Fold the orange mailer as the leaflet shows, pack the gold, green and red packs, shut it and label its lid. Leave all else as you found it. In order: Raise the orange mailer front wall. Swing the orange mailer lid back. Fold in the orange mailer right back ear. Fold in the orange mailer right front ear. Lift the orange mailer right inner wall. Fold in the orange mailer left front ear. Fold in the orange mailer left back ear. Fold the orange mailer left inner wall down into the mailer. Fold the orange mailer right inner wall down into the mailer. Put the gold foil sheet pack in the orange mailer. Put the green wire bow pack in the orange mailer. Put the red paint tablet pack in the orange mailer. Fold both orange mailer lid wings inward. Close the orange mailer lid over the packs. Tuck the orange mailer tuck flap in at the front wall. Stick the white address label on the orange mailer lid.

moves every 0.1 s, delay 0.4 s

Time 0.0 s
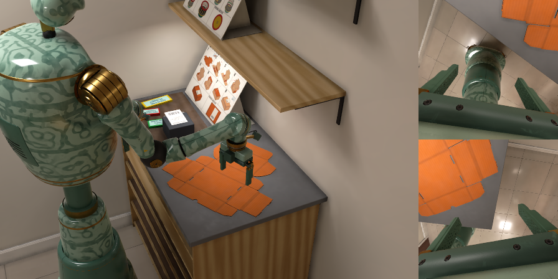C535 R521782598499600500570500429110e453744581 L426803652500600499570500429110e354751647

hold
R500500499
R501501497498498499500
R503503494496496498500
R506506491494494498500e500500502
R509508488491491497500e500499503
R512508485488487495500e500499502
R515509482486484495500e499499502
R517509480484482495500e499500503
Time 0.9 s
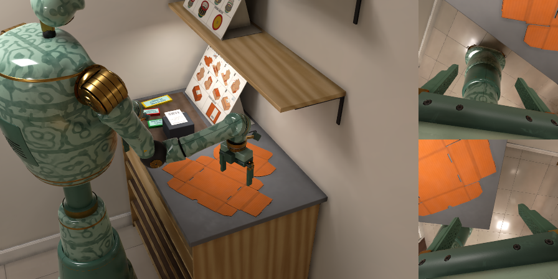C535 R521783597501600497572497431110e453744581 L426803652500600499570500429110e354751647

R521508480482479494500e499500503
R524506482479475493500e498500503
R527504485478472494500e498499503
R529503489477470494500e499499503
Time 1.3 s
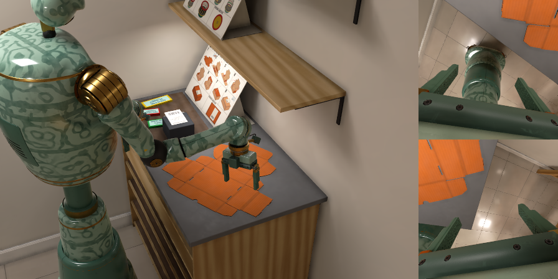C535 R526787590508598481583483447110e453744582 L426803652500600499570499429110e354751647

R532502496475467495500e499499504
R533500504474464495500e498500504
R533500513474461495500e498500504
R531501523474459496500e497499503
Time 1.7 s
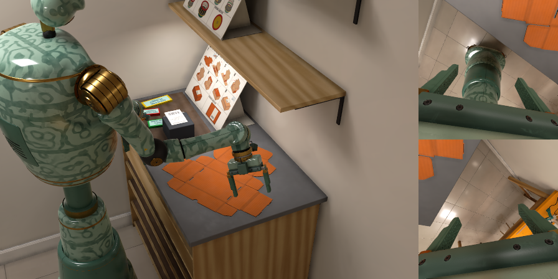C535 R537790582527588460593466487110e453744583 L426803652500600499570499429110e354751647

R528503534474457496500e498499503
R522506545474456496500e498500504
R515510554475455497500e498500504
R507512561476454497500e498499504
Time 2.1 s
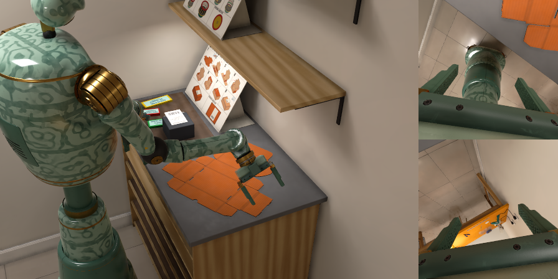C535 R549791582552571452585465540110e453743585 L426803652500600499570500429110e354751647

R499512566479454496500e500498503
R494511568482455494500e503498502
R491508566485457493500e507497502
R488504563488459493500e510495502
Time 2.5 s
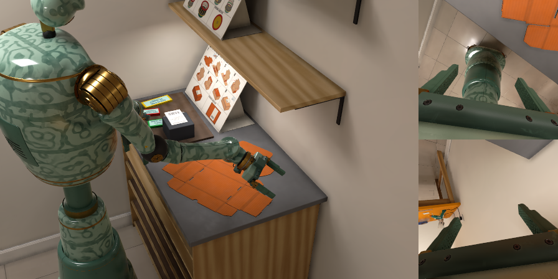C535 R560793598580552471540489591110e453743587 L426803652500600500570500429110e354751647

R485500558490461494500e512493502
R480501552492463494500e513493501
R476501544493466495500e513493501
R475501537495469495500e513493501
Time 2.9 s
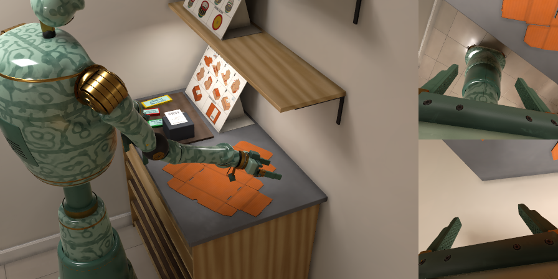C535 R559798629588543520469522592110e454741588 L426803652500600500570500429110e354751647

R473502531495472496500e512493501
R473503524496475496500e510494500
R475501518497478497500e509494500
R478501514498481498500e508495500
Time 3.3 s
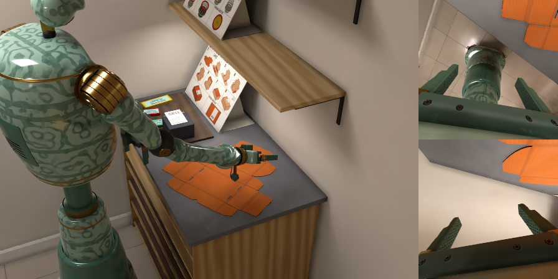C535 R551799651571541558429537560110e459739589 L426803652500600499570499429110e354751647

R482501510498485499500e507496501
R487501506499489499500
R491500503499493499500
R495500501
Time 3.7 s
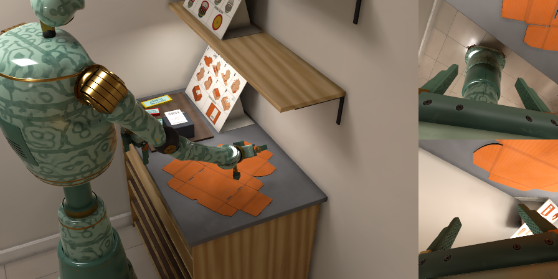C535 R540801662547542577415545528110e463736589 L426803652500600499570499429110e354751647

R498500500500499500500
hold
hold
hold
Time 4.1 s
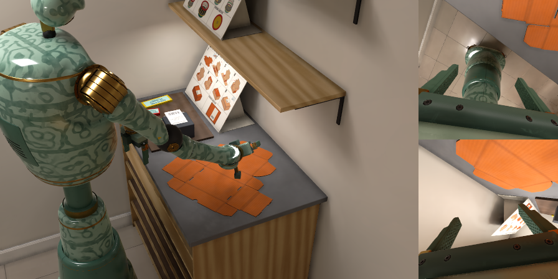C535 R534801665534543583412547512110e465735590 L426803652500600499570499429110e354751647

R501488491497494491500 L492491506497507496500
R501475482494487482500 L485483511494515493500
R498466478492483478500 L481477514493520491500
R498463477491482475500 L482472515492523490500
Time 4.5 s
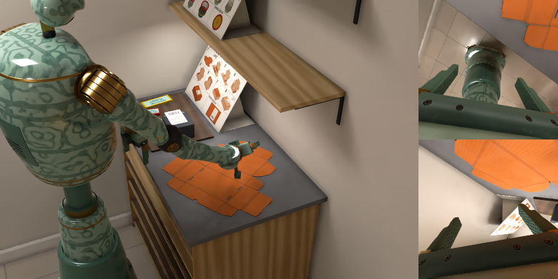C535 R534801665533543584412547511110e465735590 L426803652500600499570499429110e354751647

R500462476491480474500 L486468516492526491500
R500462476491479473500 L490466514493529492500e491496530
R501461476492480473500 L491464508494529495500e498494533
R500461476492480473500 L488462500495529498500e501488545
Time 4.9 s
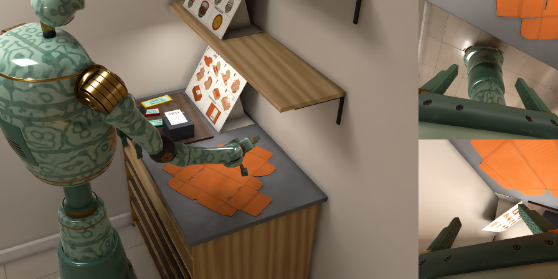C535 R534793660529543585424564494110e459742581 L421796656508599492556488418110e345752651

R500460476491479473500 L484463493495527501500e501479560
R499461476491479474500 L479468487496523504500e501472565
R500469481493484480500 L480478488497516505500e501475549
R500485491497492490500 L488490494
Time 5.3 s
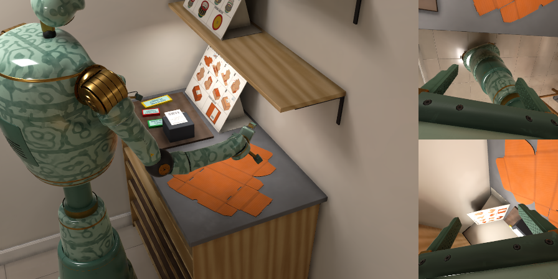C535 R534777649521545586459585466110e458745568 L416782661513596476517474405110e340750663

L496497498
R499499500 L499500500500500501500
hold
L500500500
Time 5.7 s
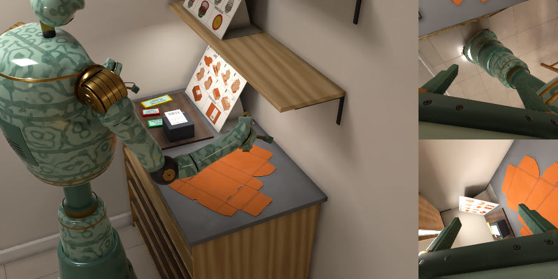C535 R534763641515550586499587450110e464742557 L409770658502595470487470405110e340741686

B500498500
B499493500
B499485500
B498476501
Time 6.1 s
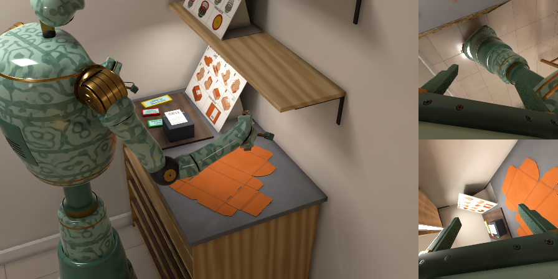C535 R534761639514550585506586449110e464742557 L407768657499595469485469406110e340740688

B497469501
B497463501
B497459501
B496457501
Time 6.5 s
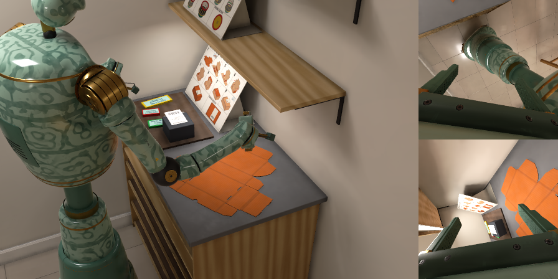C535 R535760638514550585506586449110e466742554 L408768655499595468485469406110e343740686

B496457501
B496457501
B497459501
B497462500
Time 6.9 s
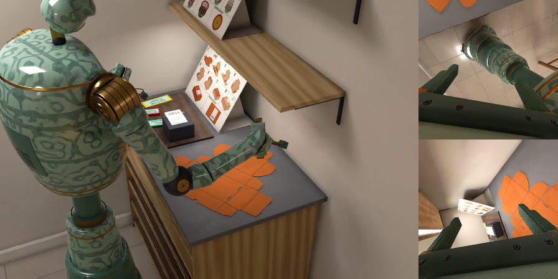C535 R545760626514550586506586449110e476742543 L419768643499595469485469406110e352740674

B497468500
B498475501
B499482501
B499490500
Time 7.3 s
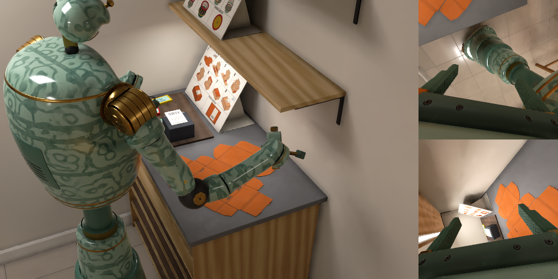C535 R556761613513550586506586449110e488742529 L429768630499595469486469406110e364740660

hold
R499499501
hold
hold
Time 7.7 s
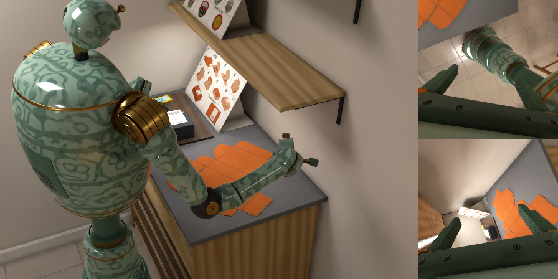C535 R565761603513550586506586449110e496742520 L438768620499595469486469406110e371740651

hold
hold
R499502500 L499502500e500498507
R499505501e504504493 L499506500e500495516
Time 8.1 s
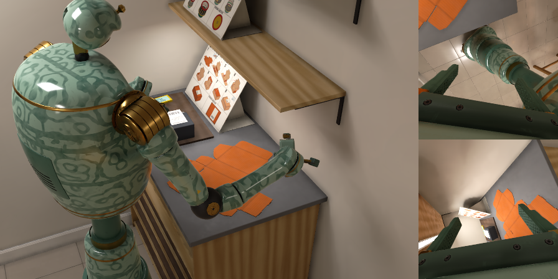C535 R565760603513550586506586449110e496742520 L438768620499595469486469406110e372740650

R500510501e506506490 L500510500e501496520
R500514499e505510491 L501513500e501501518
R500518499e504515492 L501517500e501505516
R500521500e505517493 L500521500e501508515
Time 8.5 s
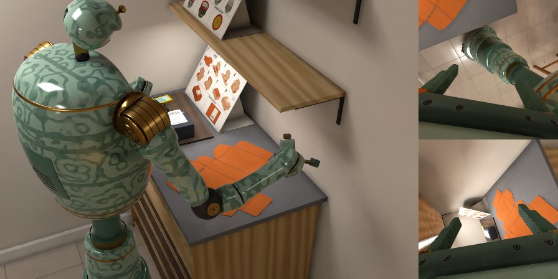C535 R565761603513550586506586449110e496742520 L438769619499595469486469406110e372740651

R500524500e504518493 L499525500e500511512
R500523500e503518494 L499524500e500513510
R500522500e503519495 L500521500e501513509
R499520500e503519496 L500520500e502514508
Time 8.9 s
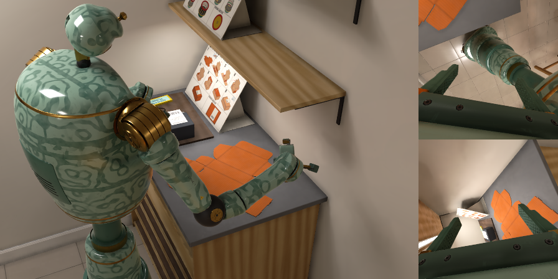C535 R565766603513550586506586449110e498747516 L438774619499595469486469406110e372740659

R500520500e503519496 L500520500e502515507
R500520499e503519496 L500520500e502515507
R500521500e503519496 L499521500e502516507
R499522500e503519496 L499522499e502516506
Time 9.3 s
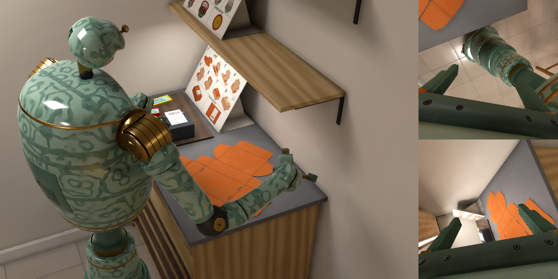C535 R565778603513550586506586449110e500755513 L438785619499595469486469406110e373745663

R499520500e503519496 L500520500e502516506
R500519500e503519497 L500519500e503516506
R500520500e503519497 L500520500e503517506
R500520500e503519497 L500520500e502517505
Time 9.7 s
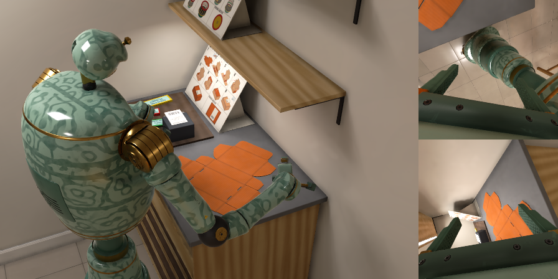C535 R565787603513550586506586449110e501763512 L438794619499595469486469406110e373752666

R500520499e503519496 L500519500e503517505
R500521499e503519496 L500521499e503517506
R499520500e503519496 L499521499e503517506
R500520500e503519497 L499520500e502517505
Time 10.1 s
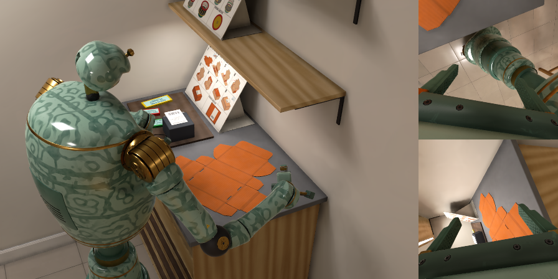C535 R565796603513550586506586449110e502771510 L438804619499595469486469406110e374759669

R500520500e503518497 L500520500e502517505
R500520500e503518497 L500520500e503517505
R499520500e503518497 L500520500e503517505
R499519500e504518496 L500519500e503517506
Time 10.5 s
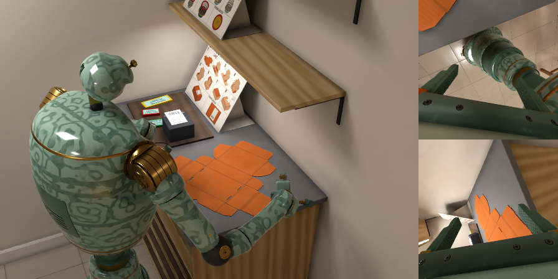C535 R565804603513550586506586449110e503780508 L438812619499595469486469406110e375766671

R500519500e504518496 L500519500e503517506
R500519500e504518496 L499519500e503518506
R500520500e504518496 L500521500e504518506
R500521500e505517496 L500521500e504518506
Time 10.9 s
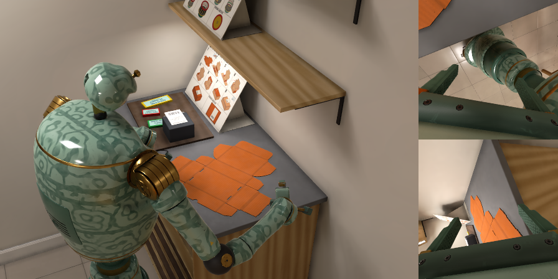C535 R565813603513550586506586449110e505788507 L438820619499595469486469406110e377774673

R500520500e505517496 L500520500e504517507
R499519500e505517495 L500519500e505516507
R500516500e506515494 L500517500e505515508
R500513500e507513493 L499514500e506514509
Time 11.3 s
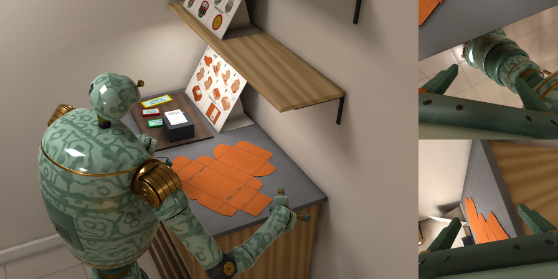C535 R565823603513550586506586449110e506795505 L438830619499595469486469406110e378781676

R500510500e507509494 L499510499e506509508
R499505500e505502495 L500506499e504503505
Re503498497 Le502498503
hold
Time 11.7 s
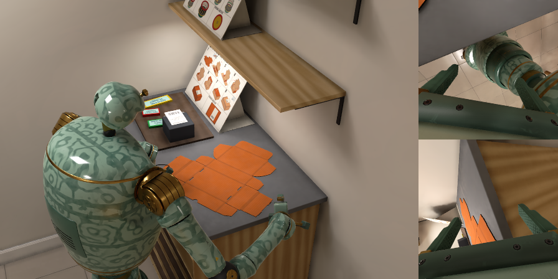C535 R565831603513550586506586449110e509802503 L438839620499595469486469406110e380789679

hold
hold
R495483505493497486469 L502494501501498502476
R490467513485493474460 L505487501503497505460
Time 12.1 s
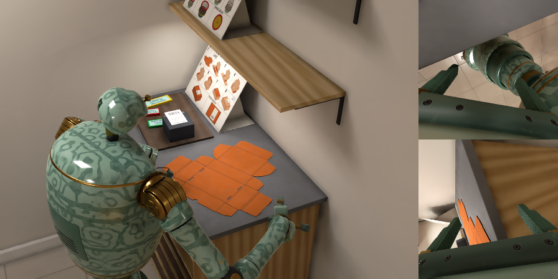C535 R565834603513550586506586449110e511804501 L438841619499595469486469406110e382790682

R485469524482491477460e520490516 L506483502504500504460
R481481532481490487463e522496535 L508482503503505501466
R477490538482490495500 L513480504504512498500
R475495541484489500486 L518480505505518496483
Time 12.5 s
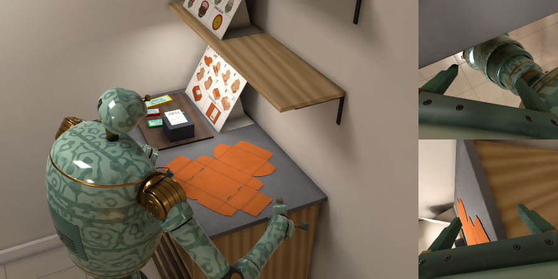C535 R564831604516552584513583446093e512803500 L439841620499595469488469406102e383790682

R474499542486489504500 L523482507505521494500
R473500542487489507490 L527485509504522493488
R473501542488489509500 L529488511504522492500
R473501542489489509492 L531490511504522492494e516499495
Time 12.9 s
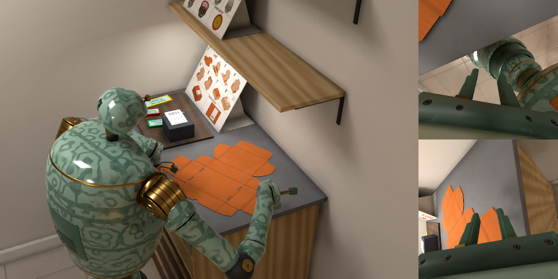C535 R557822617518569570540560431033e522799512 L443833621495597475481474405037e393784684

R472501542490489510500 L532493511504521492500
R472501542491489511500 L532495512504519492500
R473501542492489511500 L531496512504518492500
R474501539493490510500 L529496511503516492500
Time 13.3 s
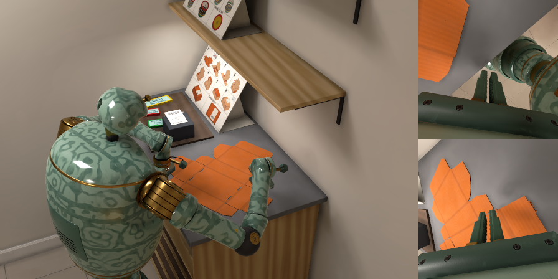C535 R546822635501583556547549427008e527796537 L454826625498598483449484415006e403779684

R483500523496494506500 L518498506502510495500
R494500507 L506500502
hold
hold
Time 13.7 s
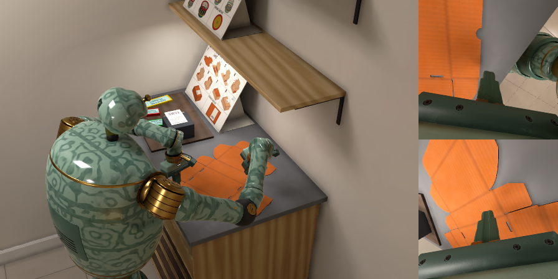C535 R534823654479588542552547428000e525788562 L468824630505599488425495434000e409779681

R500500500500500500500
hold
L499499499
hold
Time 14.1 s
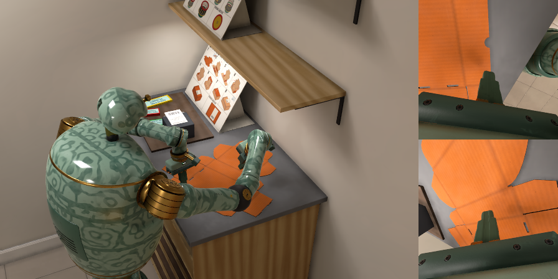C535 R530823660472588538553547429000e522784571 L473823631508599489419500441000e411780680

hold
hold
R501515500500501500500 L506514503500501500500
R501529501500502500500 L513528506500502500500e499523488
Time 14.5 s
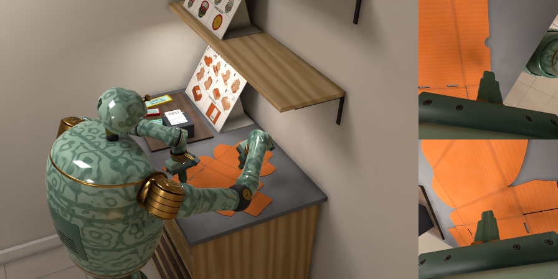C535 R530823660472588538553547429000e522784571 L473823631508599489420500441000e411780680

R501530501 L511529505
R501521500500501500500 L505522503
R499511499 L500512500
R499507498 L499508499
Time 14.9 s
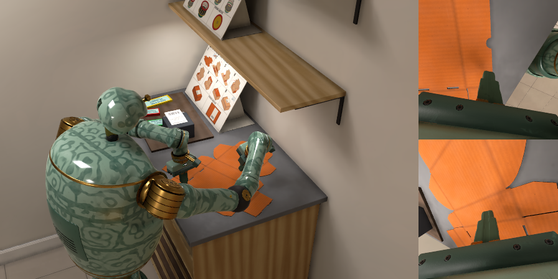C535 R530827660472588538552547429000e521785571 L474827632508599489419500441000e411782679

R499507489 L497508497
R500507478 L494508495
R500507469 L493508494
R500508467 L493508494
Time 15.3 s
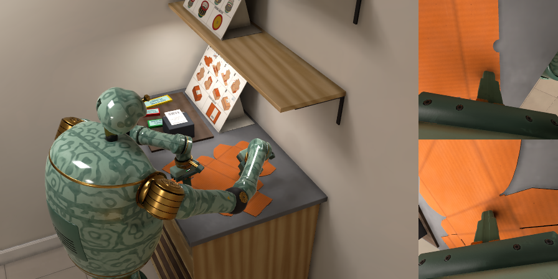C535 R531833660473588539552547429000e519787572 L477833633508599489419500442000e410788676

R499508469 L493508494
R499508469e503512472 L492508494
R498508469 L492508493
R498508470 L493509493
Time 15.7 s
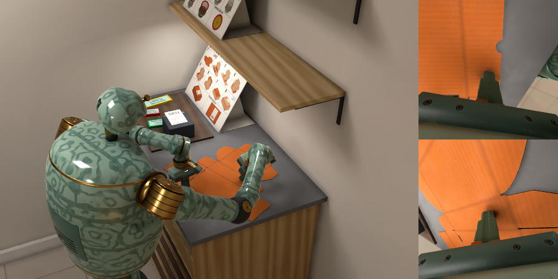C535 R531833652473588540551548429000e522791564 L475833632509599489418501442000e410788676

R499508479497499499500 L495509495499500501500
R499506489 L497507497499500501512
R496495495498499501500 L500496497500500501500
R492484496500499502500 L502486495501500502533
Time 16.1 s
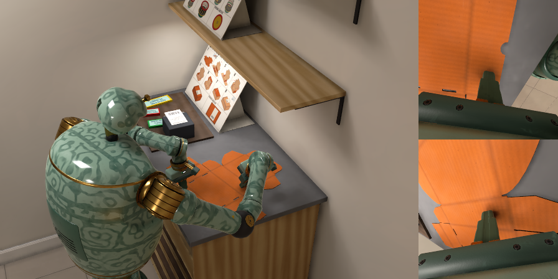C535 R530833641473587541551549429000e524796552 L472833630509599489418501442000e409788676

R482481497505499504500 L506482495503499501500
R474487496508499506500 L507487494504499502532
R471493496509499507500 L508492494505499502500
R471494497510499507500 L510493495505499502528
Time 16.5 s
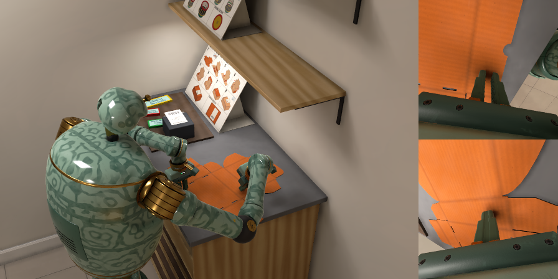C535 R529832637472587540551548429000e525796547 L472832629508599490418501442026e409787677

R471494497510499507500 L511493494505499502500
R473495497509499507500 L511493493505499502500e521491490
R483497498505499505500 L507496495
L502499498501500500500
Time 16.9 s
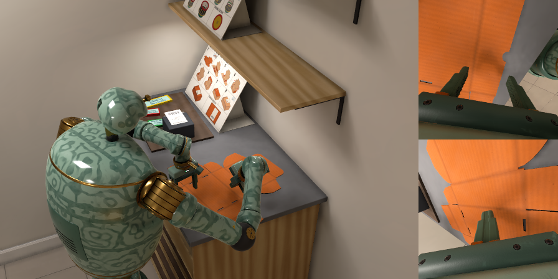C535 R518826636465580549547561436000e524799541 L476827627506600496419502441087e417781676

R499499501 L500500501501500500500
hold
L500499499
R499501500 L500501499
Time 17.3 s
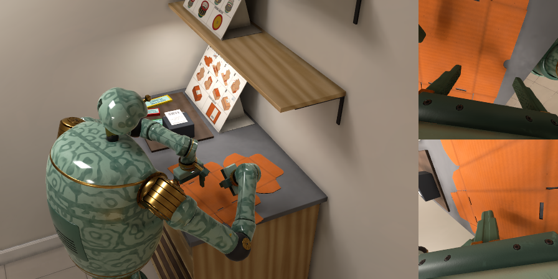C535 R509824635458571557543570443000e520804535 L480825624503600502420504441100e425777673

R494507506e492506506 L500510501
R490514513 L500519502
R489516514 L500520502
R492516510 L500517501
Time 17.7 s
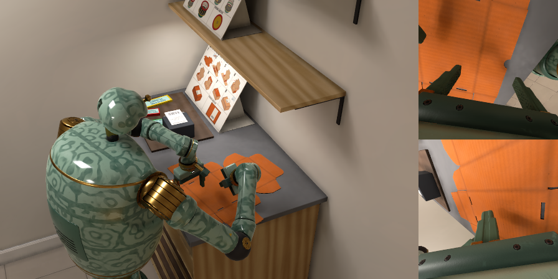C535 R509824635458571556542570443000e520804536 L480825625503600503420504441100e425777672

R495515505 L500515500
R498514501 L499513500
R500509500 L499510500
hold
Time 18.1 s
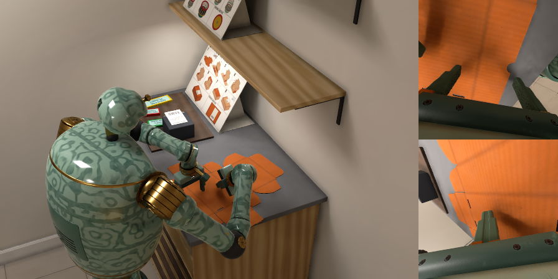C535 R506830640458571556543570443000e516807540 L480832625503600502420504441100e424782671

hold
hold
R500509499 L501508502
R500510500 L502507503
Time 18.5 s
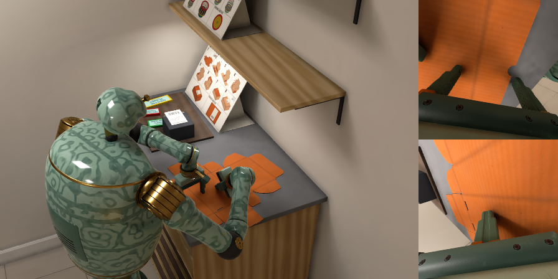C535 R505832641458570557542571444000e514808540 L480834625502600501419502441099e423783670

L503506505
R500510500 L504504507
L505503508
L506502509
L504500507
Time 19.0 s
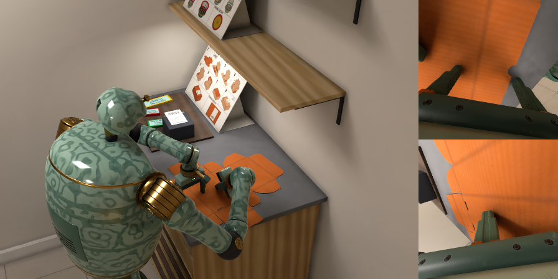C535 R505833641458570558542572445000e514808540 L480834625502600501419502441100e423783670

L502497504
L502494502
L502492502
L502491503
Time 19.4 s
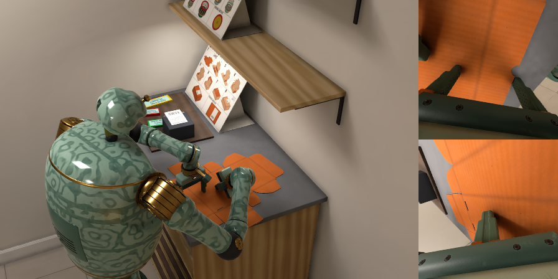C535 R505833641458570558542572445000e514809540 L481834627502600501420502440100e423783670

L503490503
L504490503e502496501
L504490503
L505488504
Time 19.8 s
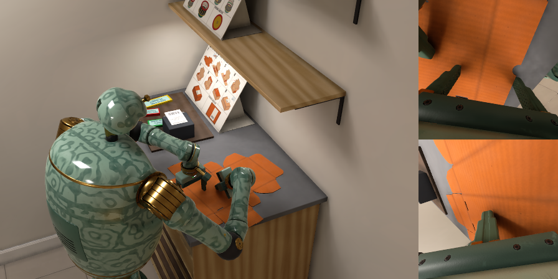C535 R505833641457570558542572444000e514809540 L481832627503600502420504441100e423782671

L507487505
L505492503
hold
L500500501
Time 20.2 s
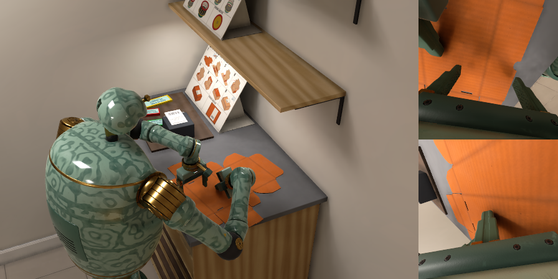C535 R505833641457570558542572444000e514809540 L482827628503600502420504441100e424780672

hold
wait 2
L501501502
L502501502
hold
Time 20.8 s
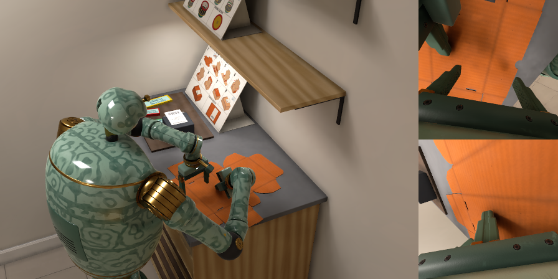C535 R505833641457570558542572444000e514809540 L484824629503600503420504441100e426777672

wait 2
L491507494
R500511500 L482515489
L486524492
L496529498
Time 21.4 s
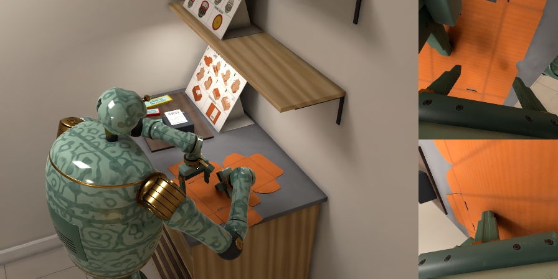C535 R505833641457570558542572444000e514809540 L484824630503600503420504441100e426777672

L503520502
L505507503e498508496
L506505505
L508504506
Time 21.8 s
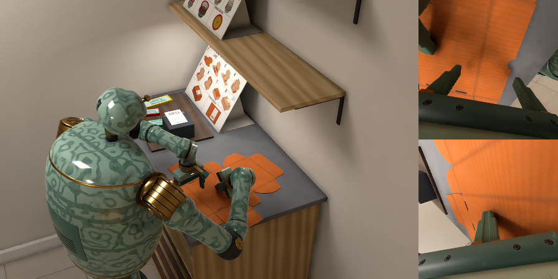C535 R505833641457570558542572444000e514809540 L479828626504600503420504441100e423781672

L508504507
L508503507
L507501506
L506498505
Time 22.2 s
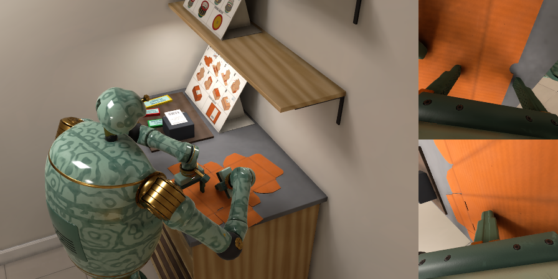C535 R505833641458570558542572445000e514808540 L479834627502600501419502441101e422784671

L506495505
L506492504
L505490504
R498511499 L506490504
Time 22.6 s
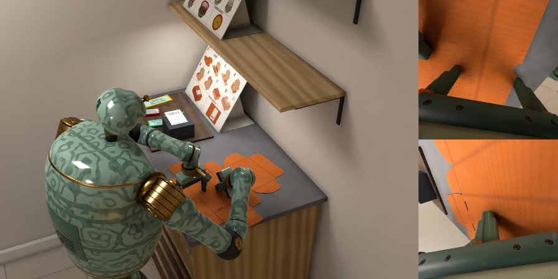C535 R505833641458570558542572445000e514809540 L481834628502600501419502441101e423784670

L507489505
L509487506
L511486508
L512486509
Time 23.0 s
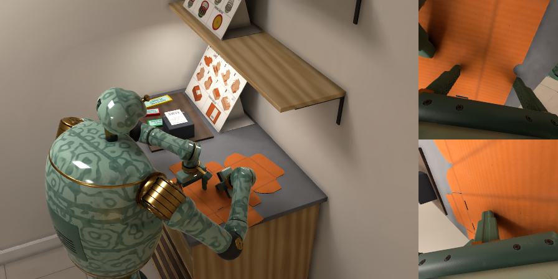C535 R505833641458570558542572444000e514808540 L481831628502600502419503441101e423782671

L510490508
hold
hold
hold
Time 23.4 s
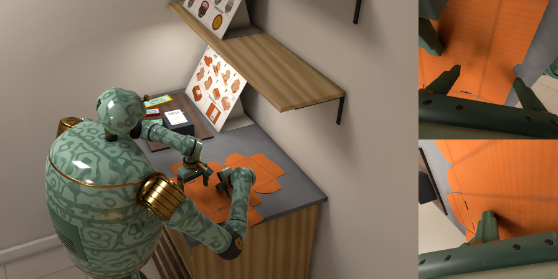C535 R505833641458570558542572445000e514808540 L483827629502600501419502441102e425778672

L510495508502500497491
L513490511503500496460
L512489510505500493467
L507490506506500490469
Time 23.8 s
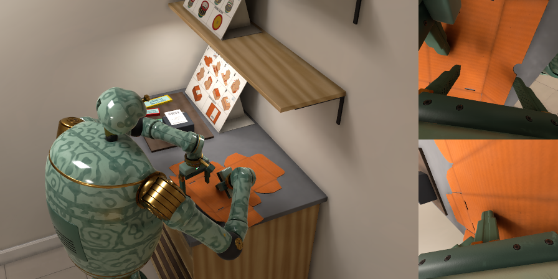C535 R505833641458570558542572445000e514808540 L484824630501600501419502441102e426776672

L508495507508500488500e494506502
L512502510509500488500e495512498
L515510511508500490500
L515514512506500492500
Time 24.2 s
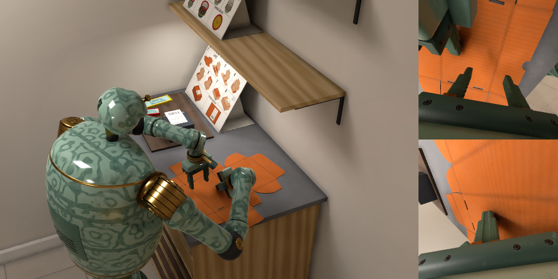C535 R506833641458570558542572445000e514809540 L488822633504600504419506441059e427774673

L510510508503500495500
L501502501501500498497
L486491490501500498500
R498508499 L474484481502500497500
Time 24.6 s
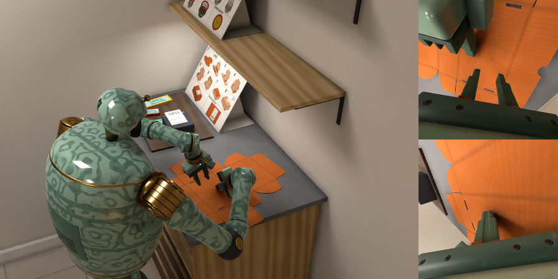C535 R506833641458570558542572444000e514809540 L492821636521597515422526444032e424779672

R505496501495497504500 L473492480502500497500
R514483503492495509500 L478505484502500498495
R529481505492495510500 L485516489502500498500
R538491504492495510500 L489520492502500498476e492518495
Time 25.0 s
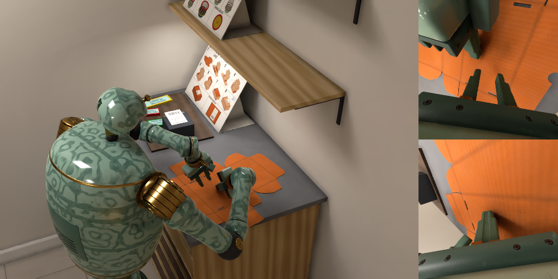C535 R506833641458570558542572444000e514809540 L494824638527594519423533445029e423780672

R541503503493495510500 L494514495
R537509504494496509500 L498505499
R523513502496498506500 L500501500500500500500
R507515500498499502500 L500497500
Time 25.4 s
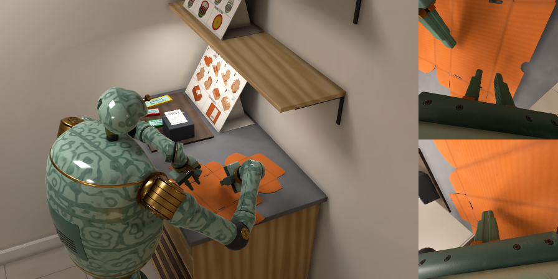C535 R512828643448570550538571440000e520802547 L483823630532592523425539446024e421781674

R500511499 L502483502497500504500
L506469504493500509500
L510464508492500512500
L513464510492500512500
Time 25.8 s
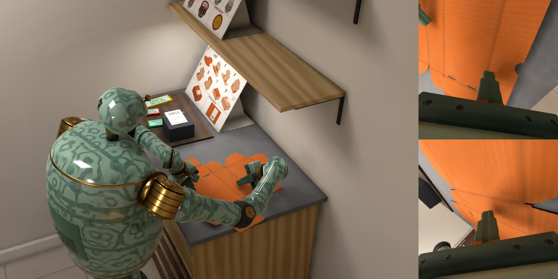C535 R526830644437566541533570437000e524791560 L482827629533592523426540447000e420784673

L516466512492500511500
L519468514491500511500e514475497
L522472516491500511500
L524476517492500511500
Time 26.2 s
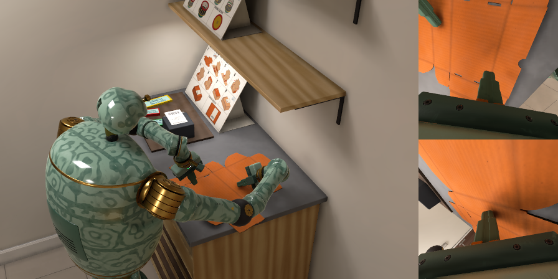C535 R527832644436566540532570437000e523791561 L483818630525595518423531444000e424774675

L527479519493500511500
L526483519493500510500
L516491513
R500502499 L504499504
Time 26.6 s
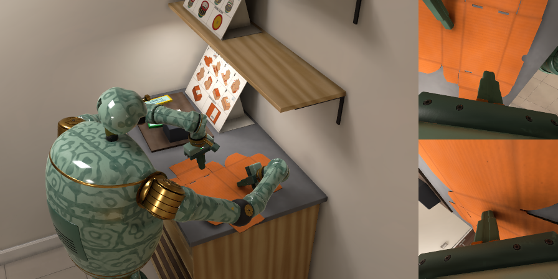C535 R527832644436566540532570437000e523791561 L492802637506600504419507441000e430762674

R505486500502502498500 L489507493504500495500
R512469498506503498500 L478514484507500491500e481518517
R520466487508503498500 L473519480508500489500e478523517
R525475476508503498500 L473523480508500489500e480524513
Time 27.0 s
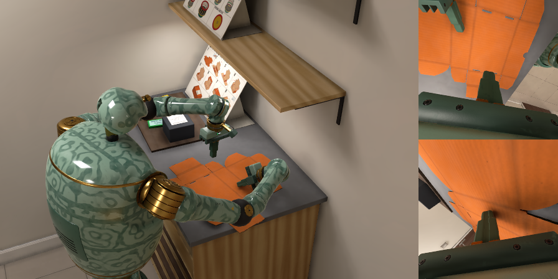C535 R527832644436565540532570437000e523791561 L502795643493600494419491442000e438754667

R528485468508504499500 L476527483508500489500
R529491465508504499500 L479531485508499489500
R531499466508503499500e502504474 L482533486507499490500
R534507471508503499500 L485535488507500490500
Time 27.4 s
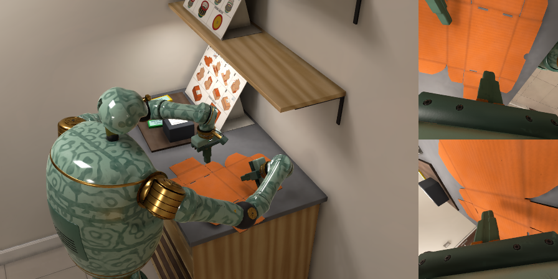C535 R531824643438564546532573440000e527790555 L496799639501600501419502442000e432760673

R535515476508503499500 L488537492508500489500
R533519484508503498500 L492536494508500489500e485536492
R523525504508503498500 L496522497505500493500
R511527523507504499500 L498508499
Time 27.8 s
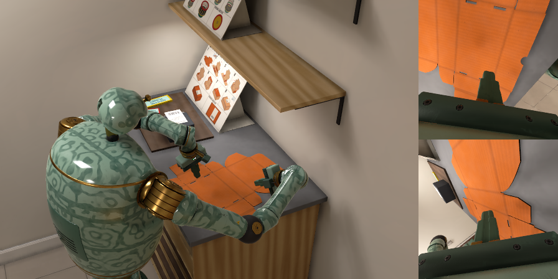C535 R543818630443560556531579447000e529792542 L486811632518598513421522443000e425771675

R503519521504502499500
R500507509
R500500501500501499500
hold
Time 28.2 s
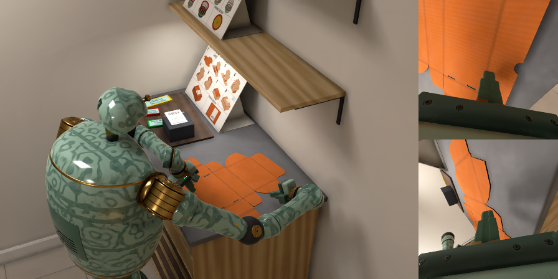C535 R559826622447552567530585457000e529791543 L482827629533591524426541446000e420784673

hold
hold
hold
R499499500 L499499499
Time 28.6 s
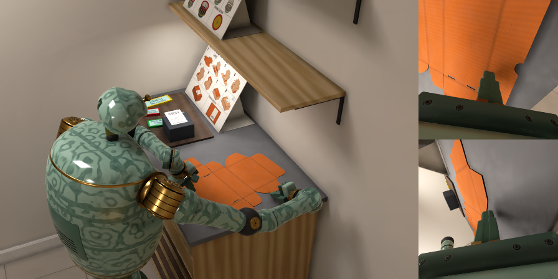C535 R560831627449550570530587460000e529790549 L482827629533591524426541446000e419784673

L499498499
L499499499
hold
hold
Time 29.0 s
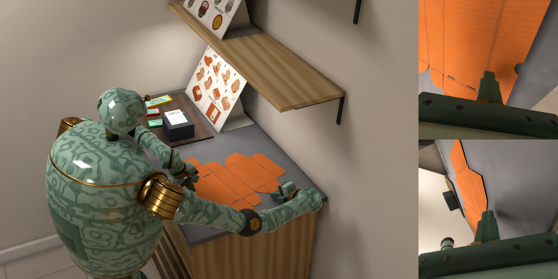C535 R560831627449550570530587460000e528791549 L482827629533591524426541446000e419784673

hold
R490486496498500498500 L495494496500500501512
R479474493496500497500 L490489491499500501525
R466479498495500497500 L486492488499500501500
R458491508496500497500 L484500487499500501511
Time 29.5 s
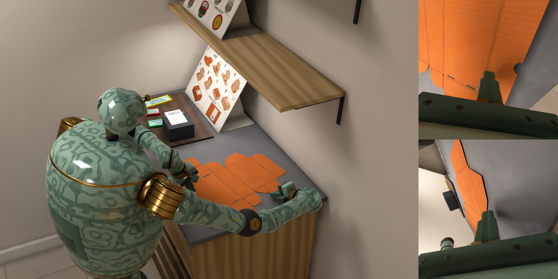C535 R560831627449550570530586460000e528791549 L481827628533591524426541446000e420784673

R454499514496499497500 L485507489499500501500
R454501514495499497500 L487511491499500502500
R455501513495500497500 L494514496
R455501514496500497500 L502516501
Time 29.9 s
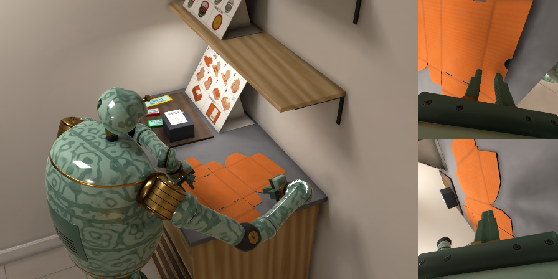C535 R549824627452556567533583455000e527796538 L477824625532592523426539446036e421782673

R456505515496500497500e488511507 L504511503
R457509516496500497500e487512511
R458512516495500497500e487511513
R460514515496500497500
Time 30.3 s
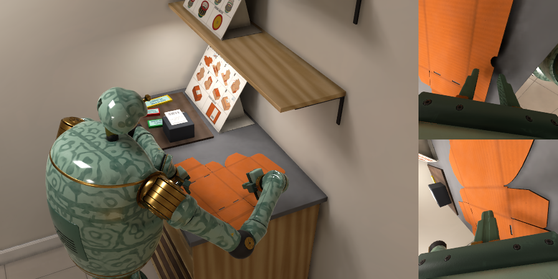C535 R529824633455563563537577449000e523801535 L473829622530593522425537445036e420784672

R474513510498500498500
R490512503 L500500500
R499512500 L503498502
R500511499 L506496504
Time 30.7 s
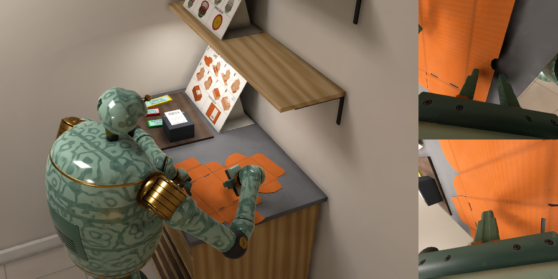C535 R511828640458569558541572444000e518806539 L474831623530593522425537445036e419786672

R500511499 L506493505e501498501
L506490505
L508487506
L511485508
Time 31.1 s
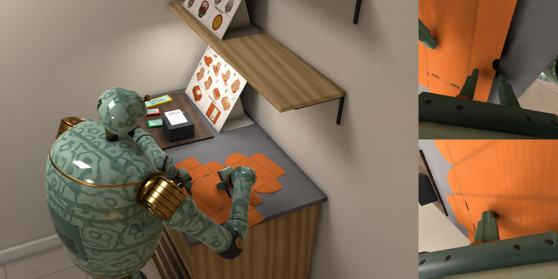C535 R506832642458570558542572444000e514808541 L475831623530593522425537446036e419786672

L515485511
L516485513501500499496
L519487515499500501500
L522491516498500503494
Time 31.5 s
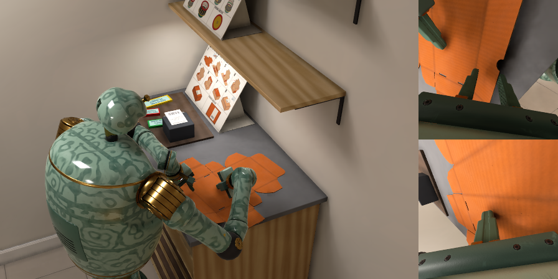C535 R506833642458569559542572445000e514809541 L476827624530593521425536445037e420784672

L523498517497500503500
L523504517498500503500
L521511517e501511493
L519515516501500498500
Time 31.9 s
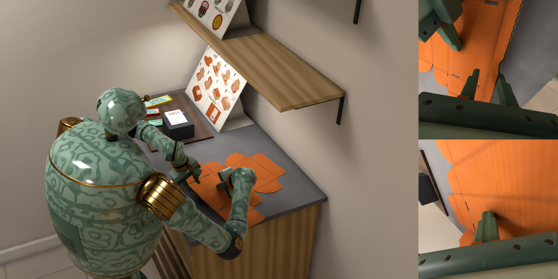C535 R506833642458569559542572445000e514809541 L484821630528594520424535445031e422779674

L512512510
L504504503
L490493492502500498500
R501508500497499500500 L476485482503500496500
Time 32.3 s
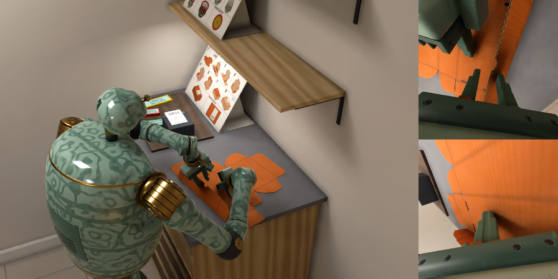C535 R506833642458569559541572445000e514809540 L493823636524595518423530444031e424780672

R506496500494497503500 L473491480503500496500
R514483501492495507500 L478504484502500498493
R528481504492495510500 L485515488502500498500
R538490504493495510500 L489520491502500497476
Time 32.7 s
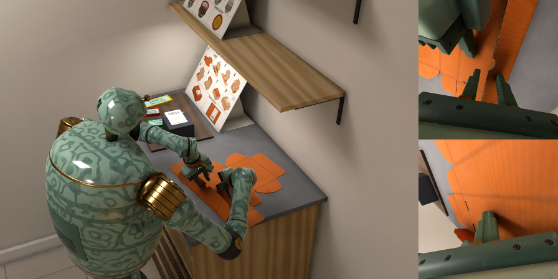C535 R506833642458569559541572445000e514809540 L491822635527594520424534445031e423782672

R540501504493495510500 L493514495
R537508504494495509500 L496508497500500500500
R524514502496497506500
R509516500498499502500
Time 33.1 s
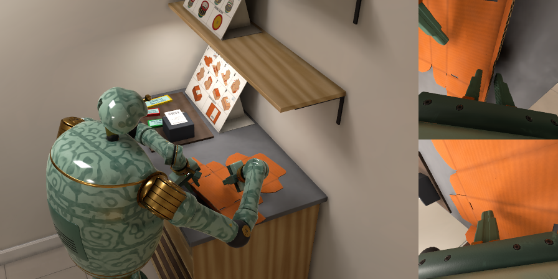C535 R515828643447569548537570439000e520802547 L483825629532592523426539446010e421782673

R501511499
R500506500
hold
hold
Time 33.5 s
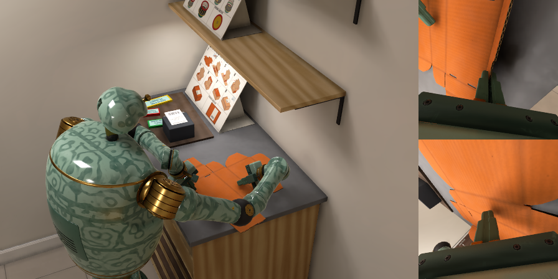C535 R528832644436566540532570436000e524791561 L482826628535590525427543447003e420784672

R500506500 L500493500496500505500
R500507500 L503479502495500506500
L507467505494501508500e511475506
L510465507493501509500
L513467509493500509500
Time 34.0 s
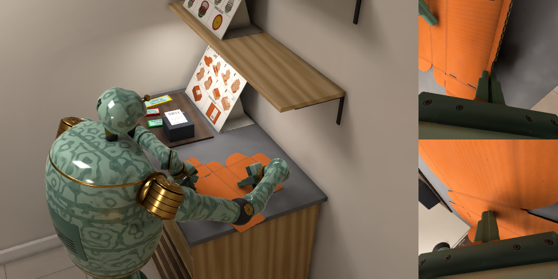C535 R528832644436566540533570437000e523791562 L482826628535590526427544447003e420784672

L516469511493500508500
L519470514493500508500
L522472516493500508500
L524476518493500508500
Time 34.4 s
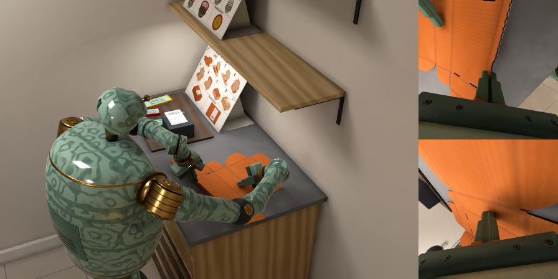C535 R528832644436565540533570437000e523791562 L484814630523596517423529444002e425774674

L526480518494500508500e517485488
L528483520494500508500
L527487519494500507500
L517493512497500504500
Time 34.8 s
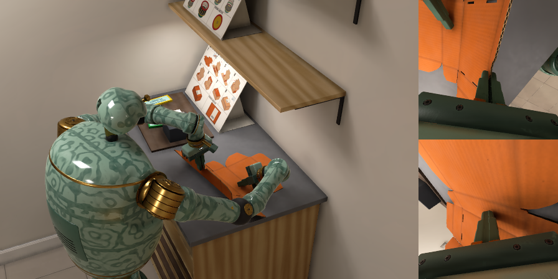C535 R528832644436566540533570437000e523791562 L491802635509599506420511441002e430762674

R501504499 L505499503500500499500
R507488499502501499500 L490507492504500494500
R515470498505503498500 L477514482507500490500
R522465489508504498500 L471520479508499488500
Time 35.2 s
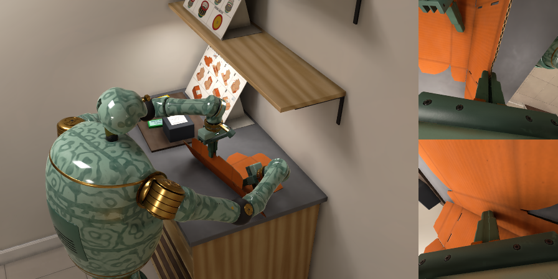C535 R528832644436566540533570437000e523791562 L502794643494600495419493442002e438755667

R526473477509504498500 L470523479508499488500e479525513
R528483468508503498500 L474528480508500489500e483528507
R530491465507503499500 L477531482508500489500e485528504
R532499466508503499500 L480534485508500489500e486531500
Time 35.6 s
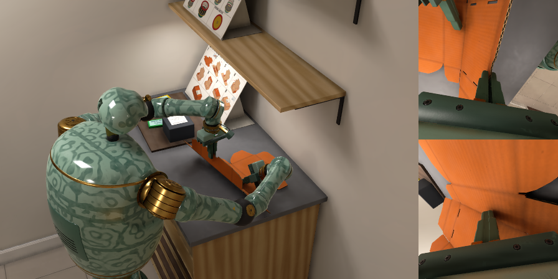C535 R531827644438565544532572439000e525790559 L499796641501600500419501441002e435757671

R534506470508503499500 L483536488508500489500
R535514475508503499500 L487539490508501489500
R534519483508503499500 L490537493508500490500
R524525504508504499500 L494523496505500494500
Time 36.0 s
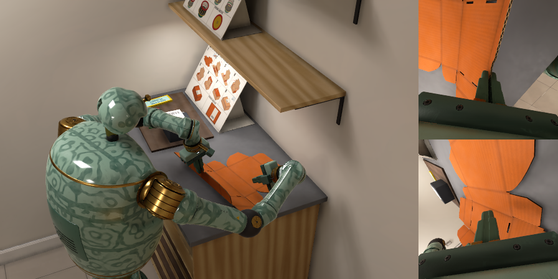C535 R543818632442561554531578446000e530790546 L488808633518598513421522442002e427768675

R512528523508504498500 L497508498
R503520521 L499502500
R500507509
hold
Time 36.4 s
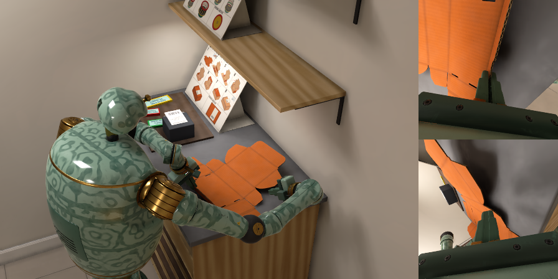C535 R558823621446554564530584455000e531790542 L482824628534591524427542446002e421783673

R499500501
R498501502500500500500
R490500504
R481500508
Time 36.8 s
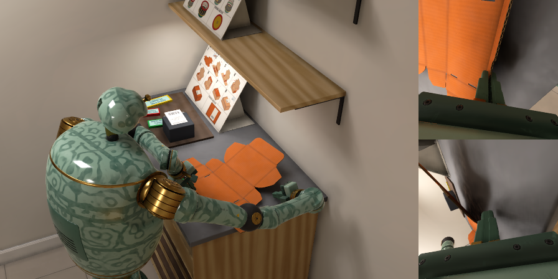C535 R562831627449550570530587460000e530787552 L482825628536590526428544447002e420784672

R479500513
R481499519
R482499522
R482500521
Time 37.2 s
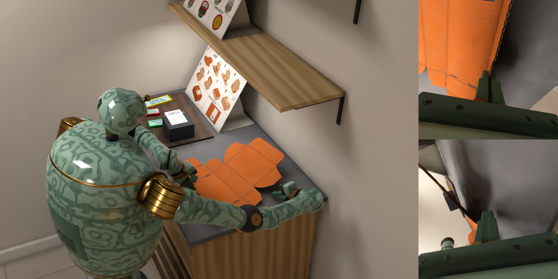C535 R560831628449550570530587460000e529789550 L482825628536590526428544447002e420784672

R480496516
R478494511501500501500
R485495506
L500501500499501501521
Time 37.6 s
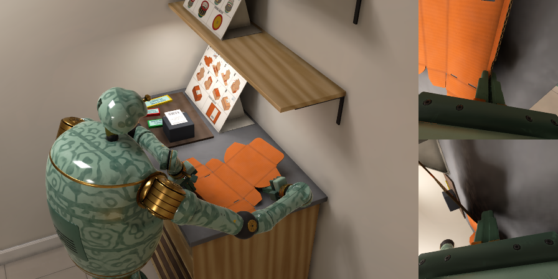C535 R551831636449550570530586460000e526794550 L482826628536590526428545447002e420784672

hold
hold
hold
L498498499500500500500
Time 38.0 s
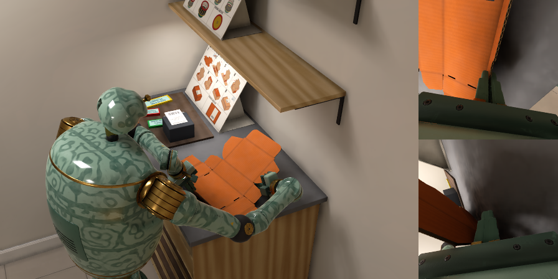C535 R544830641448549570529587460000e523798549 L482826628536589526428545447002e420784672

L494488495501500498500
L488477490502500497500
L485471487503500497500
L488472489503500498500
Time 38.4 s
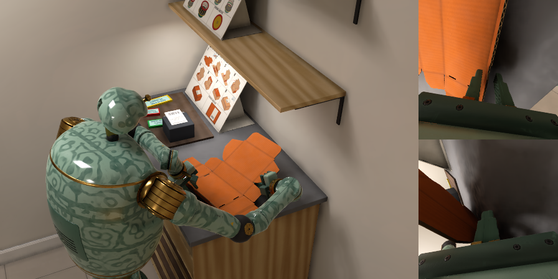C535 R543830641448549570529587461000e523798549 L482826628536590525427544447023e420784672

L501481498e509487500
L515491507
L522496512
L523497513500500499488
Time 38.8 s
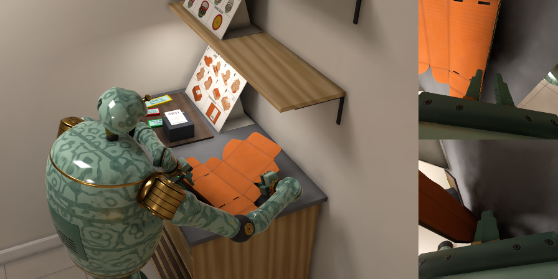C535 R543830641448549570529587461000e523798549 L477818625539588527429548448023e423778673

L520507511502500497500
L518518509504500494489
L517524508505500493500
L516525507504500494500
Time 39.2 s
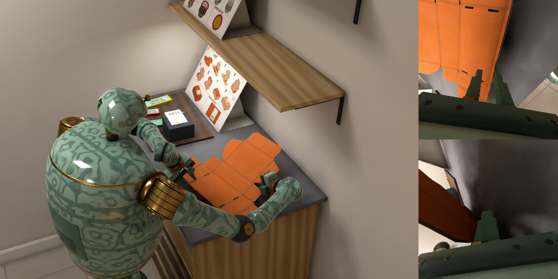C535 R543830641448549570529587461000e523798549 L482813626539587529429549449023e426776673

L513527506503500496500
L509527504
L504522502
L501516500
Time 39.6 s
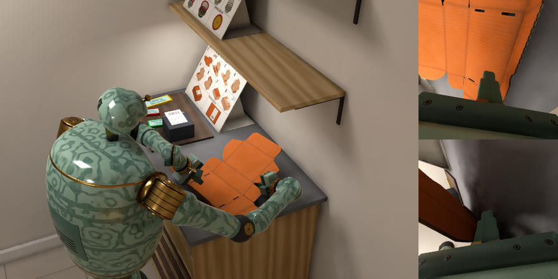C535 R543830641448549570529587461000e523798549 L490817630544584532432554450000e424783670

L500514500
L499513500
L498510499
hold
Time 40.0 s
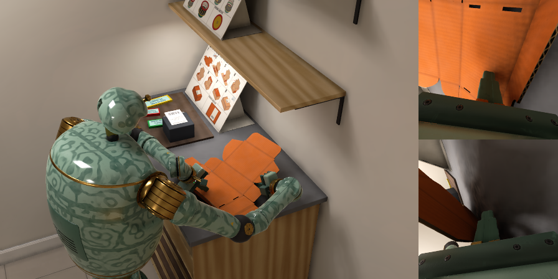C535 R543830641448549570529587461000e523798549 L495830633547581535434559452000e422788668

hold
hold
R496488501505498504500 L498507500499499502500
R491477502511497508500 L497507501499497502500
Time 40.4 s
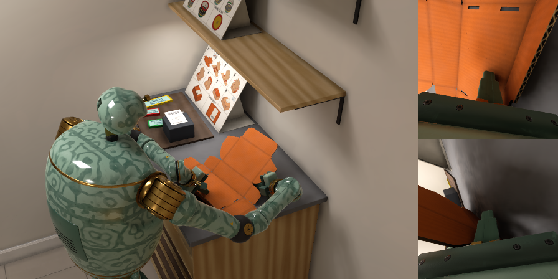C535 R543830641448549570529587461000e523798549 L495833633549580535436560453000e421790668

R487474497513498510500 L497508501
R484476490511499509500
R481480485507499506500
R479484483503499503500e490515476
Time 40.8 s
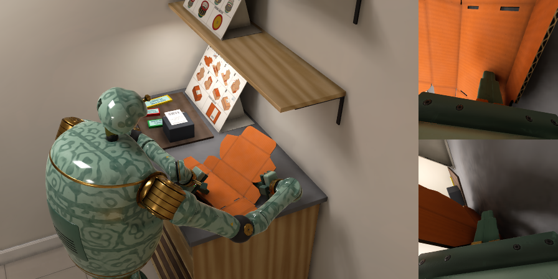C535 R543828641447546571528589464000e523798549 L495833633549580536436560453000e421790668

R478489483
R477493482
R477499482496500497500
R478503483492500494500
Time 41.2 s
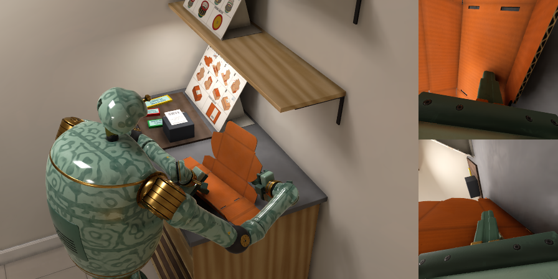C535 R535817637441527576517596479000e520803542 L495833633548580537437560451000e421790667

R480506485489500492500
R483509488487499491500
R487511490487499490500
R491512492488500491500
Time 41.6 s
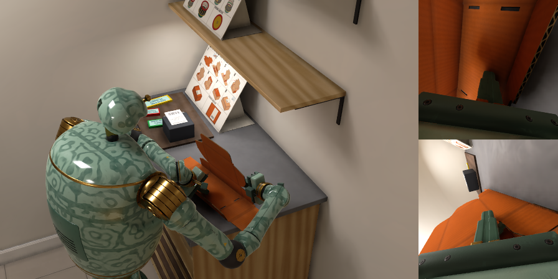C535 R525815629442531575520595476000e516808531 L495833633548580536437560451000e421790667

R495508495492500494500
R498504498497499499500
R504498502504498505500
R509493507511499509500
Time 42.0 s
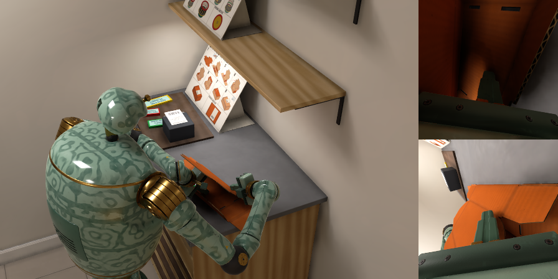C535 R519819624448552568532585459000e517806523 L495833633548580536437560451000e421790667

R515490512514499511500e492508515
R520490516514499511500
R526494521512500509500
R531500525508500506500
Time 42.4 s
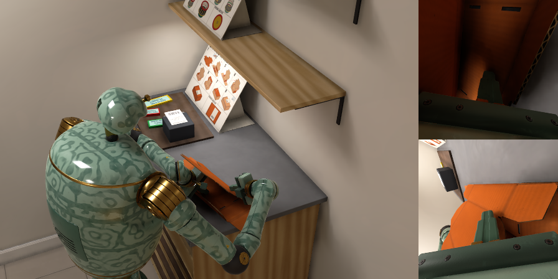C535 R519818624447550568531586460000e518805523 L495833633548580536437560451000e421790667

R535511528501500501500
R536520525496501497500
R534516502496501497500
R532507478497501497500
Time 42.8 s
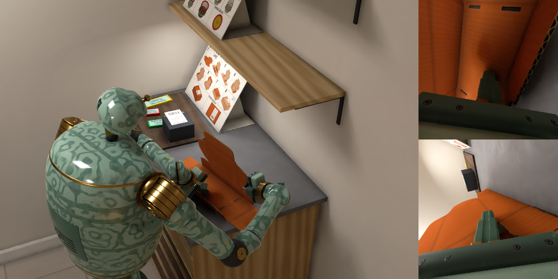C535 R529816632441529575518596478000e517807532 L495833633548580536437560451000e421790667

R527502469495501496500
R522502471492501494500
R516502476490500492500
R512503479488500491500
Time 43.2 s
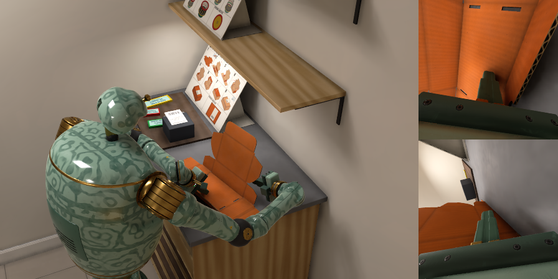C535 R543822636441532574520595475000e522800546 L495833633548580536437560451000e421790667

R510503481487500490500
R509502482488500490500
R506501489492500494500
hold
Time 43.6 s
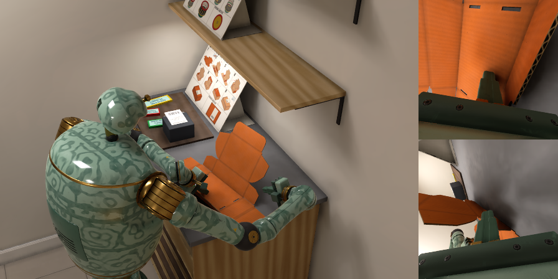C535 R552822624446547570529588464000e527796539 L495833633548580536437560451000e421790667

hold
hold
hold
hold
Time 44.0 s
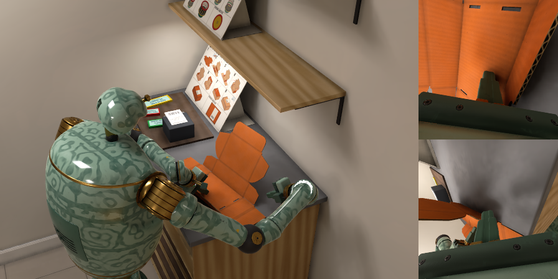C535 R555823618452562562538579452000e530793533 L495833633548580536437560451000e421790667

R500500501
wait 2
R495510507497500498500
R489518513495500496500
R484518517496500497500
R481512516e491512507
R477507506499500499500
R474502493
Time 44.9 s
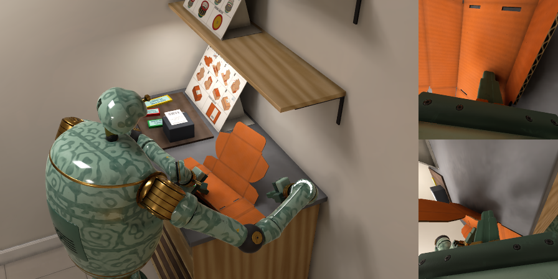C535 R554825619452563561539577450000e529793534 L495833633548580537437560451000e421790667

R473498486
R472498486
R472495493
R473490501
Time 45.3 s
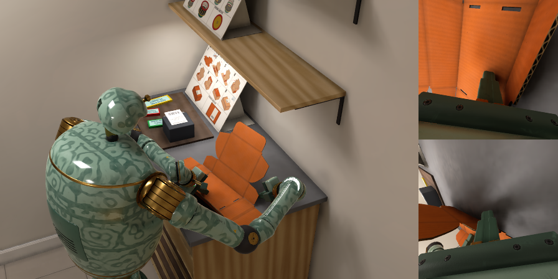C535 R547830624454567559541575448000e526798535 L495833633548580536437560451000e421790667

R473490510
R476494517
R482499524e494507519
R488504526
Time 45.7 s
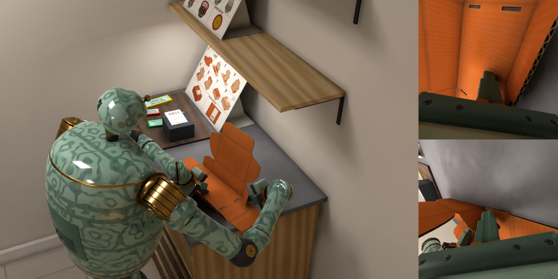C535 R535829619455567559542574447000e523800525 L495833633548580536437560451000e421790667

R494504517
R499501504
R507498486
R514497474
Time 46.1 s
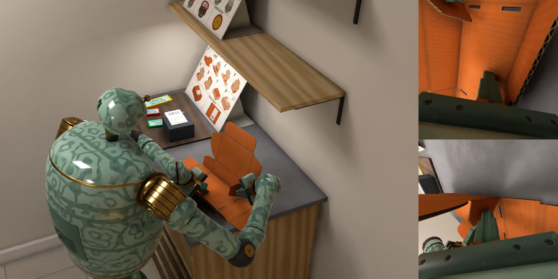C535 R524826626455567559542574447000e522802528 L495833633548580537437560451000e421790667

R522500472
R526504474
R519508467
R507509458e493498463
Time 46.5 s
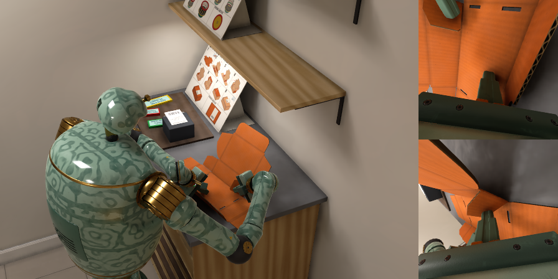C535 R523826629454567558542574448000e521803530 L495833633548580536437560451000e421790667

R490506456e488499456
R476503460e485497454
R468502463e483494454
R466501464e481491455
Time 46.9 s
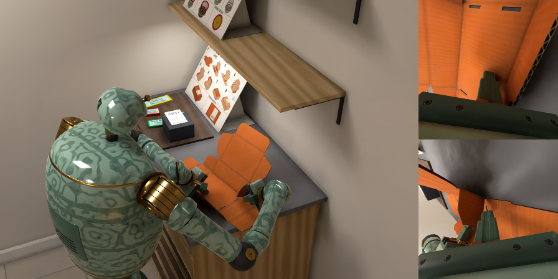C535 R532828614454567559542574448000e523800519 L495833633548580536437560451000e421790667

R463502467e480490458
R461503473e479492465
R462503495e484503486
R469502517e493514509
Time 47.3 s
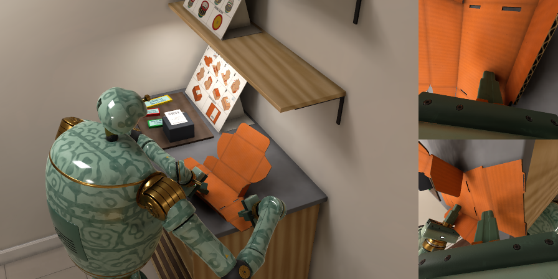C535 R524829596455567559541574447000e517798500 L495833633548580536437560451000e421790667

R491501529500500500500
R513499530
R521495530
R518490531
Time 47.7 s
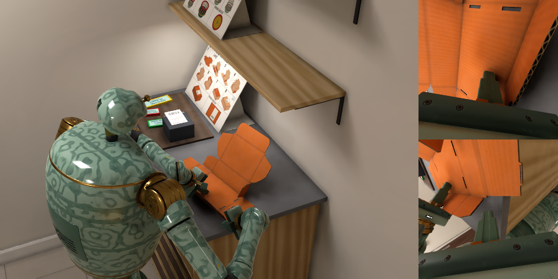C535 R508830586455567559541574447000e508796487 L495833633548580537437560451000e421790667

R507490532e511507534
R496492534e505510533
R483497530e499512528
R476502524e494512520
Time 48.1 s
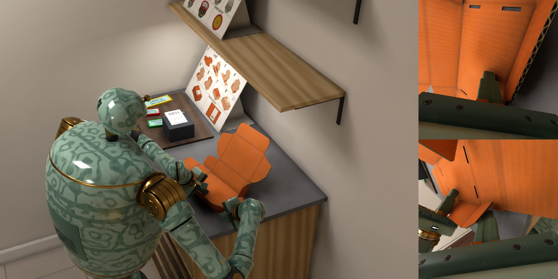C535 R510829599454567559542574448000e513801498 L495833633548580537437560451000e421790667

R483503514e494508511
R496501503e498502502
R512498491e503495491
R523497481e506490483
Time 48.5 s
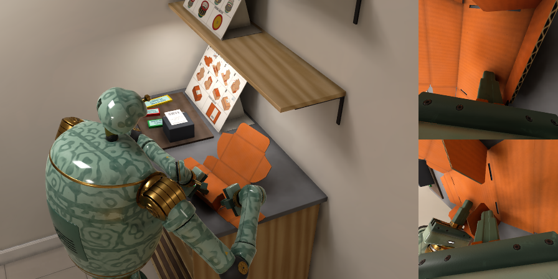C535 R510826611454567558542574447000e516805512 L495833633548580537437560451000e421790667

R522500473e503488475
R517503469499500499513e500488473
R516501477494500496500
R517499487489500492524
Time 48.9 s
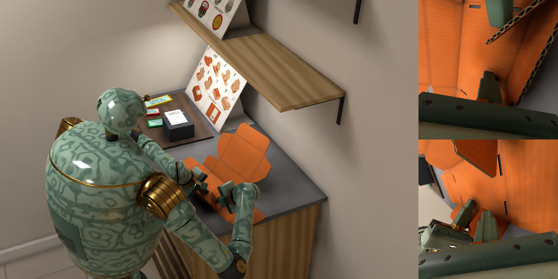C535 R506827614455567559542574448000e515806513 L495833633548580537437560451000e421790667

R518497492486500490500
R518496492486500489514
R519496493486500489500
R519497493486500489513
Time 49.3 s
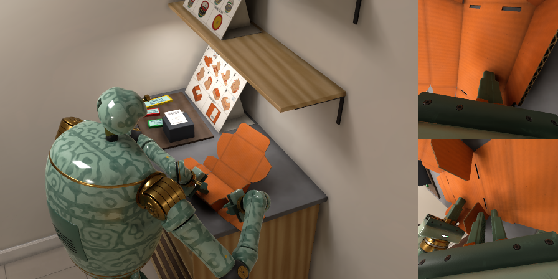C535 R514827602456570557543571445013e517800504 L495833633548580537437560451000e421790667

R519497494486500489500
R519497495486501489513
R518500496486501489500
R514504498487500490514e508496521
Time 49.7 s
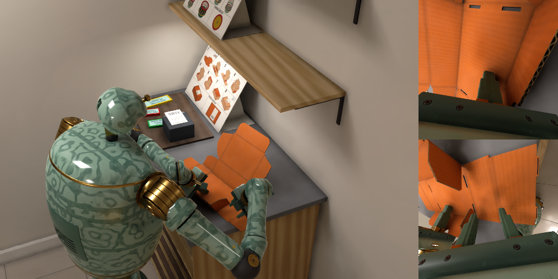C535 R521826599467584543552554434040e526792507 L495833633548580537437560451000e421790667

R510509501487500490500e505500524
R506513503487500490500e503501524
R503509503492500493500
hold
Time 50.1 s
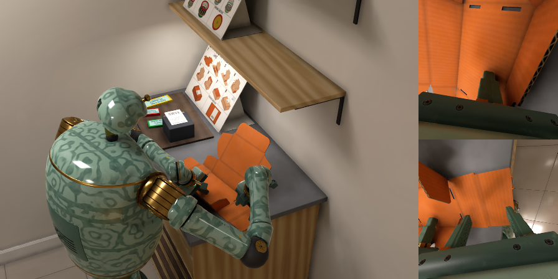C535 R530825596484596521559527424066e532786514 L495833633548580537437560451000e421790667

hold
hold
R500507499502500502500
R500514498503500503500
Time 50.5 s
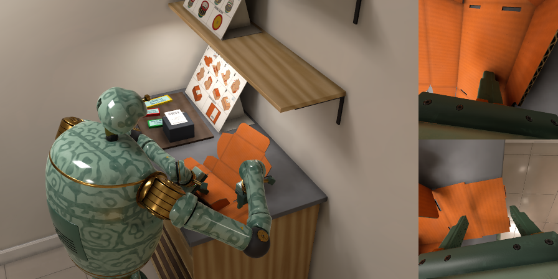C535 R533829597496600505562506421080e533786523 L495833633548580537437560451000e421790667

R500515498 L499508501
R500512500
R499507503
R497502505
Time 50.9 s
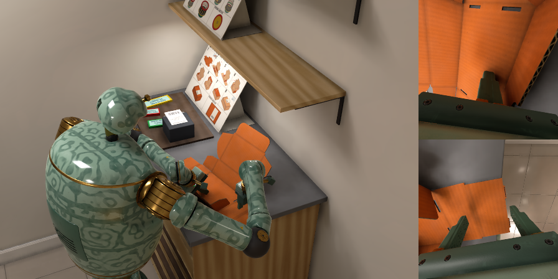C535 R533830597496600506561507421080e533787522 L495833633548580537437560451000e421790667

R496502506
R496501506
R497499504
R497497504
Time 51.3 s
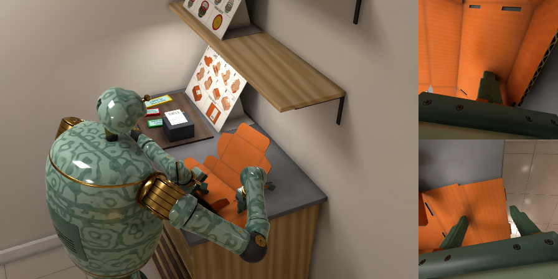C535 R533835596495600507561509422080e531789521 L495833633548580537437560451000e421790667

R497494503
R497492503501500501500
R497490504
R496487505501500501497
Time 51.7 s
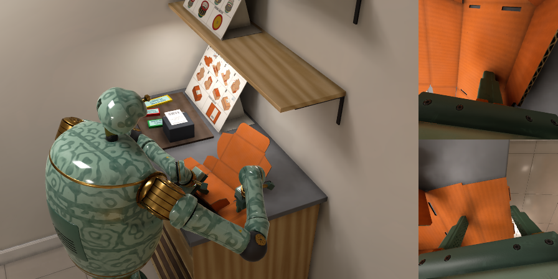C535 R532835597495600507561509421081e531789522 L495833633548580537437560451000e421790667

R495484506
R494483507501499501492
R494482507
R493481508502500502486e504495507
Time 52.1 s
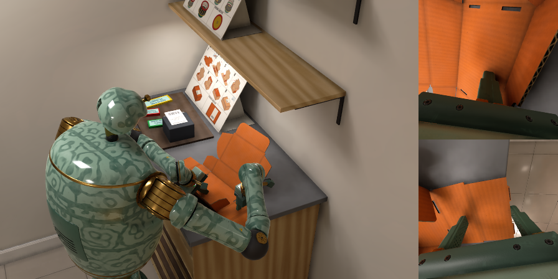C535 R532832598495600507561508421082e532788523 L495833633547580537437560451000e421790667

R492479509503500503500
R491478511504500503482
R489478515505500504500
R486481518506500505492
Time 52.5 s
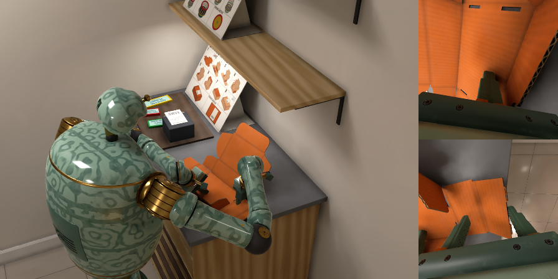C535 R531825599495600507561508422073e535784525 L495833633547580537437560451000e421790667

R484487521505500504500
R483492523503500502496
R482496524e497504525
R482500524e495505526
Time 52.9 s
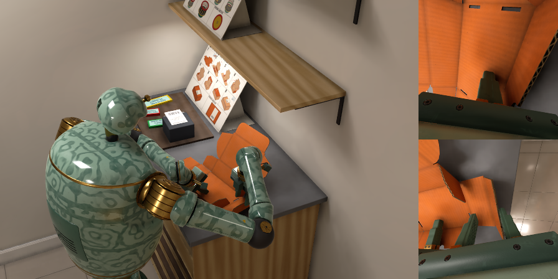C535 R527815604491599512561515422042e537781528 L495833633547580537437560451000e421790667

R482503524e494505526
R483504522e493505523
R490503514
R498503503
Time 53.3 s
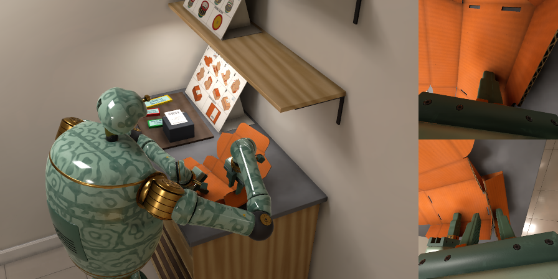C535 R521811612488598516560520423030e537781536 L495833633547580537437560451000e421790667

R510500488
R520498475500500501510
R525500470500500500500
R525505470499500499520e503500468
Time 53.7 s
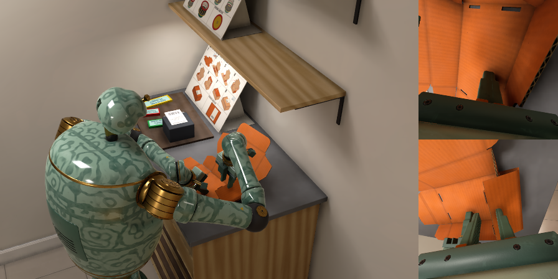C535 R513812621488598516560520423030e534782546 L495833633548580537437560451000e421790667

R524508470497500498500e501501471
R523508471495500497483
R517495481
R508481493498500499480
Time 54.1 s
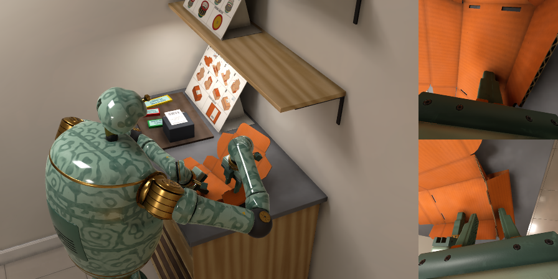C535 R520811613488598517560520423040e537780536 L495833633547580537437560451000e421790667

R498476505499500499500
R491480511
R493489509
R498497503
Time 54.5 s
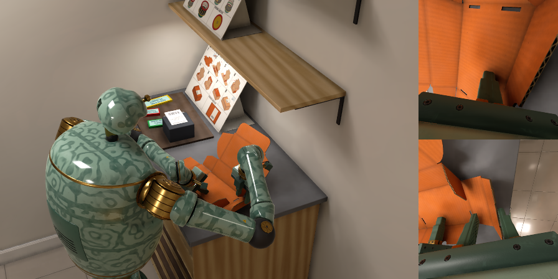C535 R529813602491599512561515422038e537779526 L495833633547580537437560451000e421790667

hold
hold
hold
hold
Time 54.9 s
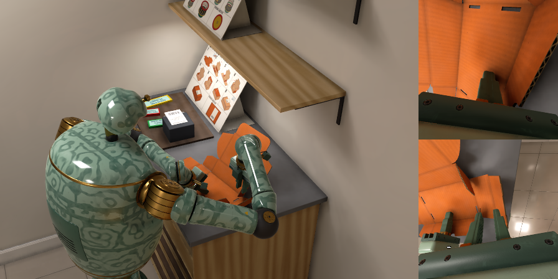C535 R527804604492599511561514422020e540773530 L495833633547580537437560451000e421790667

hold
R501501501
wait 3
R496501507500492499503 L500500501492496502500
R492502515501484498506e496509518 L500493502485492504500
R489502519501481498500e495510522 L500487504483490504500
R489502517501481498503e495509521 L499483504484489503500
R489502516502481497500 L497485506484489503500
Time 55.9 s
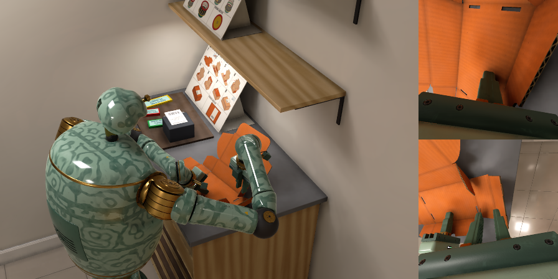C535 R527805604492599511561514422020e540773530 L495833633547580537437560451000e421790667

R489504516502481498504 L496489509484490504500
R489506516502482498500 L495492513484490503500
R489508515502482498503 L493495515485490503500
R489509515502481497500 L492497516485490503500
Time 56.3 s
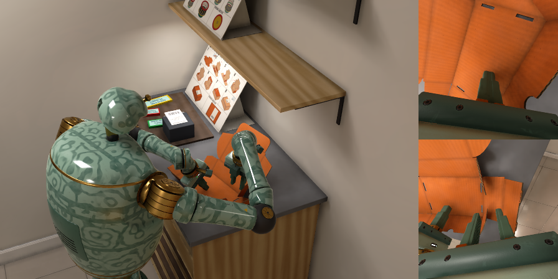C535 R523806611492599510579513440029e538776539 L495828635539589523442543431000e420788670

R489510514501481497503e488515517 L493497516484490503500
R489510514501482498500e486516516 L492497516484490504500
R489510514502482498503e487514514 L492498517484490504500
R490512512502481498500e491509511 L492498516484490503500
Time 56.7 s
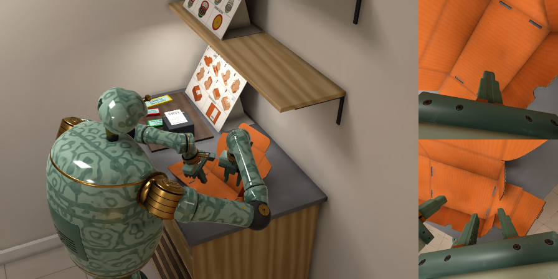C535 R519808617491599511592512462037e535780546 L493825639532594509451525416000e416786674

R491514511501481498504e492508509 L492497516485490503500
R492515509501482497500 L492497516485490503500
R492516508502482497503 L491499516485490503500
R493517507502481498500 L484502515485489503500
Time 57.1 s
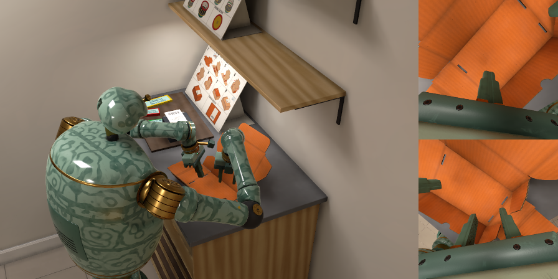C535 R514812624491599511599510489043e530786553 L490823646527596491464501407000e409785678

R493517507502481498503 L478504515486487503500
R492518507502482498500e482518505 L474506515487486503500
R492518506502482497503e481518505 L472507514487487502500
R493518506501481497500e482516505 L471507514487487502500
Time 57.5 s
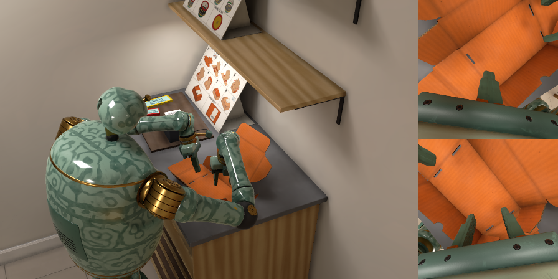C535 R511818628492599510598506518050e526791557 L487822653525593473479478405000e402785681

R494517506501482498500e483514505 L471507513487486503500
R496515504501489499500 L472507507487486503500
R498513501 L472506500487487503500
R500512499 L473504490487487502500
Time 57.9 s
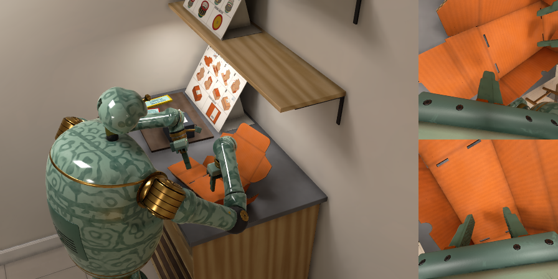C535 R507827632492599511588502548056e518798559 L476825661529586458501456410000e388786683

R500512499 L474504482487486502500
L476504480487486503500
R500512499 L480504479488488503500
L496504474491491502500
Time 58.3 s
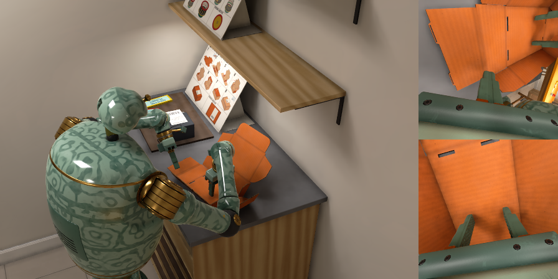C535 R505833634491599511578500562056e513803560 L464827664535578448521440423000e373787683

L514504470494495501500
L525502485497498501500
L528500505
L527498514
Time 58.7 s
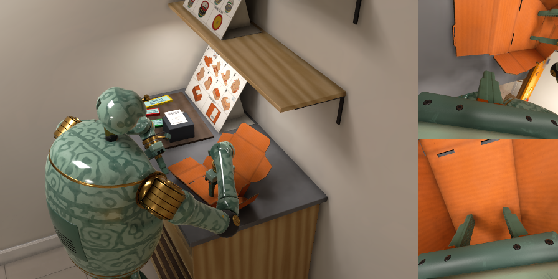C535 R505833634491599511578500562056e512803560 L453829656544570443537428441000e358787680

L528496514500500500500
L530495508
L530493499
L530493489
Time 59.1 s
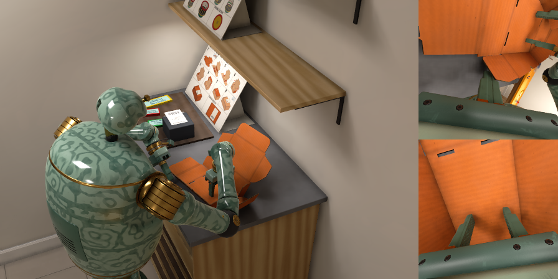C535 R505833634491599511578500562056e512803560 L459830649545567441541426447000e364791679

R500512499 L526494484
L519499478e517509493
L513503476
L507503484
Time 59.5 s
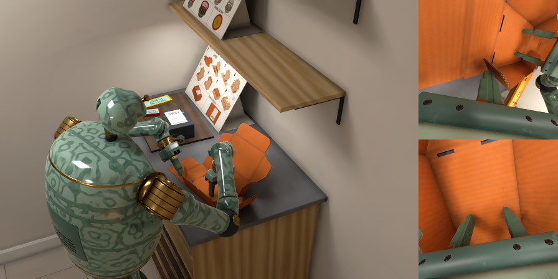C535 R505833634491599510578500562056e512803560 L470827653545567441541425447000e376792680

L502501497
L495498514
L487497527
L479500529
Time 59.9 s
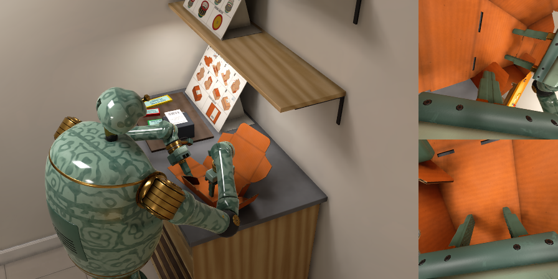C535 R505833634491599511578500562056e512803560 L480826644545567441541426447000e384795678

L475505527
L483508535
L495509545
L513506547
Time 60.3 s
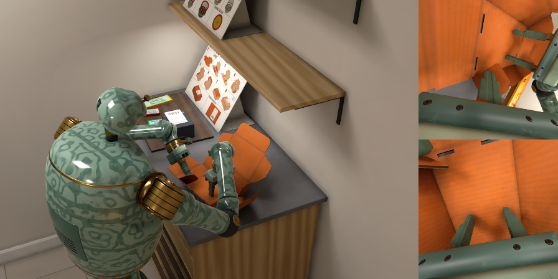C535 R505833634491599511578500562056e512803560 L479825646546567441541426447000e381794679

L527503543
L535501539
L538501538
L538501533
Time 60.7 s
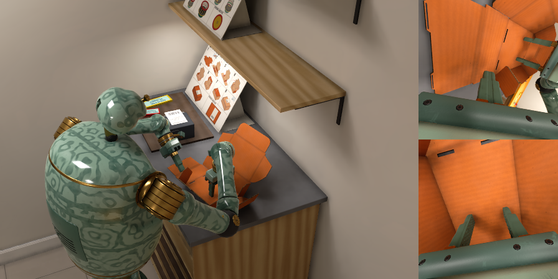C535 R505833634491599511578500562056e512803560 L471828661546567441541426447000e375791681

L538501528
L538502512
L537503490
L523503478
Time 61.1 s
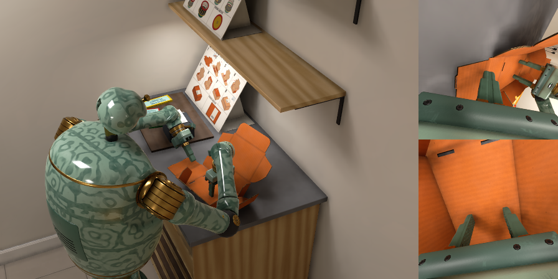C535 R505833634491599511578500562056e512803560 L482829679546566441541425447000e394788682

L500502476
L483500478
L477498478
L482497474
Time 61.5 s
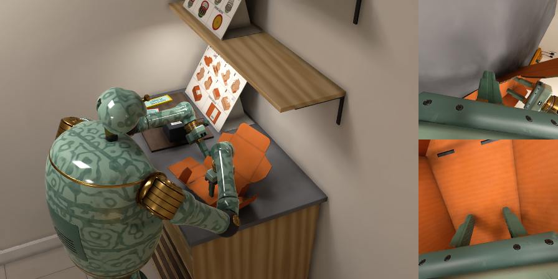C535 R505833634491599511578500562056e512803560 L499829686546566441541425447000e416781676

L491493472
L501491470
L509492471
L516497474
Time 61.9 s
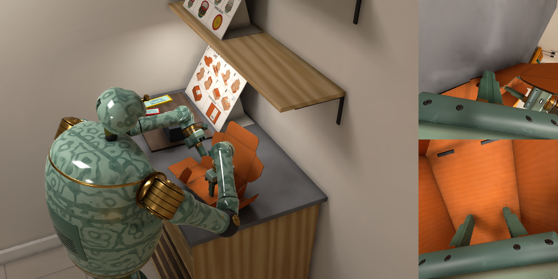C535 R505833634491599511578500562056e512803560 L496828677546567442541426447000e404787679

L522503479
L519504486
L510503494
L495500506
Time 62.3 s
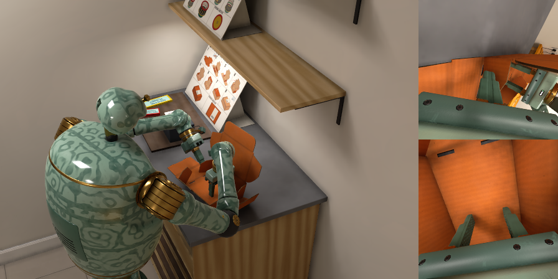C535 R505833634491599511578500562056e512803560 L494825664546567442541426447000e398789679

L481497517
L477498526
L482503531499500500513
L485505527503500503500
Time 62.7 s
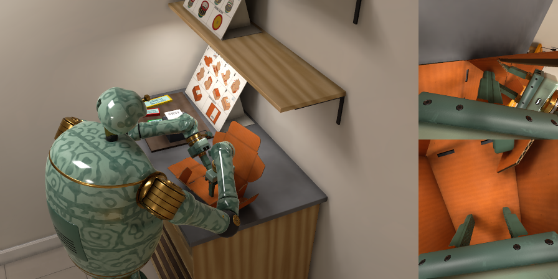C535 R505833634491599511578500562056e512803560 L500826657546567441541426447000e404790677

L484502517509500507521
L482499510513500510500
L481499508514500511513
L482498508514500512500
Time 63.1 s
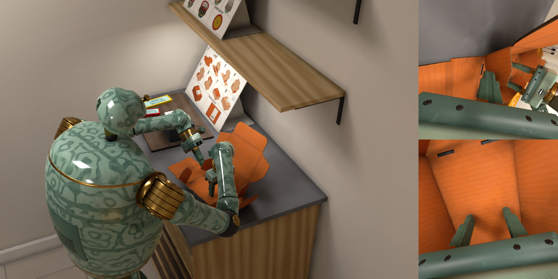C535 R505833634491599511578500562056e512803560 L493825665546567442541426447000e398789680

L482498508514500512513
L482498507513500511500
L481498507513500511500
L486499505510500508500
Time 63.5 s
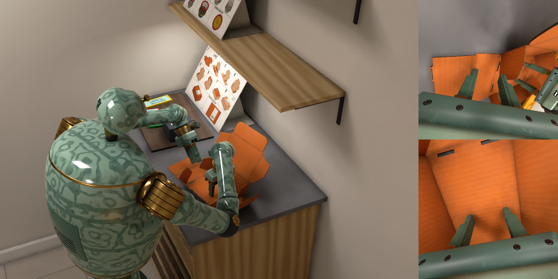C535 R505833634491599511578500562056e512803560 L485825672538579452548438438039e393784684

L495500503
hold
L501500501500500501500
hold
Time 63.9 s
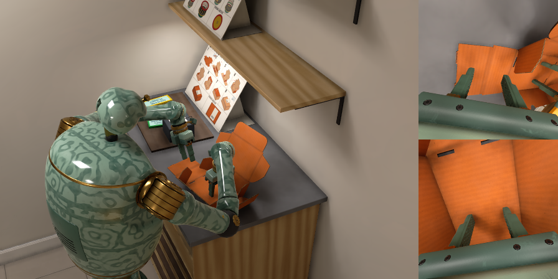C535 R505833634491599511578500562056e512803560 L477824675524592470557461427053e392777687

L501501500500500500514
L498502500503500503500
L492504502509500508513
L491508501512500510500
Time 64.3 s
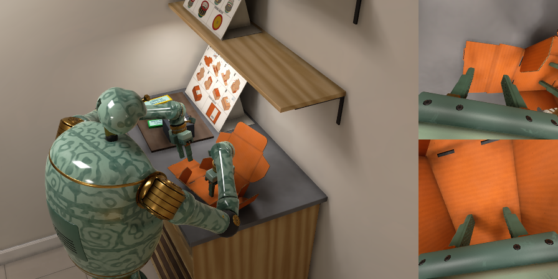C535 R505833634491599511578500562056e512803560 L474824676519595476559469425053e392776688

L493513499513500511500
L497512499510500508500
L500506500
L500502501501500501500
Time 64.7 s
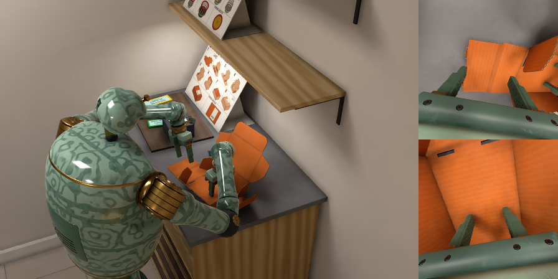C535 R505833634491599511578500562056e512803560 L472825676514597482560477423080e393774688

hold
L501500500
hold
L501502501
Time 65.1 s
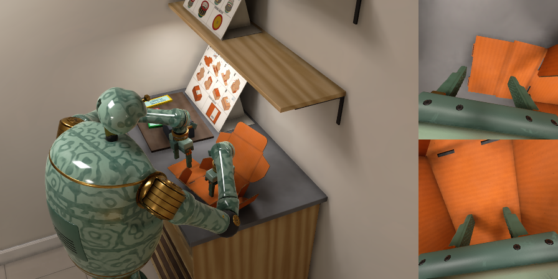C535 R505833634491599511578500562056e512803560 L470829676504600496562494421080e397773688

L502509501
R500511499 L503515501500501500500
L503515501
L502511500
L502506498
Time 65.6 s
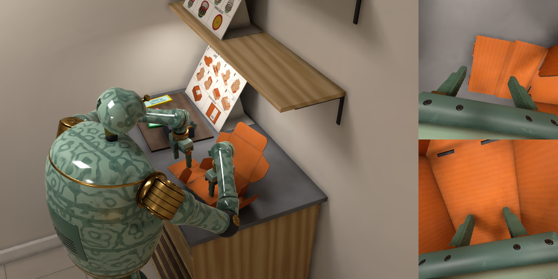C535 R505833634491599511578500562056e512803560 L470829675503600496562495421080e397773688

L504505496
L505505494
L506504493
L505502494
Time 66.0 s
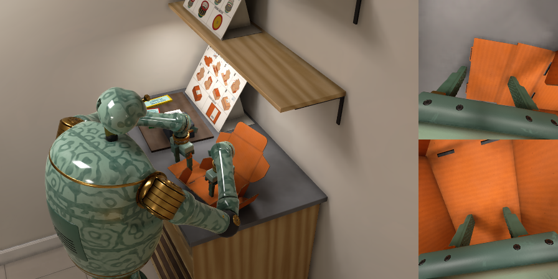C535 R505833634491599511578500562056e512803560 L471834676503600496561495421080e398776687

L504499496
L503497497
L503493496
L504489496
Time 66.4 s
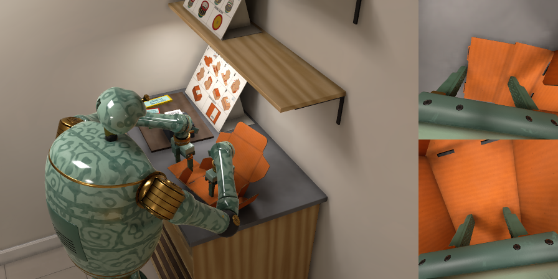C535 R505833634491599511578500562056e512803560 L471834675503600497561496421080e399776686

L505486495498500499497
L506485494
L506484492498501499493
L507482492498501498500
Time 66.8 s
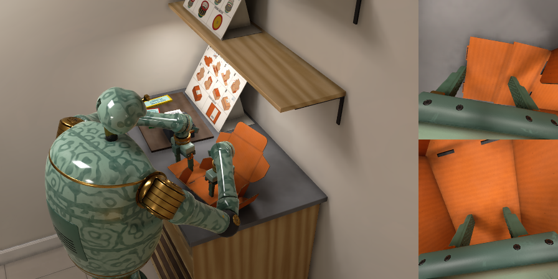C535 R505833634491599510578500562056e513803560 L472833674503600497561496421081e399775687

L508481490496501497485
L508478490494500496500
L509478489494500496481
L512479486493500495500
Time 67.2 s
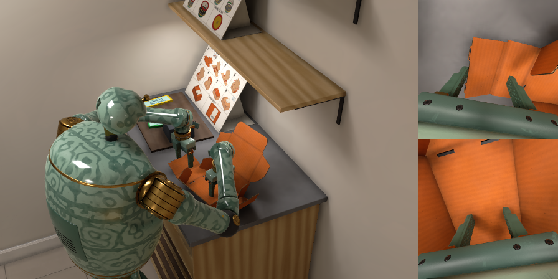C535 R505833634491599511578500562056e512803560 L472826673503600497561496421074e400771688

L515482482493501494493
L517487480495501496500
L518492478498500499496e518501494
L519498477499500500500
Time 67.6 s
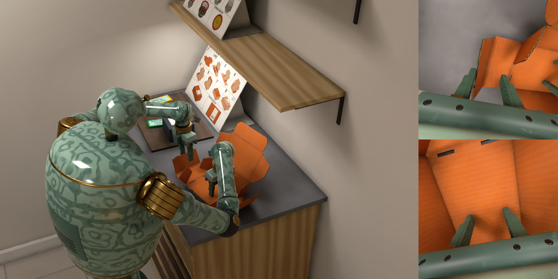C535 R505833634491599511578500562056e512803560 L475817669507599491561488422041e401767689

L519501477
L519503477
L517504479
L511504488
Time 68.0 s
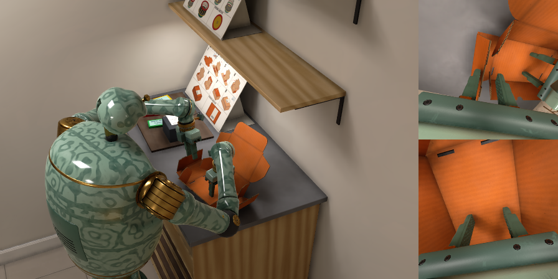C535 R505833634491599511578500562056e513803560 L482811661513598484560480422030e406766687

L502503499
L490500515
L480498527500500500510
L476501531
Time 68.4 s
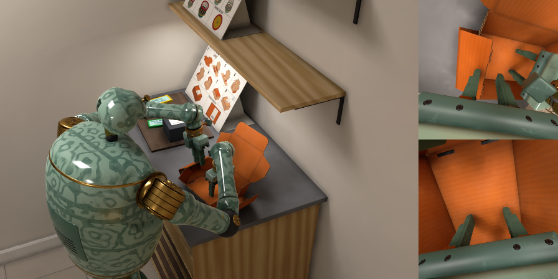C535 R505833634491599511578500562056e513803560 L489811651513598484560480422030e415766683

L477506531501500501519
L477510532502500503500
L479508529502499502496e477504506
L486496521498498496500
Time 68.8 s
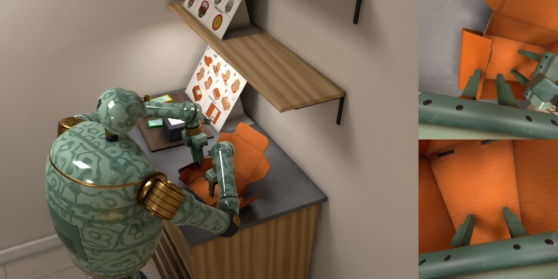C535 R505833634491599511578500562056e513803560 L486810656513598484560480422035e411766685

L492485513494498490492
L494483511491497487500
L493487512490497486495
L491495516491497486500
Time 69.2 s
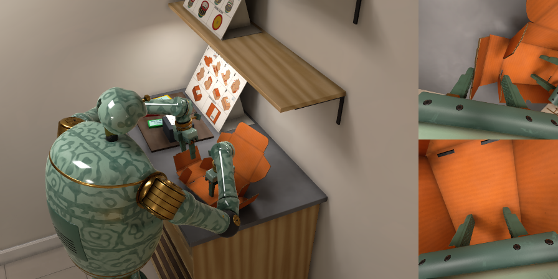C535 R505833634491599511578500562056e513803560 L476813668511598486560482422052e400767689

L490502519491497487495
L490506518490498487500
L493510516490498486495
L498516511491497486500
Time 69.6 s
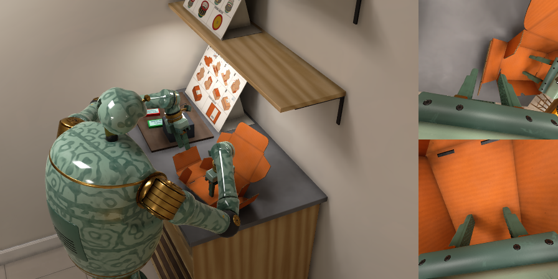C535 R505833634491599511578500562056e513803560 L472807674529593476558463428039e386769691

L503521506491497486496
L506523504491497486500
L506521503491497488500
L504513502495498493500
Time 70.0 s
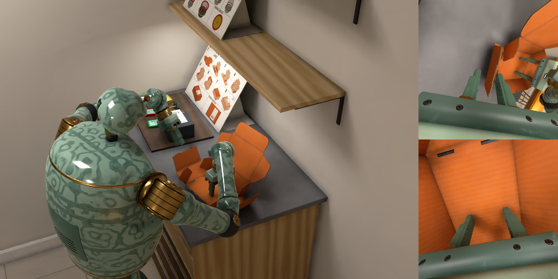C535 R505833634491599511578500562056e513803560 L468809681548580465551442437029e372775689

L502505501
hold
L501501500500500500500
hold
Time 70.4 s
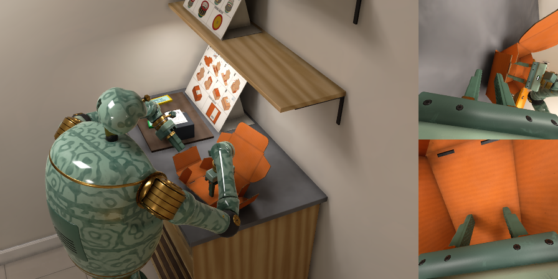C535 R505833634491599511578500562056e513803560 L470818683564564457541425448025e366784684

L502503499
L507512493
L513519486500500500503
L516511482
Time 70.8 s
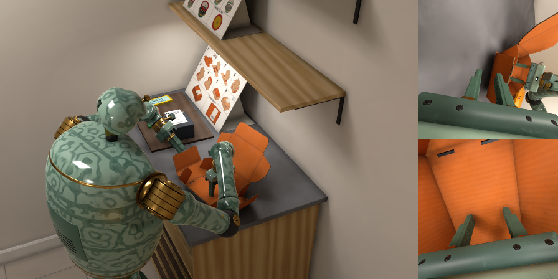C535 R505833634491599511578500562056e513803560 L470819683566562457539423449025e366786683

L518500479500500500527
L519494477
L521492475500500501506
L521493475
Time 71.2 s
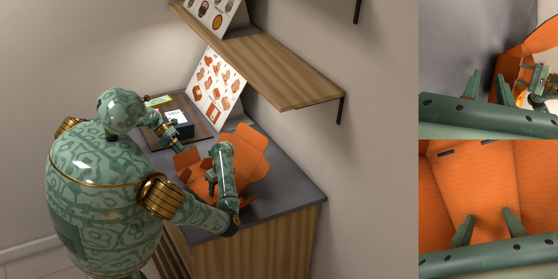C535 R505833634491599511578500562056e513803560 L473823680566562457539423449028e368788682

L521493475502500502491
L520493476506500504500
L518496478508500507493
L515497485509500508500
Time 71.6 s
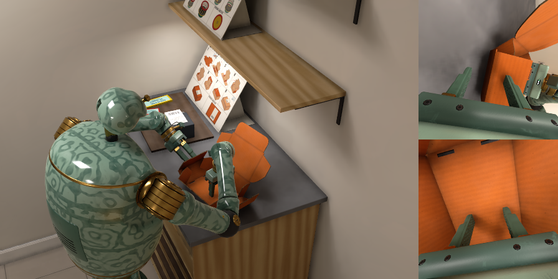C535 R505833634491599511578500562056e513803560 L482821669566562457539423449061e374790682

L510499492510500508494
L508499496511500508500
R500506499501500499497 L507500498509500507500
R501486496502500500497 L505501499505500505500
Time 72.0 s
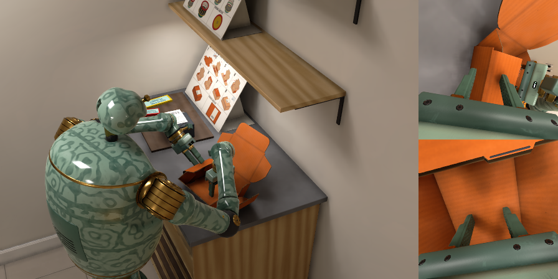C535 R505833634491599511578500562056e513803560 L489818659561570463545431443046e383789683

R504464491503501501500 L502501500502500502500
R510453483504501502500e536469484
R516457474503500502518 Le500504497
R521467470501500501500
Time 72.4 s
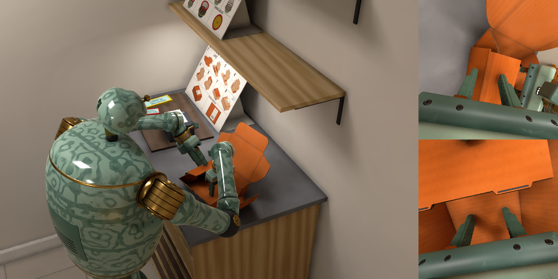C535 R505833634491599511578500562054e513803560 L492817657554580473551443435040e392784684

R522479470498500499540
R521492472495500497539
R519500475494500496500
R512502485496500497500
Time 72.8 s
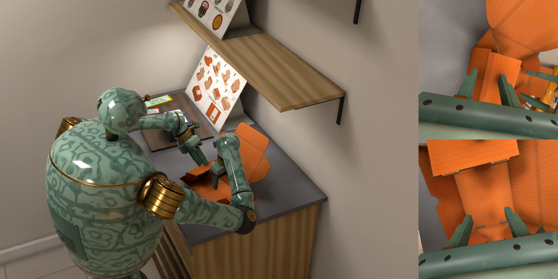C535 R511816625489598515578499562071e525793553 L493817657553581474552445434040e393784684

hold
hold
hold
hold
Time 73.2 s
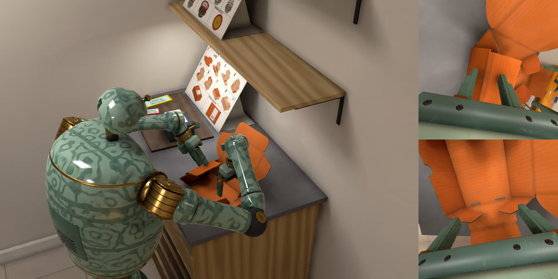C535 R519813614494599509579499562110e533785543 L493817657553581474552445434040e393785684

hold
R499500499
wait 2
R500501500
R501507499e496508500
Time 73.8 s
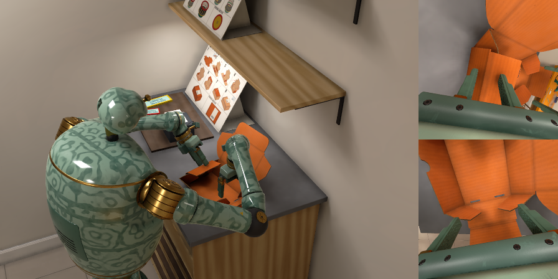C535 R519813614494599509578499562110e534785543 L493817657553581474552445434040e393785684

R502512499500501500500e493513499
R501512499
R500510500500501500470
R498509501
R496511504500500500460
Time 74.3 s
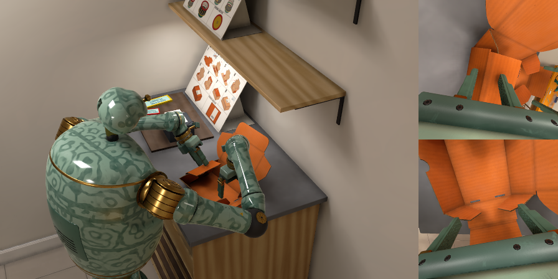C535 R519813614494599509578499562110e533786542 L493817657553581474552445434040e394785684

R496511505500500500474
R496512504499500500469
R496513504
R496510504
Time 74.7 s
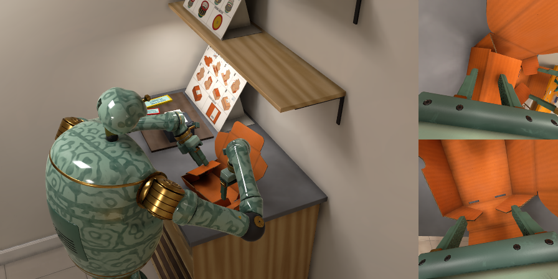C535 R520817613494599508579500561086e531789542 L493817657553581475551445434040e394785684

hold
hold
hold
R498510500499500501497 L505506498505499501510
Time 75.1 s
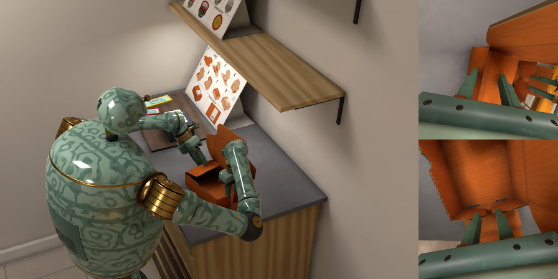C535 R518820615494599508579500561028e530791544 L492817657553581474552445434040e393785684

R497510499 L509511496510498503500
L508513496513498504500
R498509499499499501503 L504513498515498504500
L502512498515497504500
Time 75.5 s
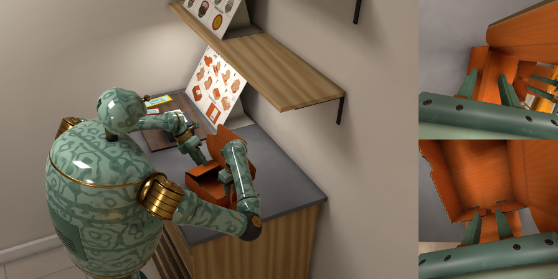C535 R518820616494599508579500561027e530791544 L492817657553581474551445434040e393785684

R498509499499500500500 L501511499515497503494
L501512500515498502500
R498508499 L501514499514498501493
L500514500514498502500
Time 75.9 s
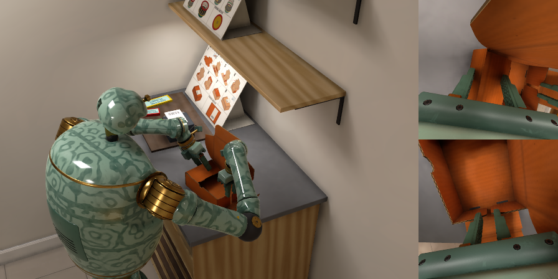C535 R518820616493599508579500561023e529791544 L495822655550586491556460427050e400785682

L500512499513499503493
L500510500512500503500
L500509500510500502490
L499506502507500501491
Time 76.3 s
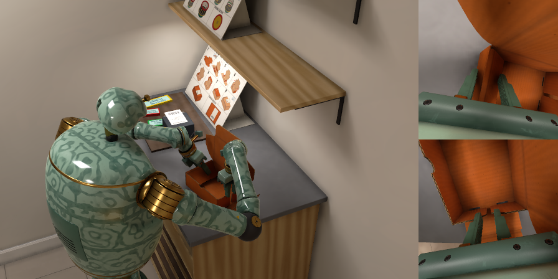C535 R517821616494599508579500561023e529791544 L494826656547587513560480422039e404786680

L498504502504500502490
L497503503503500502490
L496502504503500503490
L496502505503500502490
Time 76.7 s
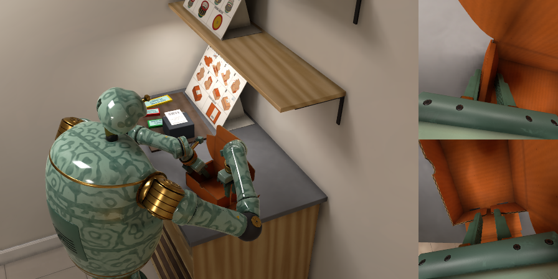C535 R517821616494599508579500561024e529791544 L494829656544585531561497421027e409787677

L496501505503499501490
L497501504503499502492
L499502502502499502494
L500502501501499502495
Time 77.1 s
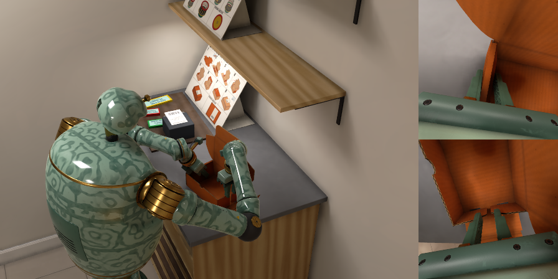C535 R517821616494599508579500561024e529791544 L493829657544583534560500420020e409787677

L500502501501499502495
hold
L500502501502500501508
L500504501504499495500
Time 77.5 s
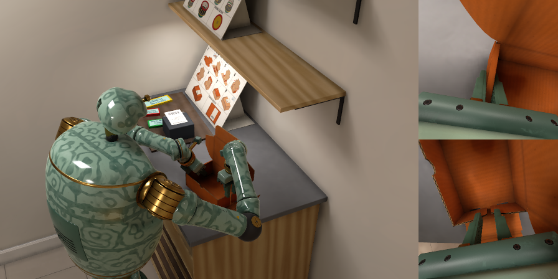C535 R517821616494599508579500561024e529791544 L492829658544583535561502420009e408787678

L500506501506499490500
L499509501504500492508
L499511500
L499512500
L499514500
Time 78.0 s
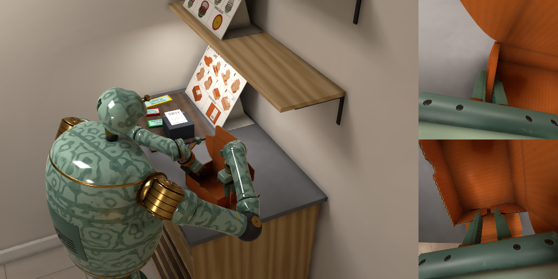C535 R517821616494599508579500561024e529791544 L492829658547580537561501421009e407788678

hold
hold
L500506501
L500500501
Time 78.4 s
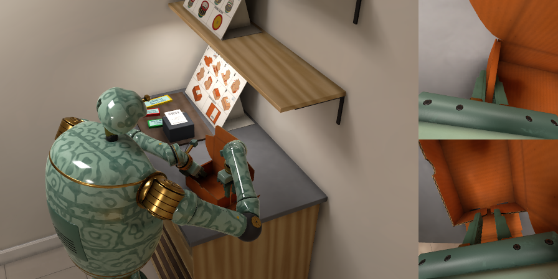C535 R517821616494599508579500561024e529791544 L492830658551576539561499421010e405790677

L500499501
L500499501
hold
hold
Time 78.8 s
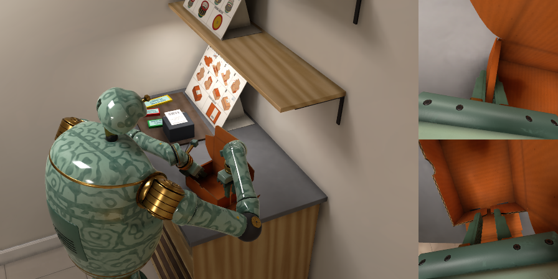C535 R517821616494599508579500561024e529791544 L492830658550577538561499421009e405790677

R500498499501506504500 L499501500501500499490
R500489498502513508500
R500482499503516510500e505494492
R500478499503516510500
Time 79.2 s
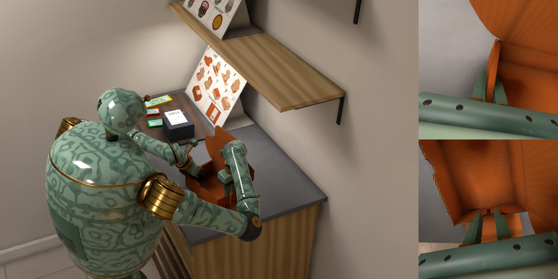C535 R517821616493599508579500561023e529791544 L492830658551576539561499421009e404790677

R503481496503516510500 L500501501
R506484493503516510500
R509487489503515510500
R512489486503515510500
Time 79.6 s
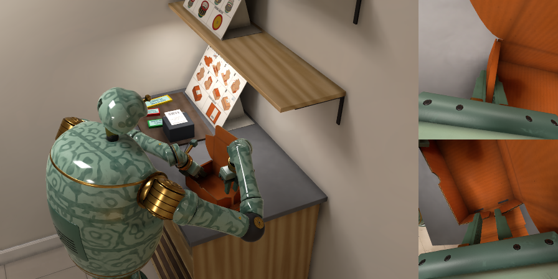C535 R517816616486598512587507549025e531790542 L492830658552576539561500421009e404790677

R513490485503515509500e500501474
R513491485503515509500
R512491485503515510500
R513491485503516510500
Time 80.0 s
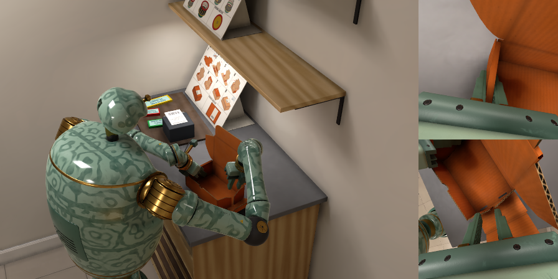C535 R520809613475595521594518527025e534786535 L492830658552576539561499421009e404790677

R513493485503516510500
R513495485503515509500
R513499484503515509500
R513502484503515509500e490505474
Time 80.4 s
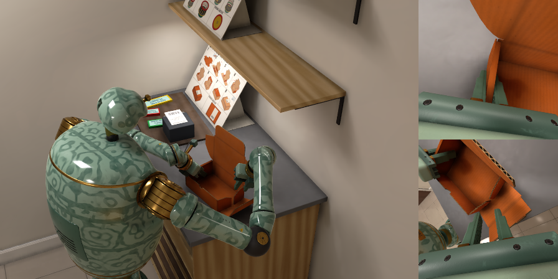C535 R526804606468589533594533504025e534786524 L492830658552576539561500421009e404790677

R513504484503515509500
R513505484503515510500
R512507484503516510500
R511508486503516509500
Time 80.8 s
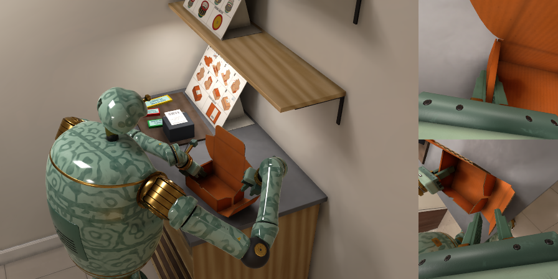C535 R532803599465582545587546484025e532785512 L492830658552576539561500421009e404790677

R509511492503515509500
R506515497503515510500
R504519502503515510500e482519495
R503520504503516509500e481521498
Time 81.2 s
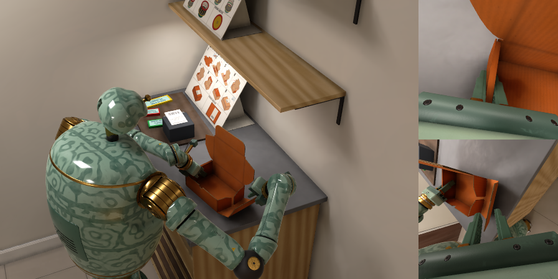C535 R538805592466574557574559467025e526787501 L492830658552576539561500421009e404790677

R502521505503516509500e480520498
R500522505502514509500e481519500
R496524509501509505500
R491525514
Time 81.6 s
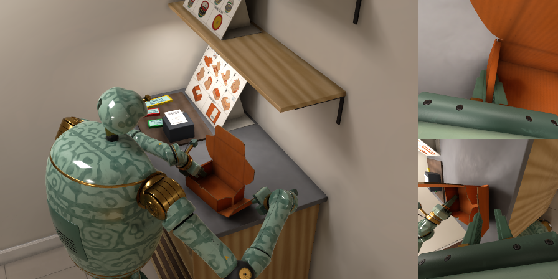C535 R540812591470567568555570455025e519792495 L492830658552576539561500421009e404790677

R487513518
R484499520500500500529
R482492523
R480491525500500500522e502508517
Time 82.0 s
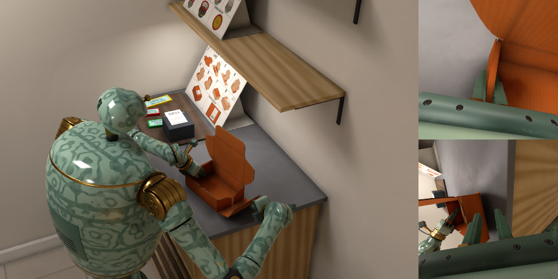C535 R540822595476562574540576449025e512801496 L492830658552576539561500421009e404790677

R479491526e502508520
R479492527498500498490e504506521
R480492526495500496500e509501524
R482493524492500494492e513498526
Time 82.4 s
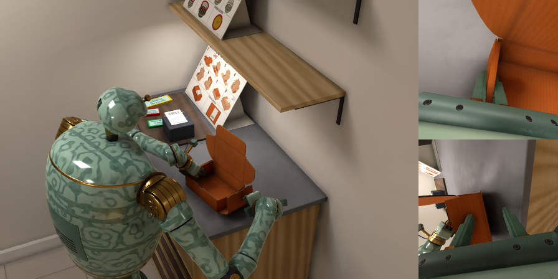C535 R533822604476562574540576449062e511804501 L492830658552576539561500421009e404790677

R487495518491500493500
R493497511490500493494
R497498507490500492500
R498499507491500493500
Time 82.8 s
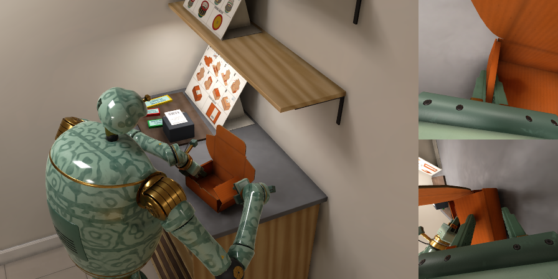C535 R524819615478567571542572445046e513806510 L492830658552576539561500421009e404790677

R499499505494500495500
hold
R499500500
hold
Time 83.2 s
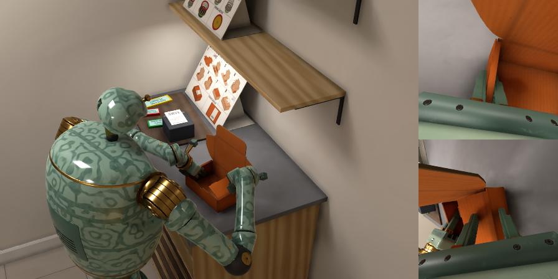C535 R521817620487579561550558436040e520803520 L492830658551576539561500421009e404790677

R499502501500500500510
R497506504497501496500
R495511506495502491500
R496513506493502488500
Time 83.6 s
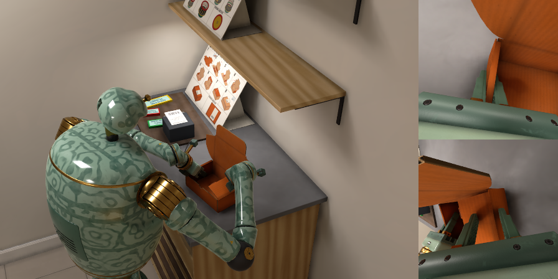C535 R521817621489581558551554433040e522802523 L492830658551576539561500421009e404790677

R498512503492503487500
R499510501493503486500e496505514
R500509500494503486494e494506512
R500511499495503486495
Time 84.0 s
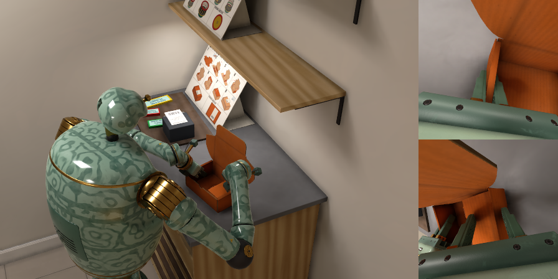C535 R520820622495584555554548431050e521803526 L492830658551576539561500421009e404790677

R500513500496502487494
R500513499494501487500
R501511498493501487489
R502508498494501488500
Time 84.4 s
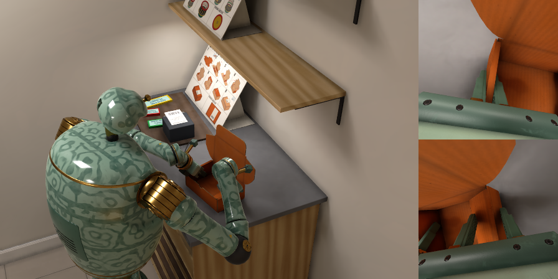C535 R519824623517588545559527424044e520804532 L492830658551576539561500421009e404790677

R502506497495501490479
R503502496496500493500
R503500496497500495476
R503499496498500497500
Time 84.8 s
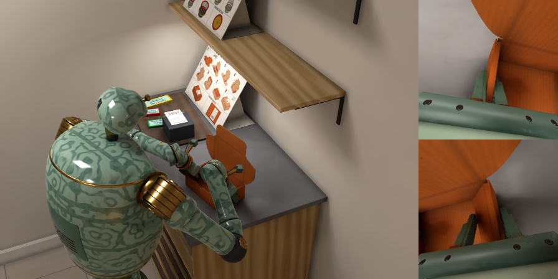C535 R519829622533586538561511422045e517807536 L492830658551576539561500421009e404790677

R502499496497500497490
R501499498497500497492
R502498498499500497493
R501499498500500498494
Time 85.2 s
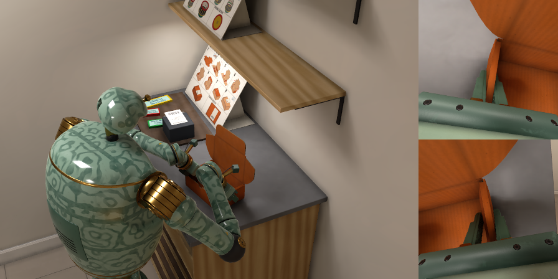C535 R521830621543584534561500421022e516807537 L492830659551576539561500421009e404790677

R500500499499501499495 L500501499
R500500500499500499495
R500500500499500499500
hold
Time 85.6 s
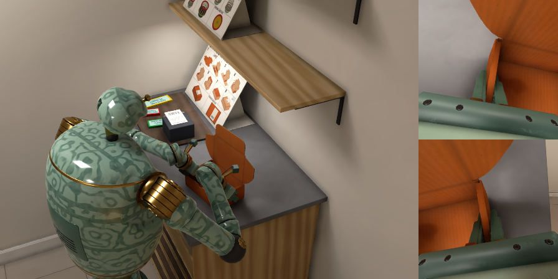C535 R522829619545583533562498421009e516807536 L492830658552576539561499420009e404790677

hold
R500502500504500495508 L500501499501500500508
R500504500509500491500
R499506500508500491500 L500505499
R498509500503500497508 L500507501
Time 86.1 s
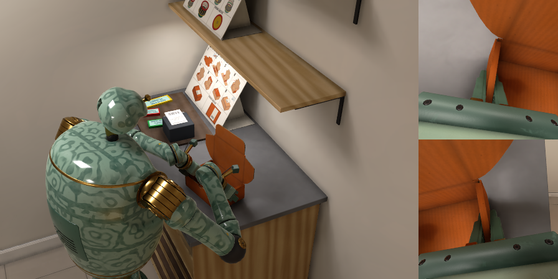C535 R522829619545583533562498421009e516807536 L492830658552576539561499420009e404790677

R498512499 L500510501
R498514500 L500513501
R498513500501499498500 L500514501501499499508
L500512501
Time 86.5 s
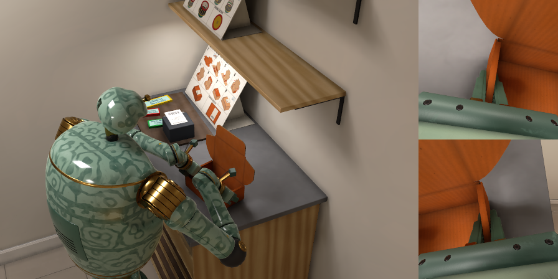C535 R522830619552576540561500421010e516807532 L492830658552576539560500420009e404790677

R499506500 L500506501e499502500
R499500500 L501500502e499500501
R499498501 L501499502e499500500
L501499502
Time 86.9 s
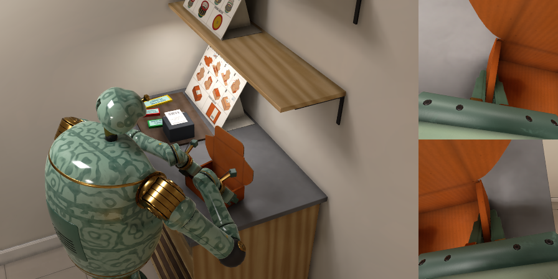C535 R522831619550577539561500420010e516807532 L492830658551577538560500420010e404790677

hold
hold
R499501501501499499526 L501501502500499499526
hold
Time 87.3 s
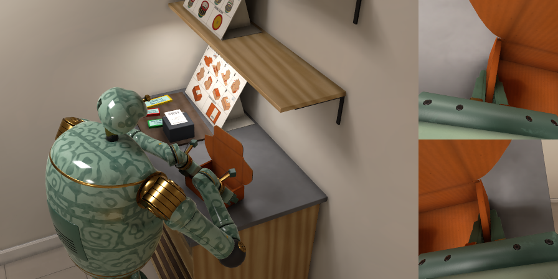C535 R522830619551576539561500420010e516808532 L492830658552576539560500420009e404789678

hold
hold
R500500500 L501498501501500500503
R500494500 L501479501
R500488499 L499459502500499499500
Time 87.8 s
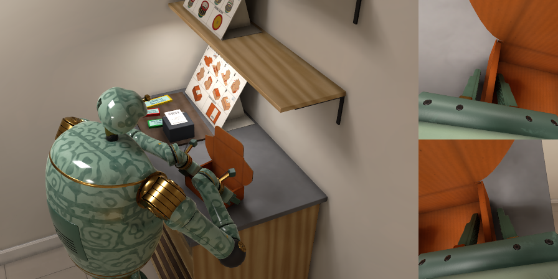C535 R521830619551576540561500421036e516808532 L492830658552576539561499420035e404789678

R500483499501500499503 L491457510500500498500
R499482500e502499507 L482465520500501497500e478481519
R499483501e502499508 L474477530499501495500e460482521
R500483500500500500504e500500508 L470486537498501494500
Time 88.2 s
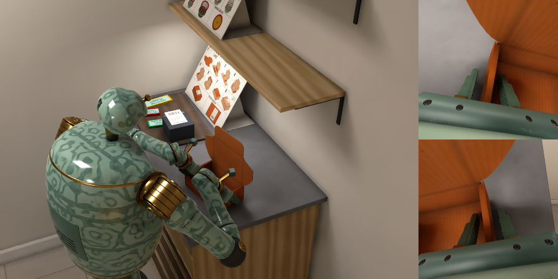C535 R521829619551576540562500421036e516808532 L492826658552576540560500420038e405788678

R500483499e498500508 L467490539499501493500
R500483499e498500509 L467490539499501492500
R500483499499500500500e498500509 L467491539498502490500
R501484498498500500500 L468491538498502489500
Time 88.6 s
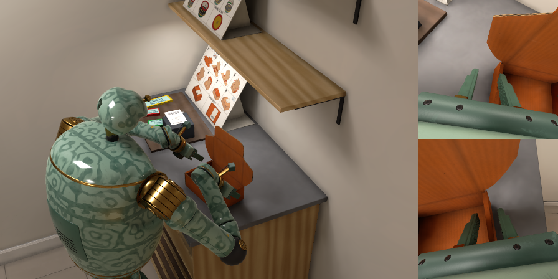C535 R521822619552575541562500421039e516807534 L486811666556573539560497420038e396781685

R501485496497498501500 L468490538498502489500
R502487495496496502500 L468489538498503489500
R502490495495496503500e506495506 L469489538498503489500
R502493495494496502500e509492505 L471490536498502491500
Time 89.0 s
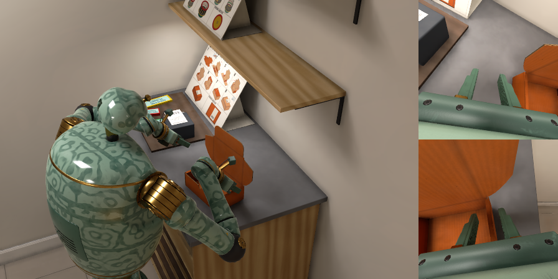C535 R522814619552575541562500421040e516808537 L472807683565567535557487419038e368774689

R502496497496497501500 L482493523499501494500
hold
hold
L501500499
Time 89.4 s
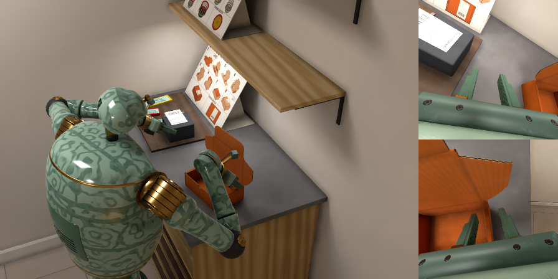C535 R522809617547579539565498424040e516807540 L458803700576557531551476418038e344763684

B500501499
R499499500 B501507495
B504518486
B507531475
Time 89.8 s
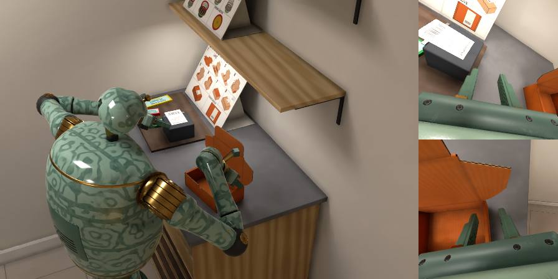C535 R523808617546581537567496426040e518805541 L453801706580553530549473417038e339759682

L499502503499500500500 B509541467
L499501502 B510548462
B511552459
B511552458
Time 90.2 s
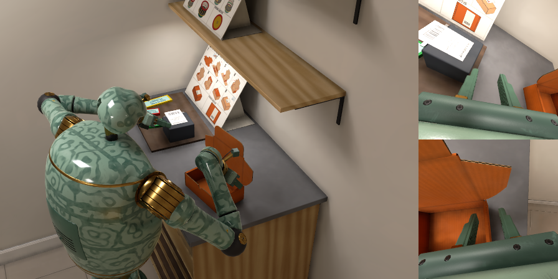C535 R522808617546581536566496425040e516805542 L454800707580553529548473417038e339759686

B511548461
B509541467
B507531475
B504519485
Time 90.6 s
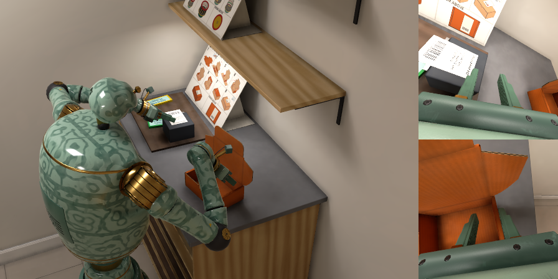C535 R516808622550581531557496418040e502805548 L459801720583553519538472412038e343759710

hold
hold
hold
hold
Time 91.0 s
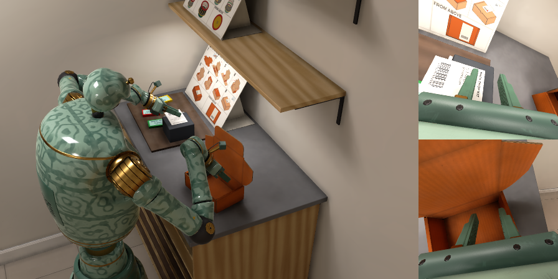C535 R512808627553581526549495413040e491805554 L465801729584553511530472409038e348759732

hold
R503500497499498501500 L489501520507499503512
R506500492499496501500 L479501539513498507520
R507500491499495501500 L475502547511497510500
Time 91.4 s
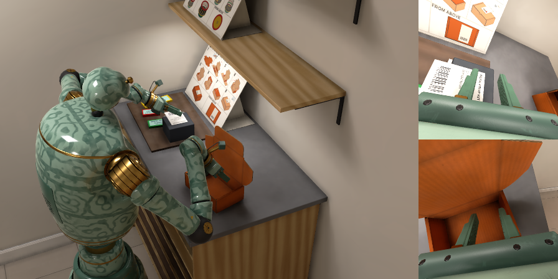C535 R512808627553581525548496412040e490805555 L466801730584553510528472408038e349759734

R507500492499494501500 L475504547507495513507
R507500492498494502500 L474505546503495515500
R508500492498495502500 L474505546499495516505
R507500492499495502500 L474505545497495516500
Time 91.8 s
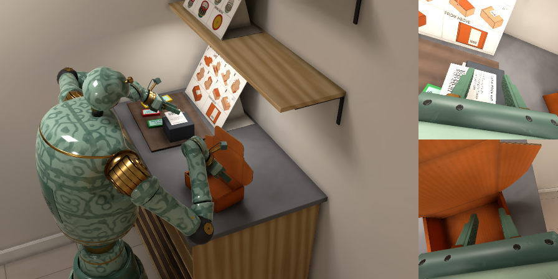C535 R513808626552582526550495414040e490804553 L462801739581556516531482407058e346757733

R507500492499495501500 L474504544496495516505
R507500492499495501500 L474504544494495516500
R508500492498495501500 L474505544493496516503
R508500492499495502500 L474505543493496516500
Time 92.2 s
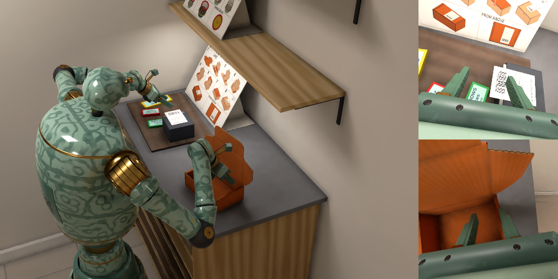C535 R517808623547583528558495418040e491803547 L451804759567570525539495408070e344753733

R507500492499495502500 L473505543493496516500
R507500491499495501500 L474504543493497516500
R507500492499495501500 L476504540493497515500
R504500495499497501500 L485503524496498509500
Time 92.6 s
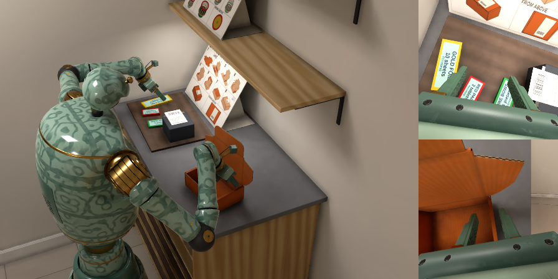C535 R519808620544585530563495423040e491801542 L441805777550584523545497411079e349755735

hold
L498499501
L499499500501499501500
R500500500
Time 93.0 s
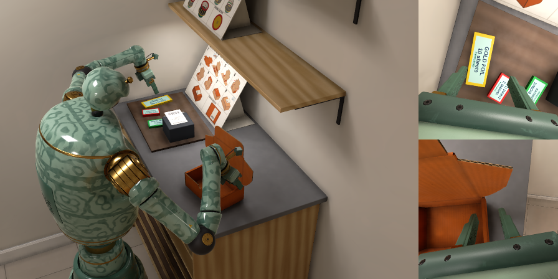C535 R523808616539586532570495429040e491800538 L429807797526596513550498413078e365757738

hold
L500500500
hold
L502509502
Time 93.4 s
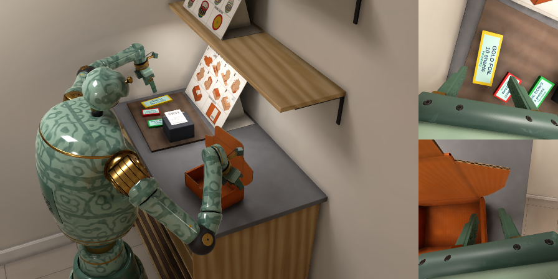C535 R523808615539587532570495429040e492799538 L427808799523597512550499414078e367757738

L506527505e512506500
L509539507
L510542507
L508538505
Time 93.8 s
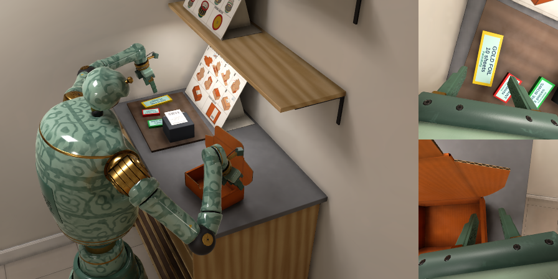C535 R523808615539587532570495429040e492800538 L427808799522597513551500414078e368758738

L506528503
L504517502
hold
hold
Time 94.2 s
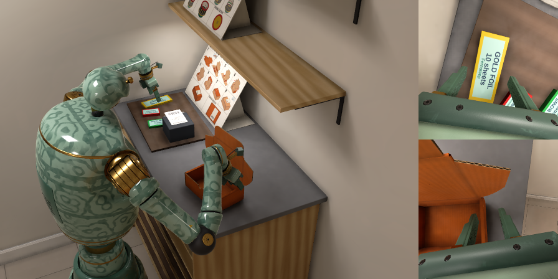C535 R523808615539587532570495429040e492800538 L431823802522597513551500414078e375762737

hold
L500501500500500500497
hold
hold
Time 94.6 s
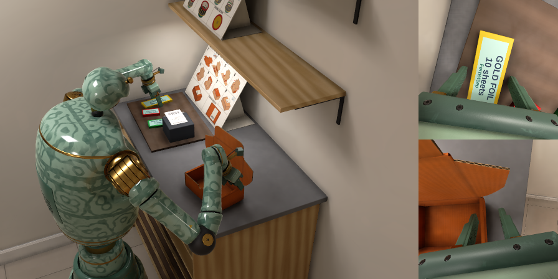C535 R523808615539586532570495429040e492800538 L433830803522597513551500414078e381766736

L500501500500500500497
hold
L500501500500500500497
hold
L500501500500500500497
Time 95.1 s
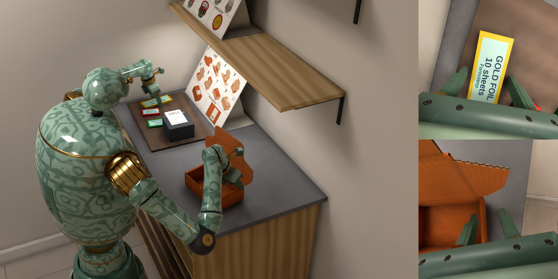C535 R523808615539587532570495429040e492800538 L433830803522597513551500414076e381766736

hold
L499501500500500500497
hold
L499501500500500500497
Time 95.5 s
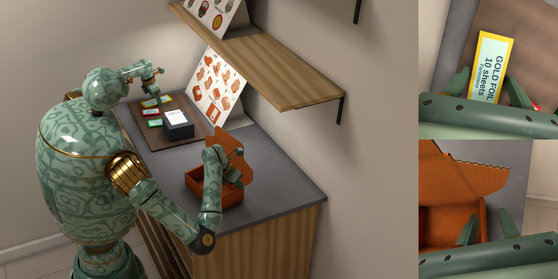C535 R523808615539587532570495429040e492800538 L433830803522597513551500414070e381766736

hold
L500501500500500500497
hold
L500501500500500500497
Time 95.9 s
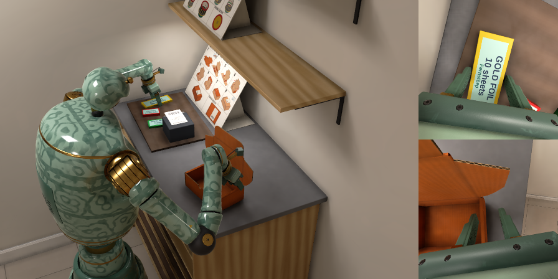C535 R523808615539587532570495429040e492800538 L433830803522597513551500414064e381766736

hold
hold
hold
hold
L502481495500503499500
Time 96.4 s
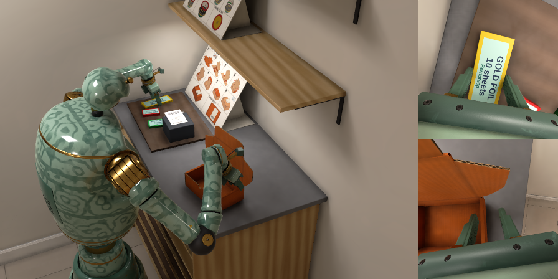C535 R523808615539587532570495429040e492800538 L433830803522597513551500414057e381766736

L505463488500508498500
L510462473501517496500
L516472459502525495500
L519478452502529495500
L519479451501530494500
L518480451501531494500
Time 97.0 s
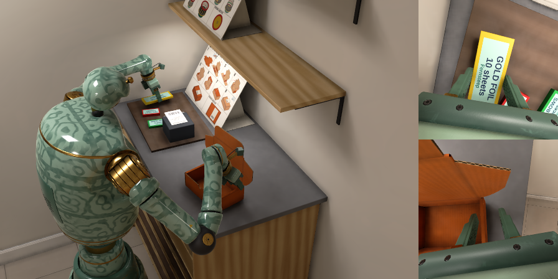C535 R523809616539587532570495429040e492800538 L434823801524596512546499411057e376763737

L517481450502530495500
L517482449502529495500e493494500
L516483449502529495500
L516486448502529495500
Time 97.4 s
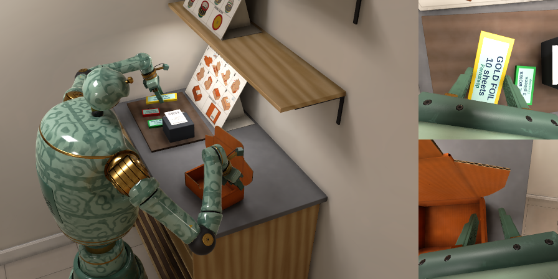C535 R523808615539587532570495429040e492800538 L441813782534594503508500400057e364761737

L515488447503527496500
L515489447503526497500
L515490447503524497500
L515493448503522497500
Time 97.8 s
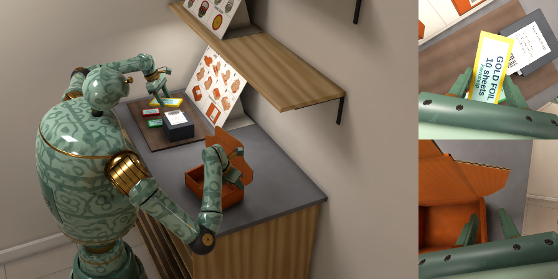C535 R523808615539587532570495429040e492800538 L449806761540591490466505406057e361759737

L514495448503519498500
L515497449503516499500
L516499449503513500500
L517501450502510501500
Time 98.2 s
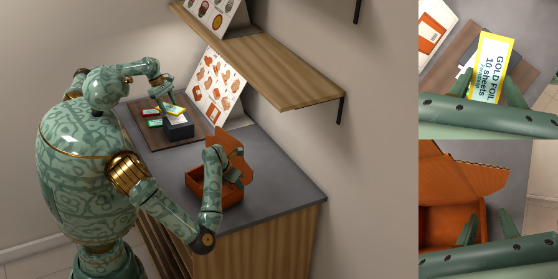C535 R523808615539587532570495429040e492800538 L456801736538590479431512429057e363760737

L517502450502508501500
L518502451502506501500
L519503451502505502500
L520504452501503503500
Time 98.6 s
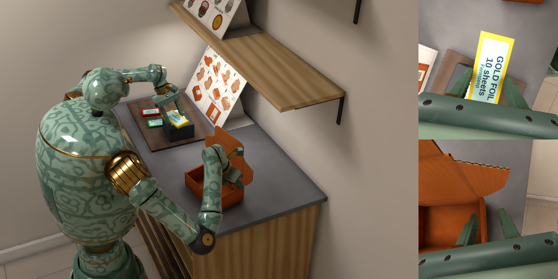C535 R523808615539587532570495429040e492800538 L462800716534591475418516445057e372762737

L521505453501501503500
L522505454501499503500
L522504454501498503500
L523504454500498503500
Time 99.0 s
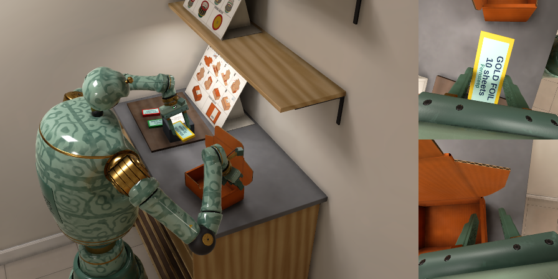C535 R523808615539587532570495429040e492800538 L470802692529592475412515455057e387765735

L524505454500497503500
L524505455500496504500
L525504455500495504500
L526504455499494504500
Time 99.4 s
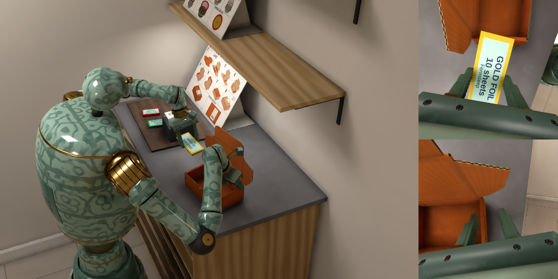C535 R523808615539587532570495429040e492800538 L479804675525594477412511454057e407766729

L526505456499494504500
L526505456499494504500
L524504459499494503500
L515502474499496501500
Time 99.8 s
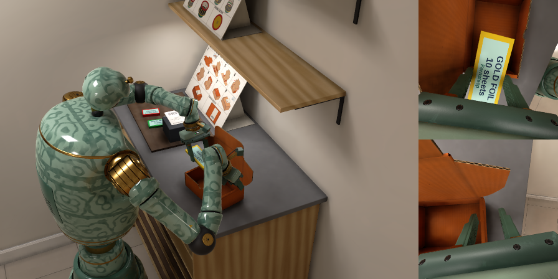C535 R523808615539587532570495429040e492800538 L489807655520596478414506449057e426764716

L505500492
hold
hold
L500518499
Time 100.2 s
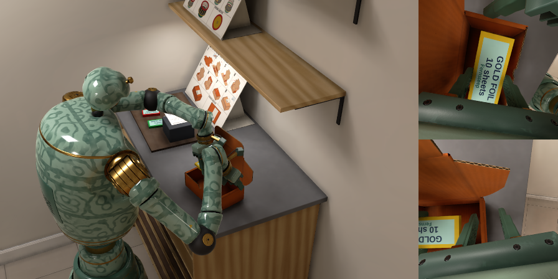C535 R523809615539587532570495429040e492800538 L501809635515597479419500441057e440762698

L500536499
L499544500
L499541500
L499530500
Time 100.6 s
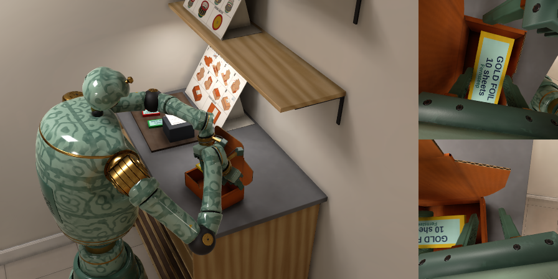C535 R523808615539587532570495429040e492800538 L502810634516596479420500441057e441762696

L499517499
L500511500
L500510500500499500516
L499506500
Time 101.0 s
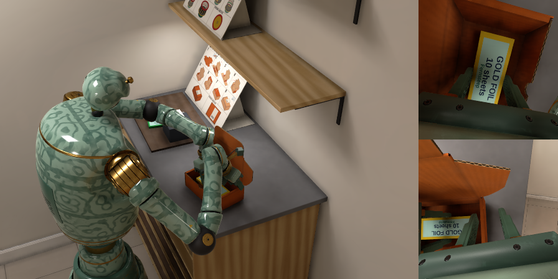C535 R523809615539587532570495429040e492800538 L502826634516596479419500441057e439773694

hold
hold
hold
hold
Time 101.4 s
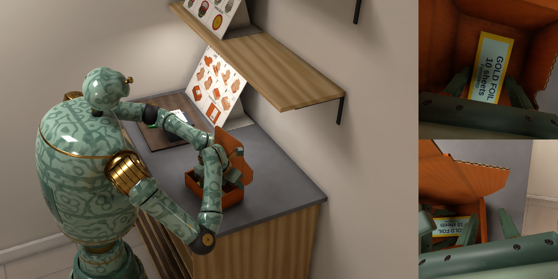C535 R523808615539587532570495429040e492800538 L502833634516596479420500440073e438777693

L499478500
L498456501501500500500
L493450507503497502500
L486458516504492504500
L476474529507485506500
L467488540510479508500
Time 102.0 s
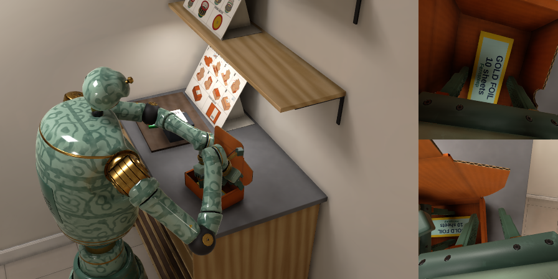C535 R523809615539587532570495429040e492800538 L502830634516596479420500440073e438775693

L463494545511477509500
L463494547511477508500
L464494548511479507500
L465495548510480506500e478479525
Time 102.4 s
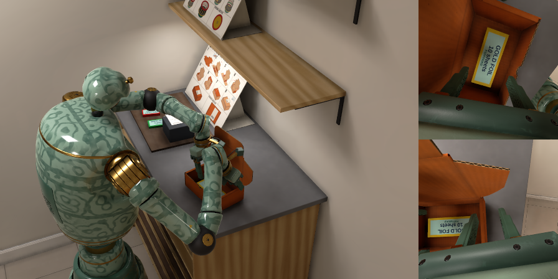C535 R523809615539587532570495429040e492800538 L496813641513598487428500431073e439761701

L466495548509481505500
L467495549508481504500
L468495549508483502500
L469495550507484501500
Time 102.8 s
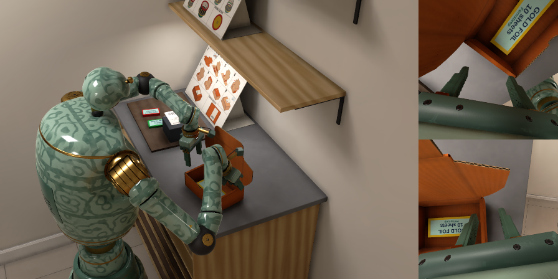C535 R523808615539587532570495429040e492800538 L482811658505600503451505413073e431750712

L471495550506485500500
L472496550505486498500e458497522
L472497549504488497500e454502521
L472497549503489496503
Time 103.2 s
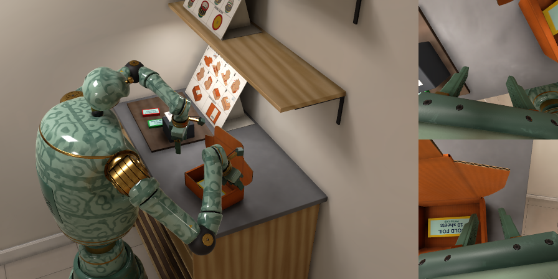C535 R523808615539587532570495429040e492800538 L467809681496598517479516404073e419742723

L474497549502490494500
L475497549501491493500
L475499549499493492500
L476500548497494491500
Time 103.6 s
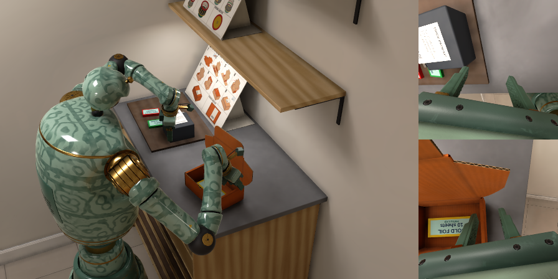C535 R523808615539586532570495429040e491799538 L455807703495597523499523403073e401741733

L477501547495495489500
L478501547493497488500
L478503546490498488500
L480503542488499488500
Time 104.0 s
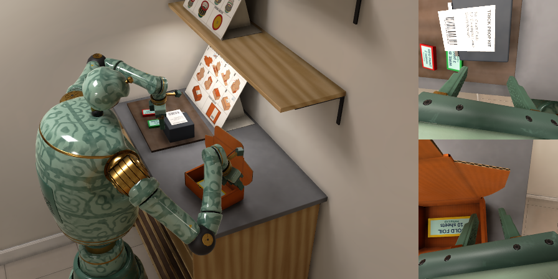C535 R523808615539587532570495429040e491800538 L444806724502597523514522404076e377744739

L487502526493500492500
L495500509
L500499500500500499500
L501499499
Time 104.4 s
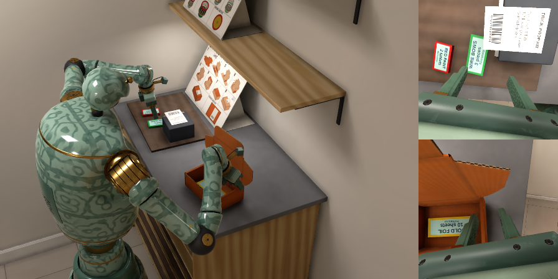C535 R523808615539586532570495429040e491800538 L435807744518598512522508403076e353748736

hold
L501503500
L505518502
L509534504
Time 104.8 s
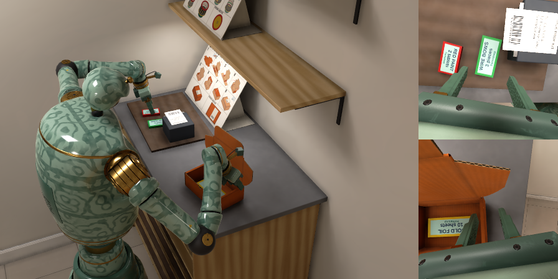C535 R523808615539587532570495429040e492800538 L432808751525597506523500403076e347749734

L511542504
L511541503
L509533501
L506522500
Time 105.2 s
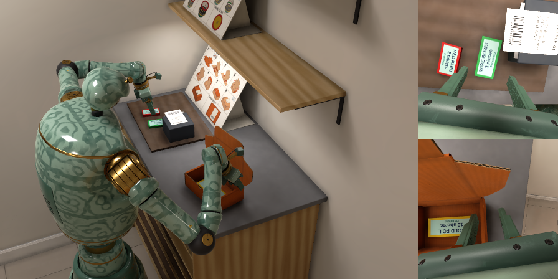C535 R523808615539586532570495429040e492800538 L433811752526597506523500403076e348749735

L503511500
hold
L499500500
L499500500500500500497
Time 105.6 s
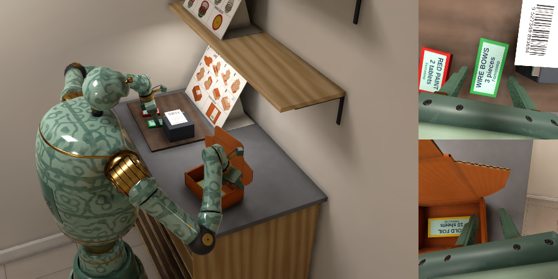C535 R523808615539587532570495429040e492800538 L437828753525597506523500403076e356753737

hold
L499500500500500500497
hold
L500500500500500500497
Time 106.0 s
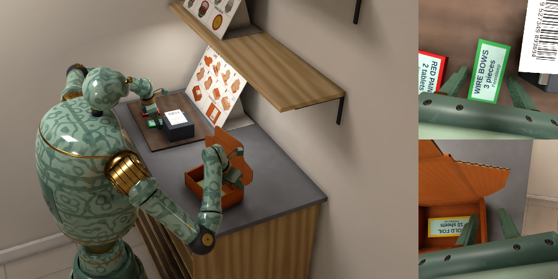C535 R523808615539587532570495429040e492800538 L438831753525597506523500403076e357754737

L500500500
L500500500500500500497
hold
L500500500500500500497
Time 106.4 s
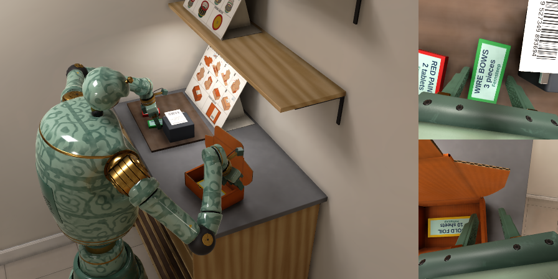C535 R523808615539587532570495429040e491800538 L438831753526597505523499403070e357754737

hold
L500500500500500500497
hold
L500500500500500500497
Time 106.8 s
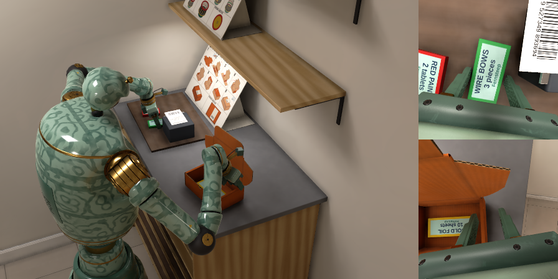C535 R523808615539587532570495429040e492800538 L438831753525597505523499403064e357754737

hold
L500500500500500500497
hold
hold
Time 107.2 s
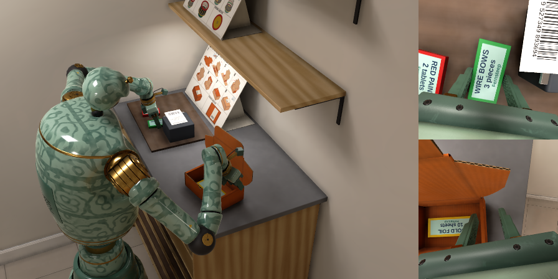C535 R523808615539587532570495429040e492800538 L438831753525597505523499403058e357754737

hold
L495481510
L491462520
L489452524
L491454521501502499500
L500463504502510497500
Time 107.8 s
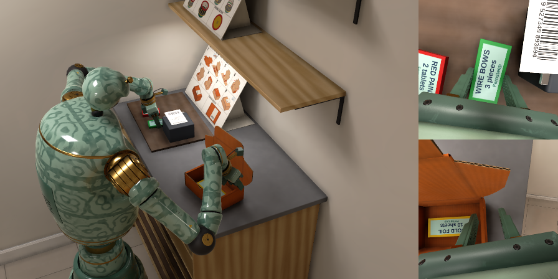C535 R523808615539587532570495429040e492800538 L438830754525597505523499403054e357754737

L510473484503518494500
L519483466505525491500
L524490456506530490500
L525494451506532490500e499499500
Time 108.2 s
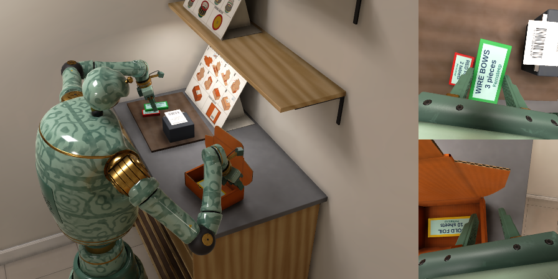C535 R523808615539587532570495429040e491800538 L434811763527596506520500402054e352750736

L525495450507532490500e503499501
L525496450508531491500e510499503
L525498450508529493500
L525498450507526494500
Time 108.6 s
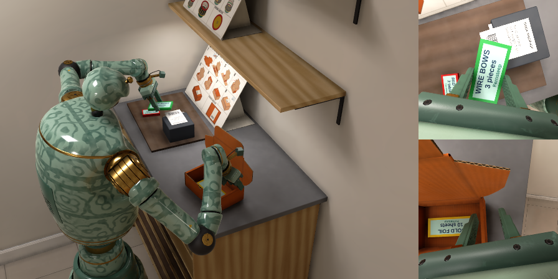C535 R523808615539587532570495429040e491800538 L442804748540592499481507402054e349749735

L524499451507524496500
L523501451506520498500
L523502452505517500500
L523502452504513501500
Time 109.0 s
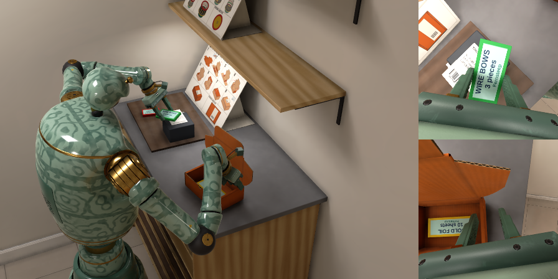C535 R523808615539587532570495429040e492800538 L452803729548587491446521418054e354749736

L524502453503510502500e548497500
L524503453502507504500
L524504453502505505500
L524504453501502506500
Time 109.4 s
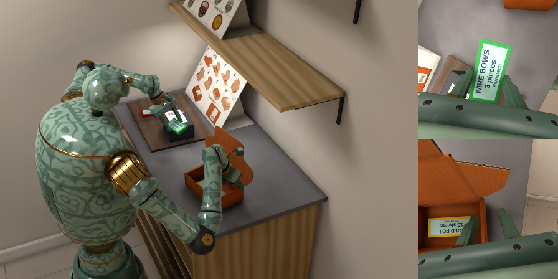C535 R523808615539587532570495429040e492800538 L463804705546587483423530443054e368751739

L524503454499500506500
L524503454499499506500
L524503454499498507500
L524503454498497507500
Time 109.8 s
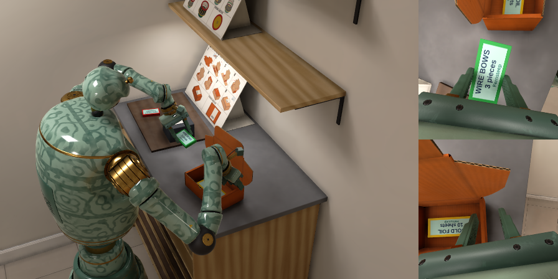C535 R523808615539587532570495429040e492800538 L474805685539591482416526452054e391750737

L524503454498497507500
L525502454497496507500
L525502454497495507500
L525502454497494507500
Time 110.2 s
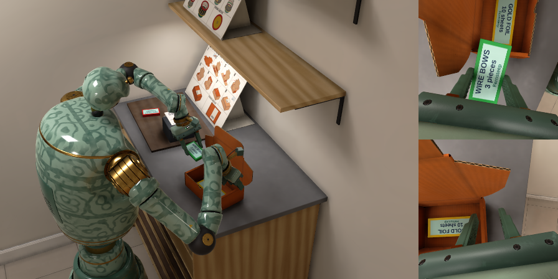C535 R523808615539587532570495429040e492800538 L483807667530594482415518450054e414748727

L524502457497494506500
L515501474498497504500
L505500491499499501500
hold
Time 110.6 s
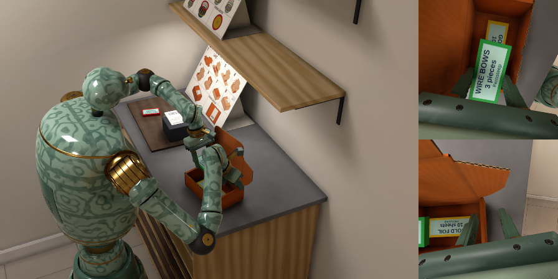C535 R523808615539587532570495429040e492800538 L495809645519596480417505444054e433747710

hold
L499515500
L499530500
L499537500
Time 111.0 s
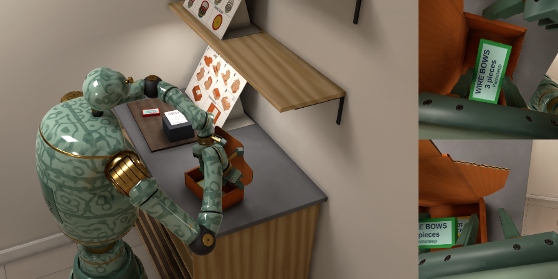C535 R523808615539587532570495429040e492800538 L501809635515597479420500440054e442748698

L500535500
L500525500
L499516500
L499511500
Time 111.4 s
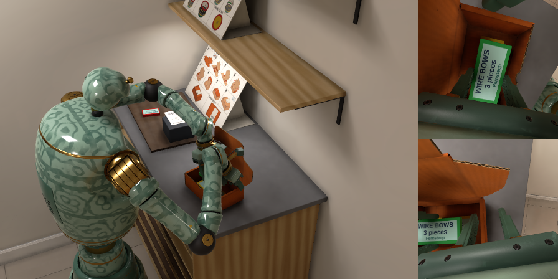C535 R523809615539587532570495429040e492800538 L500818635515597479420500440054e442752698

L499510500500499500516
L500506500
L500502500500500500500
hold
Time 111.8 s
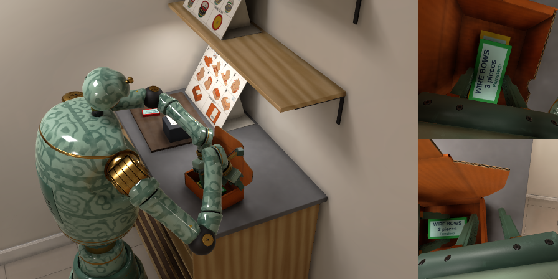C535 R523808615539587532570495429040e492800538 L500828635515597479420500440054e441759697

hold
hold
L499477500e501482503
L498456501500498500500
L491455510501490501500
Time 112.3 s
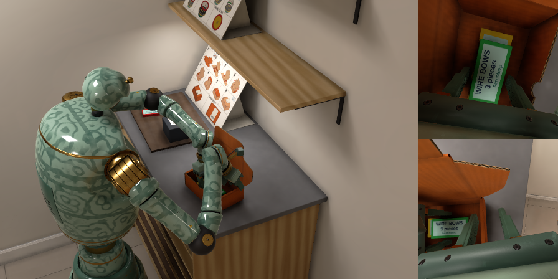C535 R523808615539587532570495429040e492800538 L500830635515597479420500440070e441761696

L482467521502481503500
L475479534503472504500
L470488542504467505500
L468493545503468506500
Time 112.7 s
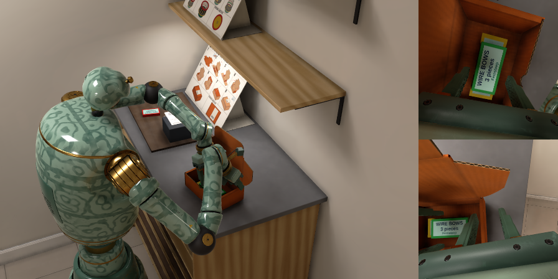C535 R523808615539587532570495429040e491799538 L500819636516597480422500438070e441754698

L469494547502470505500
L470494548502473505500
L471493548502476505500
L472493548502479504500
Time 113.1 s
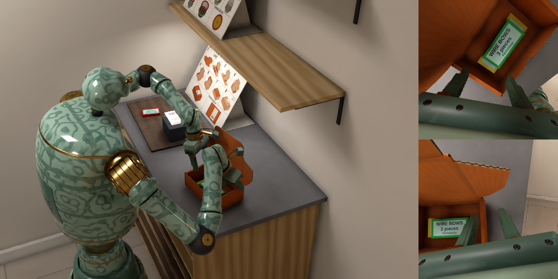C535 R523808615539587532570495429040e491800538 L489811651516598491454500411070e435741708

L473494548502481504500
L473495549501483504500
L474495549501485503500
L475495549501486503500
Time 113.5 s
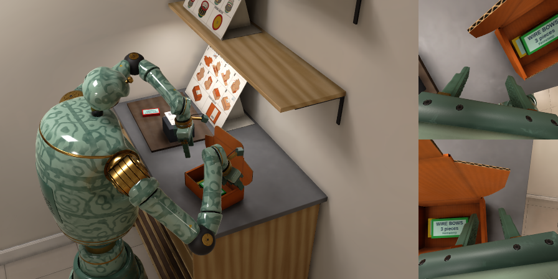C535 R523808615539587532570495429040e491800538 L476808671512599499490500400070e422733719

L475496549501488503500
L475496550501490502500
L475497550501491502500
L476497550501493502500
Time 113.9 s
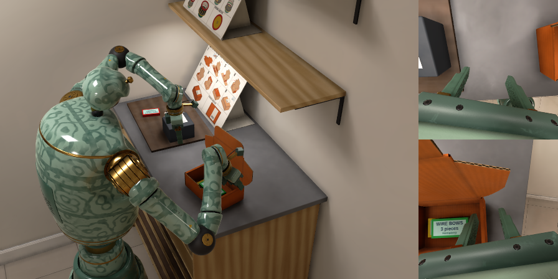C535 R523808615539587532570495429040e491800538 L466805692508600503515501401070e406730729

L477498550500494502500
L477499549500496502500
L477499549500497502500e473504502
L477499549500498502500
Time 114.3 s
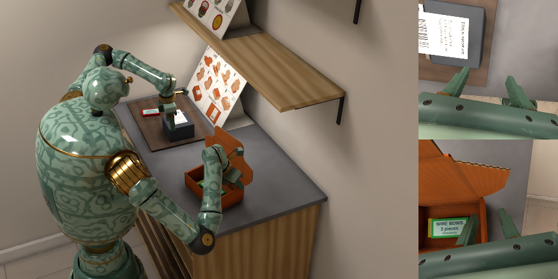C535 R523808615539587532570495429040e491800538 L457804711505600504528502404070e389731735

L478500549500500502500
L478502549500502501500
L478504548499504501500
L478505548499506501500
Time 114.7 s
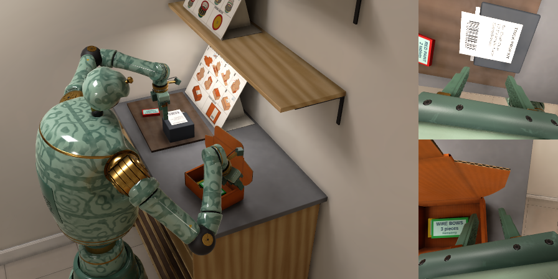C535 R523809615539587532570495429040e492800538 L446803735502600503534502406070e375734737

L479505548499507501500
L479507548499508501500
L480508544499509500500
L487505527500507500500
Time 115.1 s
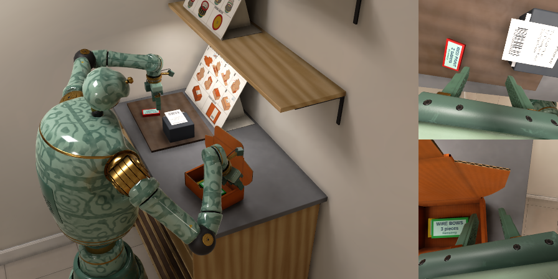C535 R523808615539586532570495429040e492800538 L436805756501600501530501405070e367738738

L495501509
L500499501
hold
L501503500
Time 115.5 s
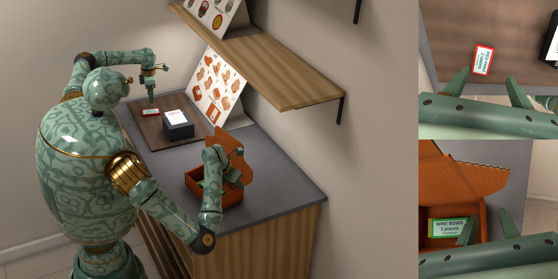C535 R523808615539587532570495429040e492800538 L428808775500600499519499402070e367741738

L499519501e502503500
L498535502e506508501
L498543502
L499543502
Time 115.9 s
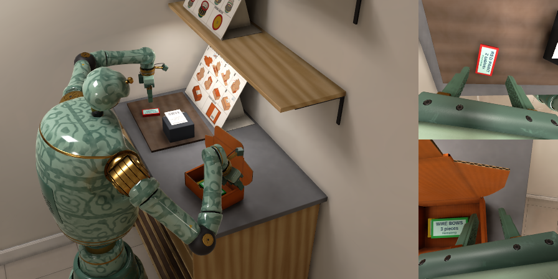C535 R523808615539587532570495429040e492800538 L428808776500600500517500402070e367742738

L499534501
L499523500
L500511499
hold
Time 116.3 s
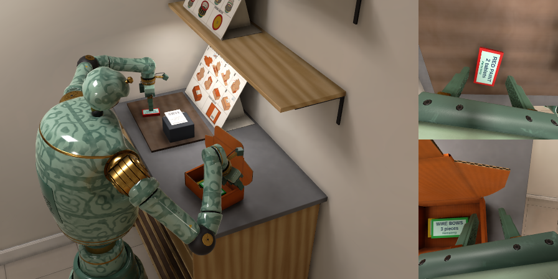C535 R523808615539587532570495429040e492800538 L427823777500600500517500402070e369745739

hold
L500500500500500500497
hold
L499500500500500500497
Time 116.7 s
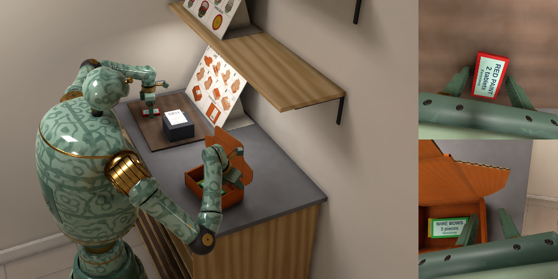C535 R523808615539587532570495429040e492800538 L427831777500600500517500402070e372749739

hold
L499500500500499500497
hold
L500500500500500500497
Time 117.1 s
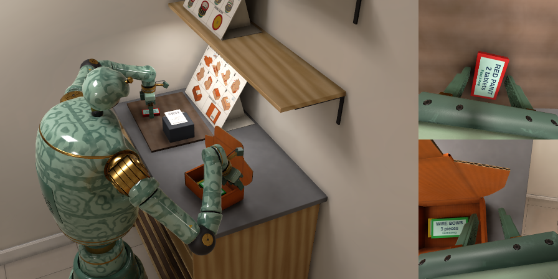C535 R523808615539587532570495429040e492800538 L427831777500600500517500402064e372749739

hold
L500500499500500500497
hold
L500500500500500500497
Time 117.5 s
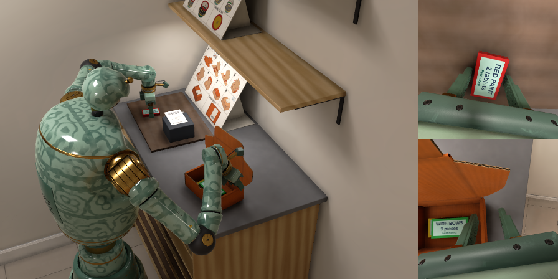C535 R523808615539587532570495429040e492800538 L427831777500600500518500402058e372749739

hold
L499500500500500500497
hold
L500500500500500500497
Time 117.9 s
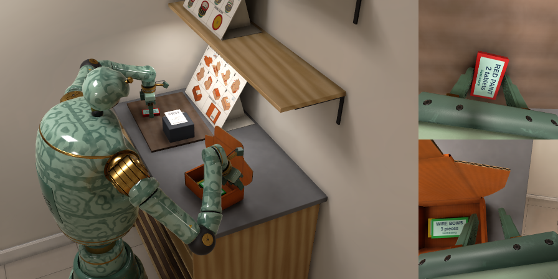C535 R523808615539587532570495429040e492800538 L427831777500600500518500402054e372749739

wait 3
L499483499
L499468499
L500474500
L500490500
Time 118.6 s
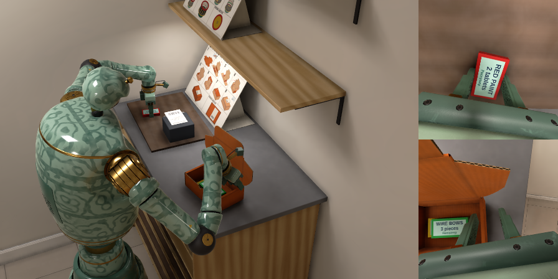C535 R523808615539587532570495429040e492800538 L427831777500600500518500402049e372749739

hold
hold
hold
B498495502
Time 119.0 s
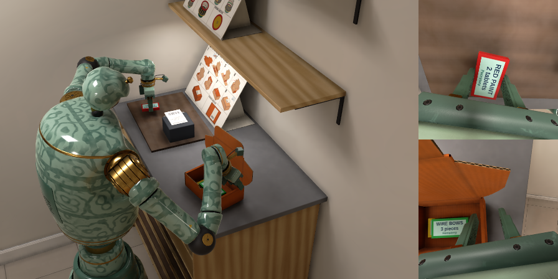C535 R523808615539586532570495429040e492800538 L427823777500600500518500402049e369747739

B495487505
B492478509
B490470513
B488463516
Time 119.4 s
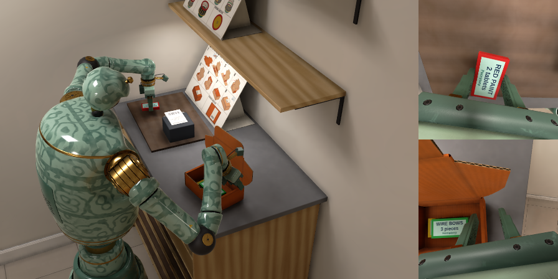C535 R523808615539587532570495429040e492800538 L427822777500600500518500402049e369746739

B485457518
B484453519
B483451520
B483451521
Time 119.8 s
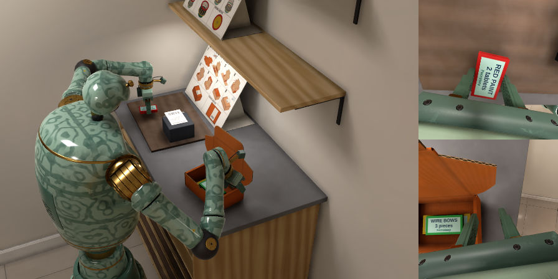C535 R525808610538587533572495431040e495800531 L424822769500600499520499402049e368746729

B484453520
L499500500 B485456519
B486460517
B489466514
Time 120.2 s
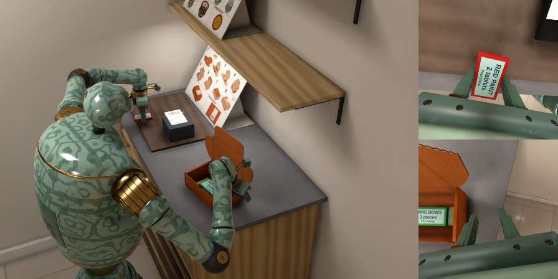C535 R529808597536587535576495435040e504800517 L419822750500600500526500403049e365746707

B491474510
B494484507
B497493504
hold
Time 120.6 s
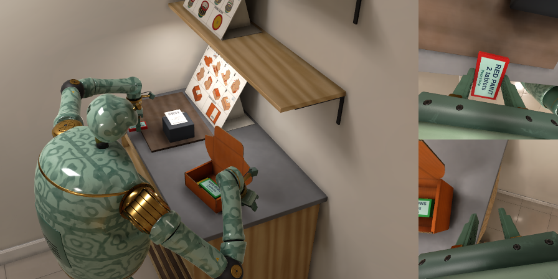C535 R533808586534587537579495439040e513800504 L416822734500600500531500405049e363747686

hold
hold
hold
hold
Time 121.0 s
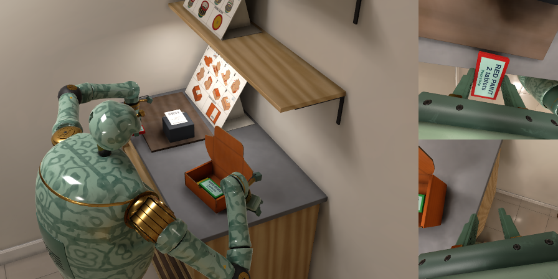C535 R536808580533586538581495441040e517800499 L414822724500600500534500406049e363746677

hold
L516497484499506498500
L532494467498512496500
L538492461498514495500
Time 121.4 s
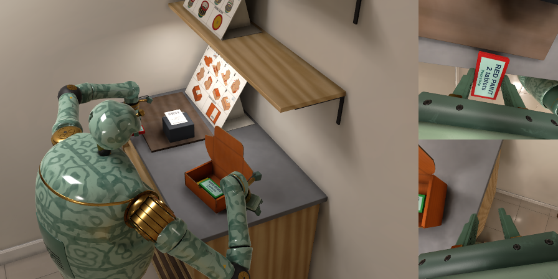C535 R536808581533587538581495441040e517800499 L414822724500600500534500406049e363747677

L538493461498514496500
L537493461498514496500
L538493461499515497500e514494502
L537493461500515497500e520493503
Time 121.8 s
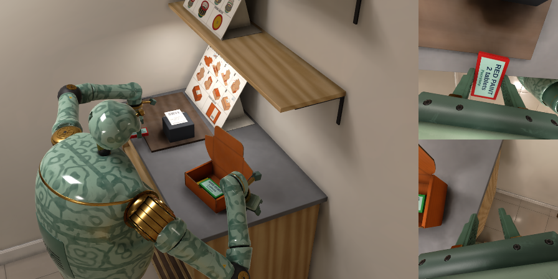C535 R535808581533587538581495441040e517800499 L419822720502600498528498404049e363746677

L538492461500515497500
L537493462500515498500
L536493462500515499500
L536493462501515499500
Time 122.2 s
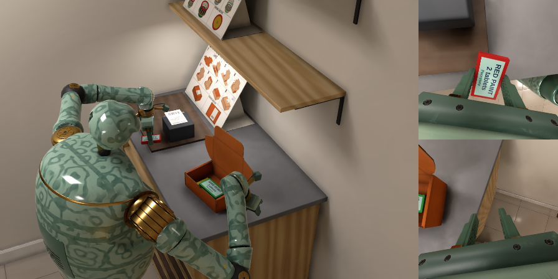C535 R535808581533587538581495441040e517800499 L437819701507600495504495400049e368745678

L537493462502515499500
L537494462502515499500
L536494462501515500500e539493494
L536494462502516500500
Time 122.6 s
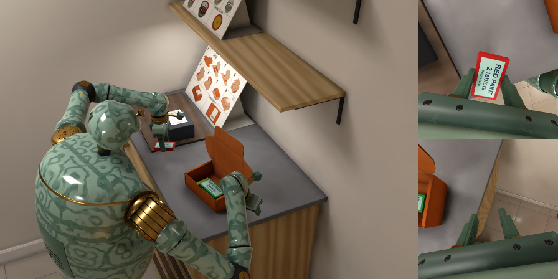C535 R535808581533587538581495441040e517800499 L453816684509599494481495402049e379743679

L536494462502516501500
L536495462502516501500
L536495463502516501500
L536496462503516502500
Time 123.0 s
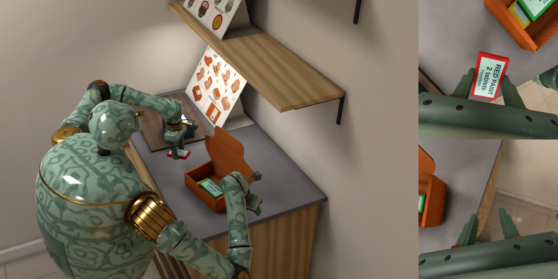C535 R536808581533587538581495441040e517800499 L469813668508600494460498409049e394741677

L536496462503516502500
L536497462503516502500
L533497465502515502500
L520498478501510501500
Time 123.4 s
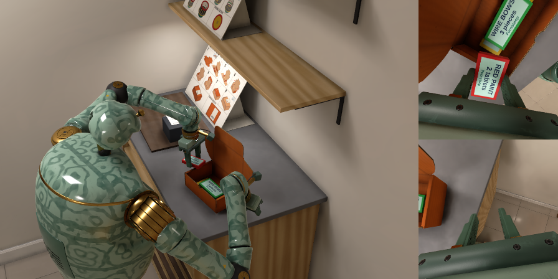C535 R536809581533587538581495441040e517800499 L484811652505600496439500421049e413740671

hold
hold
L499499501
L500501500
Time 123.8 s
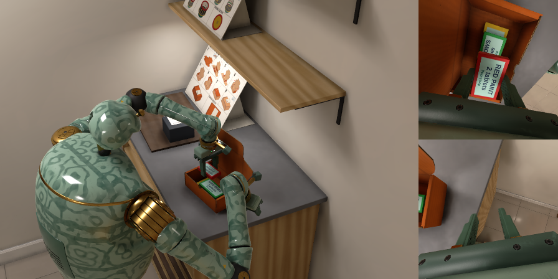C535 R536809581533587538581495441040e517800499 L500810636500600499422500438049e432741658

L500512499
L500524500e504511498
L500529500
L500527500
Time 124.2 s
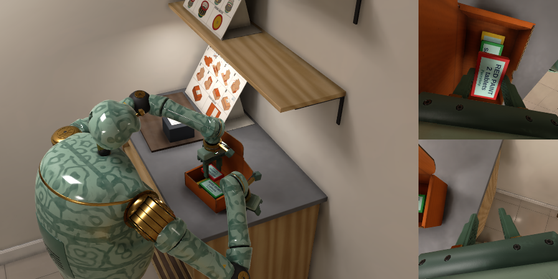C535 R535808581533587538581495441040e517800499 L501810634500600500420500440049e434741657

L499521499
L499515500
L500511500
L500510500500500500516
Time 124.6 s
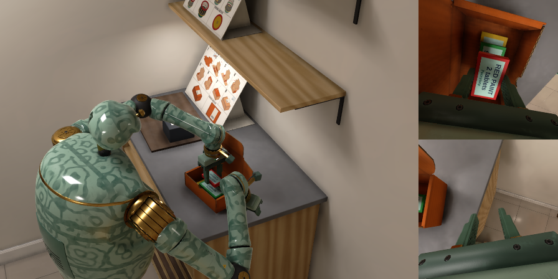C535 R536809581533587538581495441040e517800499 L502819634500600500420500440049e435745656

hold
L499501500
L499501499
hold
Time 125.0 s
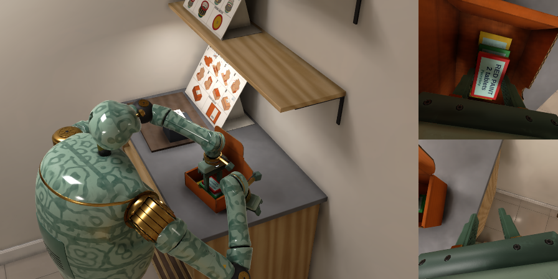C535 R536808581533587538581495441040e517800499 L502826634500600500420500440049e436750655

hold
hold
R500490511496491499500 L500478500
R500481522491481498500 L499458501500501499497
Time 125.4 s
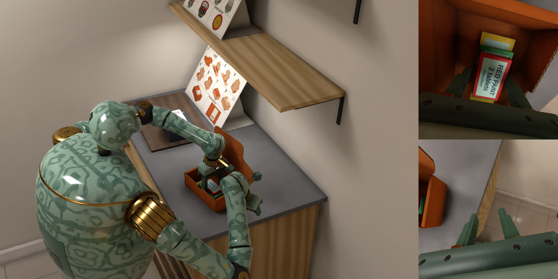C535 R536808581533587538581495441040e517800499 L502828634500600500420500440065e436752655

R501476525490478498500 L494453506499505496500
R501476524490478498497 L488457510497510492494
R501475523490478498500 L483459514495512489500
R501474523490478498500e515466529 L479461518495512489495
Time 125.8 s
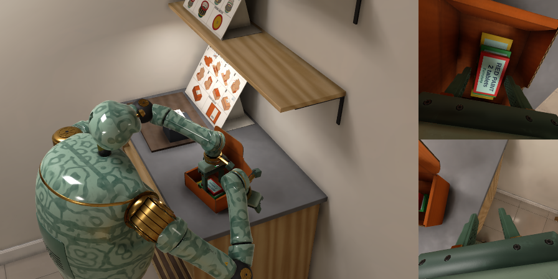C535 R536806584530588537586492449040e519798501 L502822634501600500420500440065e436750656

R500474523490478497500e513464528 L478463521496510490500
R500476523490478497500e511462527 L479464523498508491493
R499479525490477498500e508462528 L482466527500504494500
R499481526489477498497e503465531 L487468532501499497492
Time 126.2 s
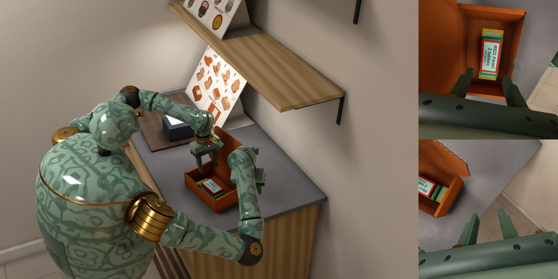C535 R537797593522592532596484478037e527787515 L497806637511599495414507450056e424741665

R496486528489477498500e497470534 L498476538504493501500
R494492530490477497500e492477536 L511485542508487505500
R493499530490477497500e488482536 L523496539510484508500
R492504528491480498500e485489534 L528505532510484509500
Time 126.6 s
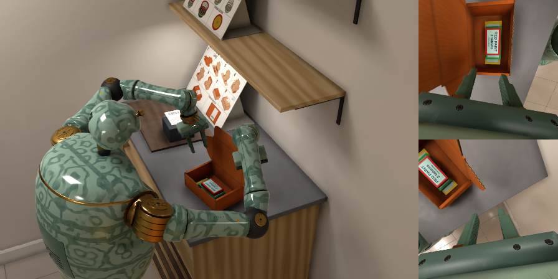C535 R537787603516596524597480514037e532770527 L489790648523597490410518460044e407737673

R494504518495488499500e489495521 L520505519506490506500
L507502506503496502497
L500500500502499500497
hold
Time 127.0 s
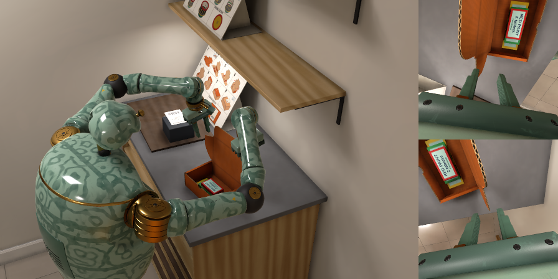C535 R535784616513598512585483549034e529759543 L493784665518598502416517448036e411732671

hold
hold
hold
hold
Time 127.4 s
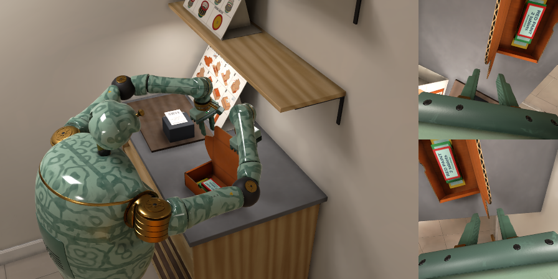C535 R534785620512599509579485559034e526757548 L497785670513599510421516441033e418731667

hold
R500509499497501504500 L500509499496500504500
R500518499494501508500 L501518499493500509500
R501521499493501510500 L501521499492500510500
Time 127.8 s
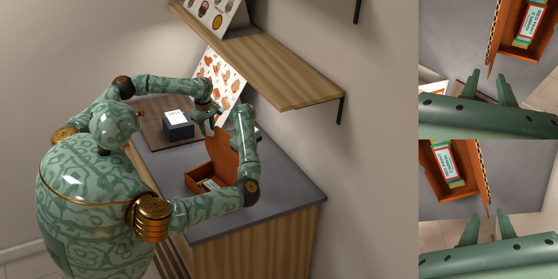C535 R534785620513599509579484559034e526758548 L498785670513599510421516441033e418731666

R500518499493500509500 L500519499494500508500
R499511499496500505500 L499511499497500505500
R498503500 L499503499499500502500
hold
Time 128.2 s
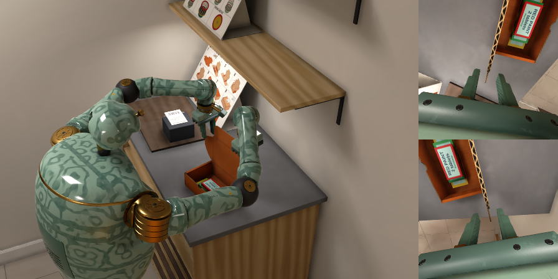C535 R534790620505600504581494558034e525758549 L498790669504600503420505441033e422733665

R500499500500500500466 L499501500500500500467
hold
hold
L500500499
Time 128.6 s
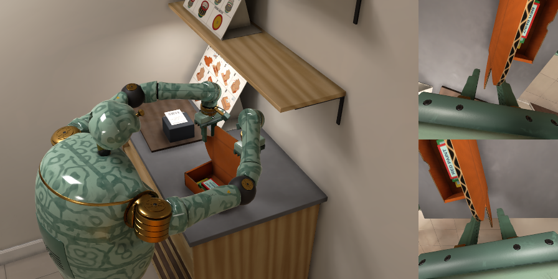C535 R534794620498600499581502558034e523759552 L498794669498600498420498440033e427737662

R499500499500501500500 L499500499501499500500
R497500499500508500500 L498500498501492501500
R496500498500515500500 L497500496501485501500
R495500498500517500500 L497501495501482501500
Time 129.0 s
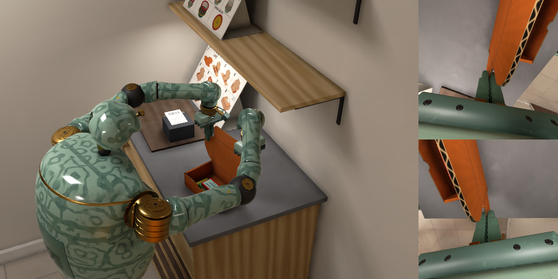C535 R534794620498600499581502558002e523759552 L498794670499600498420498440002e427737662

R494500498500518500500 L497501495501482501500
R494500499500518500500 L497501494501482501500e500491499
R494501499499518500500 L497501494500481501500
R494501499500518501500 L497501494500481501500
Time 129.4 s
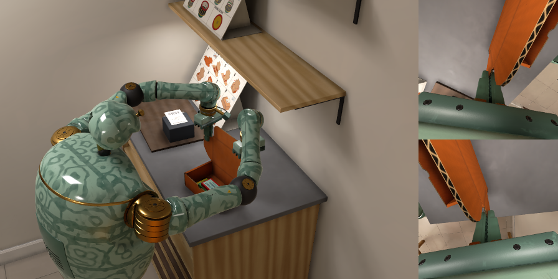C535 R533794620499600499589502546002e524758551 L497794669499600498429498429002e426736663

R493501499500518500500e501500498 L497502494500481501500
R493501500500519500500 L498502493500481501500
R493501500500518500500 L498502493500482501500
R493501501501518500500 L498502492500482500500
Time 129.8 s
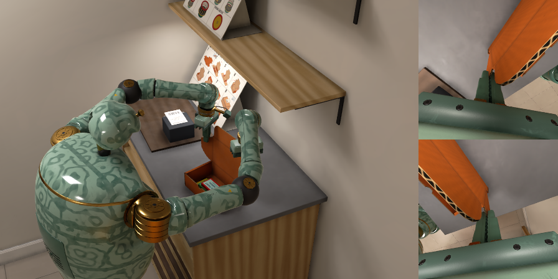C535 R531794619499600499597501524002e526756549 L496794667499600499448499415002e424733663

R492501501501518500500 L499502492501482500500
R492501501501518500500 L499502492500482500500
R492501501501518500500 L499502492500482500500
R492501501502517499500 L499502491500481499500
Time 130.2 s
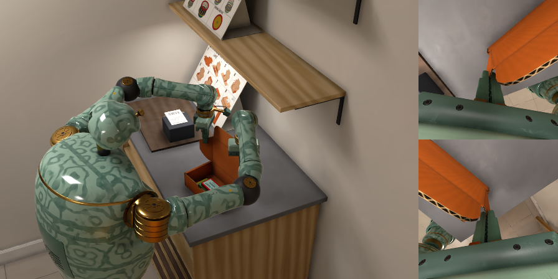C535 R529794618500600500600500494002e526755548 L495794665500600499476499403002e423730663

R492502501502517499500 L499503491501482498500
R491502502503518499500 L499503491501482498500e498490497
R491502502503518498500 L499503490500482497500
R491502502504517498500 L499503490500483497500
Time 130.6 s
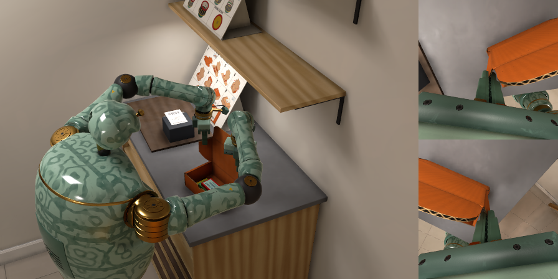C535 R526794618501600501595499470002e527753547 L494794663502600501500501400002e422728664

R491502502504516498500 L499504490501483497500
R491503502506516497500 L499504490501483495500
R490504501507515496500e502504495 L498505489501484493500
R490504501508515496500e502505495 L497506489502485492500
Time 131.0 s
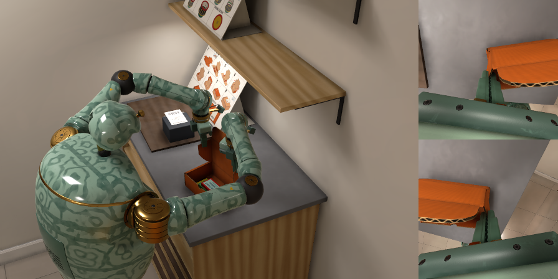C535 R523794618506600504584497445002e528752545 L493794660506600504527502404002e420723663

R489505501509514495500 L497507489502486491500
R489506499509511493500 L496508489503488490500
R488508498509507491500 L494509490505492489500e494495501
R488510497510503489500 L492511490507496489500e493502505
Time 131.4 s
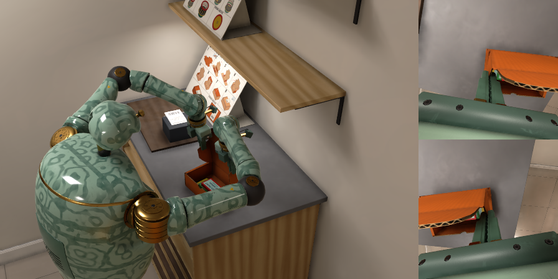C535 R520796618514598510565498424002e529751543 L492796656514598511553502415002e417719663

R488511495510501488500 L491513490508499488500e493509508
R489512495510499487500 L491514490509500488500e496515509
R490513495510499486500 L492515491509501488500e499516508
R490513496510499486500 L492515491509501488500e502522508
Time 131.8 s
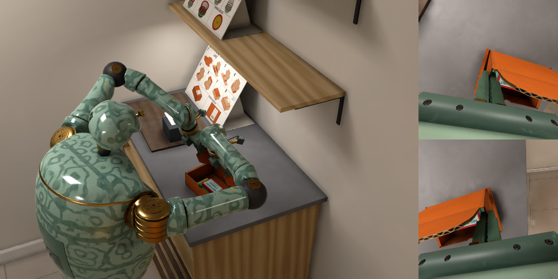C535 R516799617529593521553502415002e530752541 L490798653529593522566497425002e413715663

R491512497510499486516 L493514491508501489500e503528509
R493507499506499491500 L496509493505501493500e503521506
R496502500502499497500
hold
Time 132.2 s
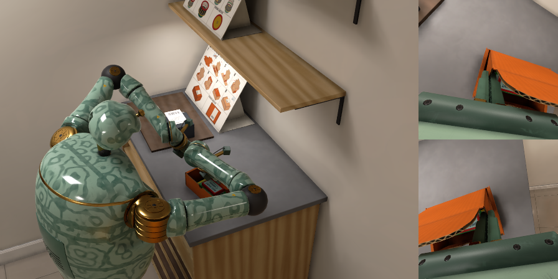C535 R512804614547581534553505415002e531757538 L486803650548580536565495425002e411720667

R498498499
R490487493498497499500
R484476485497495498500
R492478482496490498500
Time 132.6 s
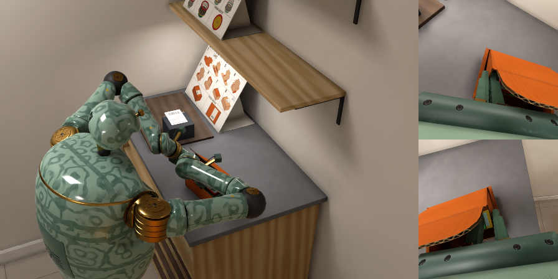C535 R510806613555573541554506416018e530761539 L484806649555572542565495424002e411728669

R505487482495485499497
R512492483495483500500
R512492484495483500500
R511491489494483500500
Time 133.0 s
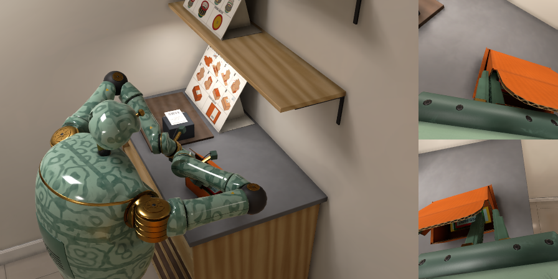C535 R506801610554573541557504418018e531756540 L484806649555572541564494424002e411727669

R512492496494482500497
R513492504495482500500
R513491510495482500500
R512491513495483500500
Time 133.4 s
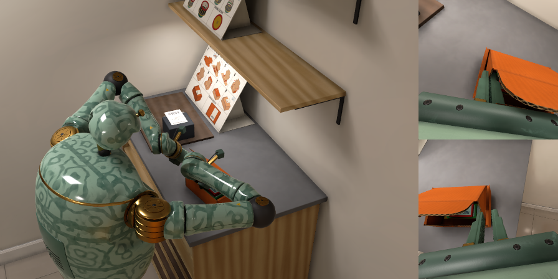C535 R510796602542577548577497436015e535756525 L484806649555572541564495424002e411727669

R511491514495483500500
R508493516495482501500
R505496517495482501497
R501499519495482500500
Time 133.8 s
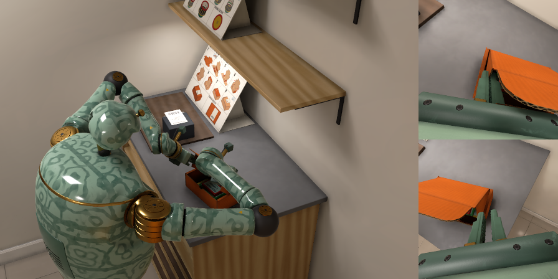C535 R515793605528581551591494459012e537755515 L484806649555572541564495424002e411727669

R497502520495482500500
R496502521496483500500
R496502520496483500500
R496503520495482500500
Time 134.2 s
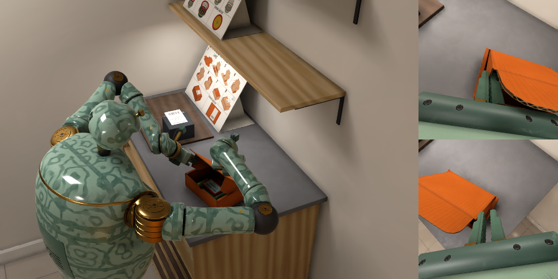C535 R519790612514585551599493485008e537754516 L484806649555572541564495424002e411727669

R496503520495482500500
R496503520495483500503
R496505518495483500492
R495509516495483500500
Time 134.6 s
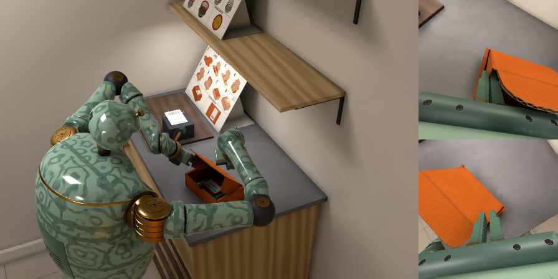C535 R517791621500589547599494512008e535755525 L484806648555572541564495424002e411727669

R494513513496483500500
R494516510496482500500
R495516508496484500500
R496510505497490500500
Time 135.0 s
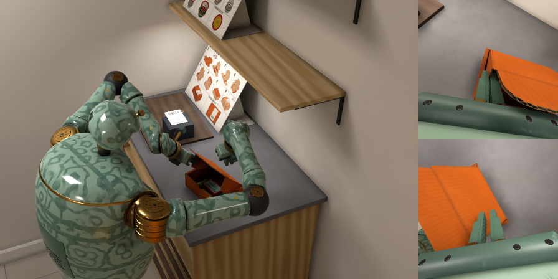C535 R516793629490592539594496534009e532756537 L484806648555572541564495424002e411727669

hold
hold
hold
hold
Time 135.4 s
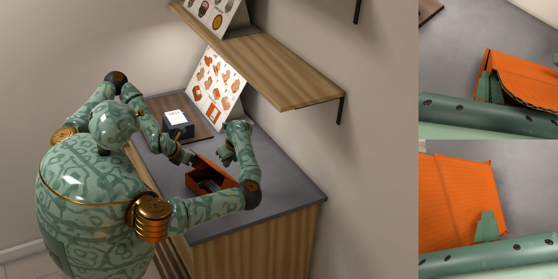C535 R513800634480594528581500559000e527758546 L484806648555572541564495424002e411727669

hold
R501506500
R501512499500499500500
R501515499
R501514499500499500500 L500502499499500501516
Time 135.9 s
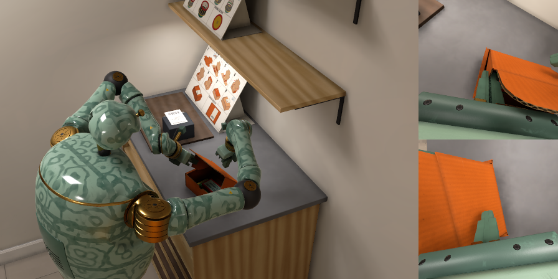C535 R513800634480594528580500560000e527759547 L484806648555572541564495424002e411727669

R500509499
L500500500499500500500
hold
L499498499
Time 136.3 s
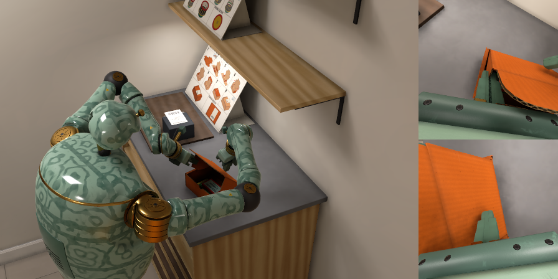C535 R514805634479594527580500561000e526761547 L484806648555572541564495424004e411727669

L491487492e492500504
Re500501500 L482476488500501501506e484494505
L481480495501506504500
L485489505502512507507
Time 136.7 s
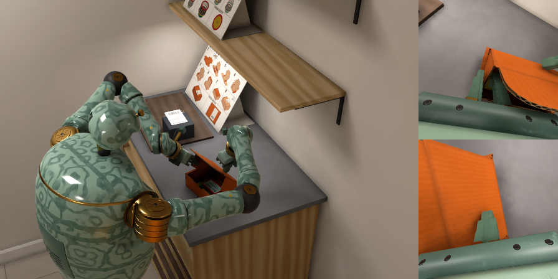C535 R514806634479594527579500561000e526762546 L484807648555573541564494424018e411728669

L487494511502515509500
R500502500 L487494511501516509506
R500507499 L488494510501516509500
R499512499 L489495509502516509506
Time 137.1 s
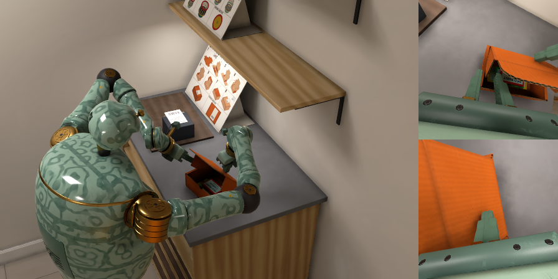C535 R514806633479594527579500561000e526762546 L479800645555574539562496421024e405725671

R500515500 L492498506502516508500
R500515500 L496500501501516508506
R500515500 L501504495501516509500
R501516500 L505507491502516509507
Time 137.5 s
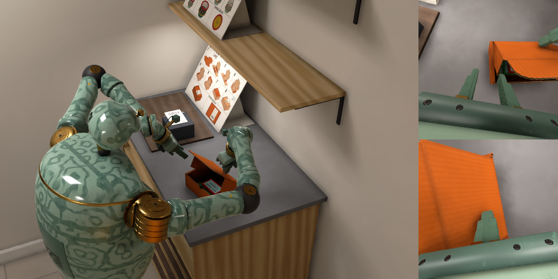C535 R514807634479594527579500561000e526763546 L473797650553580528542504409037e391723674

R501517500 L508508488502516509500
R501515500 L509508487502516509506e521494495
R500510500 L509508487502516509500e522494494
L509507487501516508506
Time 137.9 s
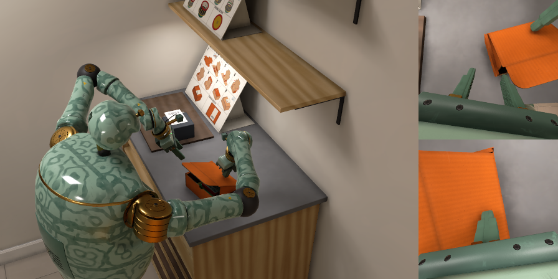C535 R513813633479594527579500561000e526766546 L471797650547587516515510402056e387722674

L510507487501516508500
L510506488501516509507
L510506488502515509500
L510506488502515508506
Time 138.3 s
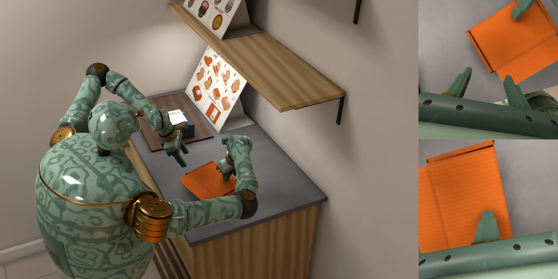C535 R513817633479594527579500561000e525768546 L475801645539591509492514401062e396720672

L510506488502516508500
L510507488501516509506
L510507487501516509500
L509507487501516508507
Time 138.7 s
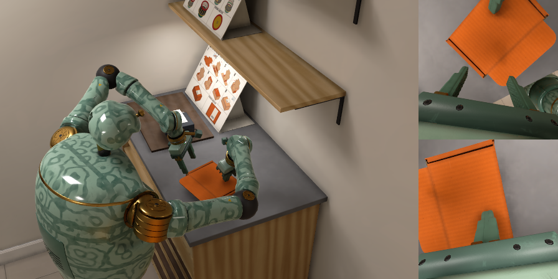C535 R513817633479594527579500561000e525768546 L479803640529596503468513406075e405721669

L509508488502516508500
L508510489502515508506
L508510489502515508500
L507511489501515508500
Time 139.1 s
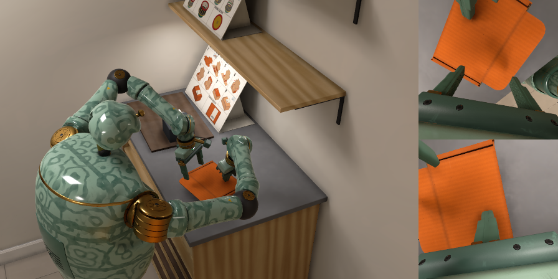C535 R513817633479594527579500561000e525768546 L484807634515599499442508419094e416723666

L505516493500509505500
L502520499501503501500
L500517502504500496500
R501500502500500500500 L501512501507499491496
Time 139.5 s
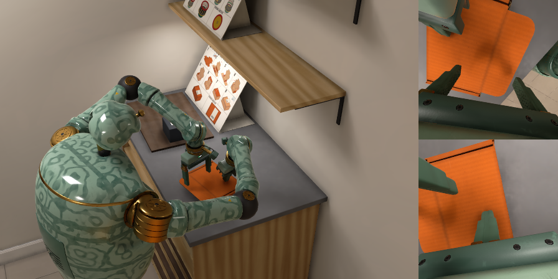C535 R513817633479594527579500561000e525768546 L487811628503600500424502435100e426727661

R505491510503499503500 L501509501508500489500e499494499
R510483520507499507500 L501510501509500489495e500493498
R514487530509499508500 L502510502509500489500e503496496
R514500536509500508500 L502510502508500489496
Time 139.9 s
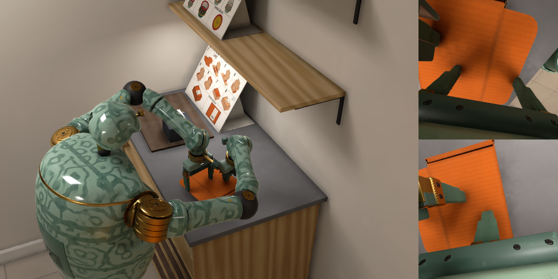C535 R513817633479594527579500561000e525768546 L488818628504600504421505439099e430732659

R502516532508500508500 L503509502508500489500
R490527522508500508500 L502509502508500490500
R487522510 L502507501505501494500
R491511500502500501500 L501505501501501499505
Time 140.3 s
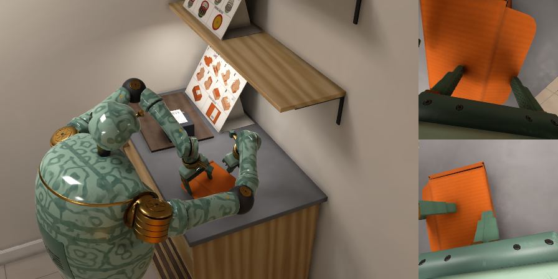C535 R518812643470588536578501562000e522768551 L489820628521596517424527441089e430729658

R495503497 L499502500495500506500
L497498499491500511505
L497495499490500513500
R498502499 L497491498490500513500
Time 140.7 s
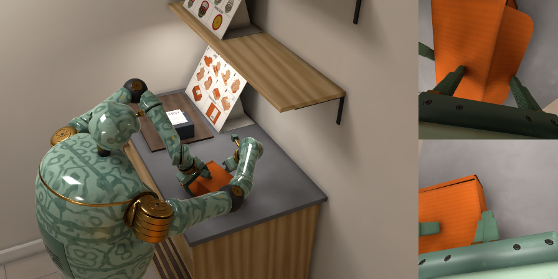C535 R516821651463582543578503562000e515773558 L490821629533591526428541445088e431728656

L498480499490500512500
L500469501491500510505
L501464501494500508500
L500463499496500506500
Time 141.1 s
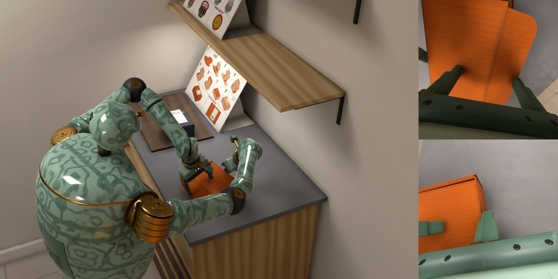C535 R515821650463582544578502562000e516774557 L489820628520597516423526441098e430728657

L499464498497500504500
L498466498498499503500
L498479499499500502500
L499493500499500501503
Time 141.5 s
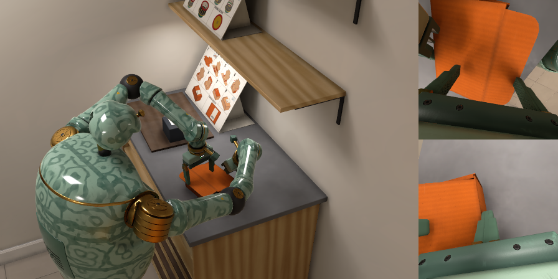C535 R514821650462582543578503563000e516774557 L489807628504600503421505439103e428725658

hold
L500500500
hold
hold
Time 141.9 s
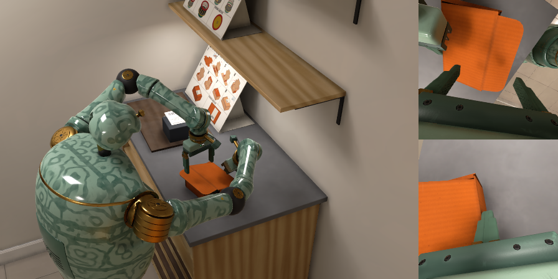C535 R514821650462582543578503563000e516774557 L489795628500600500421500439103e426719656

hold
R500500500500499500500 L497509498501500499500
R500500500500498500500 L496519495501499499500
R500499500 L495523494501498499500e505506499
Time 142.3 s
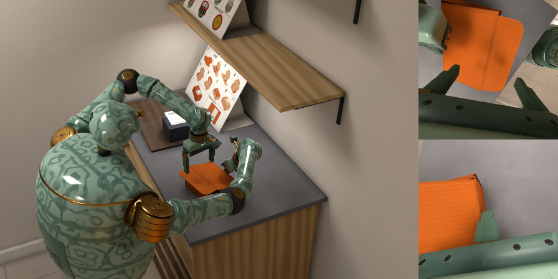C535 R514821650462582543578503563000e516774557 L489795628499600500421499439106e426719657

L496522494501499499500
L498522497502500497500
L500521499503500496500
L503510503503500496500
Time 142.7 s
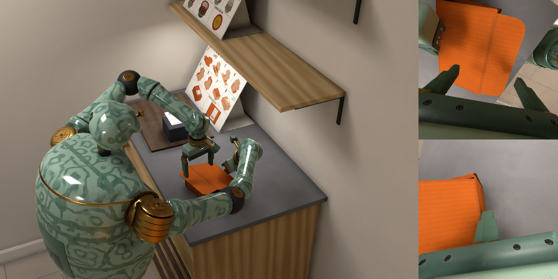C535 R515822650461582542577503564000e515774557 L488801627500600501421501438106e427720657

L506499505
L508493507501500498500
L509494507502500497492
L510498508506499493500
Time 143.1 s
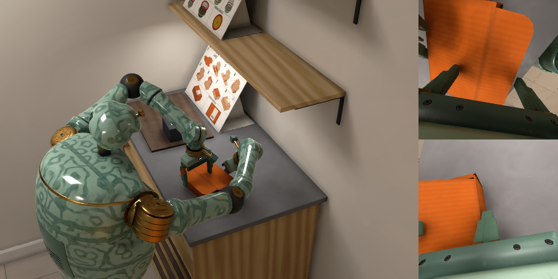C535 R515821650461582542577503564000e515773558 L487809626504600504422505438106e428724657

L511504509509499489488
L511508509509500489500
L511509509508500490491
L511510510506500493500
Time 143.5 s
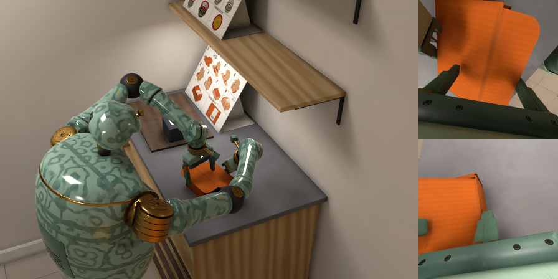C535 R515821650462582543577503564000e515773558 L491808629509599507422511438098e428723657

L511512510
R498500499 L508510507
hold
hold
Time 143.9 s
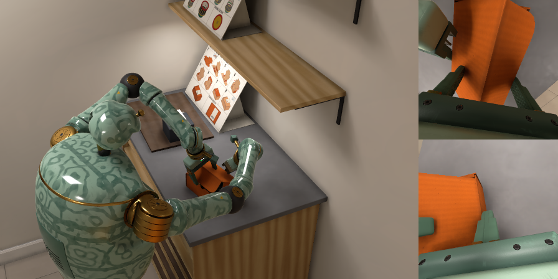C535 R515821650462582543577502564000e515773558 L494810632522596518425528440087e429723656

L500501500
L500501501499500501490
R500500500 L503501502499500501490
R501500501 L503504503499500502490
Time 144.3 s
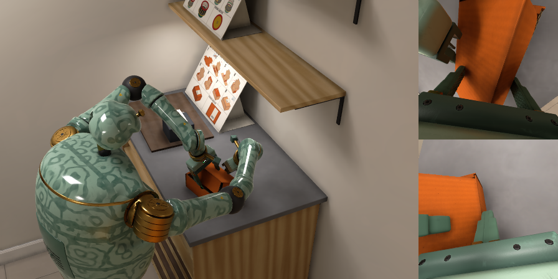C535 R515821650462582543577503564000e515773557 L497813634524595520426532440086e430725656

L505504504499500502490
L505506504498500503496
L502505502495500506500
L498504499493500509500
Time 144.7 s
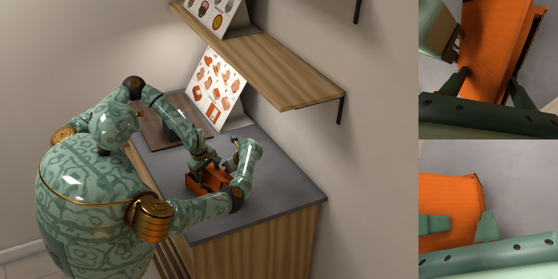C535 R515821650462582542577503564000e515773558 L498813635525595520426531440077e430725656

L496505497491500511500
R503498499500500499510 L495505496491500511513
R515488494499501495508 L493507494490501512500
R528478486497501491500 L492509495491501512500
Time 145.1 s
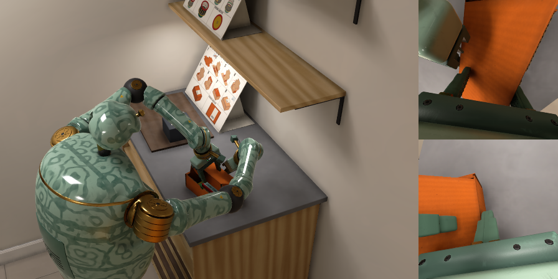C535 R515821651461582542577503564000e515773558 L500814636519597516425525439066e431728656

R532474475496502489506 L495506496494500508500
R529477466496502489512 L495507496496500506503
R526479460497502489500 L495508496493500508500
R524481457497502489506 L495507496491500511515
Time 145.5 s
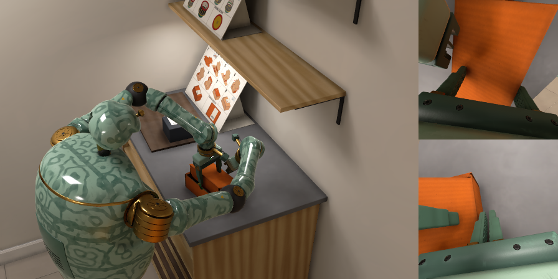C535 R518819650464583542577501564006e516772557 L499814635507600506422509438081e433732656

R518485454496502490500 L493506495490500514500
R513488451496502490506 L493500494490500513500
R510489449496502489500 L493499495490500512500
R508489449496502489506e512486455 L495500496490500512500
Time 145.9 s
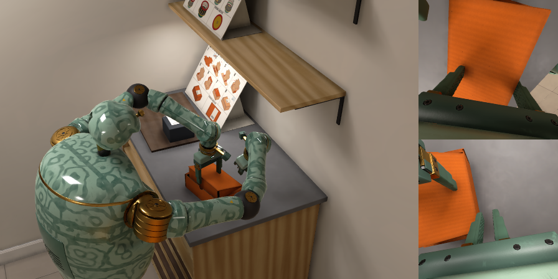C535 R532808634482591539578489561024e526767544 L497815634499600498422498437100e433733656

R509490449496502490500 L497502498e508516494
R509491453496501491500 L498504499496500505474
R505494471497501494500 L503504503494500508500
R501498489 L507505506492500511481e521528475
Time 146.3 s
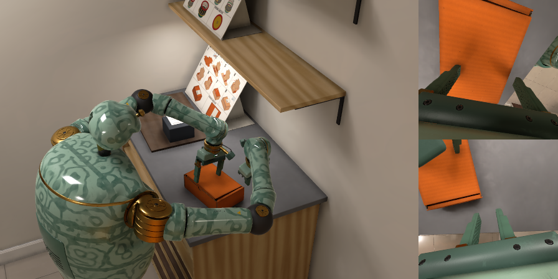C535 R537804615496594535578481559030e534763525 L496814633485598488424480439101e437738653

L506505506497500504500e509521490
L502507503504500495496e491507511
R499500501 L500508502508500490500
L500507502508500490496
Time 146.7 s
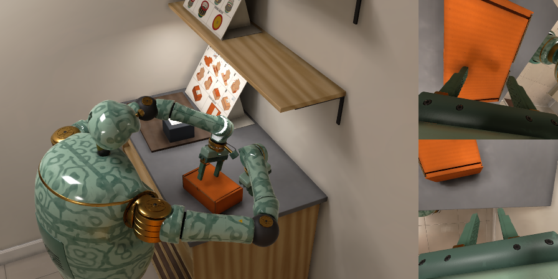C535 R540799597510595530577473558036e536758509 L497814634474594479427466441070e441743650

L501506502508500490500
L501505501508500490500
L500505500508500490500
L499505500508500490500
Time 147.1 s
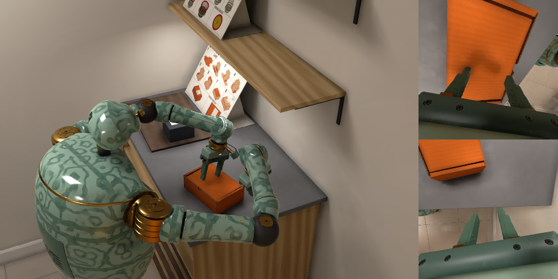C535 R540800597510595530577474559036e537758509 L499815635481597485424476439060e440747651

L499506500508501490500
L499505500507500491500
L499504499504500495500
hold
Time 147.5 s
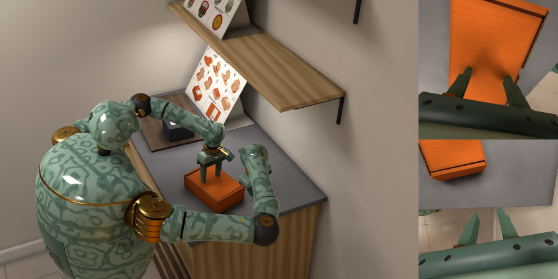C535 R540800597509595530577474559036e537758509 L499817635496600497422496437061e435744656

hold
hold
hold
L499484502500502499500
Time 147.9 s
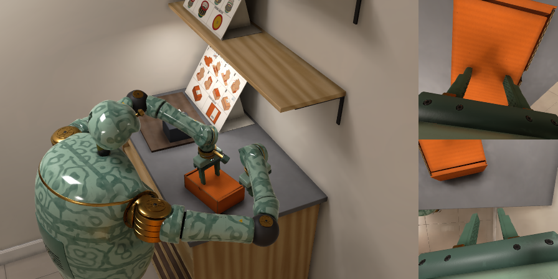C535 R540800597510595530577474559036e537758509 L499818635507600506422509438060e431742659

L499465507499505498500
L500461517495513494500
L500471526491522490500
L500478533489526489500
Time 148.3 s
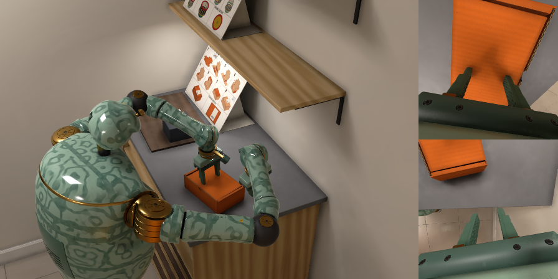C535 R540800597509595530577474559036e537758509 L499818635506600505422508438060e431742659

L500479534489527488500
L500479533489527488500
L499478533489527488500
L499479533489527489500
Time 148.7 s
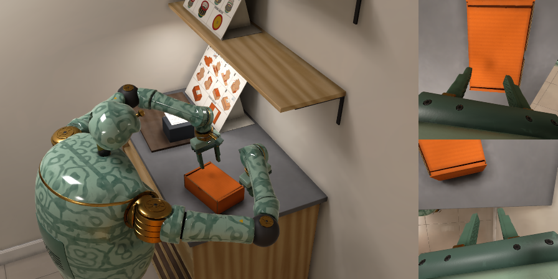C535 R540800597509595530577474559036e537758509 L499803644516598493411512457061e423740665

R500500500 L500481530490526489500
L500488517493516493500
L500496505498506497500
hold
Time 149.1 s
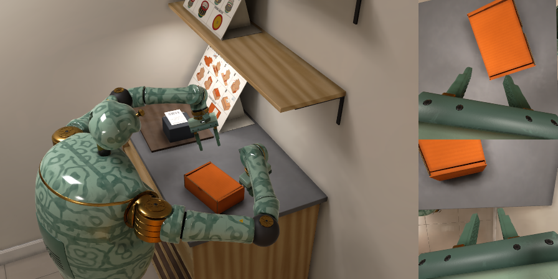C535 R540800597509595530577474559036e537758509 L499795657525592471403522487061e413747671

hold
hold
B502504500
B505510500
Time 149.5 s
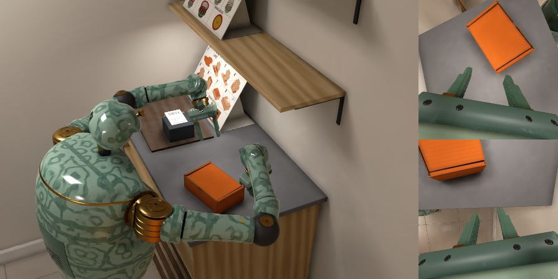C535 R540800597509595530577474559036e537758509 L500790665525586455406532509061e416749670

B508517500
B511524500
B514531500
B517536499
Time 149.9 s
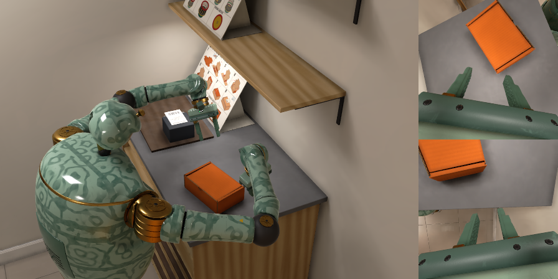C535 R540800598509595530577474559036e536758509 L499789666525586456406532509061e416749670

B519540499
B520544500
B521547500
B522548500
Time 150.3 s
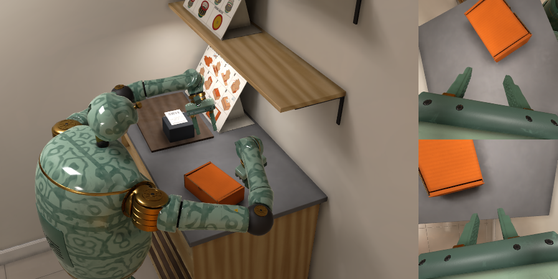C535 R536800610509595530577474559036e533758520 L496790678525586456406532508061e413749681

B522548500
B522547500
B521545500
B520542500
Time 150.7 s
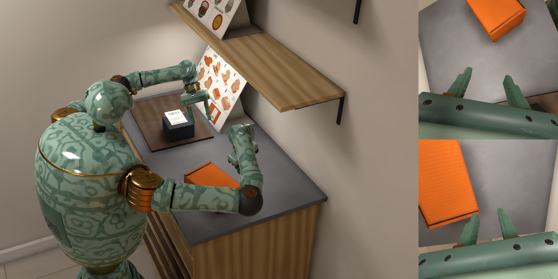C535 R531800627509595530577474558036e528758539 L491790696525586456406532509061e407749701

B518538500
B515533500
B513528500
B510521500
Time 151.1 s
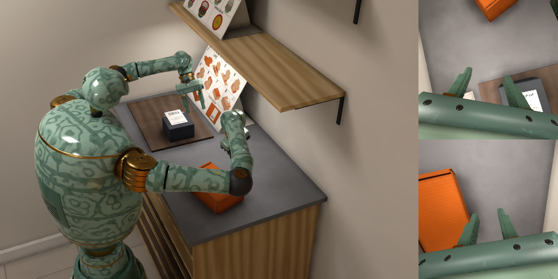C535 R524800652510595530577474559036e521758561 L484790720525586456406532508061e401749722

B506514500
B503507500
hold
hold
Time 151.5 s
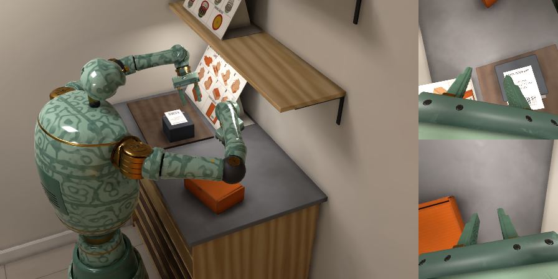C535 R520800665510595530577474558036e517758577 L480790733525586456406532508061e397749738

hold
hold
L492496516495504493497
L485493530491508487500
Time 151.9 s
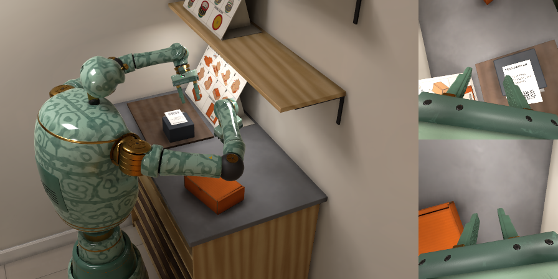C535 R519800669510595530577474558036e516758581 L479790737525586456406532509061e396749742

L480495535490508483496
L479498531490507482492e488521505
L479501526491507482500e490525501
L478504522492507481495e490525500
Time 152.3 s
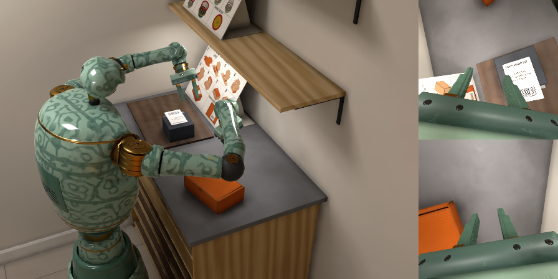C535 R520800668509595530577474558036e516758581 L477789741529582451408539511058e395750742

L476507519493506479500e486526500
L475510516495505478495e484528499
L473514512497505476500e481532497
L472517508499504474496e479536496
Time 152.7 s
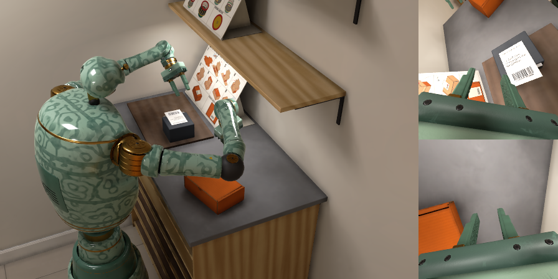C535 R519800669510595530577474558036e516758580 L469788753541567438421560513050e389758744

L471521506502504471500e479538492
L471522505505504471500e482532490
L482515502504502481500e489518494
L494504500501501493500e497506498
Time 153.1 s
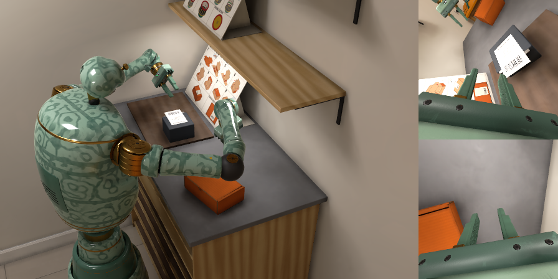C535 R519800669510595530577474558036e516758580 L459792760554546429447584513040e382771744

Le501500500
hold
hold
hold
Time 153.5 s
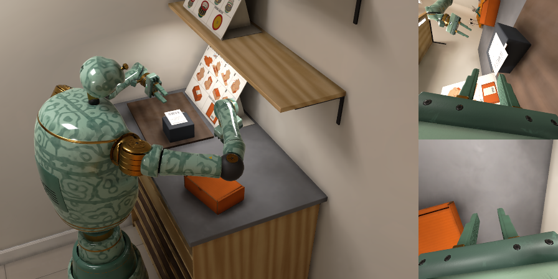C535 R519800669510595530577474558036e516758580 L448801763564526428482596519036e374784741

L504508495
L508517491
L510521490
L510520490
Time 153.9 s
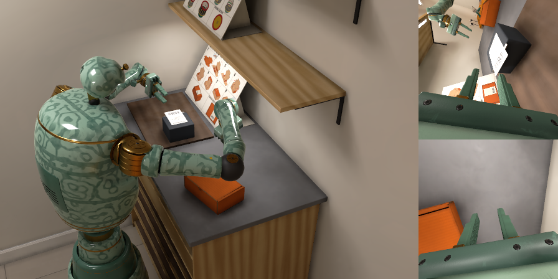C535 R519800669510595530577474558036e516758581 L448801763564526428483597519036e375784741

L511515488e508512490
L513509486
L513506484
L512505486
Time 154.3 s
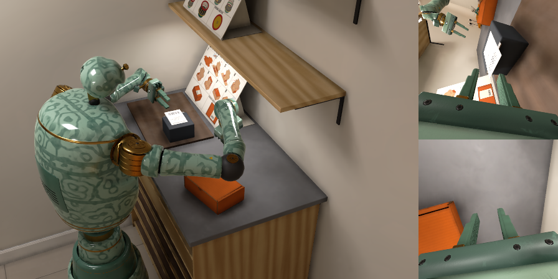C535 R519800669510595530577474558036e516758581 L451807760564526428483597519036e377786739

L507503491
hold
hold
L500500500500500500464
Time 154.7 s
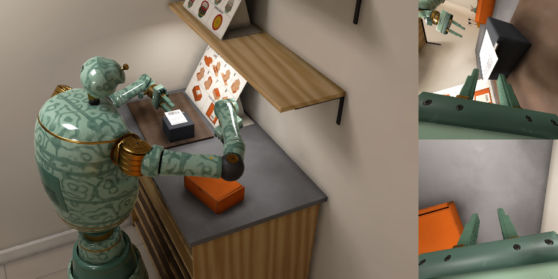C535 R519800669509595530577474558036e516758581 L457812753564526428483597519036e379791735

hold
hold
hold
hold
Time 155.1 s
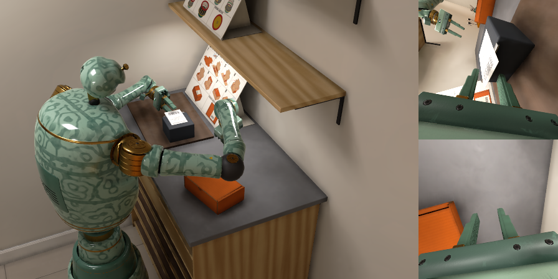C535 R519800669510595530577474558036e516758581 L458812752564526428483597519036e380793734

hold
hold
L499500500
L499493500
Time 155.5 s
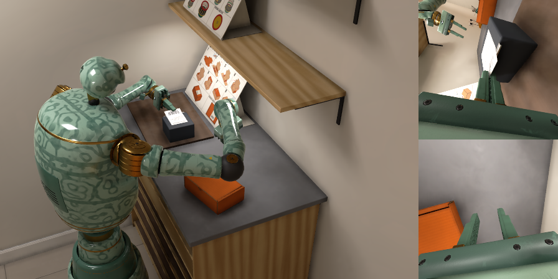C535 R519800668510595530577474558036e516758580 L458811752565524428485597519002e380792734

L497476500501498504500
L497460498501496503500
L501459488501490504500
L506465477500484506500
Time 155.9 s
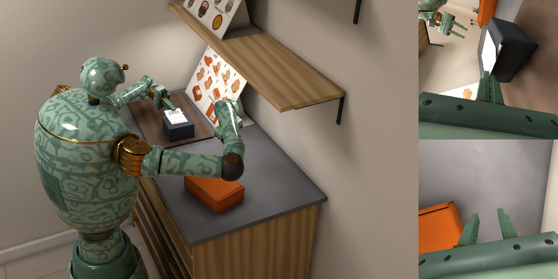C535 R519800669509595530577474558036e516758580 L458811752565524428485597519000e380793734

L508468470500480506500
L509468469500480506500
L509468470500480506500
L509468469501481506500
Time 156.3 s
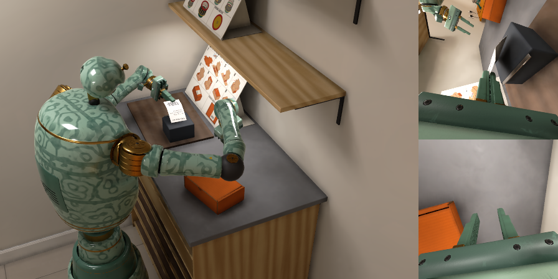C535 R519800669509595530577474558036e516758581 L458796748570529435477596518000e372795734

L509468469501481506500
L509468469500481506500e509489509
L509469470500481506500e519484511
L509469470500480506500e528476514
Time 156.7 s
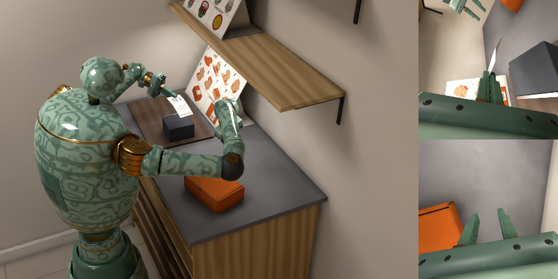C535 R519800669509595530577474558036e516758580 L462783735583538459463592510000e362800731

L509468469500480507500e537467516
L509470471500482506500e542462514
L505481483500489503500
hold
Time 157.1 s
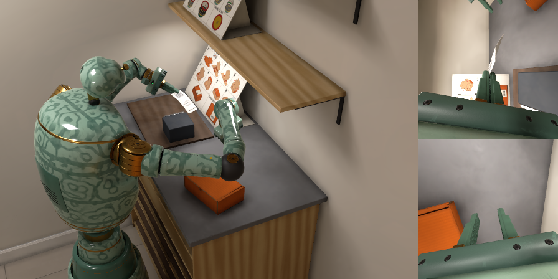C535 R519800669510595530577474558036e516758581 L466770722587547484453588499000e365795735

L499499500
hold
hold
hold
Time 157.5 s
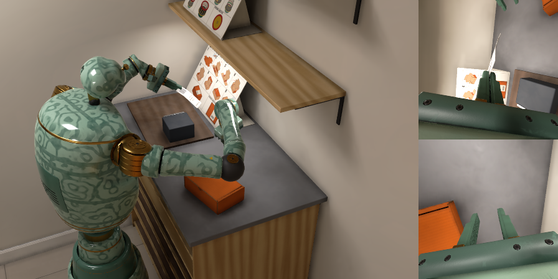C535 R520800668509595530577474558036e516758581 L469760712585552502448585490000e380782740

hold
R500499499 L500500499
L500500499
hold
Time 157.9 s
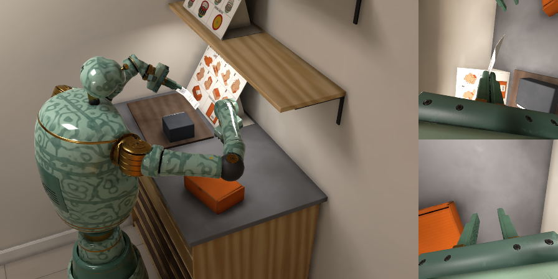C535 R519800669509595530577474558036e516758581 L469760712585552502448585489000e380782740

L499500500500499500500
hold
B499499500
B495494499
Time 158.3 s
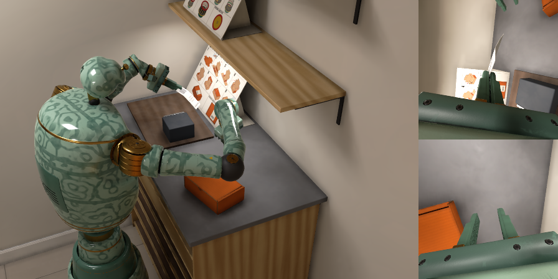C535 R520800668510595530577474558036e516758580 L469760712585552502448585489000e380782740

L500499499 B490488498
B485482498
B481477497
B477472497
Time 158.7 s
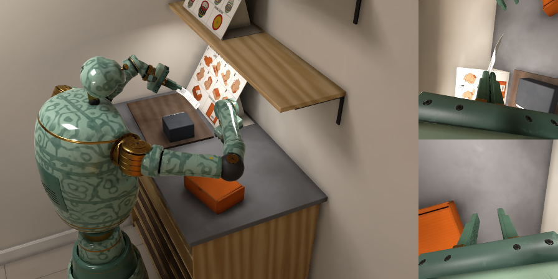C535 R520800668510595530577474558036e516758580 L469760712585552502448585489000e380782740

B473468496
B471465496
B469463496
B468461495
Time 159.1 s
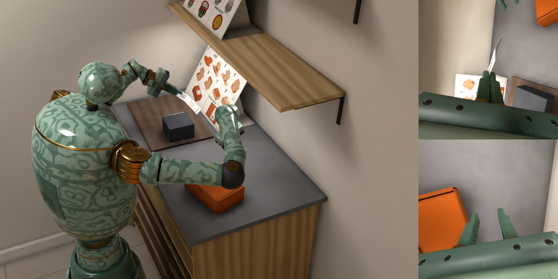C535 R520800658510595530577474558036e516758570 L470760702585552502448585489000e381782730

B468461495
B469462495
B470465496
B473468496
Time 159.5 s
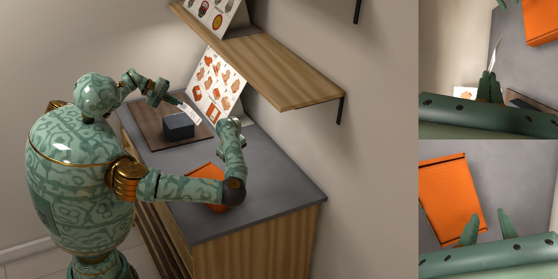C535 R521800634510595530578474557036e515758549 L472760679585553501448585490000e383782711

B476472497
B480476497
B484481498
B490487498
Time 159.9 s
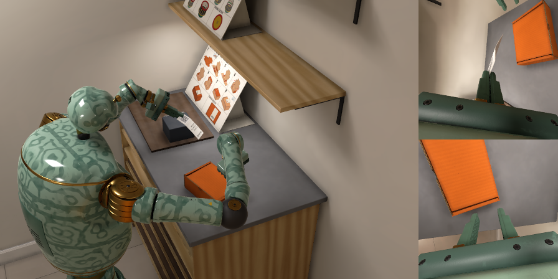C535 R522800611510595530579474556036e515758526 L473760657585553500448585491000e385782690

B495493499
hold
hold
hold
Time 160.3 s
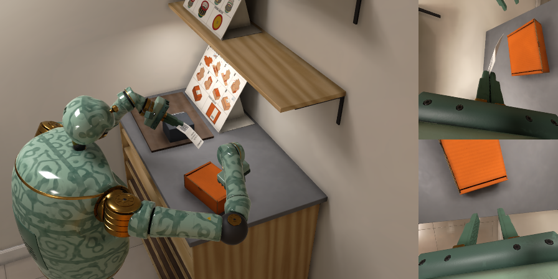C535 R522800597511595530579474555036e514758511 L473760643585553499448585491000e386782676

hold
hold
hold
R500500501500500500495 L501500499500498500500
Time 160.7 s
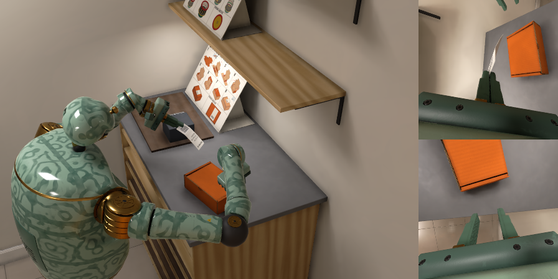C535 R522800597511595529579474555036e514758509 L474760643585552499448585491000e386782674

R502500505498500501500 L510504492499490499500
R504501509496499502495 L518508486498482497500
R505501511496499502500 L519509485500479495500
R505501511496499502495 L514509486503480495500
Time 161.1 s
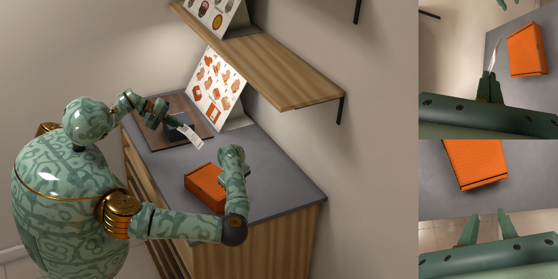C535 R522800597511595529579474555036e514758509 L474760643585553499448585491000e386782674

R504500511496499502500 L510511488506482494500e527513474
R504500512495499502495 L509514489507483494500
R505501512495499502500 L509519489507484494500
R505501512496499501495 L509522490508484494500
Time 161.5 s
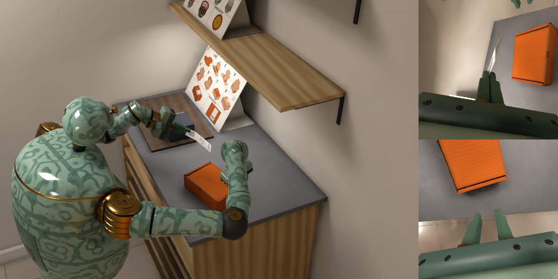C535 R524800600508597524579479557021e514758514 L481764637585549521456587478000e396783669

R504501512496499501500 L509525490509484493500
R504501511496499502497 L509529490509484493500
R505501511496499502500 L509532490509485493500e508513477
R505501512496499502494 L510535490509485493500e508511476
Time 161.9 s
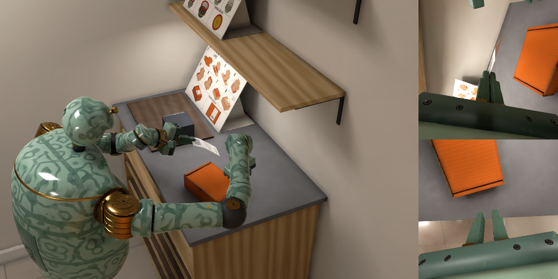C535 R526801606504598517579486560011e514756524 L485771633580538546469592478000e405789658

R505501512495499502500 L511538491509486492500
R505501512495499501500 L511541491509486492500
R504501512496499501500 L512544491509486493500
R504501510496499502500 L511543491509487493500
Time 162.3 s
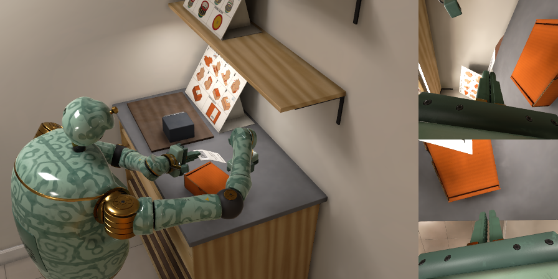C535 R529802611501599511578492562000e512755533 L489784629570522568484598485000e410796647

R502501505 L507527494505492496500
R500500502 L502510498501498499500
hold
hold
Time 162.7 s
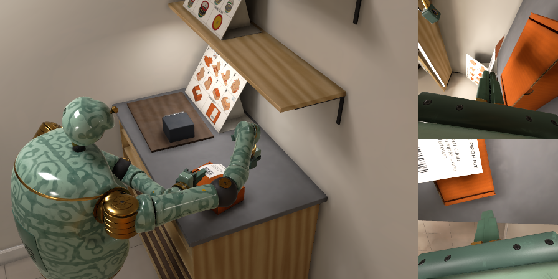C535 R531802616498600504577499563000e508753544 L494802625555504584498600497000e413801633

hold
hold
L499499501
hold
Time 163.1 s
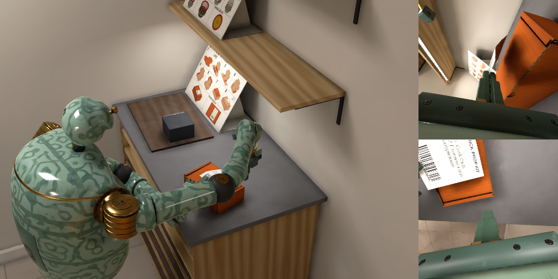C535 R531802617497600503577500563000e507753548 L495807624551500586500600500000e414803625

hold
hold
R489503514 L500505498
R479507528 L501511497e502500496
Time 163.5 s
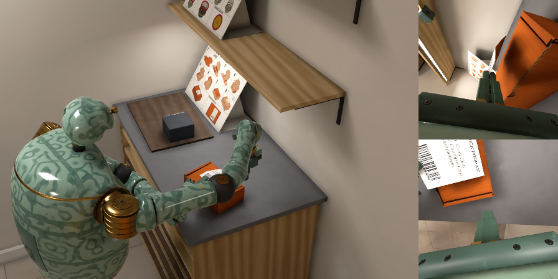C535 R531803617498600503577500563000e507753548 L495807624551500586500600500000e414803626

R473510534 L500513498499500502500e502500496
R473512533 L500512498497500504500e501501497
R472516528 L500510498494500507500
R473520523 L500508499493500508500
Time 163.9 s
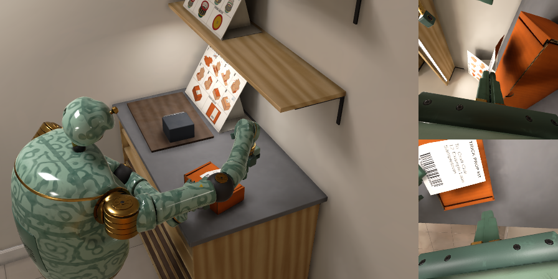C535 R528804621497600503577500563000e506753550 L496809623551500586500600500000e414803626

R484518513 L500504500495500505500
R494515505
R499514500
R500513499 L500499499500500500512
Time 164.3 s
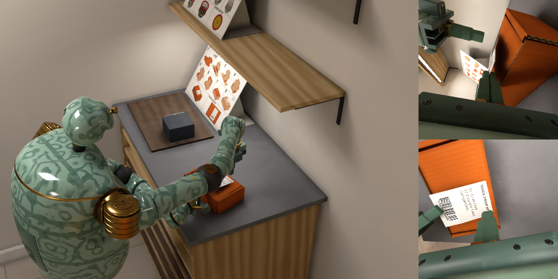C535 R518809633498600503577500563000e497755562 L496813623551507586494600495000e415803624

R500508500
L498498499
L495497492
L491497486
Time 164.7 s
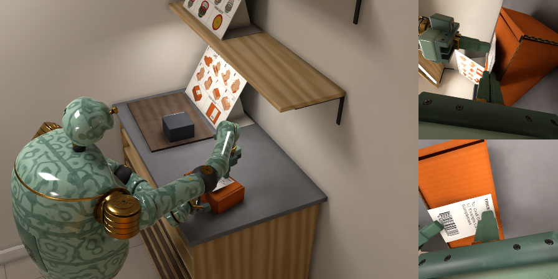C535 R514817636498600503577500563000e494759566 L496814623551513585490599491000e414804624

L489497482
L489498483499500500494
L490508490494500502500
L491518497488499503495
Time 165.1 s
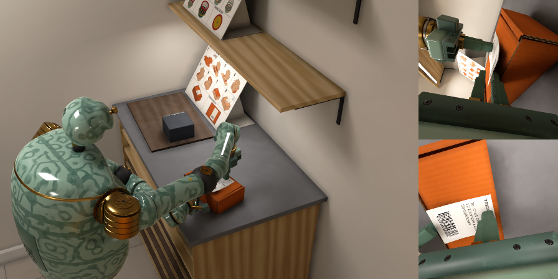C535 R514818636498600503577500563000e493760566 L495813621551513585490599491012e414804623

L494522502489499502500e493505501
L498520503494500501500
L503513505
R499502499 L506504505
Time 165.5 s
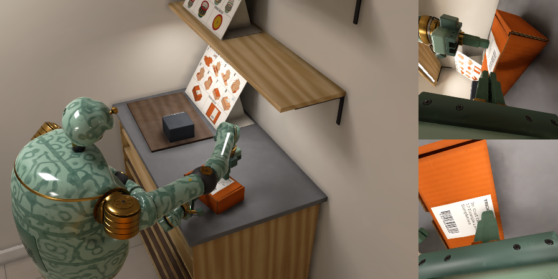C535 R514818636498600503577500563000e493760566 L490814615551517585488599487002e411808619

R493502495 L505500504
R487502489
R483502486
R483501485
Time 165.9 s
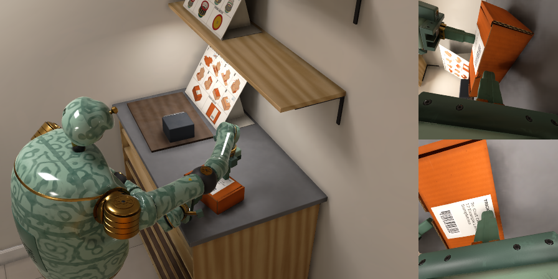C535 R514818636498600503577500563000e493760566 L490822616550527583486596477000e409809620

R483501485
R483501486
R483501486
R483500486
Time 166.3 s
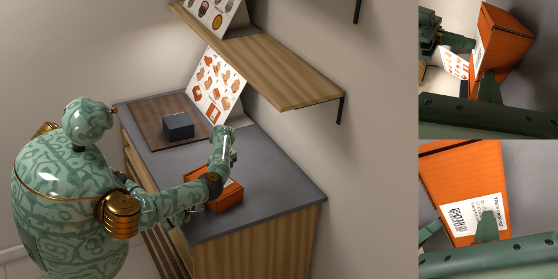C535 R509818632498600503577499564000e498761560 L491822617550527583486596477000e410808620

R484500486e508496488
R485500488e506496490
R490500493
R496498497
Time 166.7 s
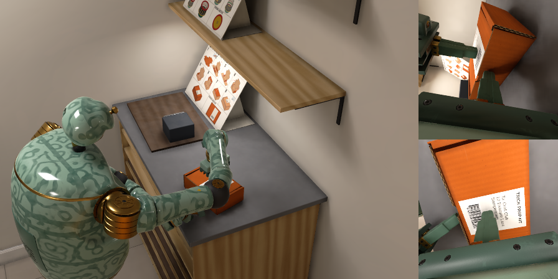C535 R502818626498600503577499563000e503763553 L491822617550527583486596477000e410808620

R499493500
R500487500
R500490500
hold
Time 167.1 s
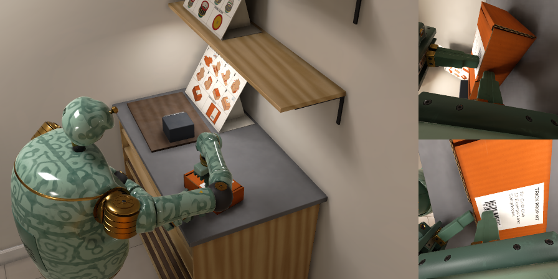C535 R497819622498600503577500563000e505762548 L491822617550527583486596477000e410808620

hold
hold
hold
R499499500
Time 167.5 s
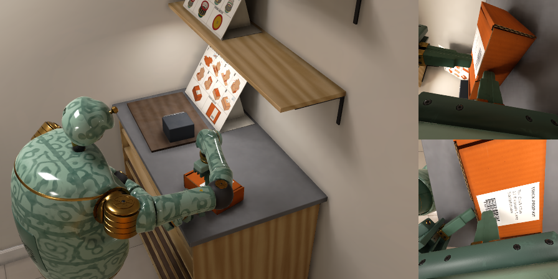C535 R497815622497600503577500563000e506759548 L491822617550527583486596477000e410808620

hold
hold
R499500500
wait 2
R506482497500500499514 L488487491500500500521
R513466493500500499527 L477473483500500500540
R520463487 L478461483
R526469483500500500513 L486458488500499500500
R530473482 L494472494
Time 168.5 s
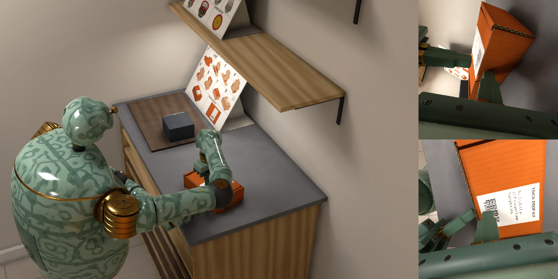C535 R497815622497600503577500564000e505759549 L490822617550527583486596477000e410808620

R528476483
R517484489
hold
R500499500
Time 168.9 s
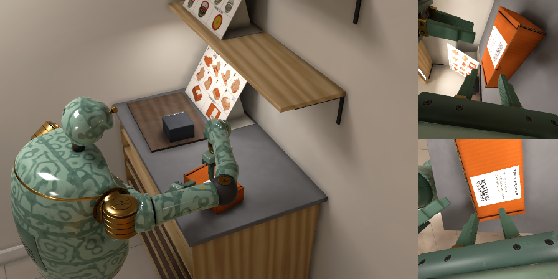C535 R506800616498600503577500563040e509751543 L483806610550528582486596476040e407811616

L500499500
hold
hold
hold
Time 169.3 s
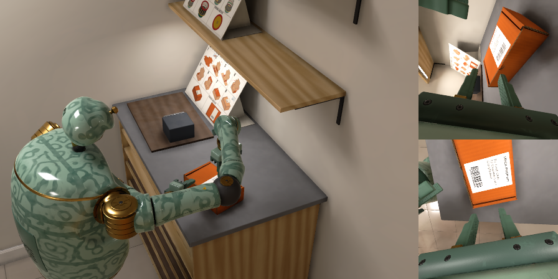C535 R513794613498600503577500563040e511747539 L482805610549527583486596476040e407811614

hold
hold
hold
hold
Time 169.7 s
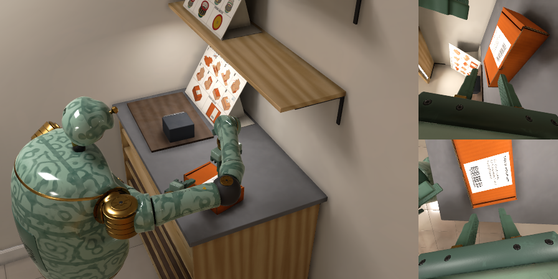C535 R513794613498600503577500563040e510747539 L483805610549527583486596476040e407811614

hold
hold
hold
hold
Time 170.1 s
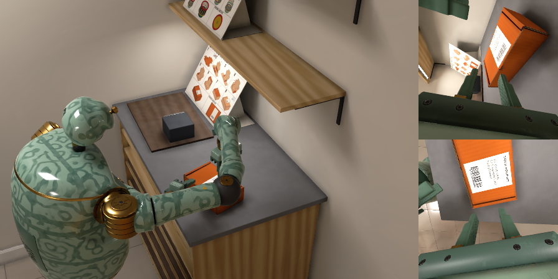C535 R513794613498600503577500563040e510747539 L483805610549527583486596476040e407811614

done
